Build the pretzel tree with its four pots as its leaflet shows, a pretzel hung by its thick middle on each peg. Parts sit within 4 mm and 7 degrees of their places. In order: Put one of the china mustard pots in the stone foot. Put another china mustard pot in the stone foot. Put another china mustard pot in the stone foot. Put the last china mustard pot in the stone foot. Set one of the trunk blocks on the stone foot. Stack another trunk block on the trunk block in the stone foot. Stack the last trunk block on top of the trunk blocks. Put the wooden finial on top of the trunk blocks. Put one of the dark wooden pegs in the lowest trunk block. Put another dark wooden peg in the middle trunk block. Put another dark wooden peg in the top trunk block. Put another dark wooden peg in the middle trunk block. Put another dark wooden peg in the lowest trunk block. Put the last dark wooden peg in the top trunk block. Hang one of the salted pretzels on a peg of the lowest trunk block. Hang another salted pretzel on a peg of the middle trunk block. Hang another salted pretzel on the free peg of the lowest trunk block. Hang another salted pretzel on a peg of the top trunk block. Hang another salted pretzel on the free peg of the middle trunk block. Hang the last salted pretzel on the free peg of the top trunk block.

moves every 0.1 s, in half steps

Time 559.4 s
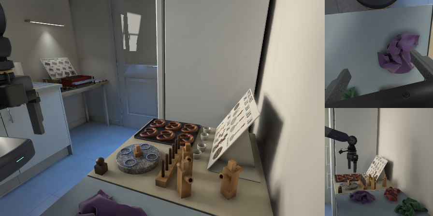C519 R427547323499600500519500598110e358455358

hold
R500494500
R500480500e500482500
R498462500e500464500
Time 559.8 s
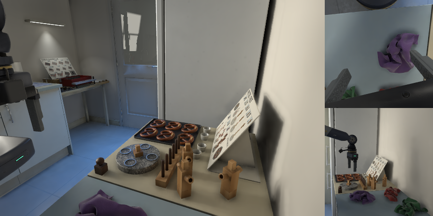C519 R427545323499600500519500598110e358454358

R498452500e498454500
R498452500e498456500
R500452500e498458500
R500464500e502462500
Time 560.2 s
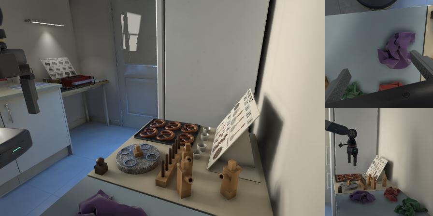C519 R427534323499600500519500598110e358444358

R498480500e504470498
hold
hold
hold
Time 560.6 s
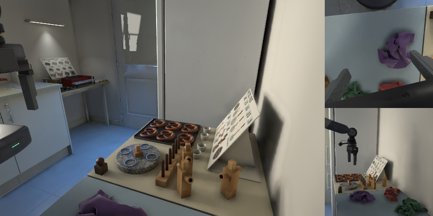C519 R427532323499600500519500598110e358440358

hold
hold
B501503500
B503510499
B506520497
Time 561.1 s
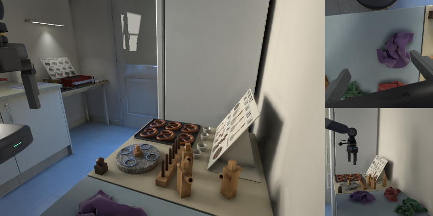C519 R428532325499600500519500598110e359440360

B509530496
B511538495
B514546494
B516553493
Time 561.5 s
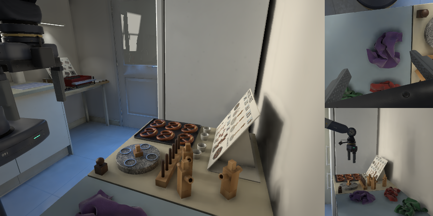C519 R435532337499600500520500598110e367440374

B517557492
B518561492
B519564492
B519564492
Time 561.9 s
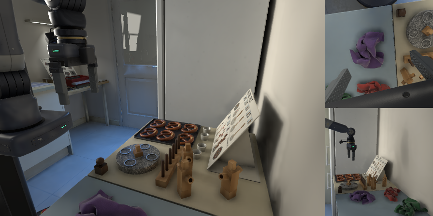C519 R448532362499600500523500597110e379440398

B520565491
B519563491
B518561492
B517555493
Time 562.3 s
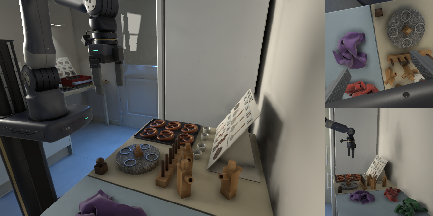C519 R461532385499600500526500597110e393440422

B515549494
B513543494
B510534495
B508525497
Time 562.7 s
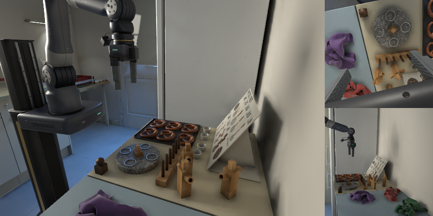C519 R470532398499600500527500596110e403440438

B505517498
hold
hold
hold
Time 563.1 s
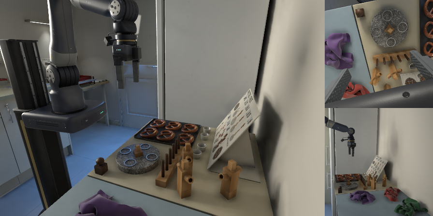C519 R471532400499600500527500596110e406440442

hold
hold
R510508508500500500460
R525520517500500500460
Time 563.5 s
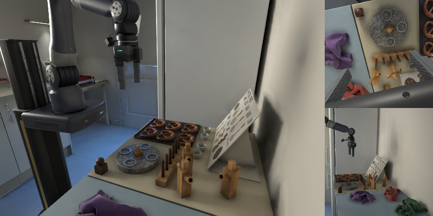C519 R473533402499600500527500596104e406440442

R547538533500498500460
R565552544502494500462
R578562554502490500500
R584570559502486500500
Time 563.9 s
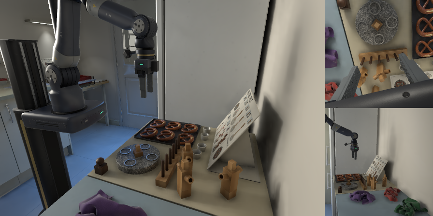C519 R488545411498600501522500598068e418444440

R586570559502484498500
R588570559504484496500
R586568559504484496500
R586570561502484494500
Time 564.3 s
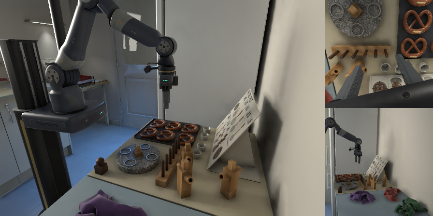C519 R504559423499600502511498599061e436454440

R586568561502484492500
R586568561502484492500
R586570559500484490500
R586570561500484488500
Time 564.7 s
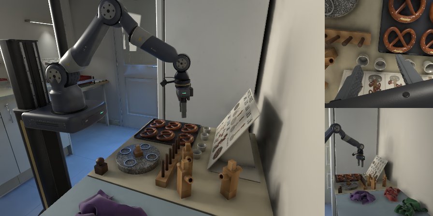C519 R523574436504600503499497600061e452467445

R584570561500484486500
R584570561500484486500
R582568561498486486500
R578566558498488486500
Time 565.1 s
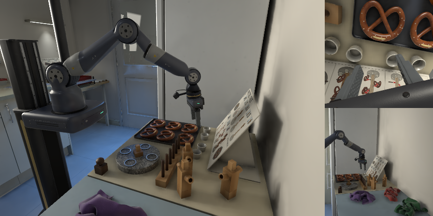C519 R544592451513599503487499599061e465484451

R566558552500490490500
R551546540500494494500
R535532527
R520518515
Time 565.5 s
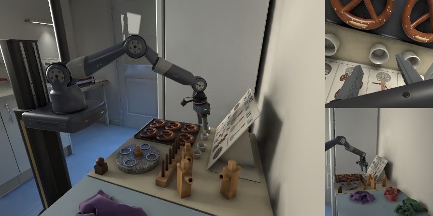C519 R554601459516599503483500599061e472499456

R508506506
hold
hold
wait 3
R498496496
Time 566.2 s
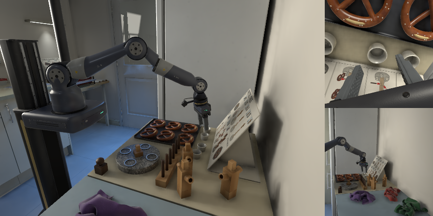C519 R555602460517599503483500599061e472501457

R498494496
hold
hold
hold
R500510498
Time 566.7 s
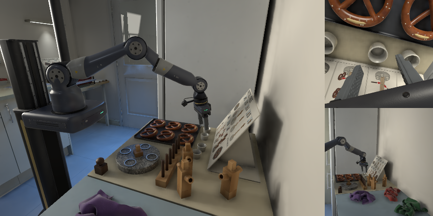C519 R555602459517599503483500599061e472500457

R502524498
R506540498
R510550498
R508548498
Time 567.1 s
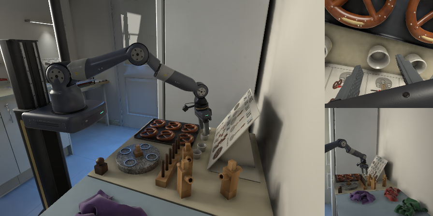C519 R557610459517599503483500599061e474508456

R506540500
R504528500
R500518500
R500508500
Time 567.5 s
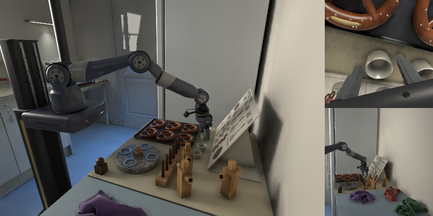C519 R558617459517599503483500599061e476515456

hold
R498498498
R498498498500500498494
hold
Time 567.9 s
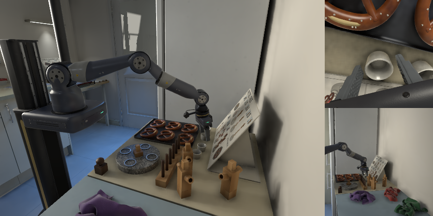C519 R558618459517598503483500599060e476515457

R496496500500500500500
R498496498500500500494
R498498498
R498498498500500500494
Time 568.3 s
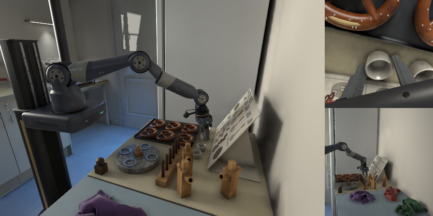C519 R558618459517598503483500599049e476515457

hold
R498498500500500500494
hold
R498498500500500500494
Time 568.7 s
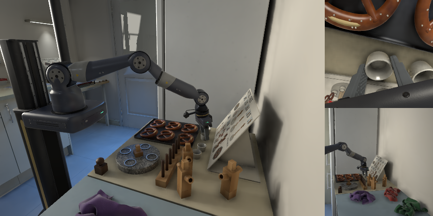C519 R558618459517599502483500599043e476515457

hold
R498498498
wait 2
R498478498
R494458498500498500500
R478448491500488500500
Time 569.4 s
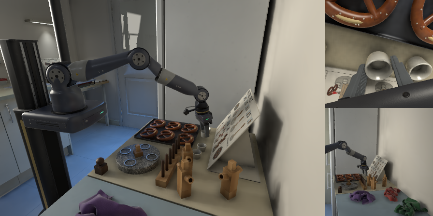C519 R557612459517598503481501598043e475511457

R453452481500474502500
R425462470500458504500
R399478461500444504500
R383490456500440502500
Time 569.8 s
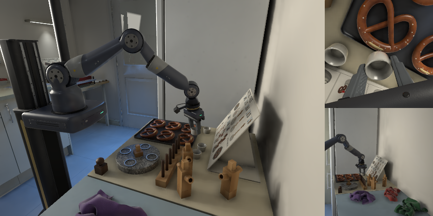C519 R539606452514599508449500586043e470493452

R380494454500444502500
R383498456500448502500
R378498454500448500500
R380498454500450498500
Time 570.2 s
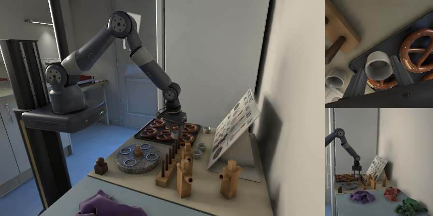C519 R514605443510599513420500560043e461479444

R383496456500454500500
R381496456500456500500
R387494460502462500500
R401496463500474500500
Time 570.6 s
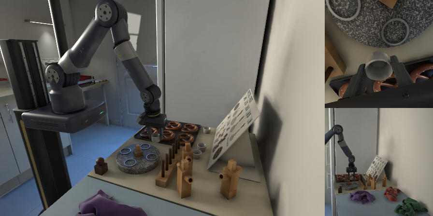C519 R489604434506598517406500534043e453470436

R421496470500484500500
R445498480
R466498487
R484498495
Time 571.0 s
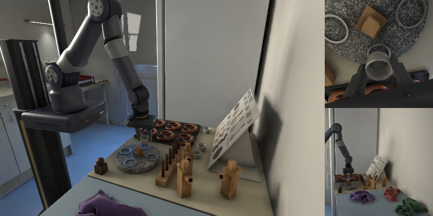C519 R479604430505598517404500529043e449467431

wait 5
R500500500
hold
hold
hold
R498510504
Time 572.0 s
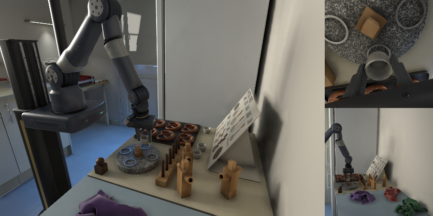C519 R479604430505598517404500529043e448467431

R498520506
R498524504
R498524502
R498520500
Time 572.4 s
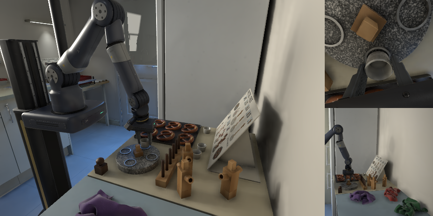C519 R478608431505598517404500529043e452470430

R498514500502500498517
R500506500
R498502500500500500500
hold
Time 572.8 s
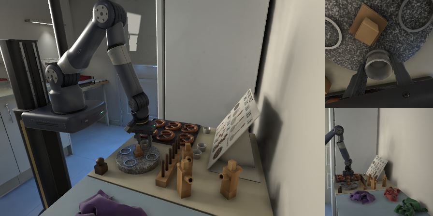C519 R479611431506598518404500529043e453472430

hold
hold
hold
hold
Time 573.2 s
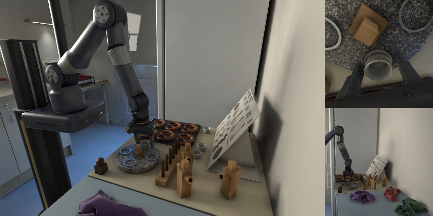C519 R479611431505598518404500529060e453472430

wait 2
R498492498
R498482496
R496466494
R500452492
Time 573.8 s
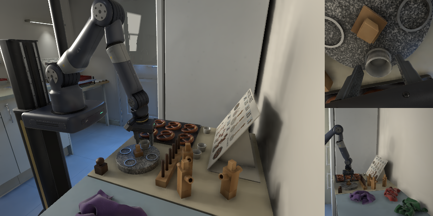C519 R478607431505598518404500529060e450469430

R520440489500508500500
R544434489500518500500
R578440490498528500500
R604454493498536502500
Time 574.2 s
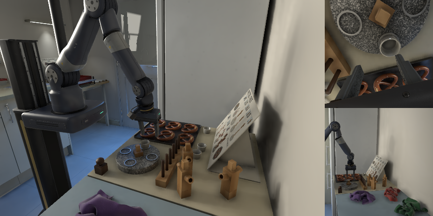C519 R488594428508598516409501541060e445463433

R620474496498540502500
R622490500500542500500
R620506504500544500500
R620518506500544500500
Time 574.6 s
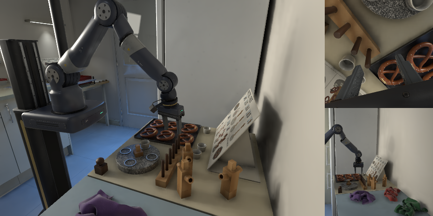C519 R511591428510599513423500564060e454471436

R616532510502542498500
R608538511502540496500
R588536511500528496500
R570532512500516498500
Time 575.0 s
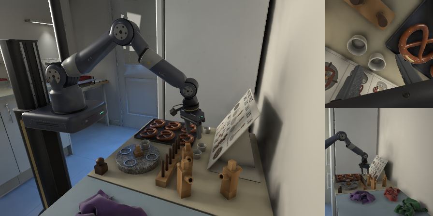C519 R538599430514599509447500585060e465488438

R548522508500508498500
R526514503500504498500
R510504502
hold
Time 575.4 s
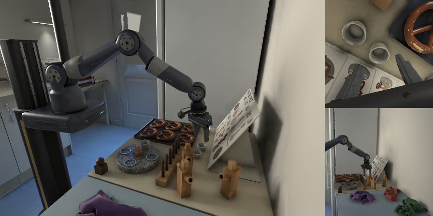C519 R545603431515599508451500587060e469495439

hold
hold
hold
R500516500
R504536504
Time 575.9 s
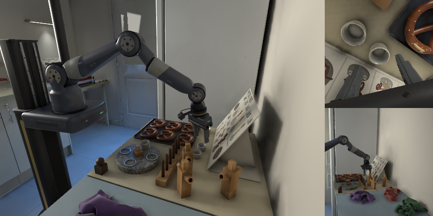C519 R546605431515599508451500587060e469496439

R506552506
R506556506
R506548504
R504530502
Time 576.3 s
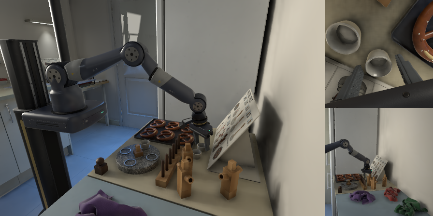C519 R548616432515599508450500587060e473506439

R500514500
hold
hold
R498498500500500500494
hold
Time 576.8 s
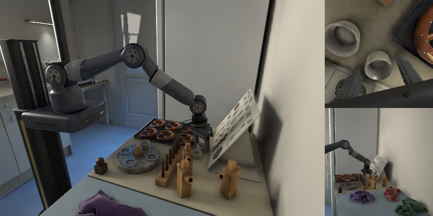C519 R548618432515599508450500587060e473508440

R498498500500500500494
R498498498502500500494
hold
R498498498500500500494
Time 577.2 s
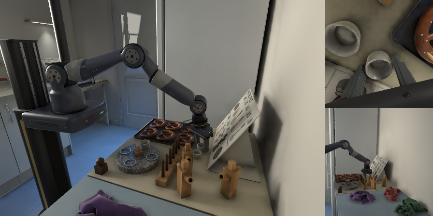C519 R548618432515598509450500587048e473508439

hold
R498498500500500500494
hold
R498498500500500498494
hold
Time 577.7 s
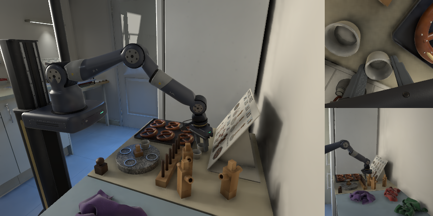C519 R548618432515598509450500587044e473508439

R498498500500500500500
hold
hold
hold
R498480500
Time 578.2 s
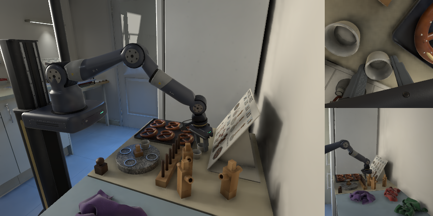C519 R548618432515598509450500587044e473508439

R494458500
R480442509500498500500
R459436519502496502500
R431442530504492502500
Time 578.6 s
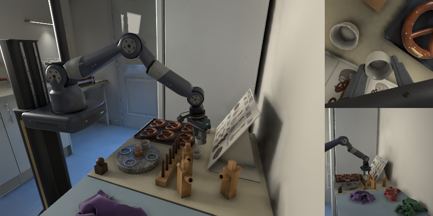C519 R544607435515598509449500586044e470496441

R407454535504488502500
R391468527502488502500
R388480512502492502500
R387492486
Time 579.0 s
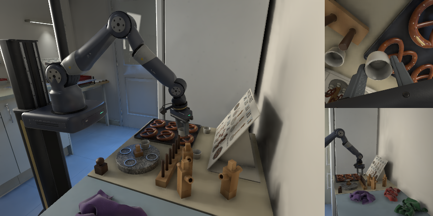C519 R522599440513598512443498582044e460477442

R391500463500500500500
R402508441498502500500
R416512425496504500500
R427516412496506500500
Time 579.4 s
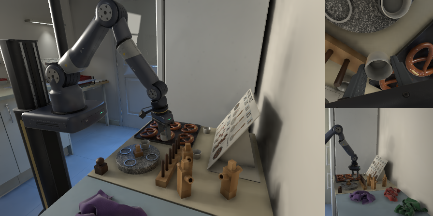C519 R503600431514598512443498582044e452469435

R437518410
R452518423498502500500
R464516441
R477510461
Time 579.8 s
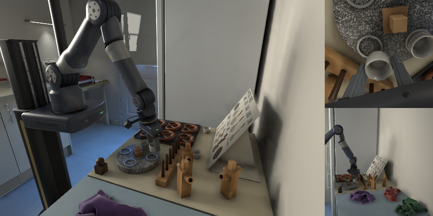C519 R490605413514598510445500584044e449470423

R485506474
R494502488
hold
hold
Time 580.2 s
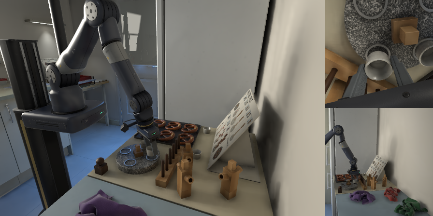C519 R488606409514599510446500584044e448471421

R498502502500500498500
R498506500
R498514500
R500520500
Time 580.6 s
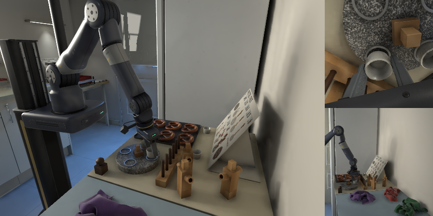C519 R488608409515598510446500584044e449472420

R498520500
R498514500502500498517
R498508500
R500502500500500500500
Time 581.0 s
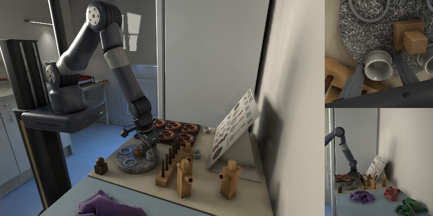C519 R488611409516598510446500584059e451475419

hold
hold
hold
R496490500
R494480498
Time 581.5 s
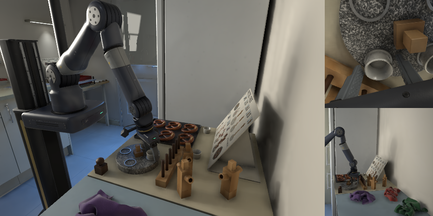C519 R488610409515598510446500584061e450475419

R494466496
R496454496
R510438500502500500500
R534430505504498502500
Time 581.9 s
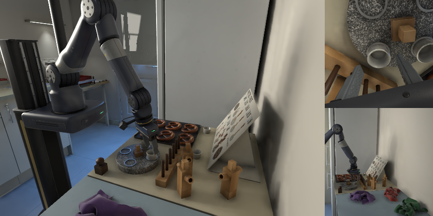C519 R489601409516598511446499584061e445468422

R570436512506494502500
R599448517508490500500
R613468518504486500500
R619486516500482500500
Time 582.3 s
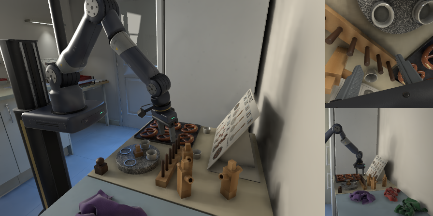C519 R508590411514598515440496580061e449469426

R617512516496476498500
R607536517494472496500
R583550515494476498500
R558554510494484498500
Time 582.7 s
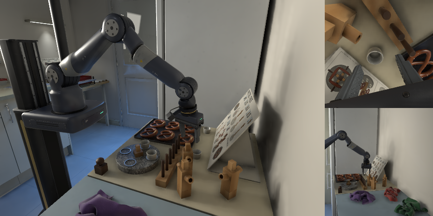C519 R531596415511598514426498568061e462485428

R534544507
R516526503
R506510502
hold
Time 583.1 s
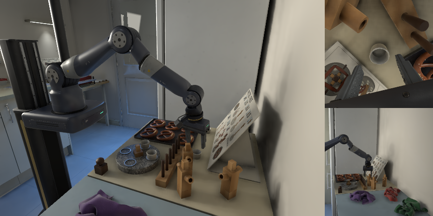C519 R536603416511599513424500565061e466493429

hold
R498500498
R498502500
R502516504
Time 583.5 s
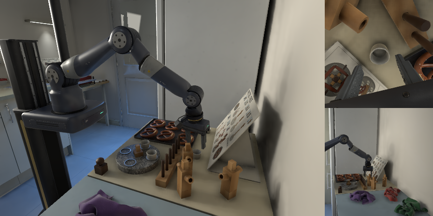C519 R536603416512598513424500565061e466493429

R504534508
R504550510
R504556510
R504546508
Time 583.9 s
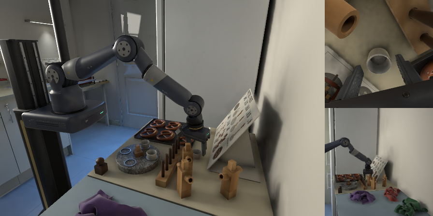C519 R538614418511599513424500565061e469501429

R502530504
R500514502
hold
hold
R498498500500500500494
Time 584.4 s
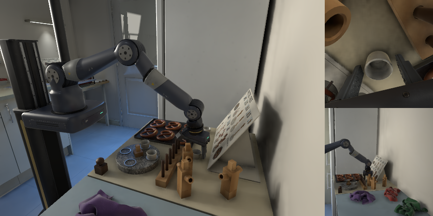C519 R538617418511598513424500565061e470504430

hold
R500498500500498500494
R498498498500500500494
hold
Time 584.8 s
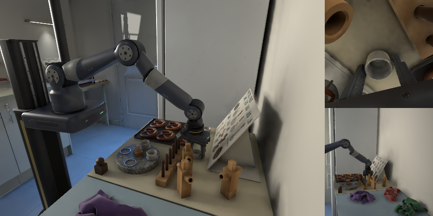C519 R538617418511599513424500565049e470504430

R498498500500500500494
hold
R498498500500500500494
hold
R498498500500500498494
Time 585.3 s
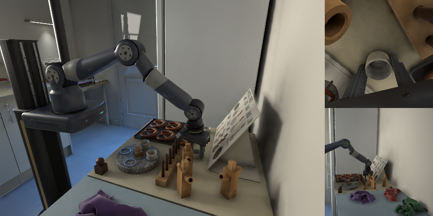C519 R538617418511599513424500565043e470504430

hold
hold
hold
R500480500
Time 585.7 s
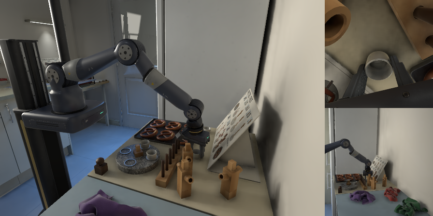C519 R538617419512598513424500565043e470504430

R496456498
R486428492
R472412485
R449402474502498500500
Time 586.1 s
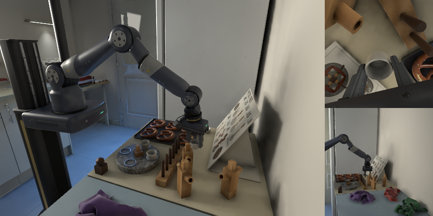C519 R534601416512598513424501565043e465492429

R425412466
R405432461502498500500
R393458461
R385484464500496502500
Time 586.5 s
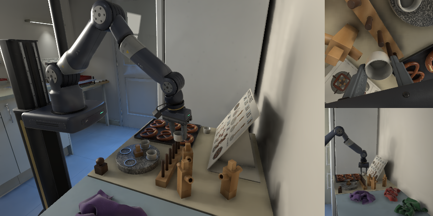C519 R513588408513598514423500564043e452473426

R379504466
R381526472498496502500
R379540476
R383548480498496502500
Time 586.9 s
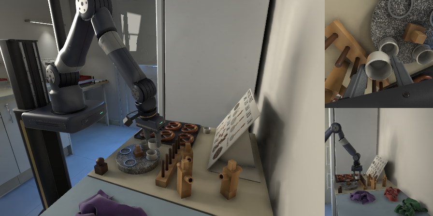C519 R491593403511598514422500562043e443466420

R391550483
R408546489
R426538492
R448528496
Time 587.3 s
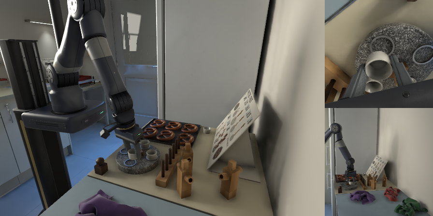C519 R470603401511598514421500561043e439467413

R470516497
R486506498
R494502500
hold
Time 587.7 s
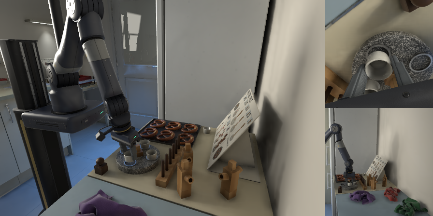C519 R466606400511598514421500561043e438468411

hold
R500502502
R500506502502498500500
R498514502
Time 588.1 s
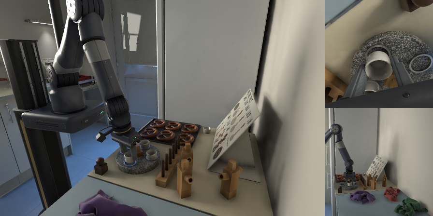C519 R466607401510598515420499560043e439469410

R498520500
R498520500
R500516500500500500517
hold
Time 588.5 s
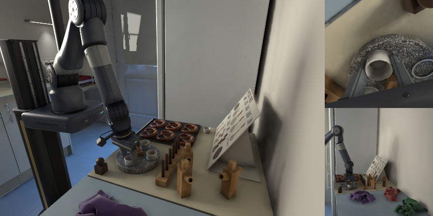C519 R466611401510598515420499560044e441472408

hold
hold
hold
hold
R496492500
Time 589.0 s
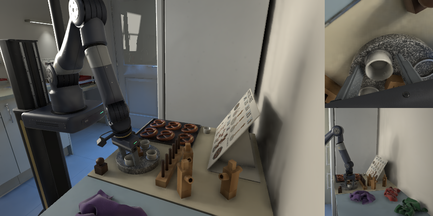C519 R466611401510598515420499560060e441472408

R496482498
R496466496
R498454496
R512450510500502500500
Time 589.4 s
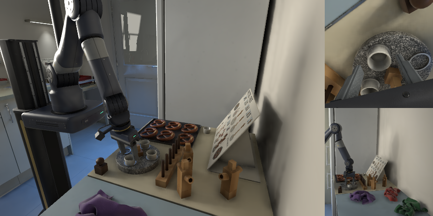C519 R466603400510598515420499561060e437467411

R533450529502506498500
R562454552504508498500
R582462567504512498500
R594470577504512498500
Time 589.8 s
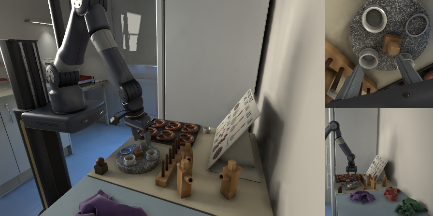C519 R481594412513598516425499566060e439462421

R595478579506512498500
R597486579506512496500
R599490579504512496500
R594492577504512496500
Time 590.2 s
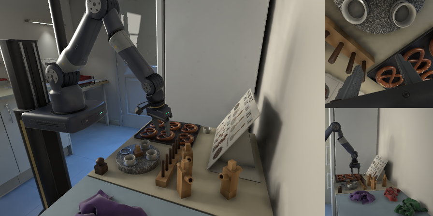C519 R502591428516597517431499573060e446464433

R597496579506512494500
R599502581504512494500
R597506579504512494500
R595510579504514494500
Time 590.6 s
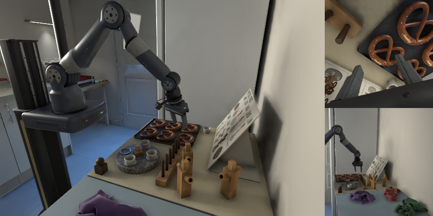C519 R521592444520596518437499578060e455471443

R594514577504514494500
R592518575504514492500
R594522577504514492500
R590524575504512494500
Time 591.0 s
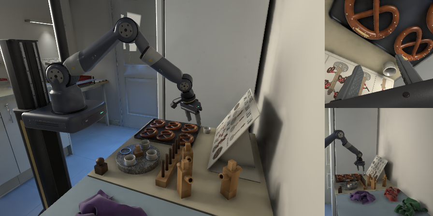C519 R545597463527595517447499585060e464483452

R588528573502508494500
R572526560502506494500
R555524546
R537514529
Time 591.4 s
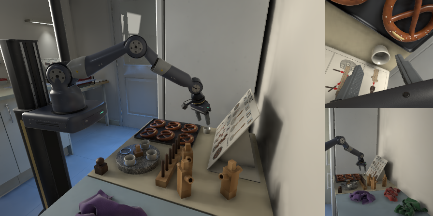C519 R560602475529594517450500587060e472499460

R520508515
R508502506
hold
hold
hold
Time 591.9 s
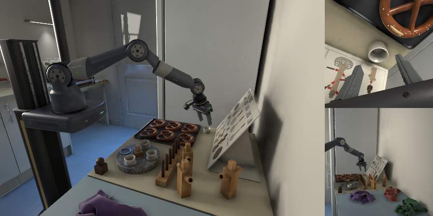C519 R562603477530594517450500587060e473503461

hold
hold
hold
R498496498
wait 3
R502516502
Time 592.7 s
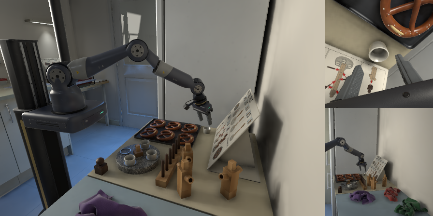C519 R562603476530594517450500587060e473503461

R508534504
R514550508
R516552509
R512544508
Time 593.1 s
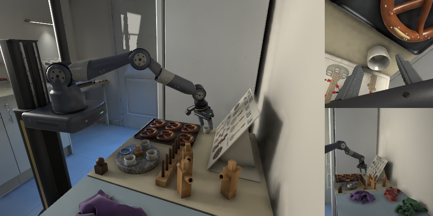C519 R565613478530594517450500587060e475514462

R506530504
R502514502
hold
hold
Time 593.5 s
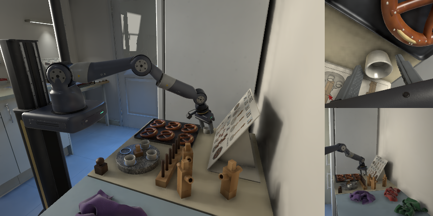C519 R566617479530594517450500587060e476519463

R498498498500500500494
hold
R498498498500500500494
R498498498500500500494
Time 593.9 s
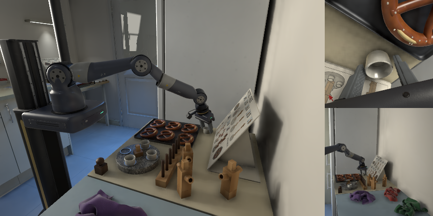C519 R566617479530594517450500587052e476519463

R498498498500500500494
R498498500500500500494
R498496500500500500494
hold
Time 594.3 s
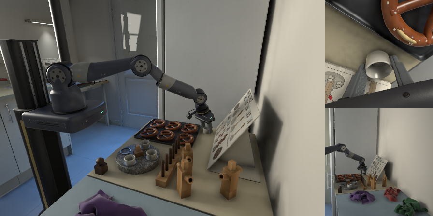C519 R566617479529594517450500587044e476520463

R498498498500500500494
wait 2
R498478500
R494458498
R476442487500492500500
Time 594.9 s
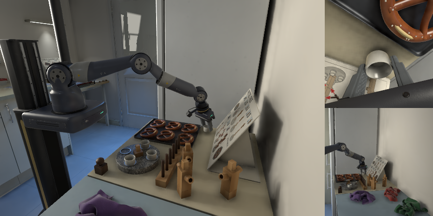C519 R566613479529594517450500587043e475516463

R453440473500482502500
R427444460502470504500
R404454453504458504500
R390462447504456504500
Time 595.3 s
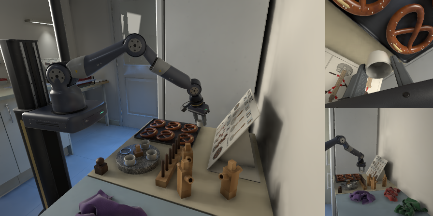C519 R554603473525594522436499577043e470495456

R388468446502458504500
R388474446502462502500
R386478446502464502500
R384482444500464502500
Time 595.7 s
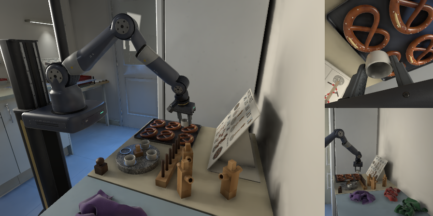C519 R527596460515594531415496552043e461478447

R384486444500464500500
R384490442502466500500
R386494442500466500500
R386500440500466498500
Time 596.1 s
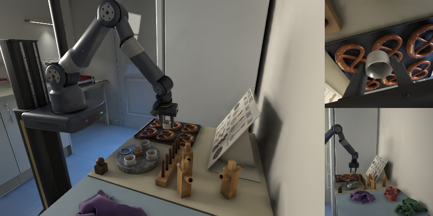C519 R502593448507594535404497528043e452468439

R388504440498468498500
R388512438498470498500
R392518439498470498500
R396526439498474498500
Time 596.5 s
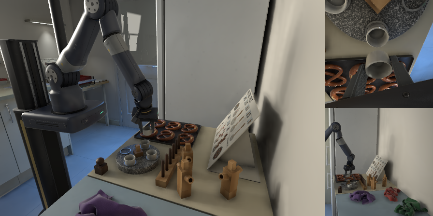C519 R479596435501594535400499506043e445464429

R400532439498480500500
R414536451498488500500
R433532462
R453524473
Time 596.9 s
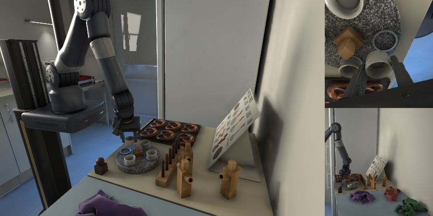C519 R460603425499594534400500496043e441466418

R472516485
R488508494500498500500
hold
hold
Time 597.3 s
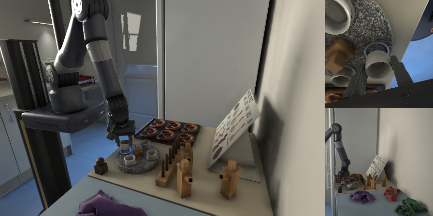C519 R457605423498594534400500495043e441468415

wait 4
R500500500
hold
hold
hold
R498504500
R496508500502500502500
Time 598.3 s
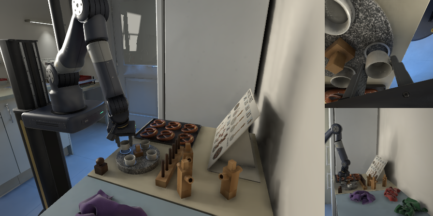C519 R457606423498594535400500495043e441468415

R496516500
R498522500500500500500
R498520500
R500514500500500500517
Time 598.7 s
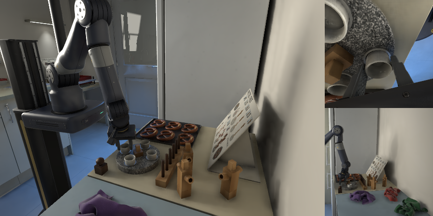C519 R457610423498594535400499495044e444472413

R500508500
hold
hold
R498498500
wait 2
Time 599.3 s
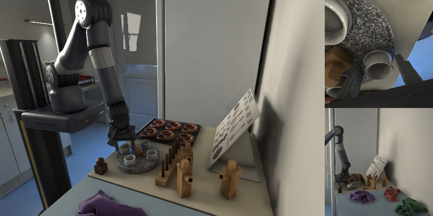C519 R457611423497594535400499495060e444473412

R498492498
R500482494
R500468488
R501454484
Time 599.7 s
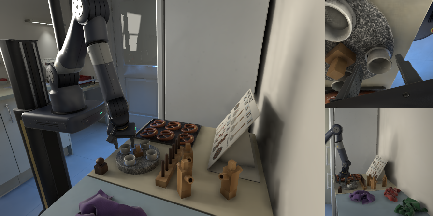C519 R457607421498594535400499495060e442470413

R505434478496498500500
R517418469492498500500
R543414465486496502500
R567424464482494505493
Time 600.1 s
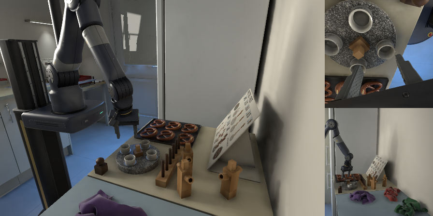C519 R464588414496596527400498493060e433459420

R587440465478496503500
R599456465478498503500
R605470467476500501500
R609480467476502499500
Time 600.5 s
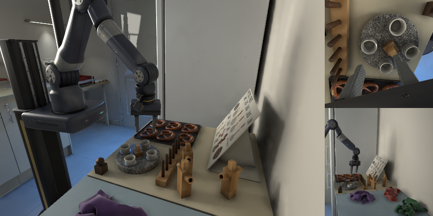C519 R486580406494599510400495492053e437458426

R615488464474504497500
R611496464472506495500
R607506467472508493500
R603514467474510491500
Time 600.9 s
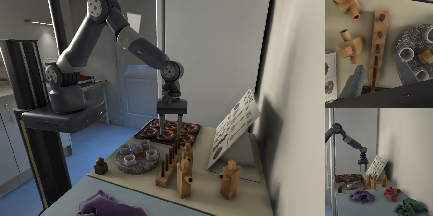C519 R507579399496600493400496497053e448467429

R585524471480508491500
R563528478488504494500
R538524485
R520516489
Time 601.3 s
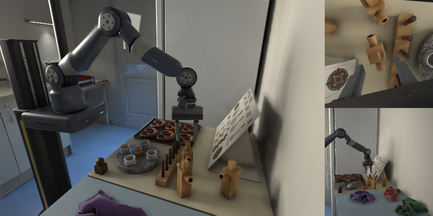C519 R522585394499598483400499501053e457478428

hold
R500502498
R498500500
hold
hold
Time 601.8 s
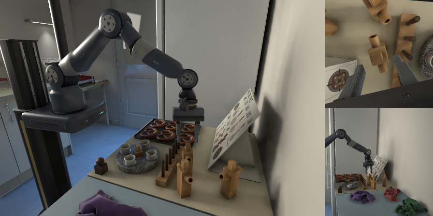C519 R523586393499598483400499501053e458480428

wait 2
R496496500
hold
R498498500
hold
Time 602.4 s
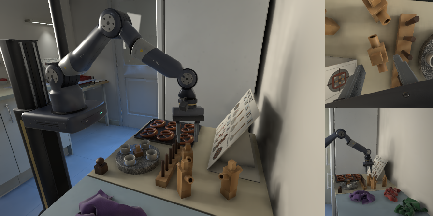C519 R523586393499598483400500501053e458479428

hold
R498512498
R498526496
R500544492
R500554488
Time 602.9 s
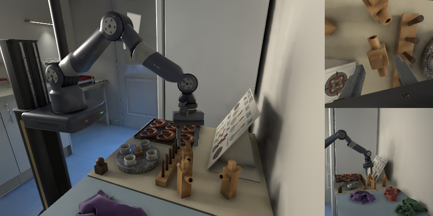C519 R523591393499598483400499501053e460483427

R498554490
R498542492
R498532494
R498520496
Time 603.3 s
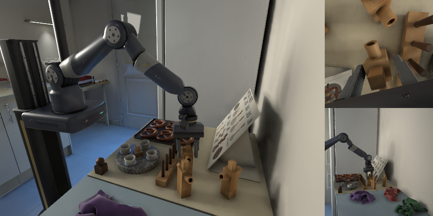C519 R523601391499599483400499501053e463489425

R498510498
hold
hold
R498498500500500500460
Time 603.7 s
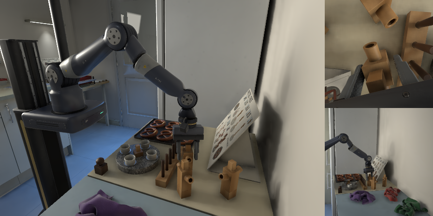C519 R523603390499598483400500501053e463490425

R498498500500500500460
R498498500500500500460
R498498500500500498460
R498498500500500498490
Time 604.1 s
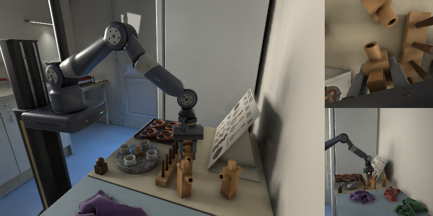C519 R523603390500598483400500501035e463490424

R498498500500500500490
R500498500500500500490
hold
hold
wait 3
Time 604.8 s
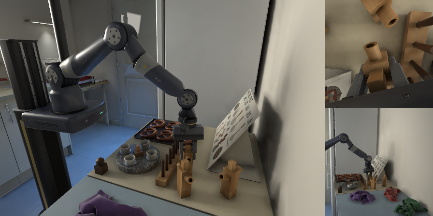C519 R523603390500598483400500501035e463490425

R498480500
R496456502
R492426506500496498500
R484406514498490494500
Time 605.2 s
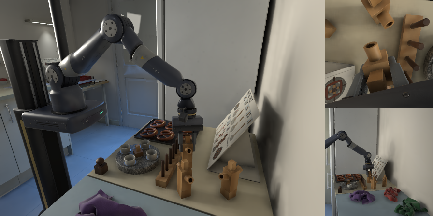C519 R522592391502598482400501499035e460484426

R465398527496482488500
R445400540496476486500
R420428551496472492500
R402464557498468502500
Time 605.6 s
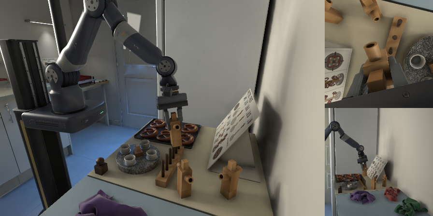C519 R509574401512597480402508480035e444462433

R392496559500468510500
R396518557502474514500
R409526547502482512500
R427524536502488508500
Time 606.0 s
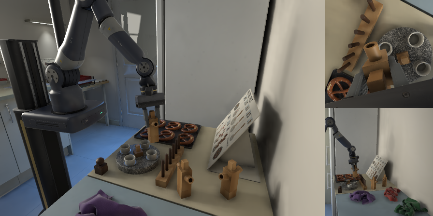C519 R488578412508598483407501463035e435453438

R449516526
R470508515
R486504506500500502500
hold
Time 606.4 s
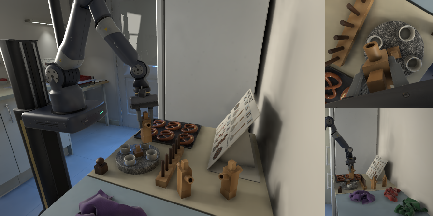C519 R482580415506598484408500462035e433452439

hold
R498498500
R496498500
R482496497
R464494495
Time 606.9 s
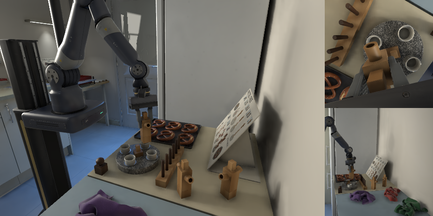C519 R481579415506598484408500462035e432451439

R454500493
R454510493
R470518495
R488524498
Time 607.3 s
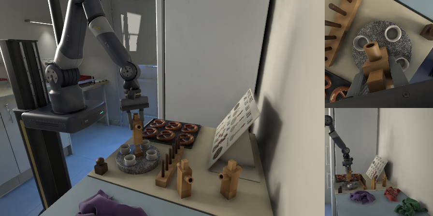C519 R473581414506598484408500462035e429450438

R498524500
R500520500
R500524500
R498532500
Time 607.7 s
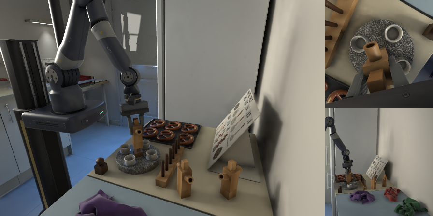C519 R472586414507598484408500462035e434453437

R498528500
R498516500
R498506500
hold
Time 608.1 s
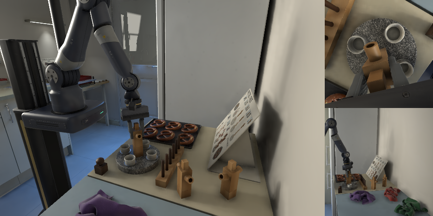C519 R472591414506598484408500462035e437456436

R498500500
hold
R498502500500500500518
hold
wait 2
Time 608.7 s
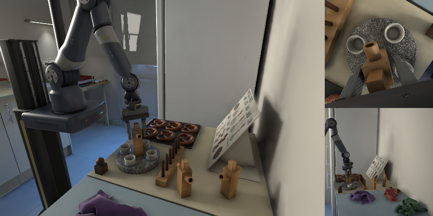C519 R472591414506598484408500462053e437456435

R498494500
R498480502
R496462506
R494440508
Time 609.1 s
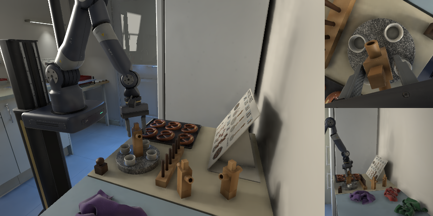C519 R472587415506598484408500462053e434453437

R494426510
R502424500
R515430484496500502500
R545446459486500504500
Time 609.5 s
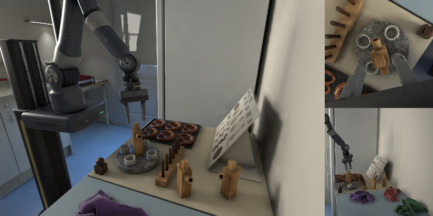C519 R473571414506598483408499462053e422446441

R574466440478498503480
R594488435476498499500
R604500435476496495500
R608512439478494493500
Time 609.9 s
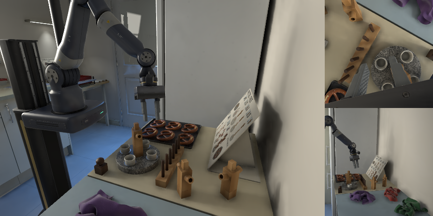C519 R492567401506594467408492461034e432451439

R610518442480494489500
R608520447480494487500
R608522449482494485500
R610524446481494483500
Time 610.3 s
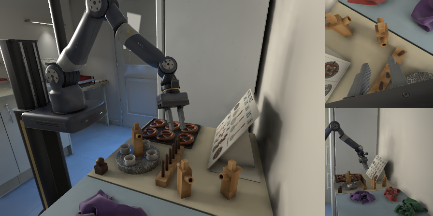C519 R516572389515587454410494458033e447464435

R610524446481494483500
R606522447483492483500
R600522449485494482500
R583520455490496488500
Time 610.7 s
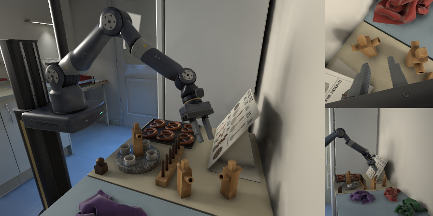C519 R539577377527579445411499455033e459480431

R565516466
R541510477498498496500
R524506485
hold
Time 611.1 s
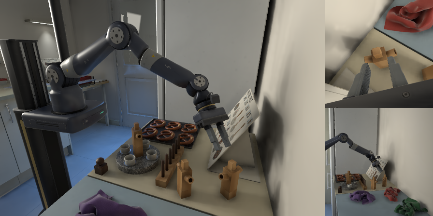C519 R550580371530577443411500454033e464490428

R500500498
hold
hold
R506512490500502500500
R513528478
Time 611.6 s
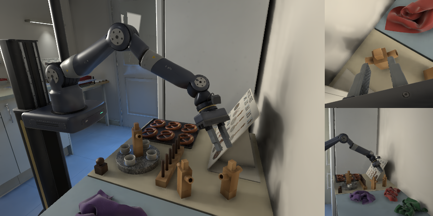C519 R550580371530577443411500453033e465492428

R515542468500502500500
R517544465
R513536474
R507524480
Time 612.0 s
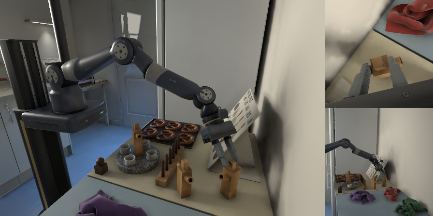C519 R554590364529577443411500455033e468504424

R502510490
hold
hold
R500496500500500498466
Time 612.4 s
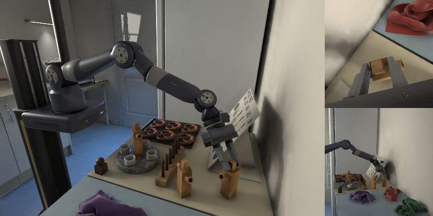C519 R555592362529577443411500455033e468506423

hold
R498498500
hold
hold
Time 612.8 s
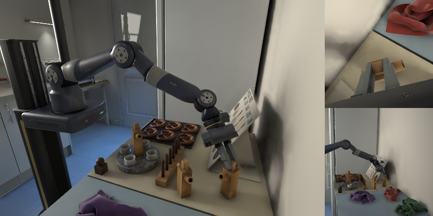C519 R555592362529577443411500455017e468506423

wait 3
R498480500
R494458502
R480434513500502502500
R463422527500504504500
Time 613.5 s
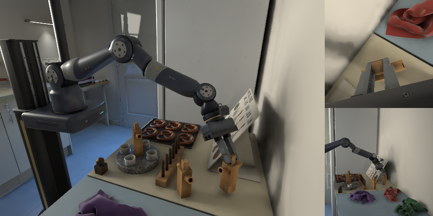C519 R554586363529577443411500455017e466499424

R441422546502506506500
R426432556502508506500
R416438563502508506500
R412444565502508506500
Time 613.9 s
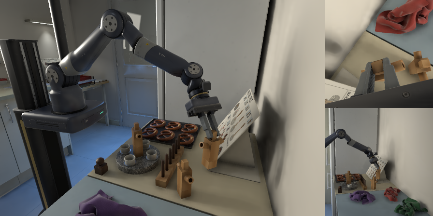C519 R539569375523578442409497459017e457477431

R412448565
R412450567500504502500
R410452569500504500500
R410452569498502498500
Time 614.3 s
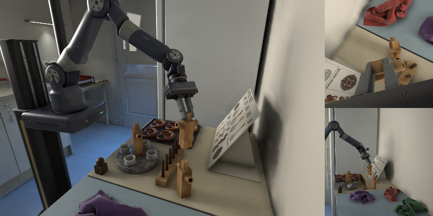C519 R522559388521579442408496462017e443459440

R412454567498500496500
R410456567500500496500
R412456565500500496500
R416460563498498496500
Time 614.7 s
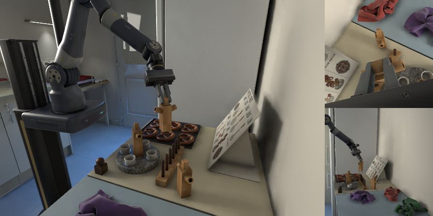C519 R501548404524577441408499462017e425446448

R428466554
R443474542
R461482527502502500500
R475488517
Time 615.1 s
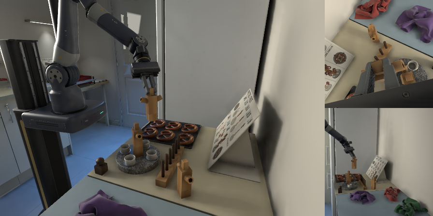C519 R489542414525576441408500461017e411441453

R488496506
hold
hold
hold
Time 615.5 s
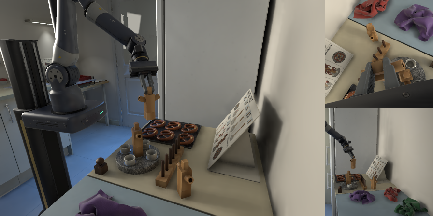C519 R487542415525577441408500462017e410440453

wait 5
R486496496
R472494495
R452492494498500500500
R440494492
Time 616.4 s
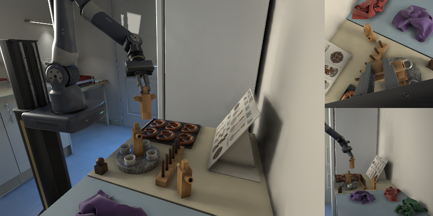C519 R482541414525576440408500461017e405439453

R446504494
R458516495
R478522497500500500500
R492524498
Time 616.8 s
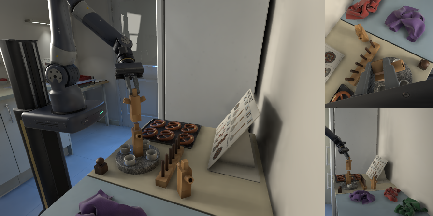C519 R473544413525576440408500461017e400438453

R500524498
R500522498
R498526500
R498532500
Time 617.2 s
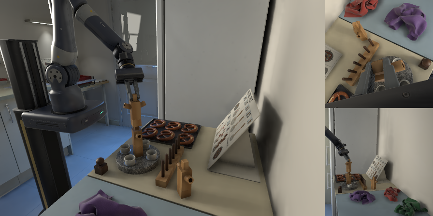C519 R473549413525576440408500461017e405439453

R500526500
R500518498
hold
hold
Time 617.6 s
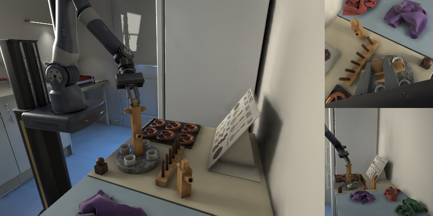C519 R473554413525576440408500461017e409440452

hold
R498502500500500500516
hold
hold
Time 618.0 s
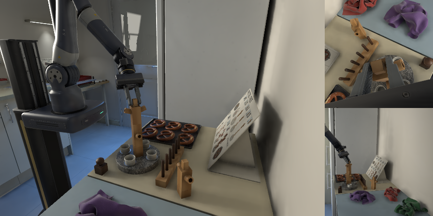C519 R473554413525576440408500461031e409440452

hold
R498496500
R494484510
R489468522
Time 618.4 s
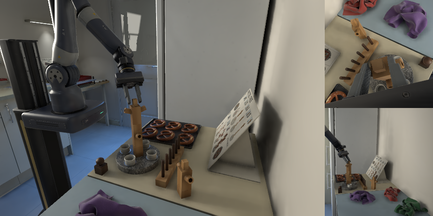C519 R472552415525576440408500461033e408440453

R483454537
R481446539
R495454522502502504500
R514468494504504510500
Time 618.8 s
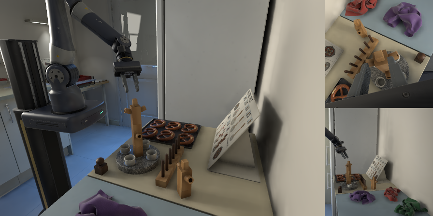C519 R470542421523577440407499462033e396438455

R537490461507508516500
R552512434509510522521
R564532422513508522500
R566544422516508515500
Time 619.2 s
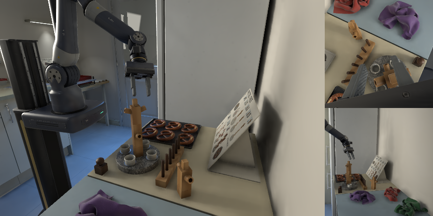C519 R482545407508584446406488467049e411441451

R566556422520506511500
R562562426520504507500
R562570426522504503500
R560574430524504501500
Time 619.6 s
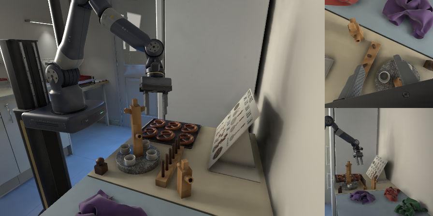C519 R494558393501591459406487469054e431451439

R560576432526502497500
R558572434526500495500
R558572434524500493500
R554568438520500491500
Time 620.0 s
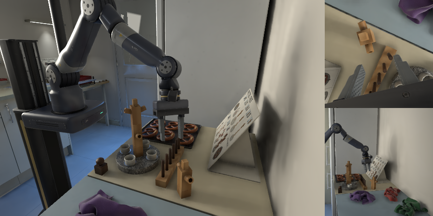C519 R509576377503598479405496469054e445467423

R544558447512500494500
R535546457506500496500
R523530471
R513518482
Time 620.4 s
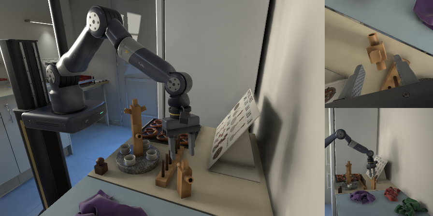C519 R515585368505599484405500469054e452480415

R506506492
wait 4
R498498502
hold
hold
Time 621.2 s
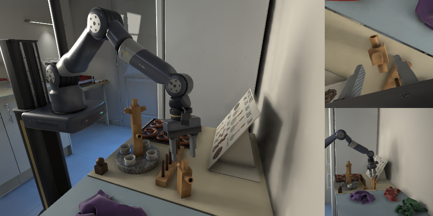C519 R516586368505598483405500469054e452481414

hold
R500510500
R500526496
R502544494
R502554492500502500500
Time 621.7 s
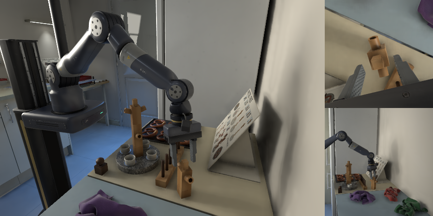C519 R516590367505598484405500469054e454485413

R502552492
R500544492
R500530494
R500522496
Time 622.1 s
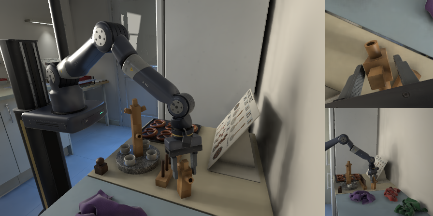C519 R517601365505599484405500469054e457492411

hold
R498500500
R498498500500500498460
R498498500500500500460
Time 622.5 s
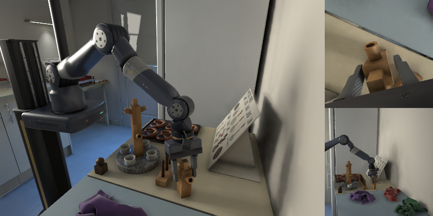C519 R517603365505599484405500469054e457493410

R498498500500500500460
R498498502500500500460
hold
hold
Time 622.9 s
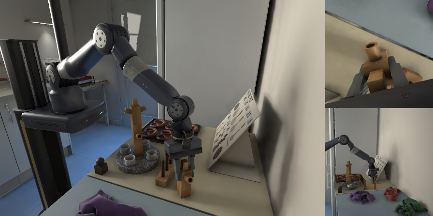C519 R517603365505599484405500469035e457493410

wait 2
R500480500
R498456502
R490430512
R483414527500498500500
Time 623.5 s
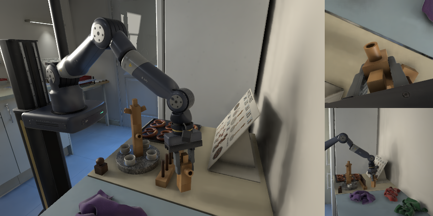C519 R516595366505598484405500469035e455487412

R475404545
R466402559502498502500
R462406567502496502500
R460408571502496502500
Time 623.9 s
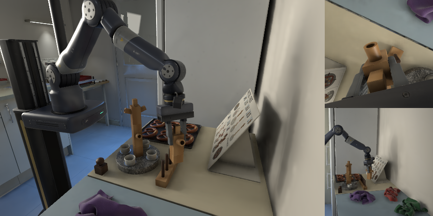C519 R511577376505599484405500468035e446468421

R460412573502496502500
R458414573
R454414575500496500500
R452416576500496500500
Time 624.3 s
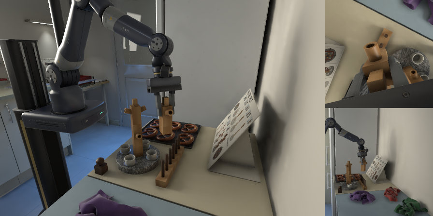C519 R502555394506599484406500465035e432453433

R448420574500496500500
R444418574500496500500
R440424570
R440428568500498500500
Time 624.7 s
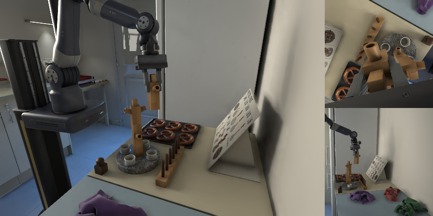C519 R490538409507598484407500462035e415442444

R448442556500498500500
R457454543
R471470529
R483482519
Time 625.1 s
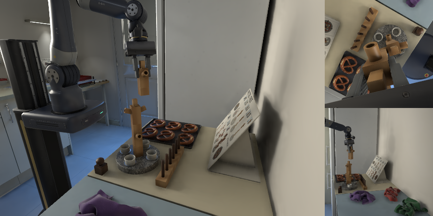C519 R481528419507598483408500461035e401439450

R492492508
R496496502
hold
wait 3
R500500498
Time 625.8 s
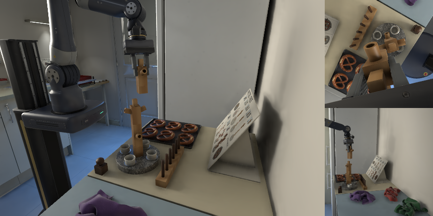C519 R480527421507598484408500461035e400438450

hold
hold
hold
R486496486
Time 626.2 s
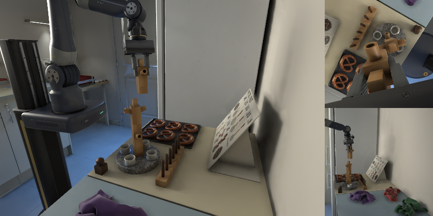C519 R480527420507598484408500461035e400438450

R473494475
R465500469
R465510469
R477518481
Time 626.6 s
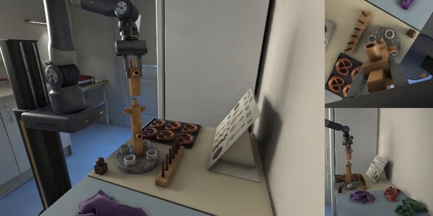C519 R474528415507598484408500461035e396438450

R492522492
R500522498
R500520500
R500526500
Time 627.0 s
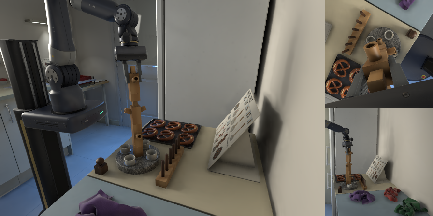C519 R473533414507598484408500461035e397438450

R498530500
R500526498
R500518498
R498508500
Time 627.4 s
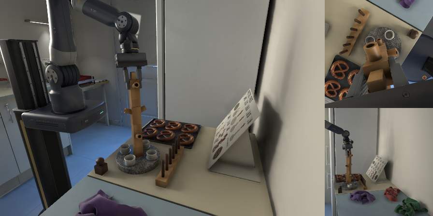C519 R473539414507598484408500461035e400438449

hold
hold
hold
R500500498500500500518
hold
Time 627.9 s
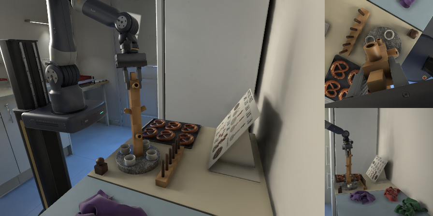C519 R473539414507598484408500461035e400438449

hold
hold
hold
hold
R498488502
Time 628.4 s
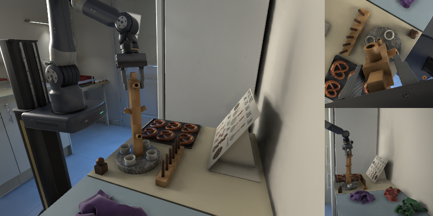C519 R473539414506598484408500461053e400438449

R496470504
R494450508
R494434512
R498436500502504498500
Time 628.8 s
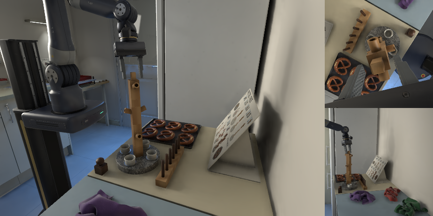C519 R472527416507598484408500462053e395438451

R503452480504512496500
R508484452508526492500
R512522426511542484500
R503554416515548480500
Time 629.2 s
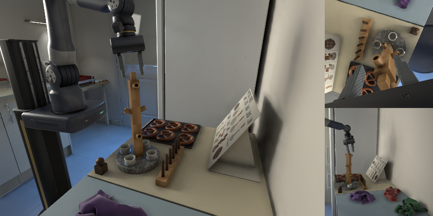C519 R474527404513599488402511485053e396438449

R486578428517542483500
R470596445520536487500
R459604463522530493500
R451606476524526497500
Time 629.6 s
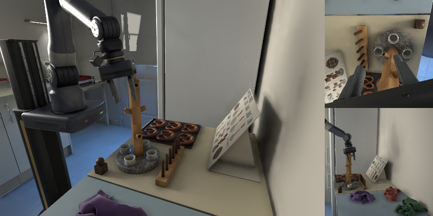C519 R467548393518598500403518513053e403440440

R445606484524522499500
R442606492524520501500
R440604496524518505500
R440602498524516507500
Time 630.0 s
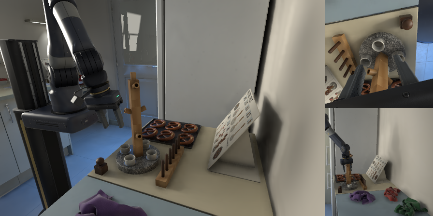C519 R455571392518597516405512530053e411446425

R440602500524516509500
R438604502522514509500
R440600500518512507500
R448590498510508506500
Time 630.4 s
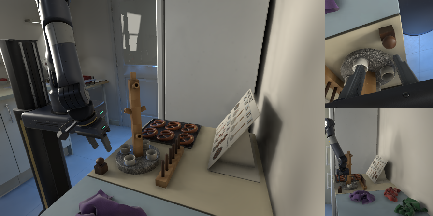C519 R442593392515594530409501541053e416458405

R458574497504504502500
R470552499502502500500
R478534501
R488518500
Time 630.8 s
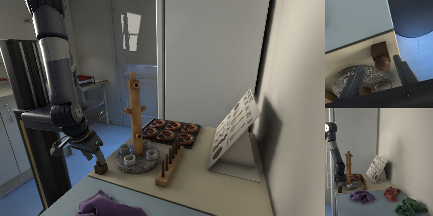C519 R436603392515594531409500542053e417467395

hold
hold
R500500500
hold
R500508506500502500500
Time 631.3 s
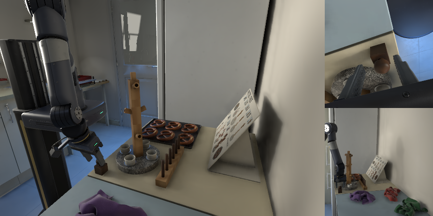C519 R436604392515594531409500542053e417467394

R502522514
R507540520500502502500
R509554522
R509550520
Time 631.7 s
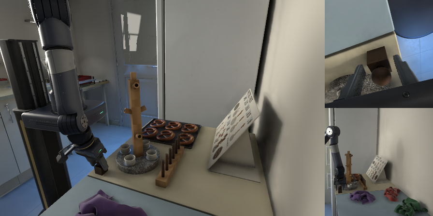C519 R437614396514594531410499543053e421474390

R506538514
R502522508
hold
hold
hold
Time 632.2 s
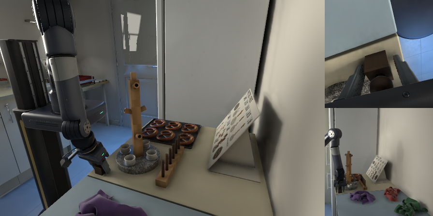C519 R438618397514594531410500543053e424479388

R500500500500500498492
hold
R498500502500500500492
hold
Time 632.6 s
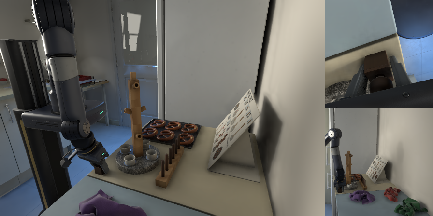C519 R438618397515594531410500543040e424479388

R500498500500500500492
R500498500
R500500500500500500492
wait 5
R500498502
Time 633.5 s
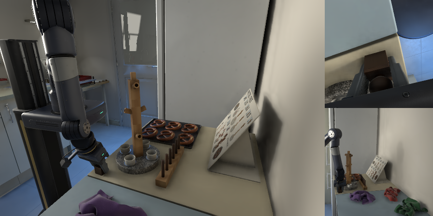C519 R438618397515594531410500543035e424479388

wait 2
R498500502
hold
R500496500
R500480500
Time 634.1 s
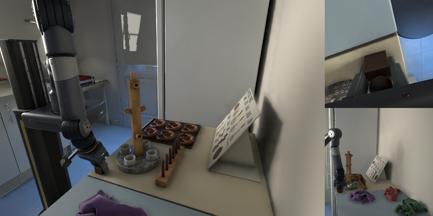C519 R438617397515594531410500543035e424478388

R500458502
R502430504500496500500
R508408504500490500500
R514392506502480500500
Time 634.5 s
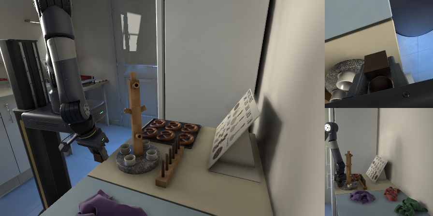C519 R439600398513594532408500538035e420466397

R516386509504472500500
R516382509504470500500
R516382509504472500500
R518376509504472500500
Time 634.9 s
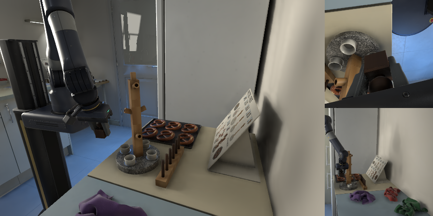C519 R443575400506593535402500518035e413451415

R518376511504472500500
R520380513502472500500
R522382513502474500500
R524384515502474498500
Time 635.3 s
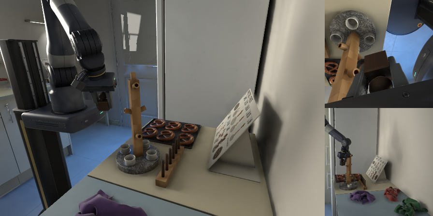C519 R448549402499593537400500498035e406443430

R531382517500472498500
R537388521500472500500
R545392525500470500500
R557404532498468500500
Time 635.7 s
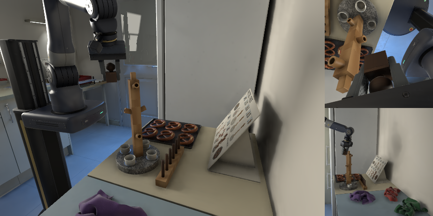C519 R456525407492594534403500477035e402440439

R565420538498470498500
R567448540498478498500
R559476536500486500500
R543490529502492500500
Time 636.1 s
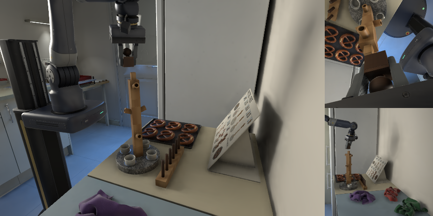C519 R468516414487594531407499463035e407441440

R525498517
R510500508
hold
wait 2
R498500500
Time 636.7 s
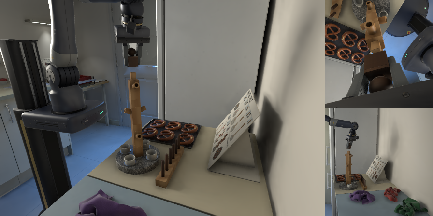C519 R472515416487594532408500462035e409441440

hold
hold
R498500498
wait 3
R498504500
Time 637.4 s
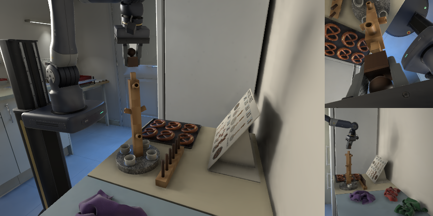C519 R472516416487594532408500462035e409441440

R498510498
R500516498
R500522500
R498522500
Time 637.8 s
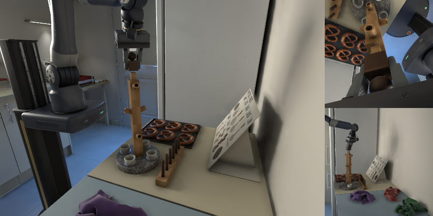C519 R472519416487594532408500462035e410442440

R498522500
R498526500
R498530500
R500526498
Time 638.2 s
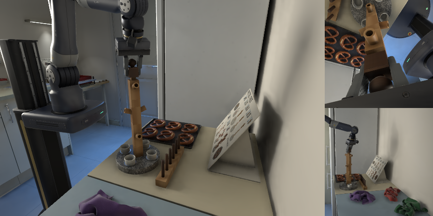C519 R472525416487594532408500462035e411442439

R500518498
R498508500
R498502500
hold
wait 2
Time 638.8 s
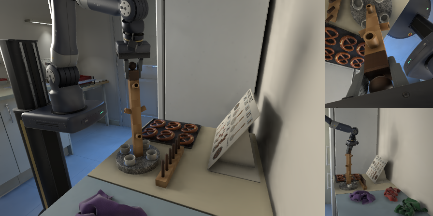C519 R472528416487594532408500462035e412442438

R498500500502500500518
hold
hold
hold
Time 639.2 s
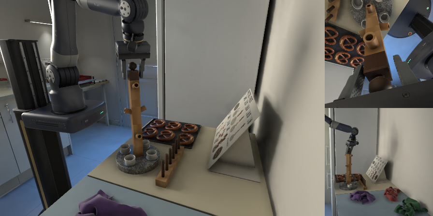C519 R472528416487594532408500462053e412443438

R500496498
R502482494
R502466490
R503448484
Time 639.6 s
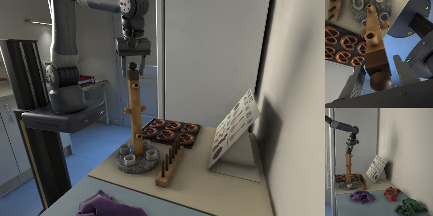C519 R472524415487594532408500462053e412442438

R509440478498500502500
R521456469492502504500
R535484465484504505500
R557526468472504503500
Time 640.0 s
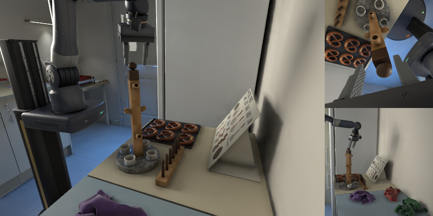C519 R477515408485595527407496463053e415444436

R573566476462504501492
R574590494462506497500
R572602510466506491492
R565608522470508489492
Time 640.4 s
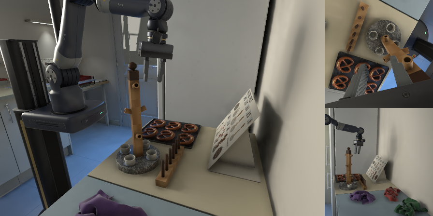C519 R493533406487599501406488469041e426449437

R559608532474510489492
R551608538478510487492
R547610545480510485493
R543610547484512487500
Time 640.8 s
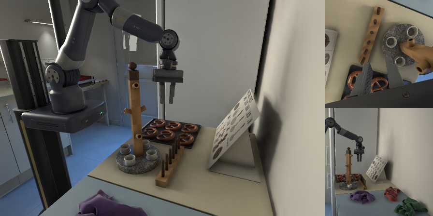C519 R505556413495599484403491478026e438455441

R541612547486512486500
R537610545488510486500
R533606545492508488500
R527594539496504492500
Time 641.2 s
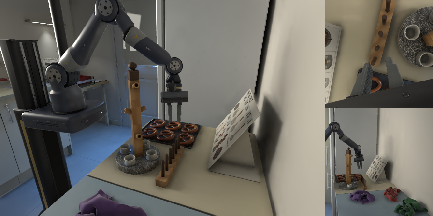C519 R514580423501597475401498486026e451466446

R523578531
R515550520500500496500
R506528512
R500512506
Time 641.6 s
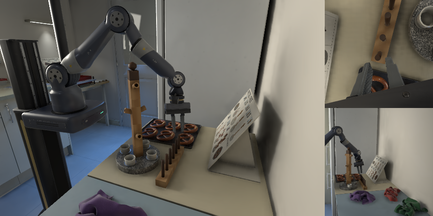C519 R518592428503597474401500487026e458474448

hold
hold
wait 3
R498496498
hold
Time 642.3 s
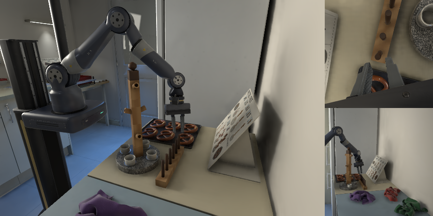C519 R518593428503597475401500487026e458474448

hold
hold
R498516494
R498536488
R499550484
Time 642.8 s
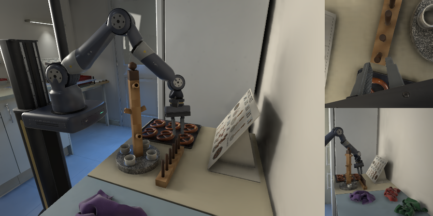C519 R518597427503597475401500487026e460476448

R501554484
R500544486
R498532490
R498514496
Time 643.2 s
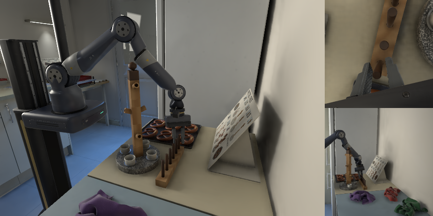C519 R518607424503597475401500487026e464483446

hold
hold
R498498500500500500474
hold
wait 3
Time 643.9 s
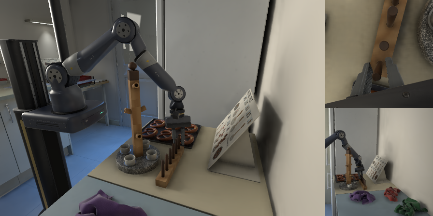C519 R518607424503597475401500487026e464483446

hold
hold
hold
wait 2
R498486498
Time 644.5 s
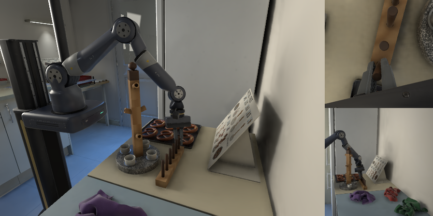C519 R518607424503597475401500487011e464483446

R498472498
R498454500
R496442500498500500500
R486436504488498500500
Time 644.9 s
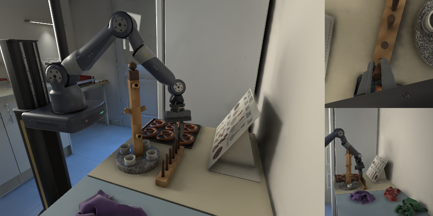C519 R518598424504596474401500487011e461477446

R472442509474498501500
R456450513460500501500
R442462516450500500500
R433470520444496498500
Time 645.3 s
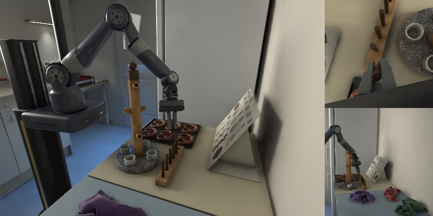C519 R509588427504586449401496486011e455470456

R429474522444492496500
R423478524444488492500
R421482525444486490500
R423484524446484486500
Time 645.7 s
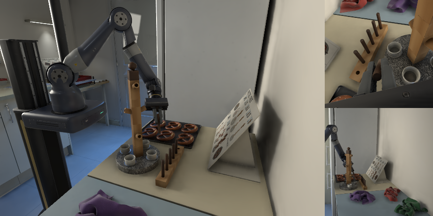C519 R494583433513557419402494480011e454471472

R425486522449482482500
R425490522453480479500
R427492522455480477500
R429492518463484481500
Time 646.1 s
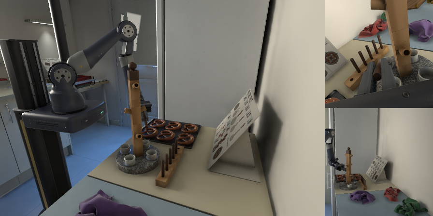C519 R480580437531527409405498468011e455483491

R434496514476490487500
R448500510488496492500
R468500503496500498500
R484500499498502500500
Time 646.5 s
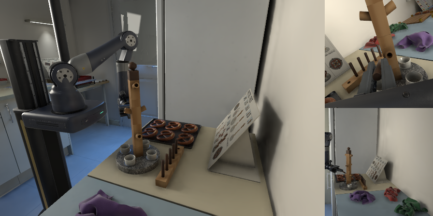C519 R467580441539509408408500461011e454491502

R494500498
hold
hold
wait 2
R500502500
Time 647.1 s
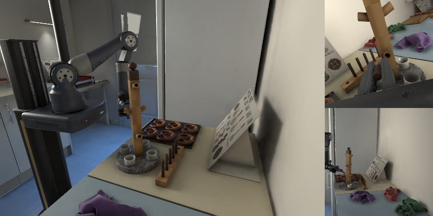C519 R467580441538508408408500462011e454491502

hold
hold
hold
R492496494
R486492488
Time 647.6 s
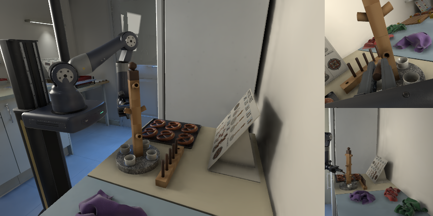C519 R466579440538508408408500462011e454491502

R481492483
R483494479
R493500476
R503506476
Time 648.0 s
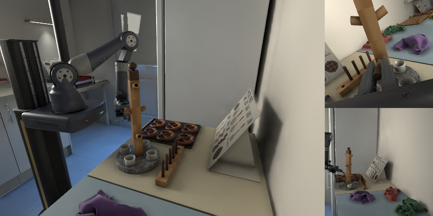C519 R463579437538508408408500461011e455491500

R507508476
R507508480
R509508476
R511508472
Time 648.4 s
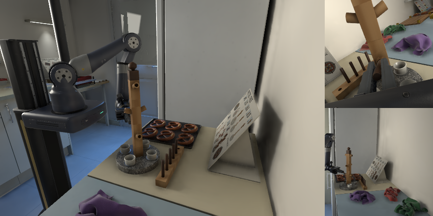C519 R465581432538508408408500462011e459493495

R507508476
R505506484
R502502492
hold
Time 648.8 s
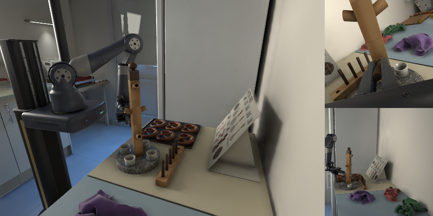C519 R467582429538508408408500462011e462495491

hold
hold
R500500496502500500515
hold
hold
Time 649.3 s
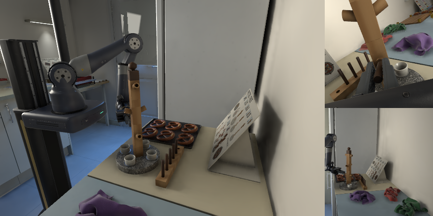C519 R467582428538509408408500462019e462494491

hold
hold
hold
R494498506
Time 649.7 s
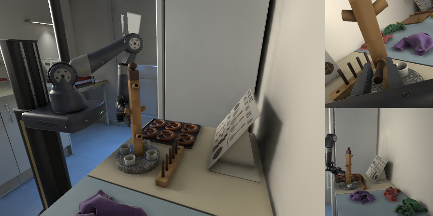C519 R467582428538509408408500462026e462494491

R491498516
R485496530
R479494545
R480494557504502502500
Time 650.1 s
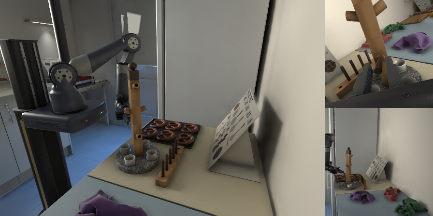C519 R465582433538509408408500462026e457494499

R490496564510506506500
R516500554520512507500
R549508530530516511500
R580518501536518513500
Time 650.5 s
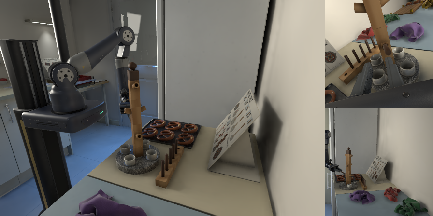C519 R468582446530524408405500469026e450483500

R599526477538516511500
R607530459538514509500
R604532449538512507500
R598530443538510507500
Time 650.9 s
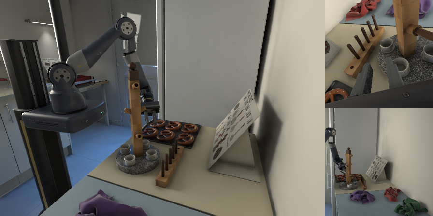C519 R487588440518548414402500479026e457478480

R596530441538510507500
R586526443532506505500
R569520452520504501500
R549514462510502500500
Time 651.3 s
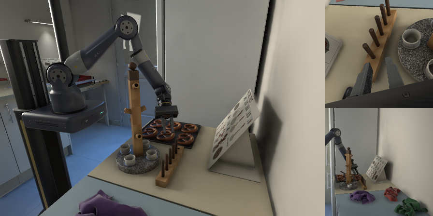C519 R509594427510569428401500487026e462480464

R529510475504500500500
R516504486
hold
hold
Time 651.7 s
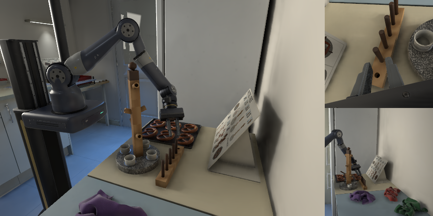C519 R513596424509571430401500487026e464482461

R498498498
hold
R500506492
R501518480
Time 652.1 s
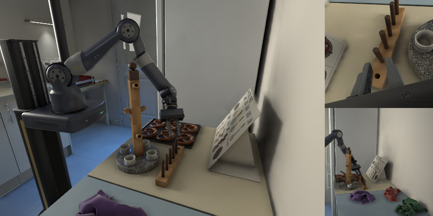C519 R514596423509570430401500487026e464482461

R503530466
R503538458
R503536462
R501528470
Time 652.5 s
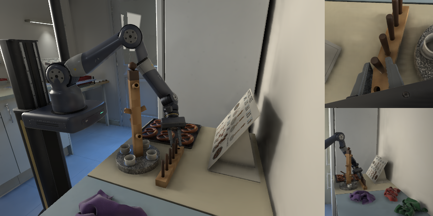C519 R515605415509570430401500487026e468489456

R501516482
R498506492
hold
hold
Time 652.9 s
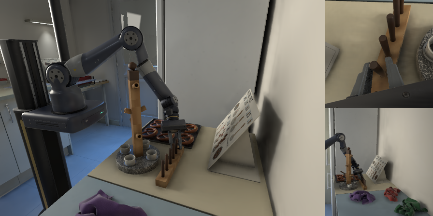C519 R515606413509571430401500487026e468490455

R498498500500500500474
hold
hold
hold
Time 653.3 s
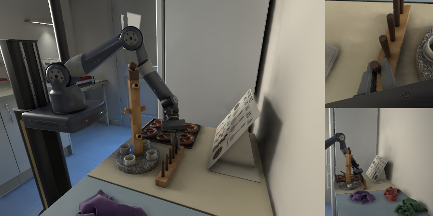C519 R515606413509571430401500487011e468490455

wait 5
R498498498
R498496498
hold
hold
hold
R498486500
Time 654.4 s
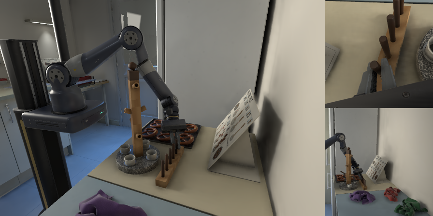C519 R515606413509571430401500487011e468490455

R498472500
R496454500
R496442500500498502500
R494430502496494512500
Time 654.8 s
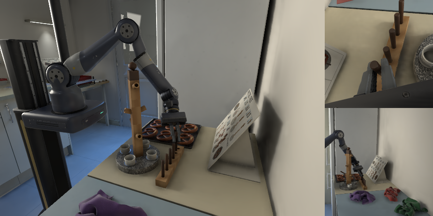C519 R515597413510571430401499486011e465483455

R488426506491490526500
R482432511485484542500
R476440515484478555500
R473444519484476563500
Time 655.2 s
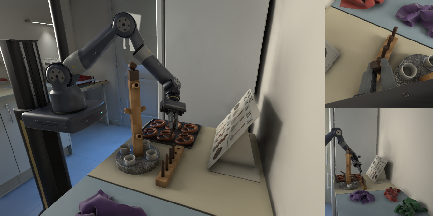C519 R511581416497564423411464474011e461477458

R471446521486476564500
R469450523488478566500
R469450525490480566500
R471454527494482564500
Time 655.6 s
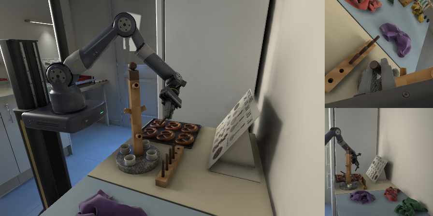C519 R505570422481552417444424466011e460476463

R473458527496484562500
R477464525498488552500
R481468523497490538500
R483474519499494524500
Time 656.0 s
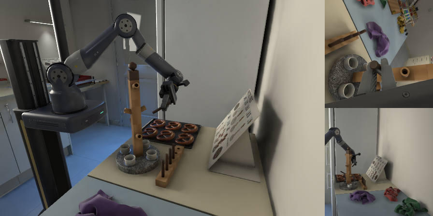C519 R501563427472542414477410464011e460477467

R486480514500498512500
R492490506
hold
hold
R498484488
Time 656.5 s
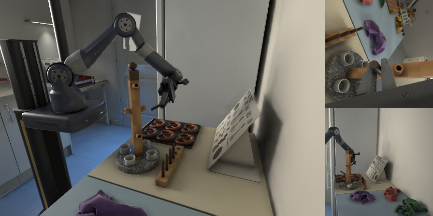C519 R500561429471541414480409463011e459476469

R497470476
R491464468500498498500
R485468466498498500500
R479482475
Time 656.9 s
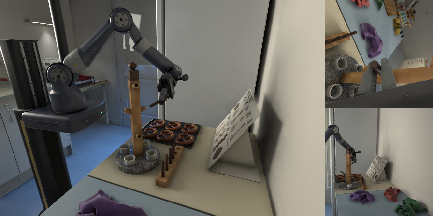C519 R499555424472541414480409463011e455471465

R475500483
R476506489
R478506491
R476508489
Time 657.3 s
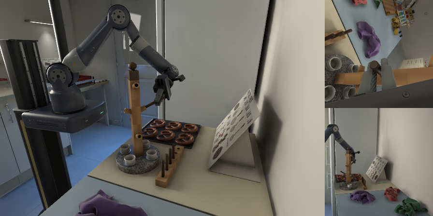C519 R494555420471541413480409464011e454469464

R472510487
R476508489
R482504493
hold
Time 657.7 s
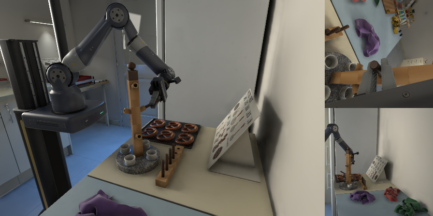C519 R489557418471541413480409464011e453467463

hold
hold
R498500498500500500515
hold
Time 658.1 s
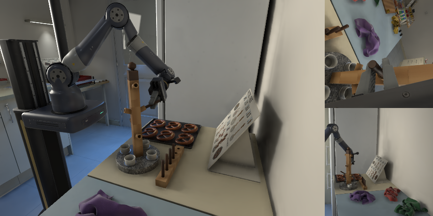C519 R489557418471541413480409464015e453467463

hold
hold
R498496506
R503490516
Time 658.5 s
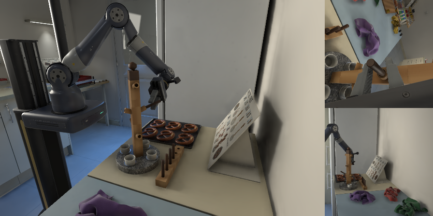C519 R489557419471541413480409464026e453467463

R507484528
R511478542
R518482551500502492500
R524492553499508478500
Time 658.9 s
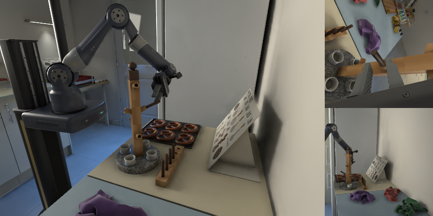C519 R493553429472542413476410464026e452467468

R529512543501516460500
R535536525502524442500
R536556503502530434500
R538568485502534432500
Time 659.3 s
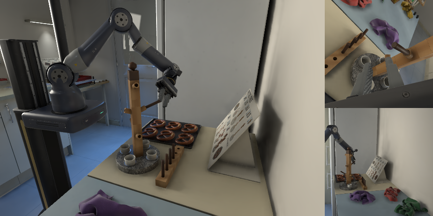C519 R501563433477553419434430473026e455471469

R535576471504536430500
R533580459504536430500
R526580451506538434500
R524582447506540434500
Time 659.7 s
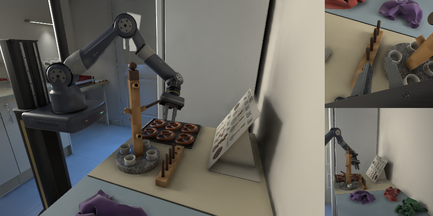C519 R507578426484564425406467492026e460477464

R520576449506534444500
R517568453505526460500
R511552462503516474500
R505532476502506488500
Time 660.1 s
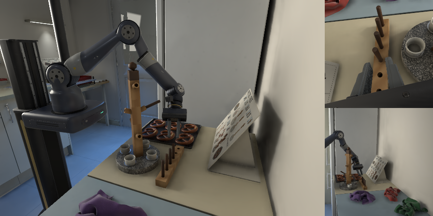C519 R511594415491570429401499513026e465484457

R502516486
hold
hold
R496498500
hold
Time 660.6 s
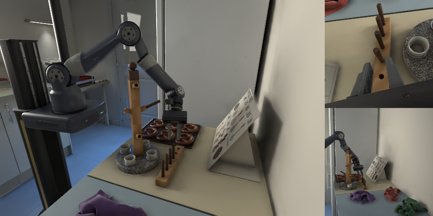C519 R512595414491570430401500512026e466486455

R498506492
R495518480
R493532468
R493538460
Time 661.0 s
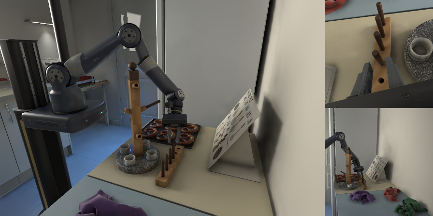C519 R511598412491570430401500512026e468489453

R493536460
R495528470
R495516482
R498506492
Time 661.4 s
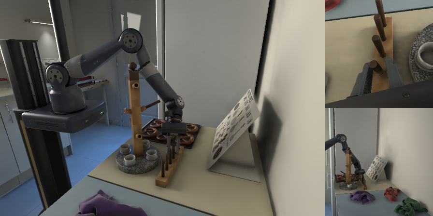C519 R510606404491570430401499512026e469493449

hold
hold
R498498500500500500474
hold
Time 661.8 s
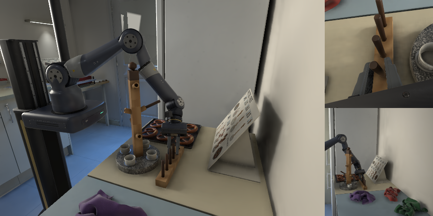C519 R510606404491570430401499512018e470493449

hold
hold
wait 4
R498484500
R498470500
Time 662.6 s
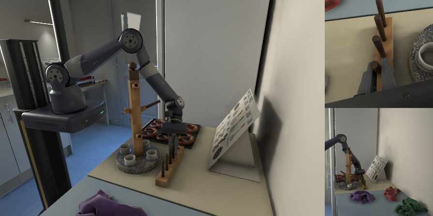C519 R510605404491570430401499512011e469493449

R498454500
R498442502500502498500
R499422516500506496500
R499406534498512490500
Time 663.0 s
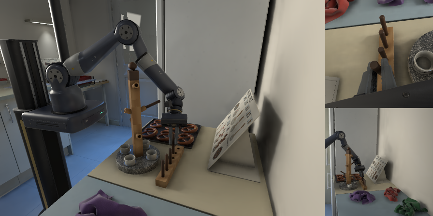C519 R510593405491571430401501514011e465483450

R496398556493528476500
R488398566489544462500
R478398571487556454500
R468400571486560450500
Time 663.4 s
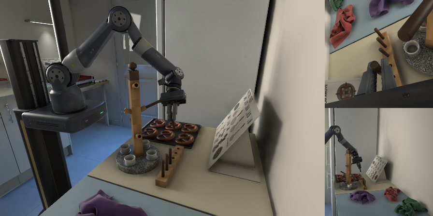C519 R509573417489568428410523536011e456470458

R456398567484562448500
R444398560482564449500
R429400548480564449500
R417404539478564449500
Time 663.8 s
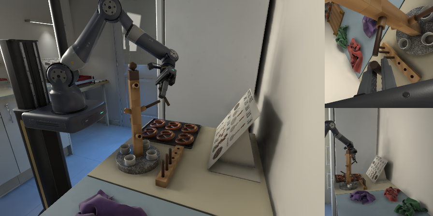C519 R500551431481565426450558564011e443458465

R407408525476562451500
R402414515474560453500
R396420503475558455500
R394428497475552461500
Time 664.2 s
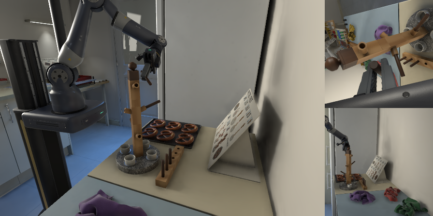C519 R477530437470560426512580559011e426447464

R408442493481538473500
R424454490487522484500
R448470492494510492500
R468482493
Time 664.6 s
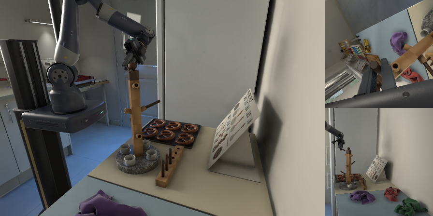C519 R460519436465557426534582547011e411441461

R486492494500502500500
hold
hold
hold
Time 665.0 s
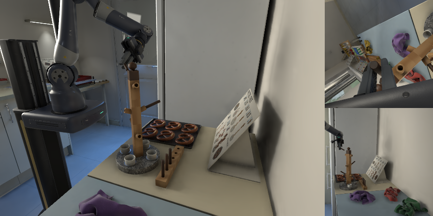C519 R459519435465557426534582546011e410441461

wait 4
R500516508
R503532518500502500500
R505544516
R506544506500502500500
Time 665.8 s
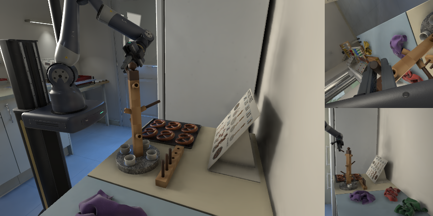C519 R459523438464557426535582546011e414442463

R508532494
R507516484
R505506480
R505504482
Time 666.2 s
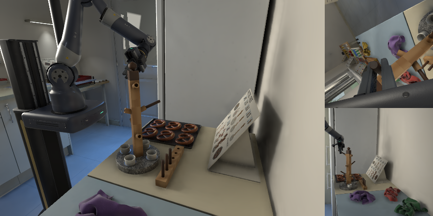C519 R461529436463557426535582546011e418444463

R507506482
R507508480
R507508478
R505506480
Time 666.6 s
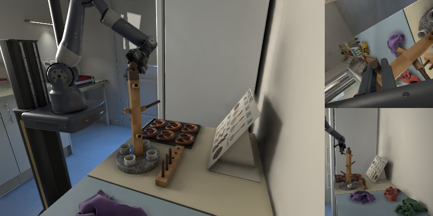C519 R463531432463557426535582546011e420444462

R505504482
R504502488
R500502494
hold
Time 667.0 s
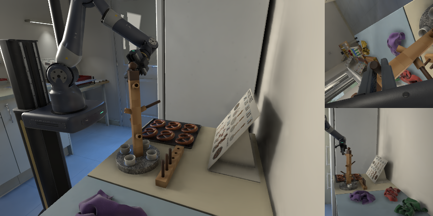C519 R464532429463557426535582546011e421445461

R498500498
hold
R500498498500500500515
hold
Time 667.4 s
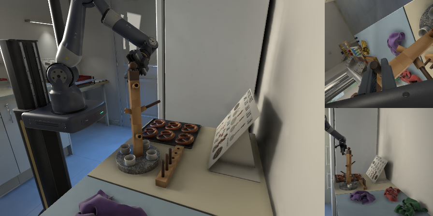C519 R464532429463557426535582546011e421445461

R498500498
hold
R498498500
R502492508
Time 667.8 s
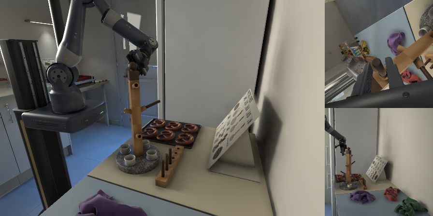C519 R464532429463557426535582546026e421445461

R509484518
R515476532
R519470537502502500500
R527478525506512494500
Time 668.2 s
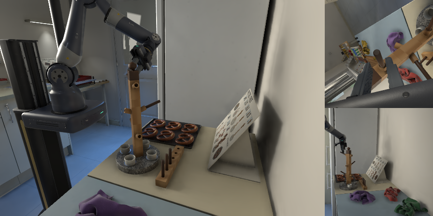C519 R468526436463558427536581546026e421445463

R534496505510522486500
R541516483515532478500
R547532466521540469500
R549542454523546467500
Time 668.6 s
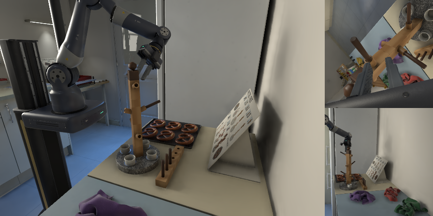C519 R478531432458573446562566542026e427447459

R546548449525548467500
R542554443525550467500
R540556441525550467500
R536560441525550469500
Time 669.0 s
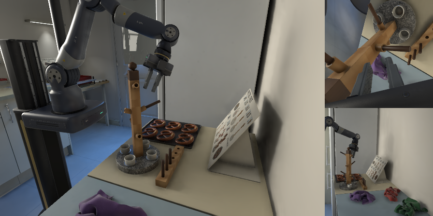C519 R486542421462588473585545526026e434451448

R532562441525550469500
R528562441525550471500
R524564439525552471500
R520562443523552471500
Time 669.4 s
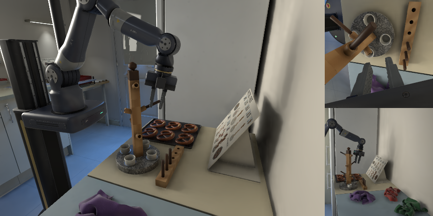C519 R493558407480598507598520492026e438456434

R514562444523552473500
R510562444523554473500
R508562444523556471500
R506562446521556471500
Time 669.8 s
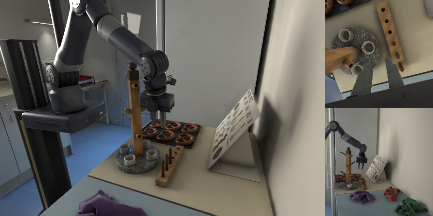C519 R496571395507596526589506454026e438462420

R502562444521556473500
R500566440519554475500
R496570438517550477500
R492564444511532484500
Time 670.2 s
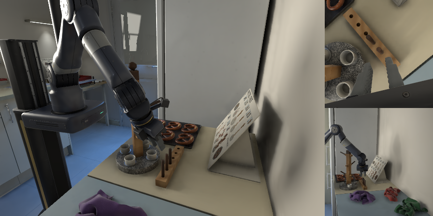C519 R496586382535588531565501424026e436470406

R490556452506518490500
R493536470502508494500
R493522482
R496508492
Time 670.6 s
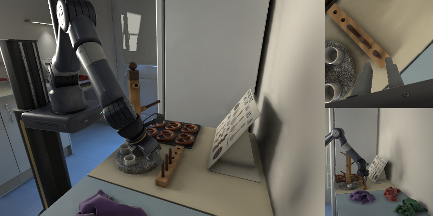C519 R495594375540587531561500421026e436477398

hold
hold
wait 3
R498498504
hold
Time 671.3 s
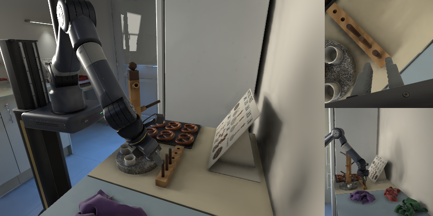C519 R495594375539587531561500421026e436477398

hold
hold
R506514508
R514532516
R521544519502500502500
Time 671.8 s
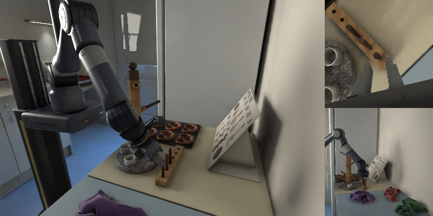C519 R496597377539587531562500421026e438480398

R521548519
R519540517
R512528512
R504512506
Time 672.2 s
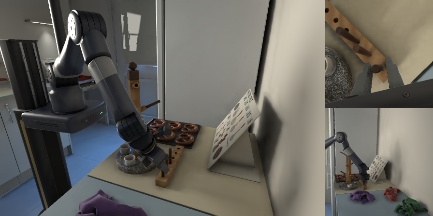C519 R501606381538587532562501421026e443486397

hold
R498498500
R498498500500500498474
hold
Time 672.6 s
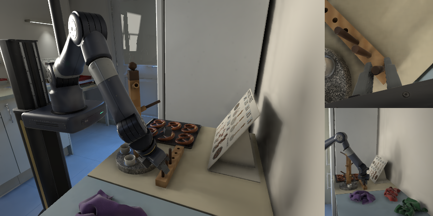C519 R501607381539586532562501421017e443487397

hold
hold
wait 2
R500486500
R500472500
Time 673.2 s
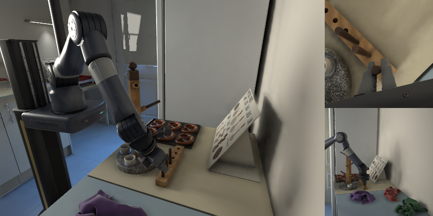C519 R501606381539586531561501421011e443486397

R498456502
R494440502
R478426505510508492500
R456416509521516483500
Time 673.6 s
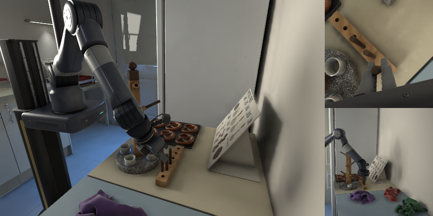C519 R499593381542585533559501420011e438477400

R432418512531524473500
R414422517539530467500
R403428519543530465500
R397430521543532463500
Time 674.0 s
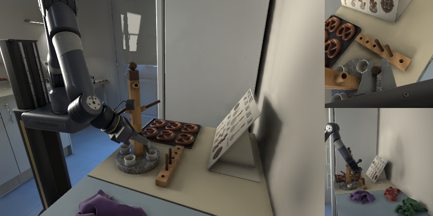C519 R485578384563566540545510411011e421467397

R395432527541532461500
R397436533539532461500
R405442541539532459500
R415446549537530459500
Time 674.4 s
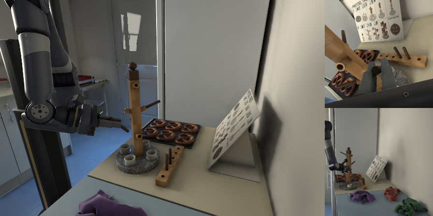C519 R460562392590528534526529408011e403464392

R430450556535528459500
R440454566533528459500
R454462569527522467500
R470470567519514479500
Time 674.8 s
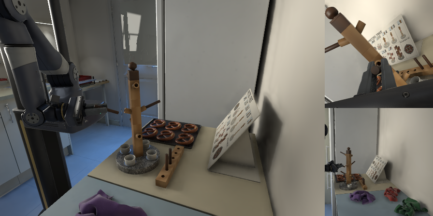C519 R448552405599495516517544412011e391472383

R486480552510506488500
R493488536504502494500
R499494518
hold
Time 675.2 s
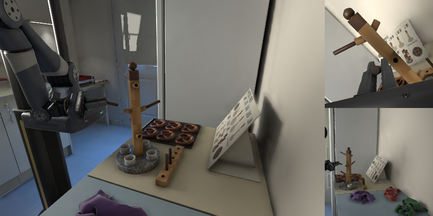C519 R446549413599489513516547413011e389475380

hold
hold
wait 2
R500502500
hold
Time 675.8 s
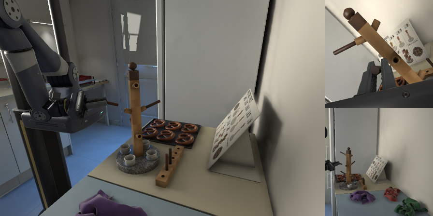C519 R446549413599489513517547413011e390475380

hold
R500500502
hold
R502500498
R505500482500496500500
R511502466498494500500
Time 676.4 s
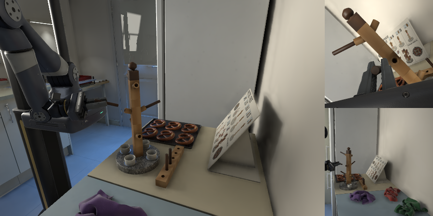C519 R446549413598489513517547413011e390475380

R519508463500498500500
R525512471502504500500
R526512489
R524510505
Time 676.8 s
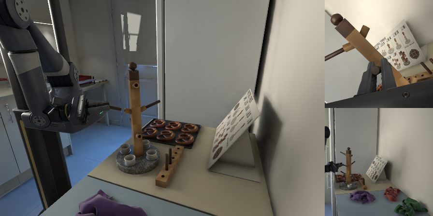C519 R451552406598489514518547414011e396476380

R520508509
R518508509
R522508509
R526510511
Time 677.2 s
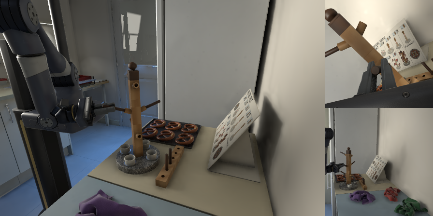C519 R456554408598489514517547414011e403478380

R522508511
R516506507
hold
R502500502
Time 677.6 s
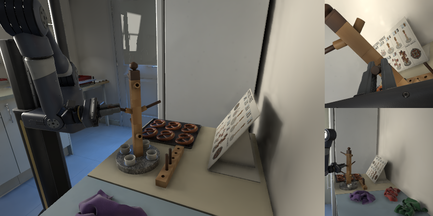C519 R459555409598489514518547414011e408480380

hold
hold
R500500502500500500515
hold
hold
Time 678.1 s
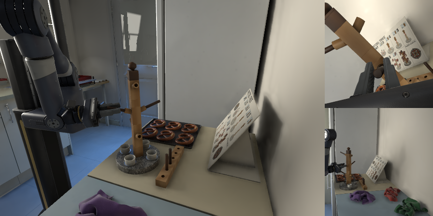C519 R459555409598489514517547414019e408480380

hold
R498500500
R488502498
R474502497
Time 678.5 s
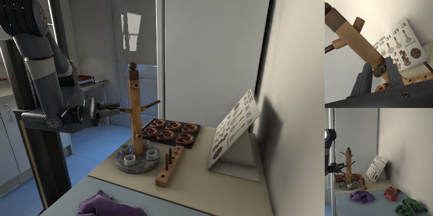C519 R458555409598489514517547413026e407480380

R456504493
R446508494
R452516494492494506500
R468526495484484513500
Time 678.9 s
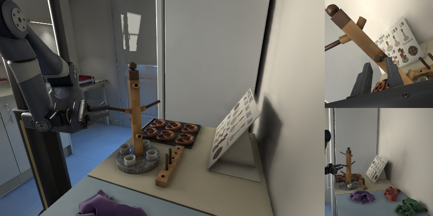C519 R448557408598491515518546413026e393481376

R496540496475474519500
R526548493469468523500
R552556484463466525500
R569560474459466527500
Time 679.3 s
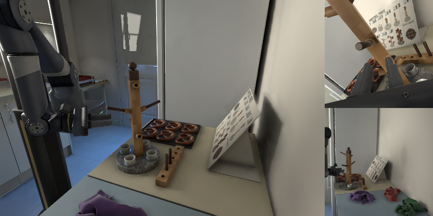C519 R451566406594508534530532410026e399476381

R583560465459468529500
R591558459459472529500
R595556455461474529500
R595554455461476529500
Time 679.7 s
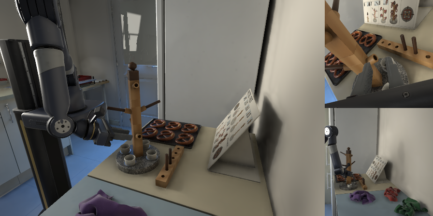C519 R471581397576544548549511413026e417474388

R593554455461478529500
R587552457465482527500
R577542464477488521500
R563532470486492512500
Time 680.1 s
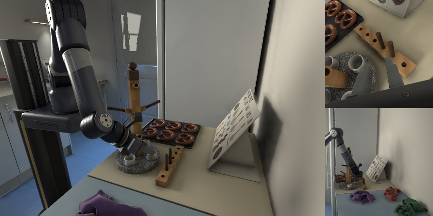C519 R491592387558568545560502420026e432478394

R539522481
R524514491496500500500
R510504498
R502500500
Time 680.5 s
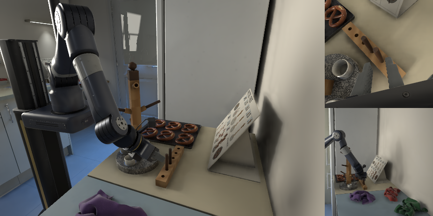C519 R497596384556571543562500421026e436482394

hold
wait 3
R496498500
hold
hold
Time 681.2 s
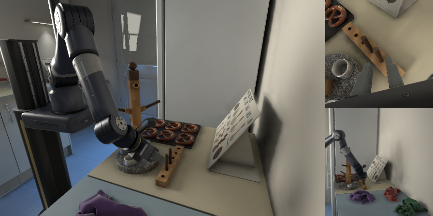C519 R497596384556571543561500421026e436482394

hold
R508510510
R521524517500500502500
R529536525
R531538527
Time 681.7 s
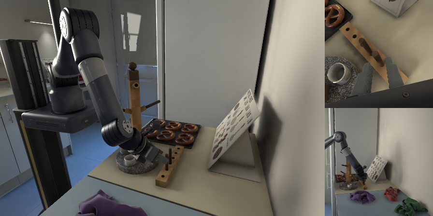C519 R500599386555571543561500421026e440486394

R525530521
R516522515
R508510508
R500502502
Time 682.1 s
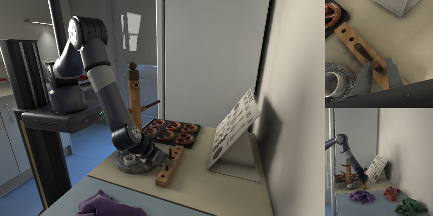C519 R505606391555571543561501421026e444490395

hold
R498498500500500500474
hold
hold
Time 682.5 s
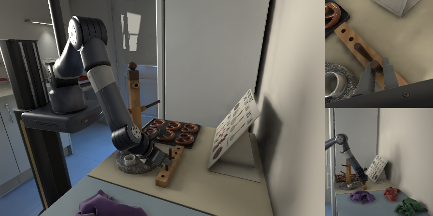C519 R505606390555571543561501421012e444490395

hold
hold
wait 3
R498486500
R500470500
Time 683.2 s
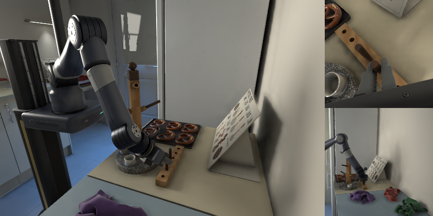C519 R505604390555571543561501421011e443489395

R500454502
R498444504504502502500
R492436504516508507500
R484438507533516517500
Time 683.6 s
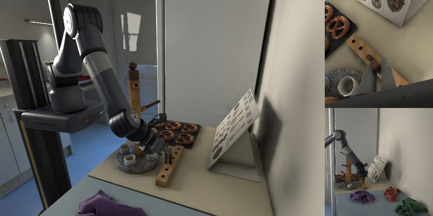C519 R504592391554570547557510419011e440482398

R478444509549524526500
R474452511559526534500
R470460513561526540500
R468460515561526544500
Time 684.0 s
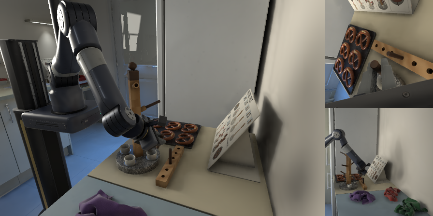C519 R499582393548560565532557424011e437480396

R468462515559524546500
R466464511557522546500
R470470509547518541500
R474472507539514535500
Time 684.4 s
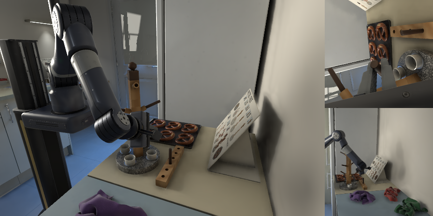C519 R492575396542546578497587451011e435482393

R478476505527508523500
R482482505514504514500
R490490504
hold
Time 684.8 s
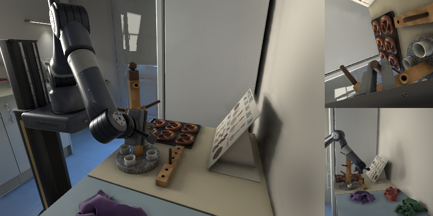C519 R490572396540541581488591460011e433482392

R498498500
hold
R496502498
R492514490
R485526480
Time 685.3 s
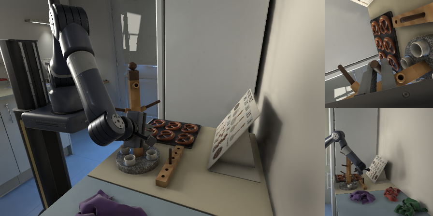C519 R488574394540541582488591460011e433483391

R479536479500498500500
R476540489
R480530505
R487514516
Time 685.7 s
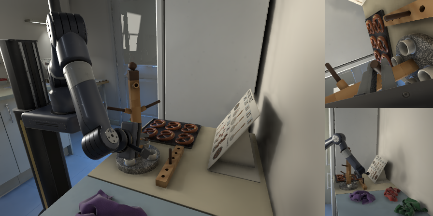C519 R484581393540541582489591460011e432489387

R489506522500500502500
R491506520
R489508524
R487508526
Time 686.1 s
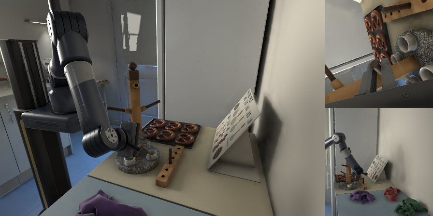C519 R483582397539541582488591460011e433487388

R489506522
R493504516
hold
hold
hold
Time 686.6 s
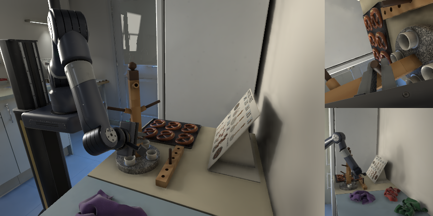C519 R481583401539542582488591460011e433486388

R498500502500500500515
hold
hold
hold
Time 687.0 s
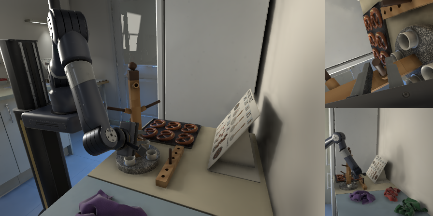C519 R481584401539542582488591460026e433487388

R496496496
R492490486
R485484472
R479478459
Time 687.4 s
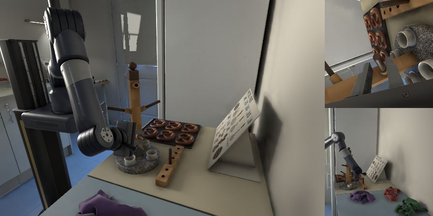C519 R479582398539542582488591460026e431486387

R482474451496496492500
R494476450489488478500
R511484454481478461500
R525494463472470447500
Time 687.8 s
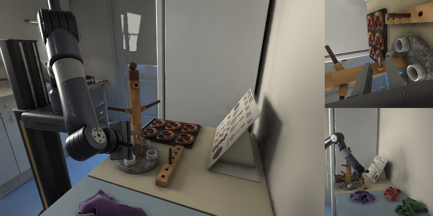C519 R478577387539542582507588452026e428487385

R537506475468466441500
R546516485466462439500
R548528492468462439500
R550536502468462437500
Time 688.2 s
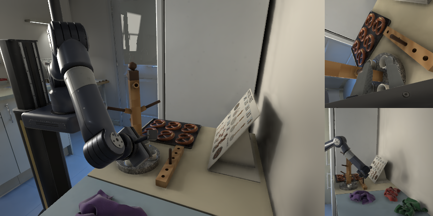C519 R488581382536545582556560443026e433495384

R546542511468462439500
R543544519468462441500
R541546523472466449500
R539546525479472459500
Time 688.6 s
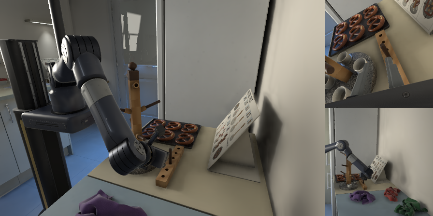C519 R499592386533549581589512457026e441504386

R531538525487482472500
R521526519494492486500
R510512510
R502504504
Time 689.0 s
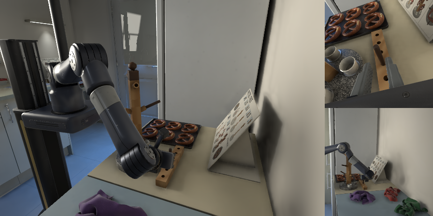C519 R503597389532550581593501462026e444509387

hold
hold
hold
R505508516
R513518532500498498500
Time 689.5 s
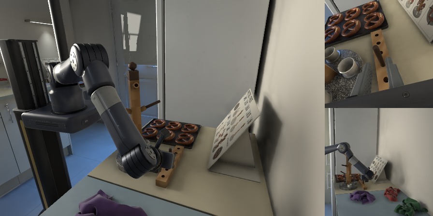C519 R504599391532550581593501462026e445509388

R517526543
R518526547
R515522542
R509516528
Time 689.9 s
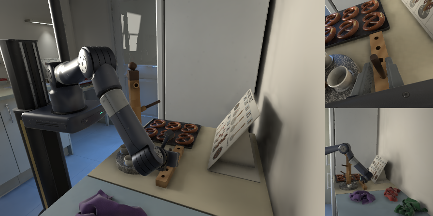C519 R508604400532550581593501463026e449511391

R502508514
hold
hold
R498498500498500500474
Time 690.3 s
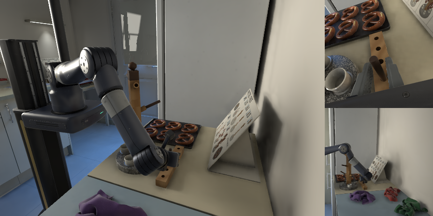C519 R508605401532550581593501463026e450511392

hold
R500498500500500500500
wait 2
R498498502
hold
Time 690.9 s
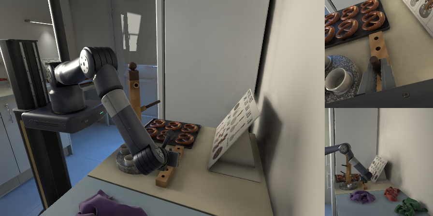C519 R508605401532550581593501463010e450511392

hold
hold
R498486500
R498472500
R498454500
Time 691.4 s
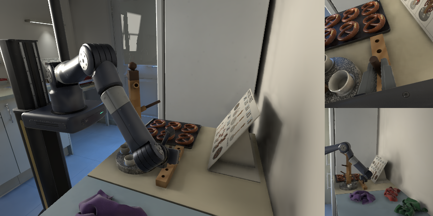C519 R508601401532550581593501463010e450509393

R498438500502502502500
R494422496506506508500
R490408490514512516500
R484396485525524527500
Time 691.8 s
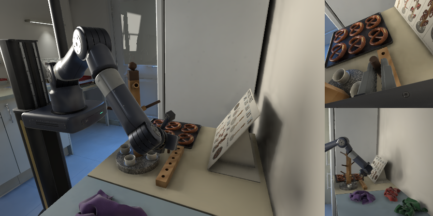C519 R507583399534547582589512456010e446497394

R477390479535532537500
R471386477539534541500
R471388477539534541500
R467386479541534541500
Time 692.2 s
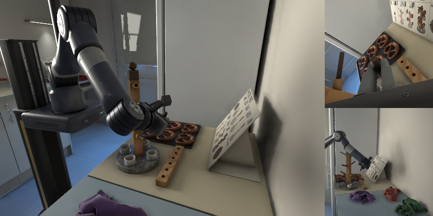C519 R502562395542536583569546445010e437484394

R463386481543532539500
R460388485543530539500
R454390489543530541500
R450398496543528539500
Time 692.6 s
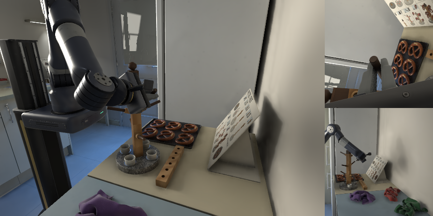C519 R492535391555523580533583455010e426469397

R450404502539526535500
R456422505529518525500
R462440507516510513500
R474462507506504506500
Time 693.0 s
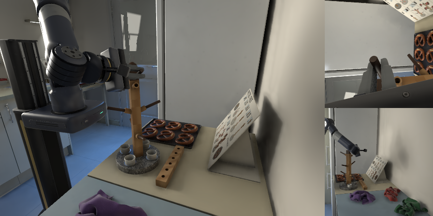C519 R484520392562517577514594468010e415458404

R486476506502500502500
R492488504
hold
hold
R500498500
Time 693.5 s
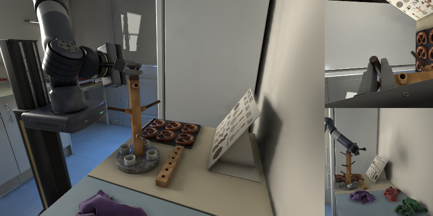C519 R482517392561517577513594469010e413456406

R502500500
R508514496
R514530492500502500500
R514542494
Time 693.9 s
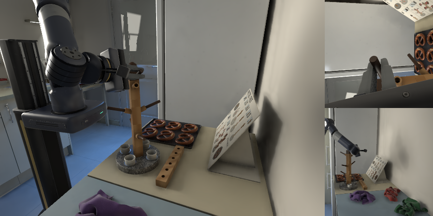C519 R484522391562517577513594469010e415458404

R510544502500504500500
R502530512
R495512518
R491506520
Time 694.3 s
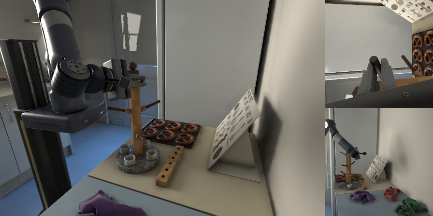C519 R485528394563517576512594468010e417460402

R493506518
R493506518
R491506520
R491506522
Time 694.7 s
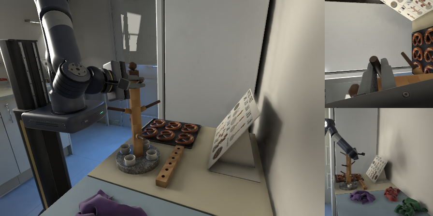C519 R483529398563517576512594468010e416459404

R491506520
R493504516
R494504512
R496502506
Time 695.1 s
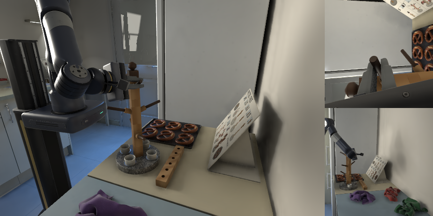C519 R482530401563517576512594468010e416458405

hold
hold
hold
R498500502500500500515
hold
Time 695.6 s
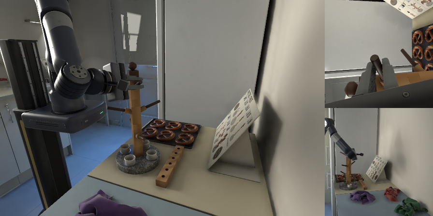C519 R482530401563517576512594469019e416458405

hold
hold
R496498496
R488496486
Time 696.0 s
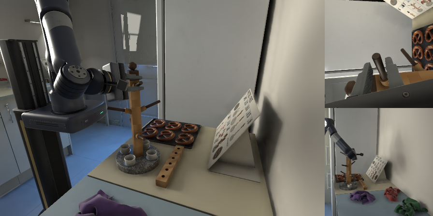C519 R482530400563517576512594469025e415458405

R477492473
R467490461
R467496461496494496500
R475508471488484490500
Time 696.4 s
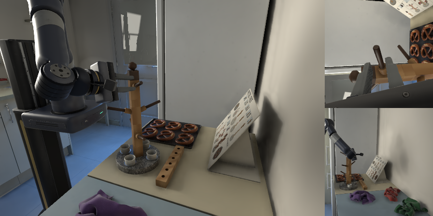C519 R475529392561518577515593467025e413459401

R486520484477472483500
R496530496469464471500
R506536506467458461497
R512538514467456455500
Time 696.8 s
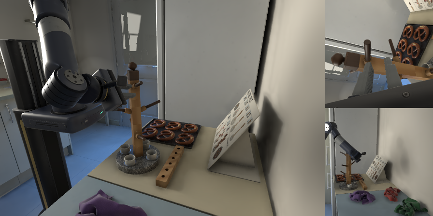C519 R475536391542524587547576456022e418465396

R517538517467458455500
R521540521465458455500
R525542527465456457500
R529540531465454457500
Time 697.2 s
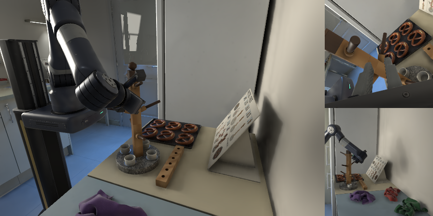C519 R480545396523537590582543462022e426471397

R533540535465454459500
R533540539467454461500
R533540543467452463500
R535540545467452465500
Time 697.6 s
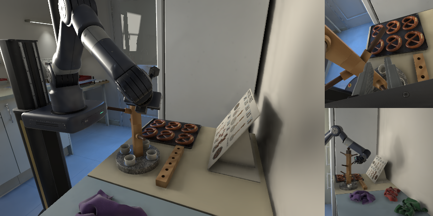C519 R487553404506553585598514484022e436472403

R536538549469450467500
R536538551471448469500
R534540553471448473500
R534542559471444475500
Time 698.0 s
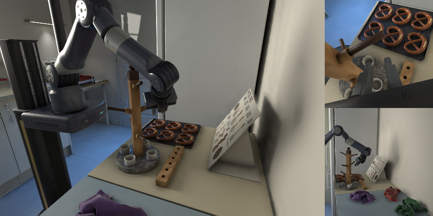C519 R496564416487573567595490529022e444472414

R532540561475444477500
R532540563477442481500
R530544567478442485500
R530548573480440487500
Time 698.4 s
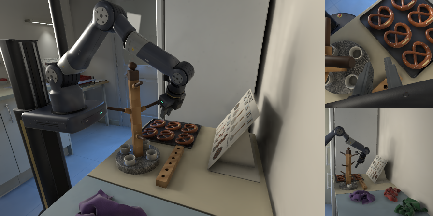C519 R503573430473585544571487569022e453474427

R529550579482446495500
R527554587484456503500
R525556591488468508500
R523558593492482510500
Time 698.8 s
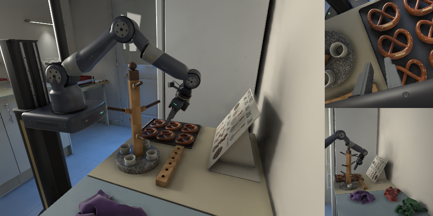C519 R510586449459588525546496589022e464483442

R521558593494492510500
R519558593
R517552582500500502500
R512544568
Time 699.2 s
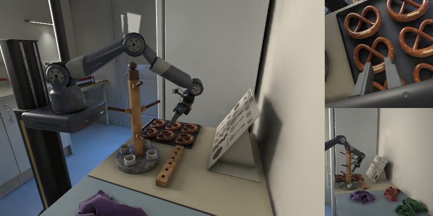C519 R514598468455586522544501590022e471497454

R510532552
R505520534
R503510516
hold
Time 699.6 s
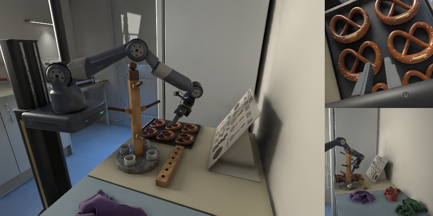C519 R516602475455586522544500590022e473502459

hold
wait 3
R498498496
hold
hold
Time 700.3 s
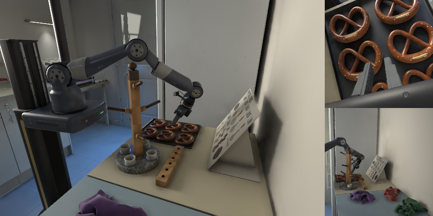C519 R516602474455587522545500590022e473502459

hold
R492508502
R484522505
R476538509
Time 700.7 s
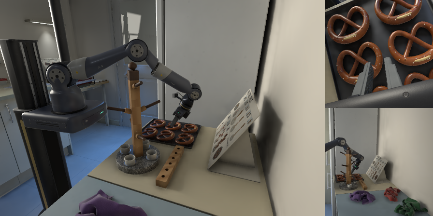C519 R514605475455586522545500590022e473503459

R472546511
R472546511
R476538509
R482526505
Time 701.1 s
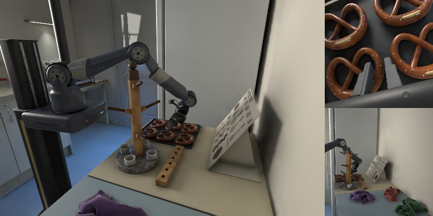C519 R509615478455586522545500590022e474506461

R486518504
R494508502
hold
hold
R498498498500500500497
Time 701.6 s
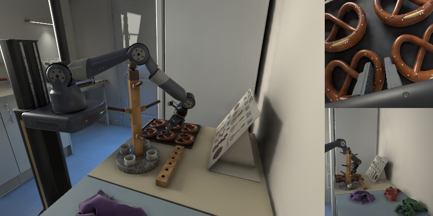C519 R508617478455587522544500590022e474507461

hold
R498498498500500500497
R498498498500500500497
R498498498500500500497
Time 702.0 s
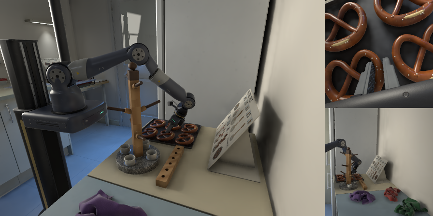C519 R508617478455586522544500590017e474507461

hold
R498498500500500500497
hold
hold
R498498498500500498497
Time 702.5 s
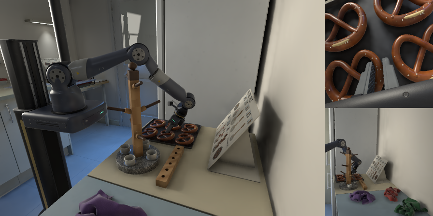C519 R508617478455586522545500590016e474507461

hold
hold
R498474500
R498448496502498500500
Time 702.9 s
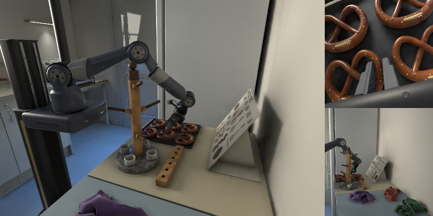C519 R508613478455587522544500590016e473505461

R497428480506488494500
R497418460512476488500
R496412438519460483500
R495416420523448477500
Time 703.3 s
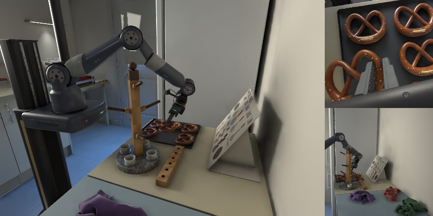C519 R507596468460589522522486596016e468490456

R495422408527444475500
R495428404527444475500
R493434396527444475500
R491442394527444475500
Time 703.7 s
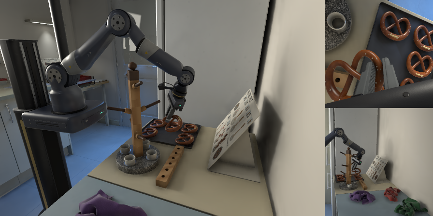C519 R506581447467591526477466591016e460477444

R489450392527444475500
R487456392529444475500
R483464396529444475500
R479472397529444473500
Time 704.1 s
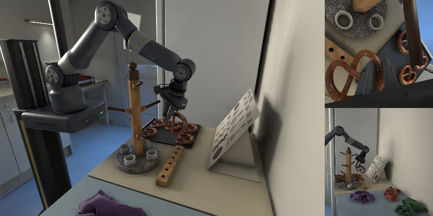C519 R503573424472590534436457564016e454473431

R473480399529444471500
R469488403531444471500
R465498411531444471500
R461506413531444471500
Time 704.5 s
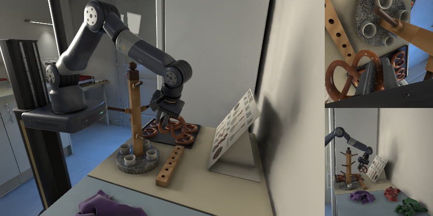C519 R496571403476586544409464521016e450475417

R455512419531444471500
R447520422533442469500
R440530428529448471500
R434538430523456475500
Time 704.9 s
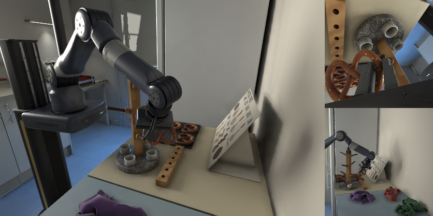C519 R485577386474580554404485476016e446483403

R440536442515470484500
R451534456508484492500
R465524471504492496500
R480514485
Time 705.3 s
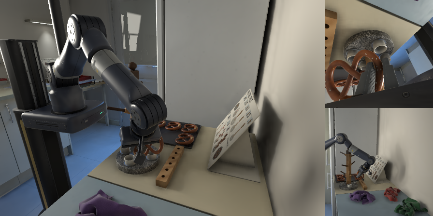C519 R475583377473578556407494465016e443489395

R488506494
hold
R498498500498500500497
hold
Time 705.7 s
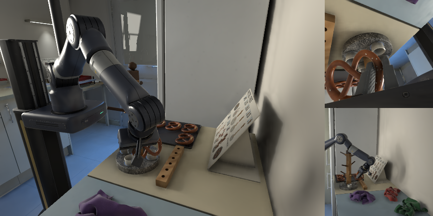C519 R474584377473579556407493465016e443489395

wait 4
R498498502
R498498504
hold
hold
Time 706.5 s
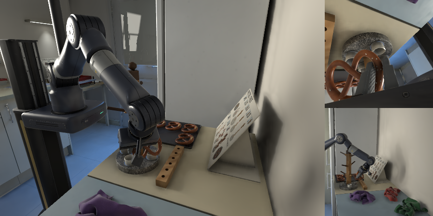C519 R474584377473579556407493465016e443489395

hold
R498500504498500500500
R494504510496498502500
R485510530502498504500
R478516551508500504500
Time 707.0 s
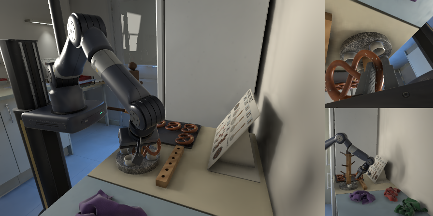C519 R473585380471578555407491464016e443488396

R474518561510500504500
R474518561508500504500
R476518553508500504500
R481514541508500502500
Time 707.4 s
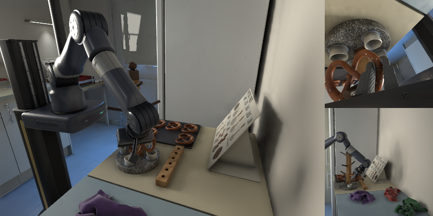C519 R468589393469573560407491463016e444486399

R487512528
R489510520502500502500
R492508514502500502500
R496506508502500500507
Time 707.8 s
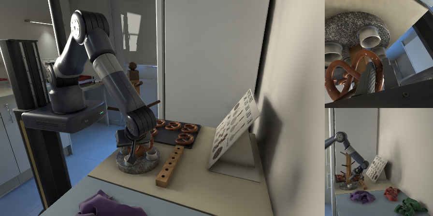C519 R466592398468571562408491463016e445486399

R498504504
hold
hold
hold
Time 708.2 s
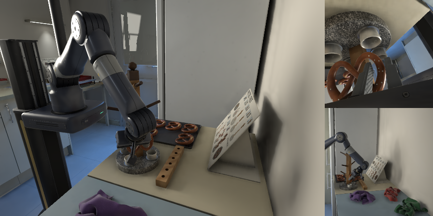C519 R466593398468571563408491463023e445486399

hold
R500492496
R504486490
R509476480
R513464474
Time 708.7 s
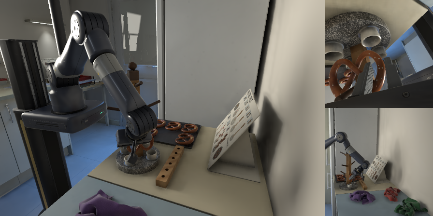C519 R467591396468571563408491463023e444486399

R517440479496494498500
R524422495490484498500
R535416521484468501500
R541426547480456503500
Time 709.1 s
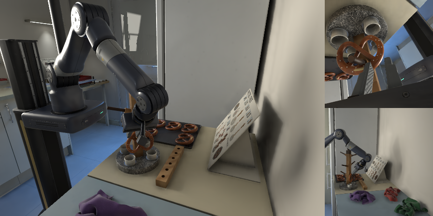C519 R473575394461575553413489452023e444478406

R554444568480456501500
R565464580484462499500
R571486588488472496500
R573502594492480494500
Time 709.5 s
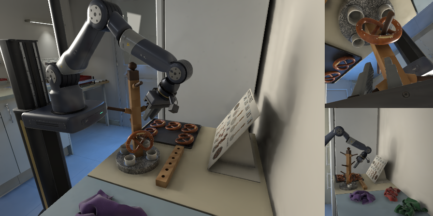C519 R487567411450581530430482431023e452474424

R567518594496488494500
R565532596500492492500
R561542598502498490500
R555548600504502490500
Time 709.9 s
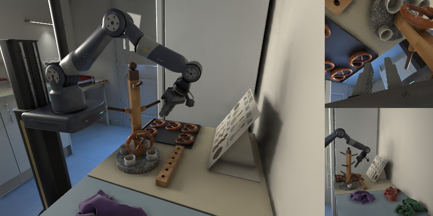C519 R502573432452584525434484427023e460479436

R545552601506506490500
R537558603508510488500
R529560603510516486500
R521562607512520488500
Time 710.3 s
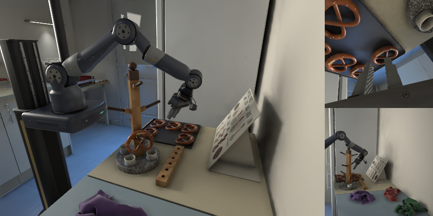C519 R511586454461587531428493431023e465485445

R511560606510520490500
R501558600508514494500
R495548586504508496500
R492538566
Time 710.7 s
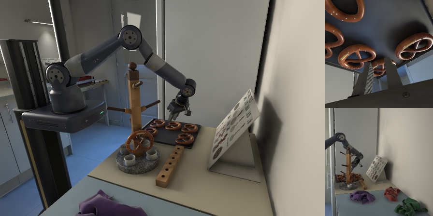C519 R513597474468586539422499438023e468490454

R493524544
R495514526
R496506510
hold
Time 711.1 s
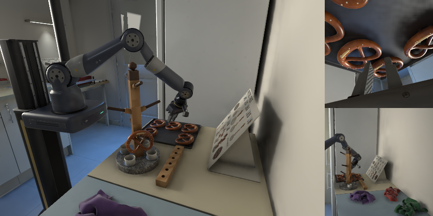C519 R512602483469587539421500438023e469492458

hold
hold
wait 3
R496498496
hold
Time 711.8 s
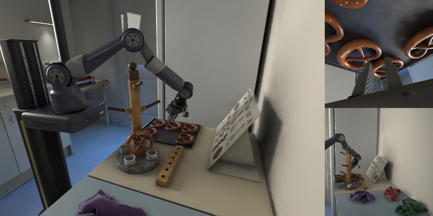C519 R512602483469587539421500438023e469492458

R498498498
hold
R498500500
R494508504
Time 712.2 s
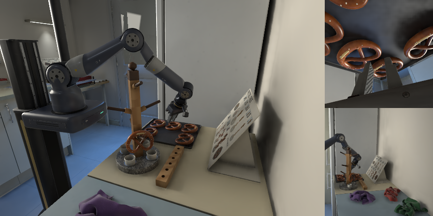C519 R512603483469587539421500438023e469492458

R488522510
R483538519500502500500
R479548523
R479546521500502500500
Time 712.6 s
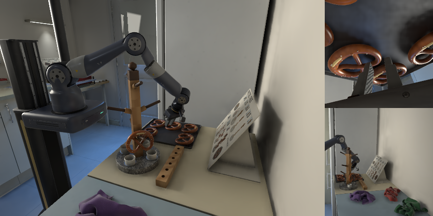C519 R508612487469587539421499439023e471496460

R485536516
R486528512
R492518508
R494508504
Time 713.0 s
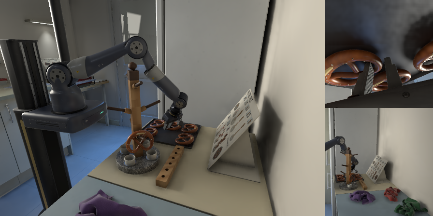C519 R506617490469587540420499439023e472500462

hold
hold
R498498498500500500497
hold
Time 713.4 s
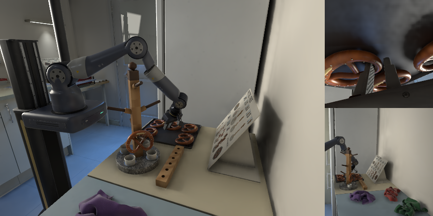C519 R506617490469587540420499439020e472500462

R498498498502500498497
hold
R498498500500500500497
hold
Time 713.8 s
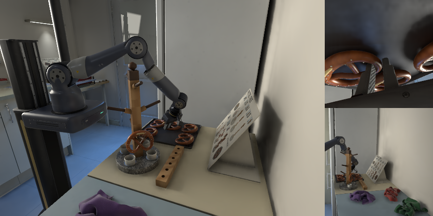C519 R506617490470586540420500439016e472500462

R498498500500500500497
R498498498
R498498498500500500497
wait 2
R498474498
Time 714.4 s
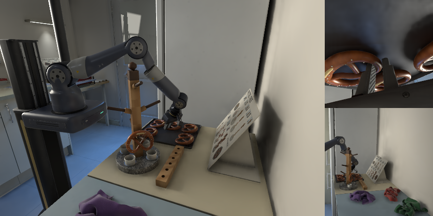C519 R506617490469586540420500439015e472500462

R498450498498502500500
R498434490488512506500
R495432480476524515500
R497440472465538519500
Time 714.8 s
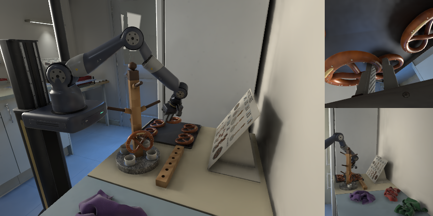C519 R506603487468589533414487451015e468490462

R495450468457546519500
R495456464453550518500
R495458460450552516497
R497458456450552514500
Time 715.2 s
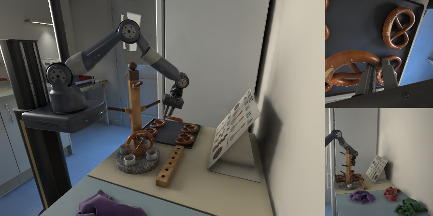C519 R505594479465593513406465496015e464483464

R495458456450554512500
R495460456450554508500
R493460454450554504500
R495460454450552502500
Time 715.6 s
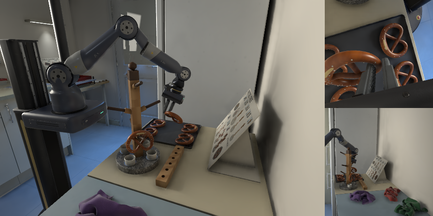C519 R505585469461592493417469546015e461479465

R493462454450552500500
R493462454450552498500
R493460454448552496500
R495460456446552494500
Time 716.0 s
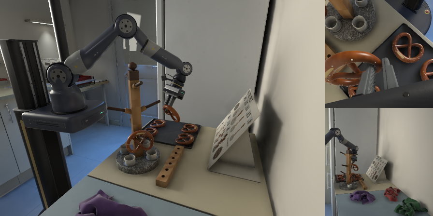C519 R504577460457586474442496581015e460478465

R495462458448550492500
R493462456448548490500
R493462458450542488500
R493462458458534487500
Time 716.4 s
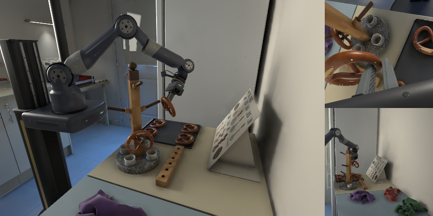C519 R503569451452577458473533591015e461478466

R493462458466526489500
R493468464480516493500
R495480478492506498500
R496490488498502500500
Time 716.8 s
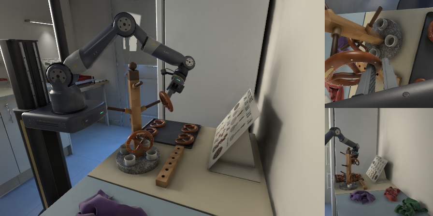C519 R502564445450573453484545588015e460476464

hold
hold
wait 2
R502496492498500498500
R503494482
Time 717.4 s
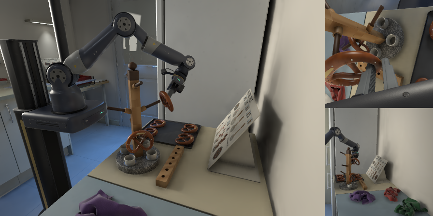C519 R502563443450573453485546587015e460476463

R501494472496498498500
R495498466494498498500
R471506469496500502500
R447514472496500506500
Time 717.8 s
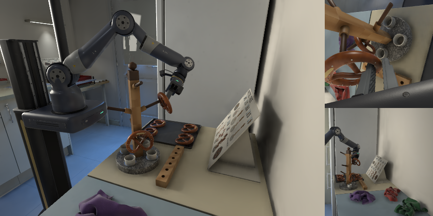C519 R499564437450571450484549586015e459475461

R437520472494500510500
R437520474494500510500
R447516478496500508500
R453514481498500506500
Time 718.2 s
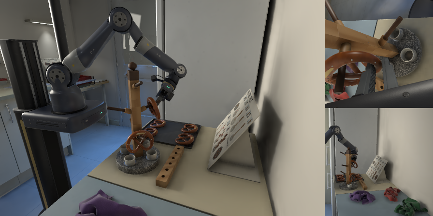C519 R487568432445566448480550584015e457472459

R466512487498500506500
R478510491
R486510492
R490506494500500500508
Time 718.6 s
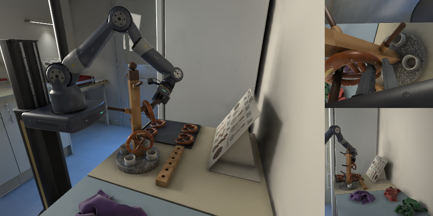C519 R482571430444564447479550584015e457472458

R496502498
hold
hold
hold
hold
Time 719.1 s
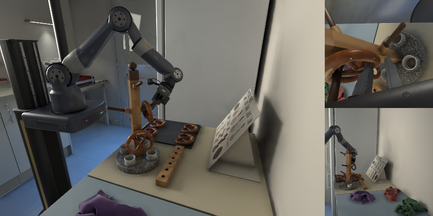C519 R482571430444564447479550584023e457472458

R502494502
R506488508
R515478518
R523472525
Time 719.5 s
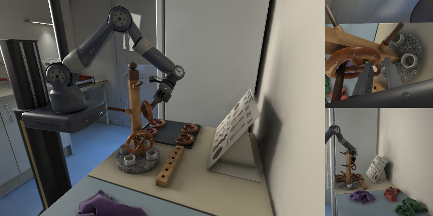C519 R485568433444564447479551584023e457472459

R527478543506502502500
R526492561512504506500
R519520579520506507500
R511548594528506509500
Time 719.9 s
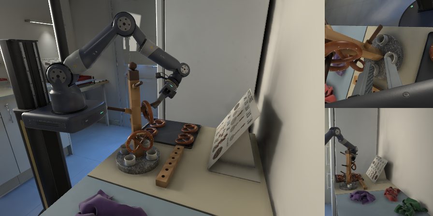C519 R491569448440567457480540590023e459476464

R503566598530506509500
R497574596530508509500
R495576594530508509500
R493578592530508507500
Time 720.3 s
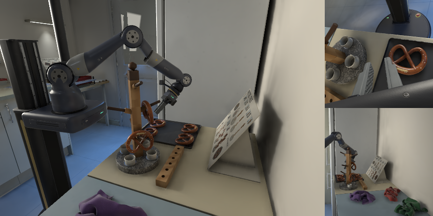C519 R491585469433570475482518597023e466488470

R493576588528508505500
R493574582526508505500
R492562568520506503500
R494550554512504502500
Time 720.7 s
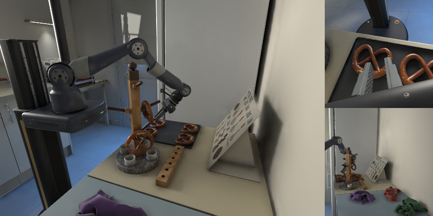C519 R490599484430570489486502599023e470501476

R495534536
R497522520
R496508508
hold
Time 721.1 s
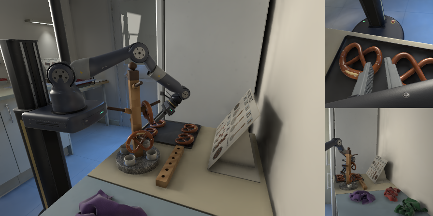C519 R489604490430570491487500599023e470506479

hold
hold
R490508496
R480518495
R468530493
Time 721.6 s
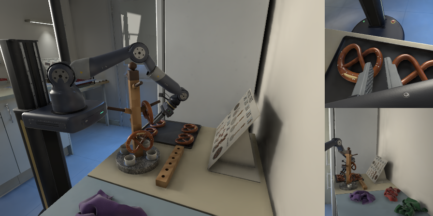C519 R487607489430571491487500599023e470505479

R460538493
R458538493
R466530495
R476522495
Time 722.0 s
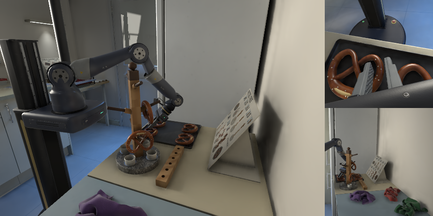C519 R479615488430570491487500599023e470506479

R482516497
hold
hold
hold
R498498498502500500497
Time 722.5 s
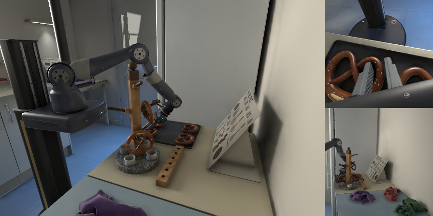C519 R477616488430571491487500599023e470507480

hold
R498498498500500500497
hold
R498500500500500500497
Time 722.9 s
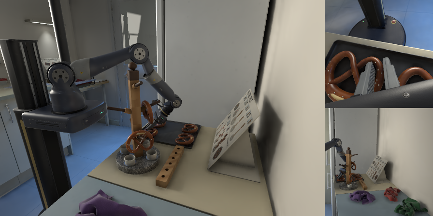C519 R477616488430570491487500599017e470507479

hold
R498500500500500500497
hold
R498500498500500498497
hold
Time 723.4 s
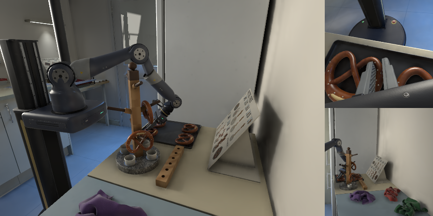C519 R477616488430571491487500599014e470507480

hold
R498474498500500500497
R498450498498500500500
R498442492488506492500
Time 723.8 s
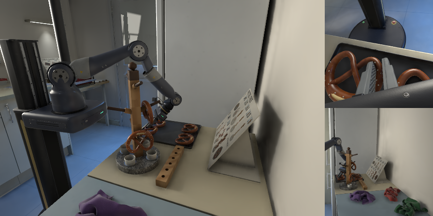C519 R478613488430571491487500599014e469502479

R498446486476510485500
R497456478463516477500
R499466472453522469500
R499472466449526464500
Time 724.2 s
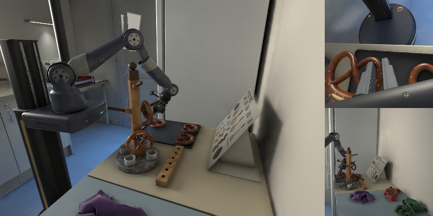C519 R477603484438576481498523597014e463489480

R497476462451526462500
R497476458453526459500
R497478458455526457500
R497480458459524455500
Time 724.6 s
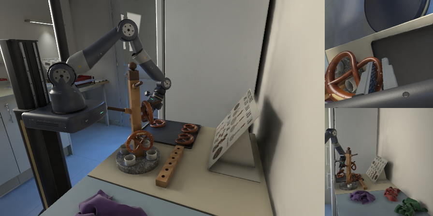C519 R477597475459582460531554578014e457479482

R497480456461524453500
R497480458462524453500
R495480460466522453500
R495482462475516459500
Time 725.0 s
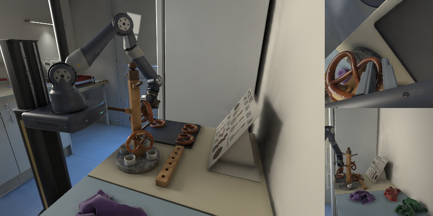C519 R477594467476580444560557556014e451473484

R495484466481512467500
R493486472487508478500
R493490478494506488500
R496494486
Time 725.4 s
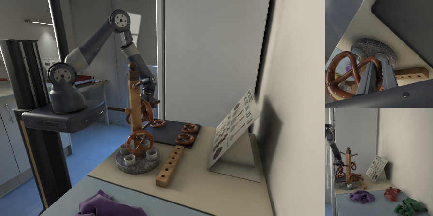C519 R476590460488576436576549544014e449469483

hold
hold
hold
hold
R486496488
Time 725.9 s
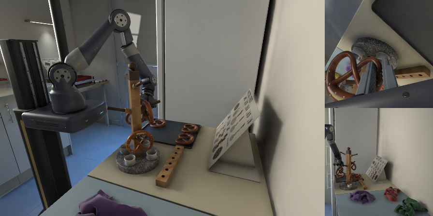C519 R475590459488576436576549543014e449469483

R473494477
R467496463502500498500
R470500451504498498500
R490508442498498498500
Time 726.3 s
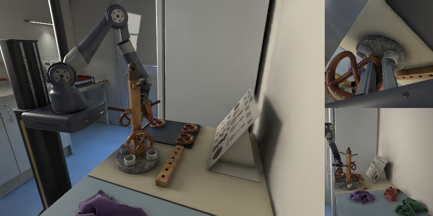C519 R469590451490577437576547545014e447466479

R514516438492500496500
R526520435490500494500
R526518437490500494500
R520516445490500496500
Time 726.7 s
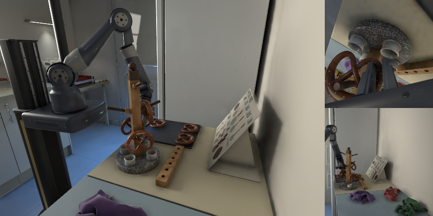C519 R474594439492573432577548542014e453470473

R515514458492500498500
R511512468496500498500
R509510478496500498500
R506508486
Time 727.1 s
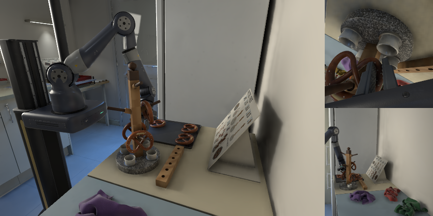C519 R477597431492570429578549539014e458474469

R500508494500500498509
hold
R498500498
hold
hold
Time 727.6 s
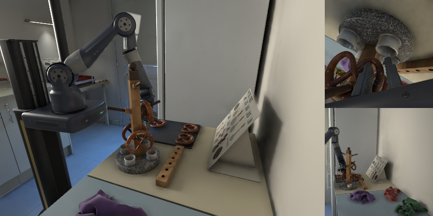C519 R477598431493570429579548539023e458475468

hold
R498494506
R500486512
R501476522
R503468532502498502500
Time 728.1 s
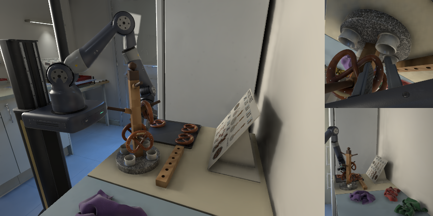C519 R477596433493570429579548539023e457473470

R515466546510490508500
R532470557520482515500
R552484558533472523500
R568498558541464527500
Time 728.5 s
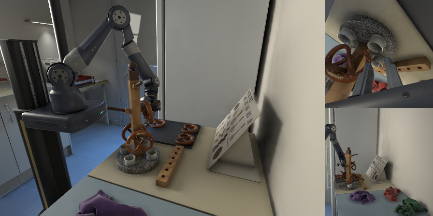C519 R485590445494579439567549556023e451468472

R578512552545458523500
R584520549545456521500
R583522545542454515500
R587524545544452511500
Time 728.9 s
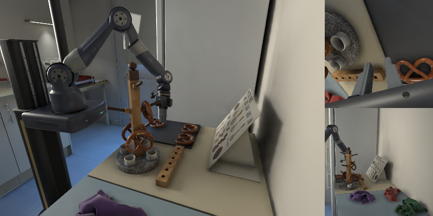C519 R500593455495593462541536584023e455471468

R583524541542452507500
R583524537540452503500
R575522532534460501500
R567518528526470499500
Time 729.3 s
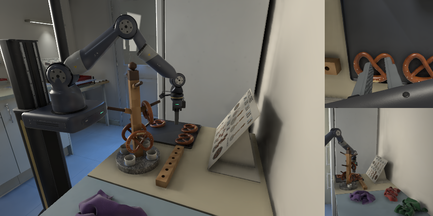C519 R521599465499600494504507600023e462480463

R547514519514482498500
R528508509506492498500
R512504504
R502500500
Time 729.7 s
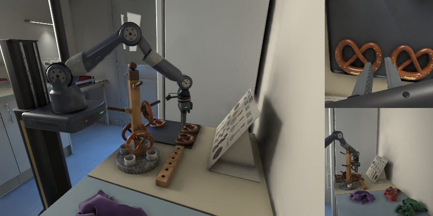C519 R529601468500600500495500600023e466486462

hold
hold
R498510498
R498526498
R498544498
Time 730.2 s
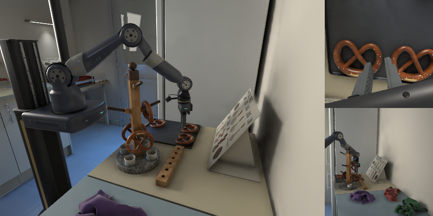C519 R529604468500600500496500600023e467488462

R498556498
R496554498
R498544498
R498532498
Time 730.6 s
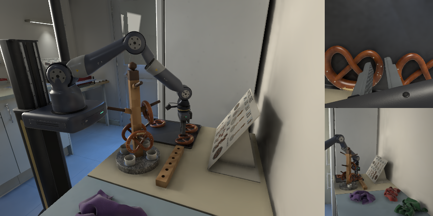C519 R528616468500600500496500600023e470496463

R498520500
R498508500
hold
R498498498
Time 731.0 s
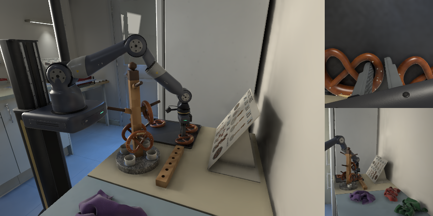C519 R529619468500600500496500600023e471498463

R498498498500502500497
hold
R498498498500500500497
hold
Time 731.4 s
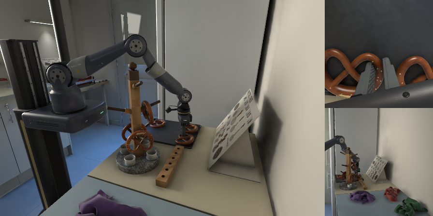C519 R529619468500600500496500600017e471498463

R496498500500500500497
hold
R498498500500500500497
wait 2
R498498498500500498497
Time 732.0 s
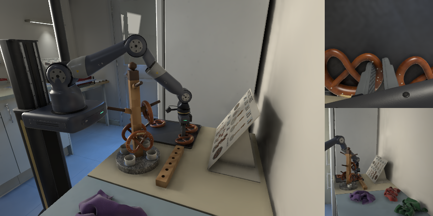C519 R529619468500600500496500600015e471498463

hold
hold
hold
R498474500
R496446498
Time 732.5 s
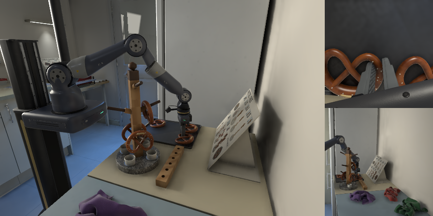C519 R529617468500600500496500600015e470496463

R484420497490508496500
R468410493476516493500
R454408491464522489500
R442408490458528485500
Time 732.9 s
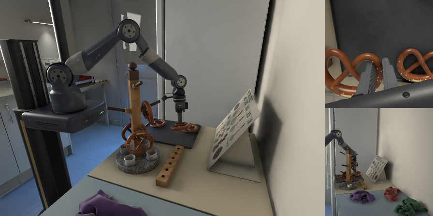C519 R523599467504599484507516599015e462480467

R432410488453530481497
R426408486451530476500
R424404486453528469500
R420402487453524465500
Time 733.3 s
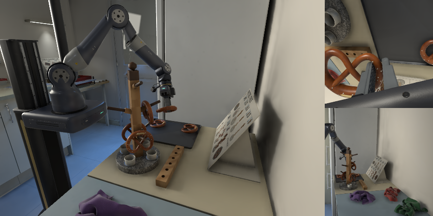C519 R508579465514586450532544584015e447465476

R417402483453522461500
R421406480457520457500
R421406478459516453500
R423408474460514451500
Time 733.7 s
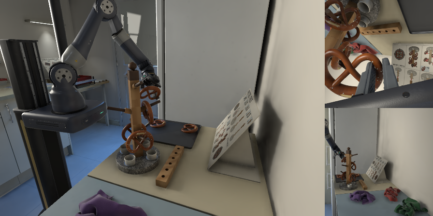C519 R491558461528558423559553561015e432455482

R427414470462510449500
R429416466466508451500
R435426464475506465500
R445440462483504479500
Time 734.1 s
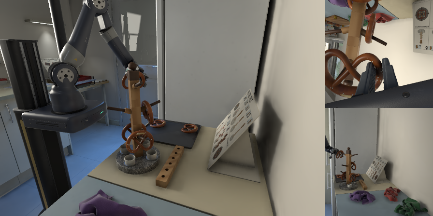C519 R476541455537528412578543546015e422450483

R463460469492502490500
R477478481496502496500
R488490490
hold
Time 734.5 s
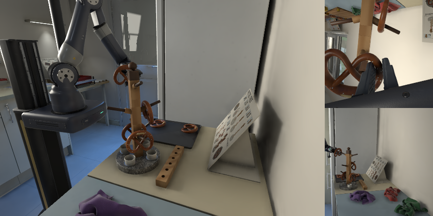C519 R470535450538522410580541544015e417447480

hold
hold
hold
R500500498
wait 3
R502500496500498498500
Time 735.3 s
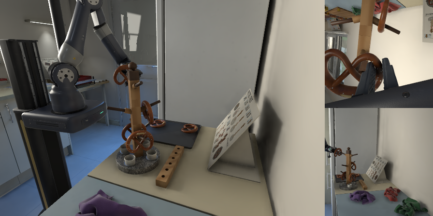C519 R470535450538522410580541544015e418447480

R506504490500498494500
R513510468496498494500
R522516447492498496500
R526520437490500496500
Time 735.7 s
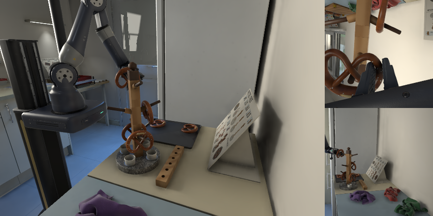C519 R473537444540518410581539543015e423449479

R524520437490500494500
R522516445492500496500
R517514455494500496500
R511512468494500498500
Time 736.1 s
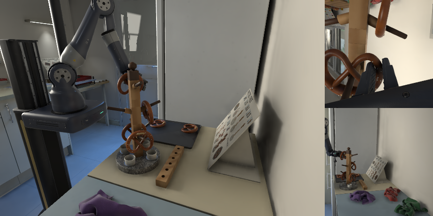C519 R478542432540511409582540540015e433454476

R507510476496500498500
R506508486
R502508492500500500508
hold
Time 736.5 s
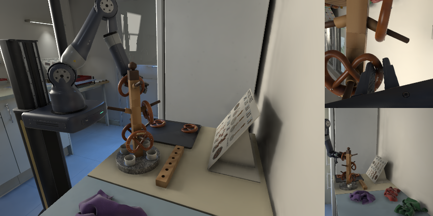C519 R480544429540510409582540540021e437456475

hold
hold
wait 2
R496498506
R490498514
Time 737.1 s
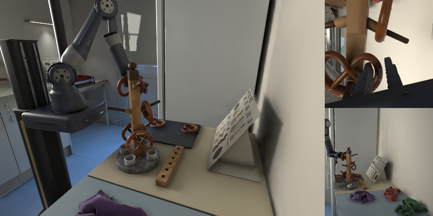C519 R479544430540510409582540540023e437456476

R485496528
R481498539502500500500
R492510552512502504500
R504524560526504509500
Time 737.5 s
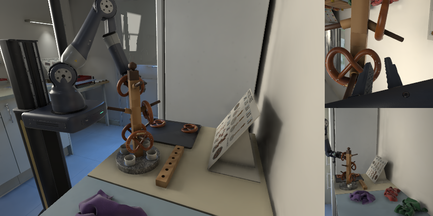C519 R477544437540511409582540541023e433455481

R522540557540508515500
R538552549549510518500
R552562548553510520500
R560566548555508520500
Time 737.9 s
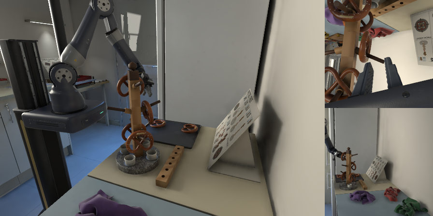C519 R484555451529547417581535548023e431454480

R566572550557508518500
R568572548557510516500
R572574548557510516500
R576576548558510514500
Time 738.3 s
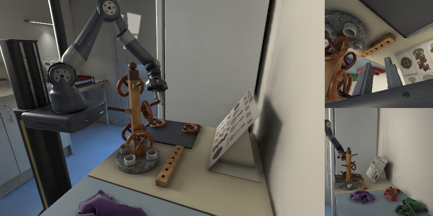C519 R500571462515580442581524554023e441459476

R573576546556508512500
R573576544556508512500
R575578546556506512500
R575574544552506510500
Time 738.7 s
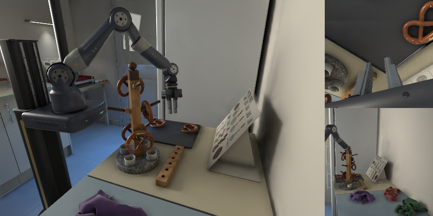C519 R517588473504598480583508555023e455472471

R565564534538504507500
R555554526524502503500
R535536517512502502500
R518522507
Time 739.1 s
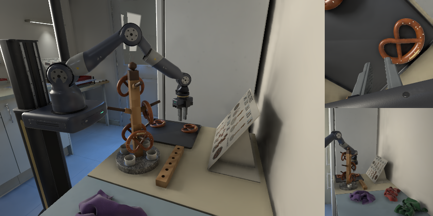C519 R530600479500600499584500554023e465487468

R506510502
hold
hold
hold
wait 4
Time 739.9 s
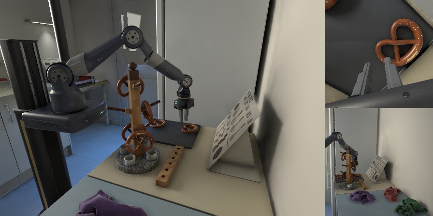C519 R531602479500600500584500554023e466488469

R496508500
R498524500
R498544498
R498556498
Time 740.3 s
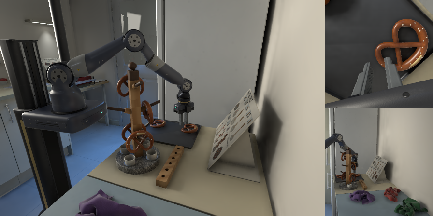C519 R531609479500600500584500554023e468492469

R498552498
R498544498
R498530498
R498520498
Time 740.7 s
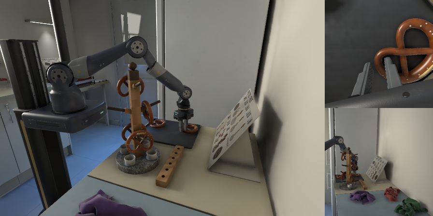C519 R531618479500600500584500554023e471499469

R498510498
R498504498500498500500
R498498500
R498498500500500500497
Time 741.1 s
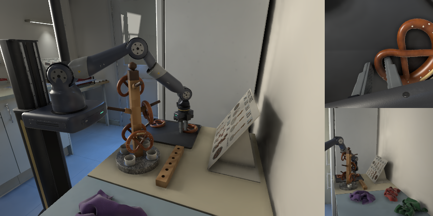C519 R531619479500600500584500554023e471501469

hold
R498498498500500500497
hold
R498498498502500498497
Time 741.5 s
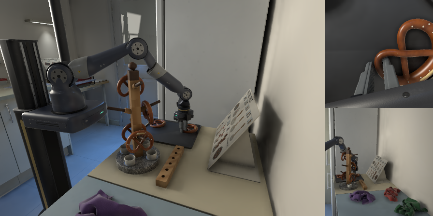C519 R531619479500600500584500554016e471501470

hold
R498498498500500500497
hold
R498498500500500500497
hold
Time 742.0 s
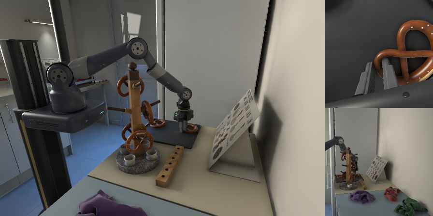C519 R531619479500600500584500554015e471501469

hold
R498474498
R494448498
R474434495500496496500
R450432490500490494500
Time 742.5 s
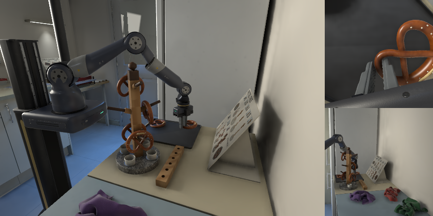C519 R530612479500600500584500555015e468492469

R423428484498474490500
R407432477494458490500
R399432473490442490497
R399438469488432492500
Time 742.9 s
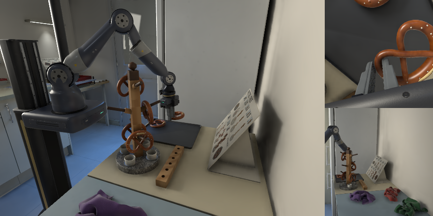C519 R510595475509600497563496578015e454469467

R395440465490432494500
R395442463494436494500
R399446461498442494500
R397450457500448494500
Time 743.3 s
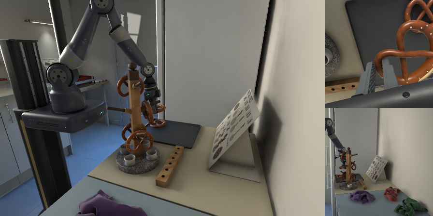C519 R488583468515599499519498598015e435452462

R405456457504454496500
R417462457506460496500
R429468458506468496500
R433470458508472496500
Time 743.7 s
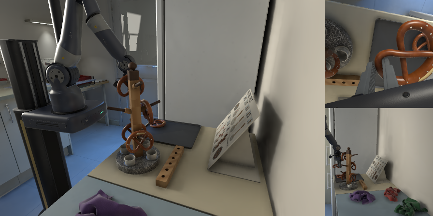C519 R469574459519598507489495599015e417443454

R439474458510474496500
R443478456510478496500
R445480454512480496500
R446480452516482493500
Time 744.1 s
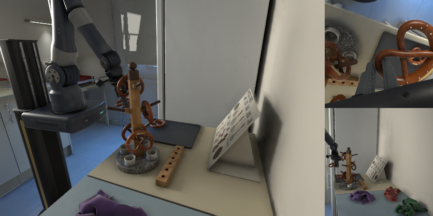C519 R456569449520596519472487595015e403439449

R448482446520486489500
R450484438524490487500
R454486429528494485500
R462488425529500481500
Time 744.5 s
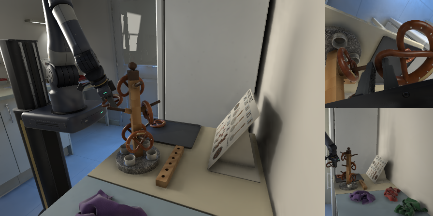C519 R445565437528588538463474589015e399439442

R467490421533510475500
R473492419537518471500
R483494420537524469500
R492494424537530467500
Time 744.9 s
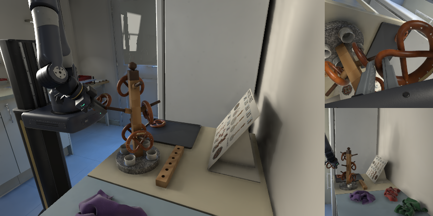C519 R439563420551567554466458584015e398445419

R500494436533534467500
R504496440529538467500
R508496438525540469500
R512498434523538469500
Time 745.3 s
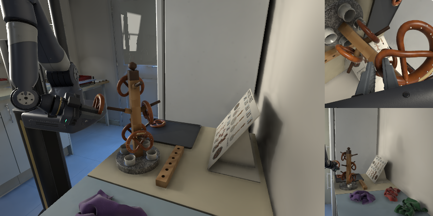C519 R440562406579539547478447582015e392457398

R518502431515526474500
R522504433507514482500
R522504451502506490500
R517504473500502496500
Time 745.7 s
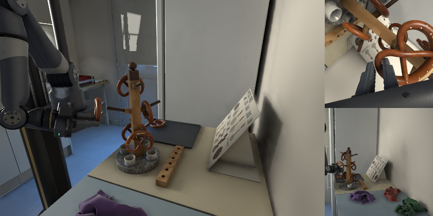C519 R444562392589523538480444580015e391466388

hold
R502500498
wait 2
R500500502
hold
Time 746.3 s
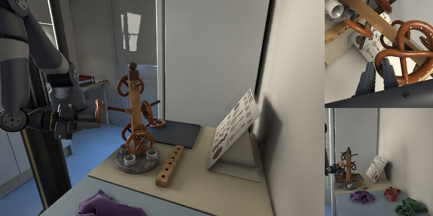C519 R445563391590523538480444580015e392467387

R500500504
R502502504
hold
R500500502
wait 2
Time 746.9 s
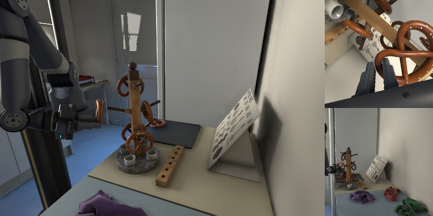C519 R446563391590523538480444580015e392467387

R502500510500502498500
R507502518500504496500
R529508523502504494500
R551516526504502492500
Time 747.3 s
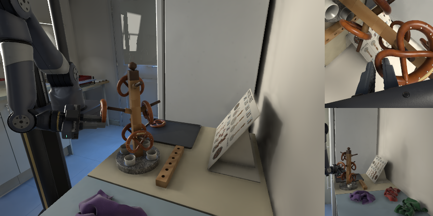C519 R450564395591519536480444580015e394469386

R561520528504500490500
R561520526504500490500
R553516522504500492500
R543514519502500492500
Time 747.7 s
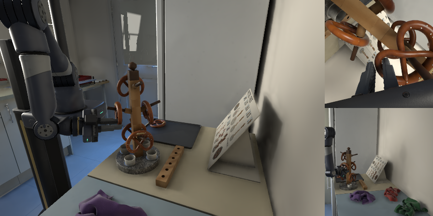C519 R462568400592512537476443579015e406476382

R530512513502500494500
R520512509
R512510506
R506506504500500498508
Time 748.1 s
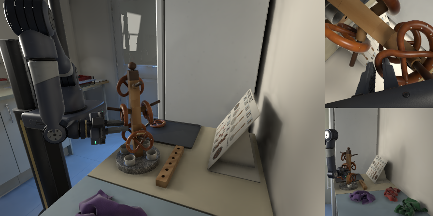C519 R467571402592510537475443578015e412480381

R502504502
hold
hold
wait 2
R492498498
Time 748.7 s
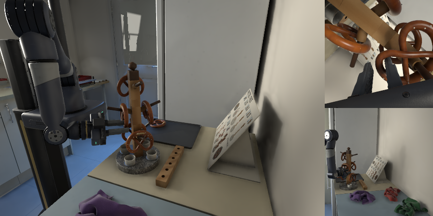C519 R467571402592509537474444578023e413481381

R482496495
R468496489
R460492485500500502500
R462470487500500508500
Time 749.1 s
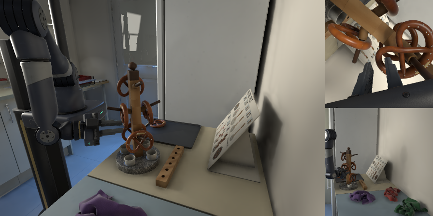C519 R462571400592509537474443578023e406480379

R472444495500496514500
R482416509505492524500
R493398520511488534500
R499388534517484539500
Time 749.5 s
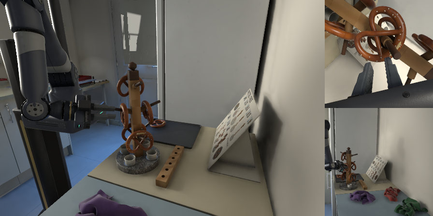C519 R456554400587524542481436575023e400458397

R503392542517480541500
R508398554515478542500
R512398566511476544500
R517408580507476546500
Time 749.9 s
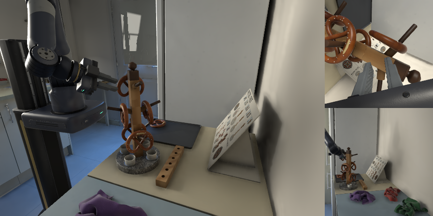C519 R458531412568544558493425565023e396441428

R519420589506474548500
R521442599502472548500
R523464607496472550500
R528494611492474550500
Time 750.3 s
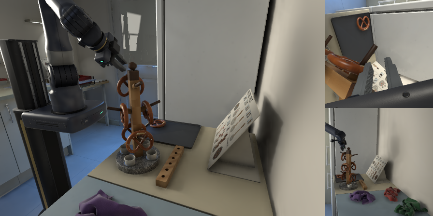C519 R463518432535564568509425566023e393438446

R532518613488476548500
R533544605483478547500
R535562597481480547500
R535576585481484543500
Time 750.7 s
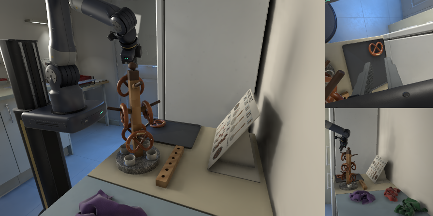C519 R469524453502578563520438576023e403439447

R534586577479488541500
R534594571477490541500
R534600563477492539500
R534602555477494537500
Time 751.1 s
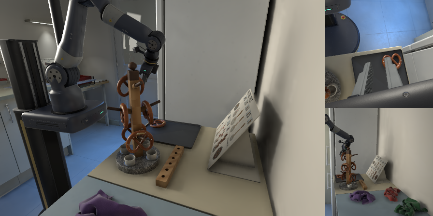C519 R478546471467583546530463588023e428448450

R534602549475496535500
R533604545475498533500
R533606541477500531500
R535610539483500527500
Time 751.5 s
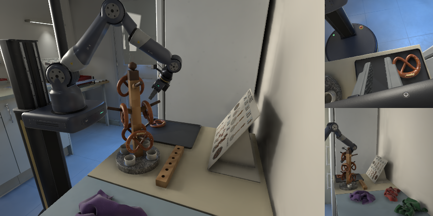C519 R485565480448579532534485593023e453468459

R535608537489500522500
R535606533493500516500
R533604531496500510500
R529588525500500506500
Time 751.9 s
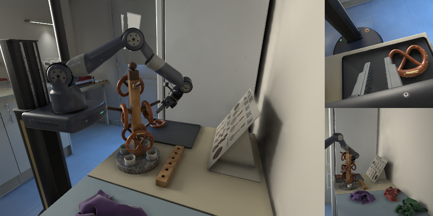C519 R494592489434571524534500594023e469494466

R523572519
R514548512
R508528508500500498500
R502512502
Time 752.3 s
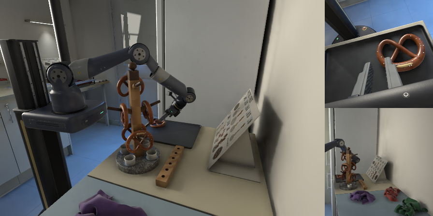C519 R498604492433570524534500594023e473507468

R500502500
hold
hold
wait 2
R496498496
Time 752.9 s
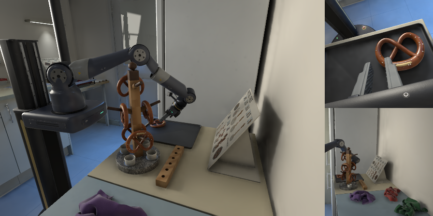C519 R498605492434571524534500594023e473508468

R496496496
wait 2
R498498498
hold
R494502498
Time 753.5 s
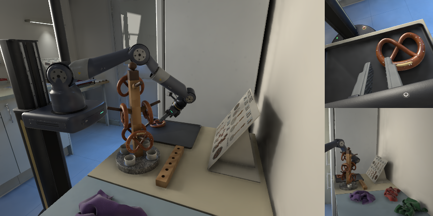C519 R498604492434571524534500594023e473507468

R486510502
R476522507500498500500
R464536511500496500500
R458540511500496500500
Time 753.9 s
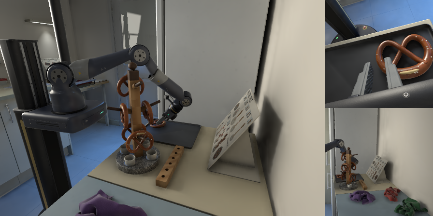C519 R492611494433571523532500595023e473508470

R464534509
R472526507
R478520505
R486512502
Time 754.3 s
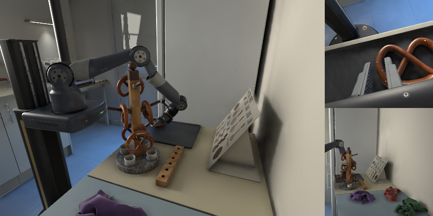C519 R487616495433571522532500595023e473509472

R492504500
hold
hold
R500498500500500500497
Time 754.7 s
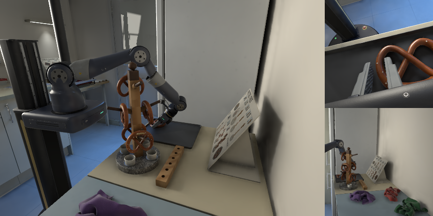C519 R486617495433571522532500595023e473509472

hold
hold
hold
hold
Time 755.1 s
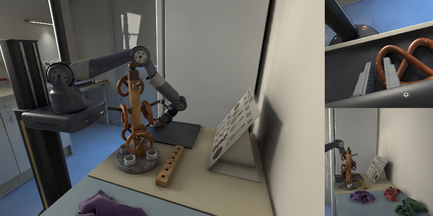C519 R486617496433571522532500595020e473510472

R498498498500500500497
hold
R498498498500500500497
hold
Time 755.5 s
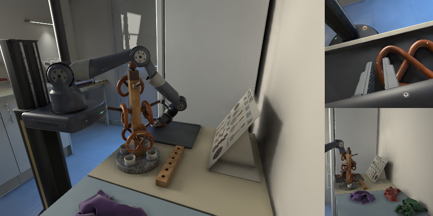C519 R486617496433570522532500595016e473510472

R498498498502500500497
hold
R498498500500500500497
hold
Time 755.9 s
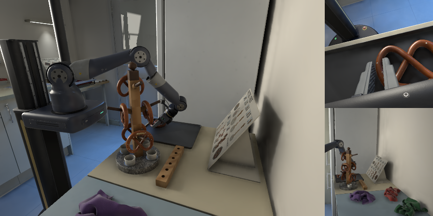C519 R486617496433570523532500595016e473510472

hold
hold
R498474498
R500448494502498498500
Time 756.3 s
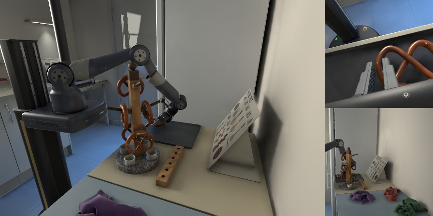C519 R486615496432570523532500595016e473508472

R509428480508488494500
R523418461516478487500
R536416443525466483500
R546418427535456479500
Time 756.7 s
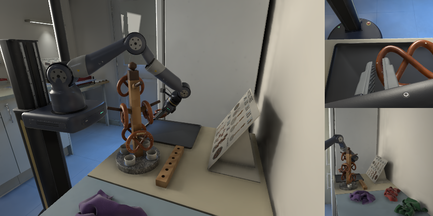C519 R493596486436574520511483598016e469495467

R552422420537454477500
R553428418535454475497
R553432416533456475500
R555432410533458473500
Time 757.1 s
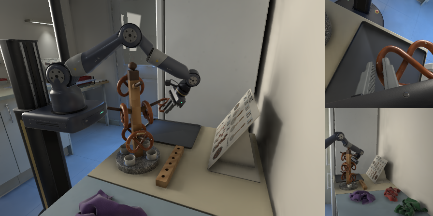C519 R503582470443579521478461589016e467488457

R553436408531458471500
R551438408529458471500
R549438406529458471500
R545438405529458469500
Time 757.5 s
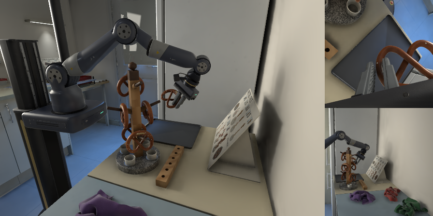C519 R517567447456586524439451563016e465485445

R539438403527456465500
R533436401527452463500
R525436397527448461500
R515438397527448461500
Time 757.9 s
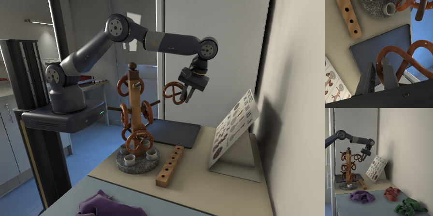C519 R523555428469591529413461531016e462483434

R499436398527444459500
R483440402525442457500
R465442407521442457500
R449446412517444461500
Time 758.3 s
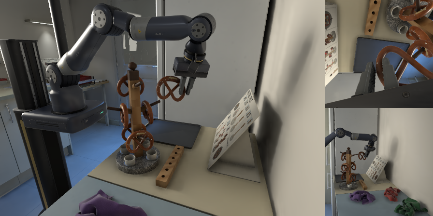C519 R520542406484592536402489485016e453477422

R433452420509456472500
R426458426505470480500
R426466438504484490500
R437476454502494498500
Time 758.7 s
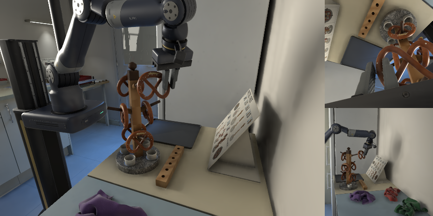C519 R505533390491592539408507462016e442468416

R457486471500498500500
R471492483
R486496492
hold
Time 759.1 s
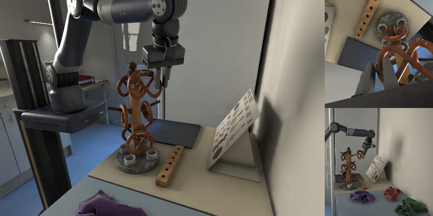C519 R499531386490592539408507461016e438465414

hold
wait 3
R498500504
hold
R498498502
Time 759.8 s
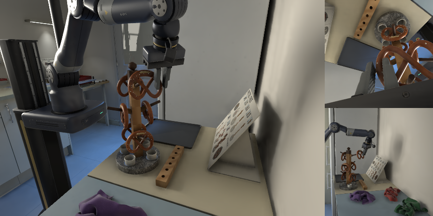C519 R499531386490592539408507461016e438465415

hold
hold
R496500500500498496500
R492504504500496492500
R483512527504498496500
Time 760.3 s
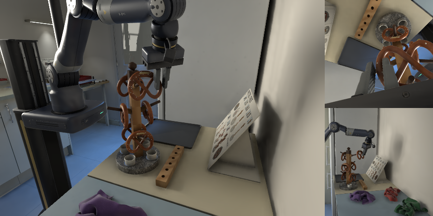C519 R498532387492592538409509459016e437464415

R476518551508500502500
R474518561510500504500
R474518561510500504500
R478516551508500504500
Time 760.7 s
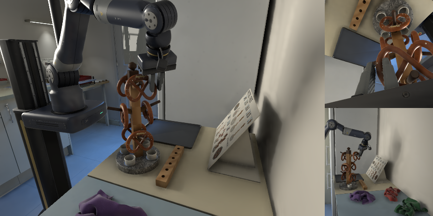C519 R494536397491590544409510460016e433459420

R481514543506500504500
R485512530504500502500
R489510520504500502500
R492508510
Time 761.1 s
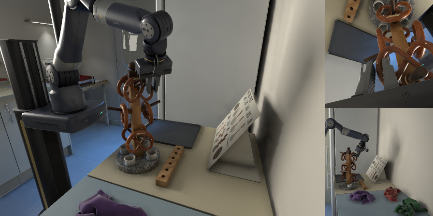C519 R490539406489587548409510461016e432457422

R494508506500500500508
hold
R498500502
hold
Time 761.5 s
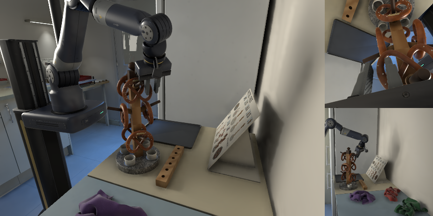C519 R490541406489587548409510461024e432456423

hold
hold
R500486494
R502474486
R505464478
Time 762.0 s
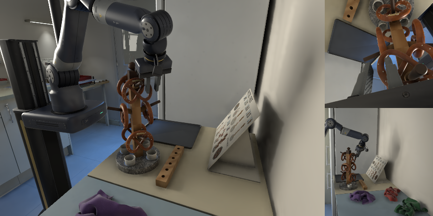C519 R490538405489587548409510461024e432456422

R513464472
R531492469502500498500
R547528468
R551560464500500498500
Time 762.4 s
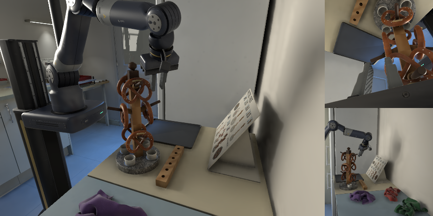C519 R497537398490587548409511461024e437463418

R547576462
R537576465500500500500
R527558473500500502540
R517540483500500502540
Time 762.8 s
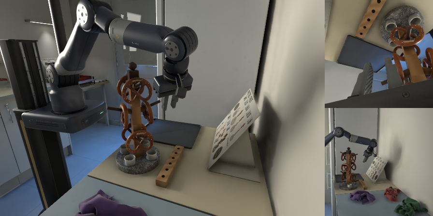C519 R505550391489587548409511460024e447477410

R510524492498500500540
R504510496498500498540
R500502500500500498540
R498498500500500500540
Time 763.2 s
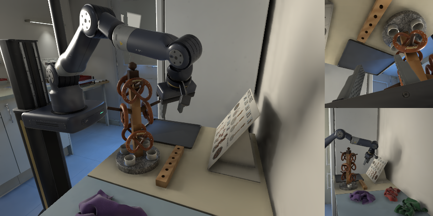C519 R507555389489587548409510460060e448480409

R498498500500500500540
R498500500500500500540
hold
hold
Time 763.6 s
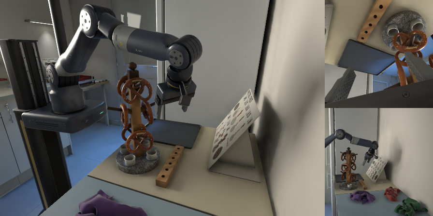C519 R507555389489587548409510460096e448480409

hold
hold
hold
hold
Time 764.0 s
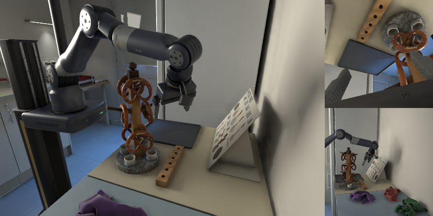C519 R507555389489587548409510460109e448480409

hold
hold
hold
hold
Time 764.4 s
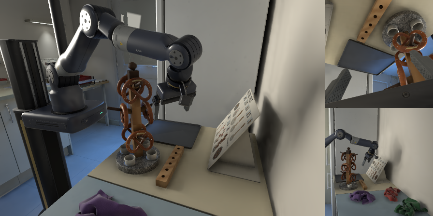C519 R507555389489587548409510460109e448480409

hold
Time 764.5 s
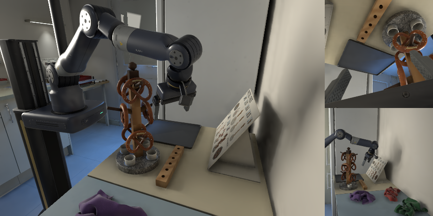C519 R507555389489587548409510460109e448480409

hold
R498498502
done
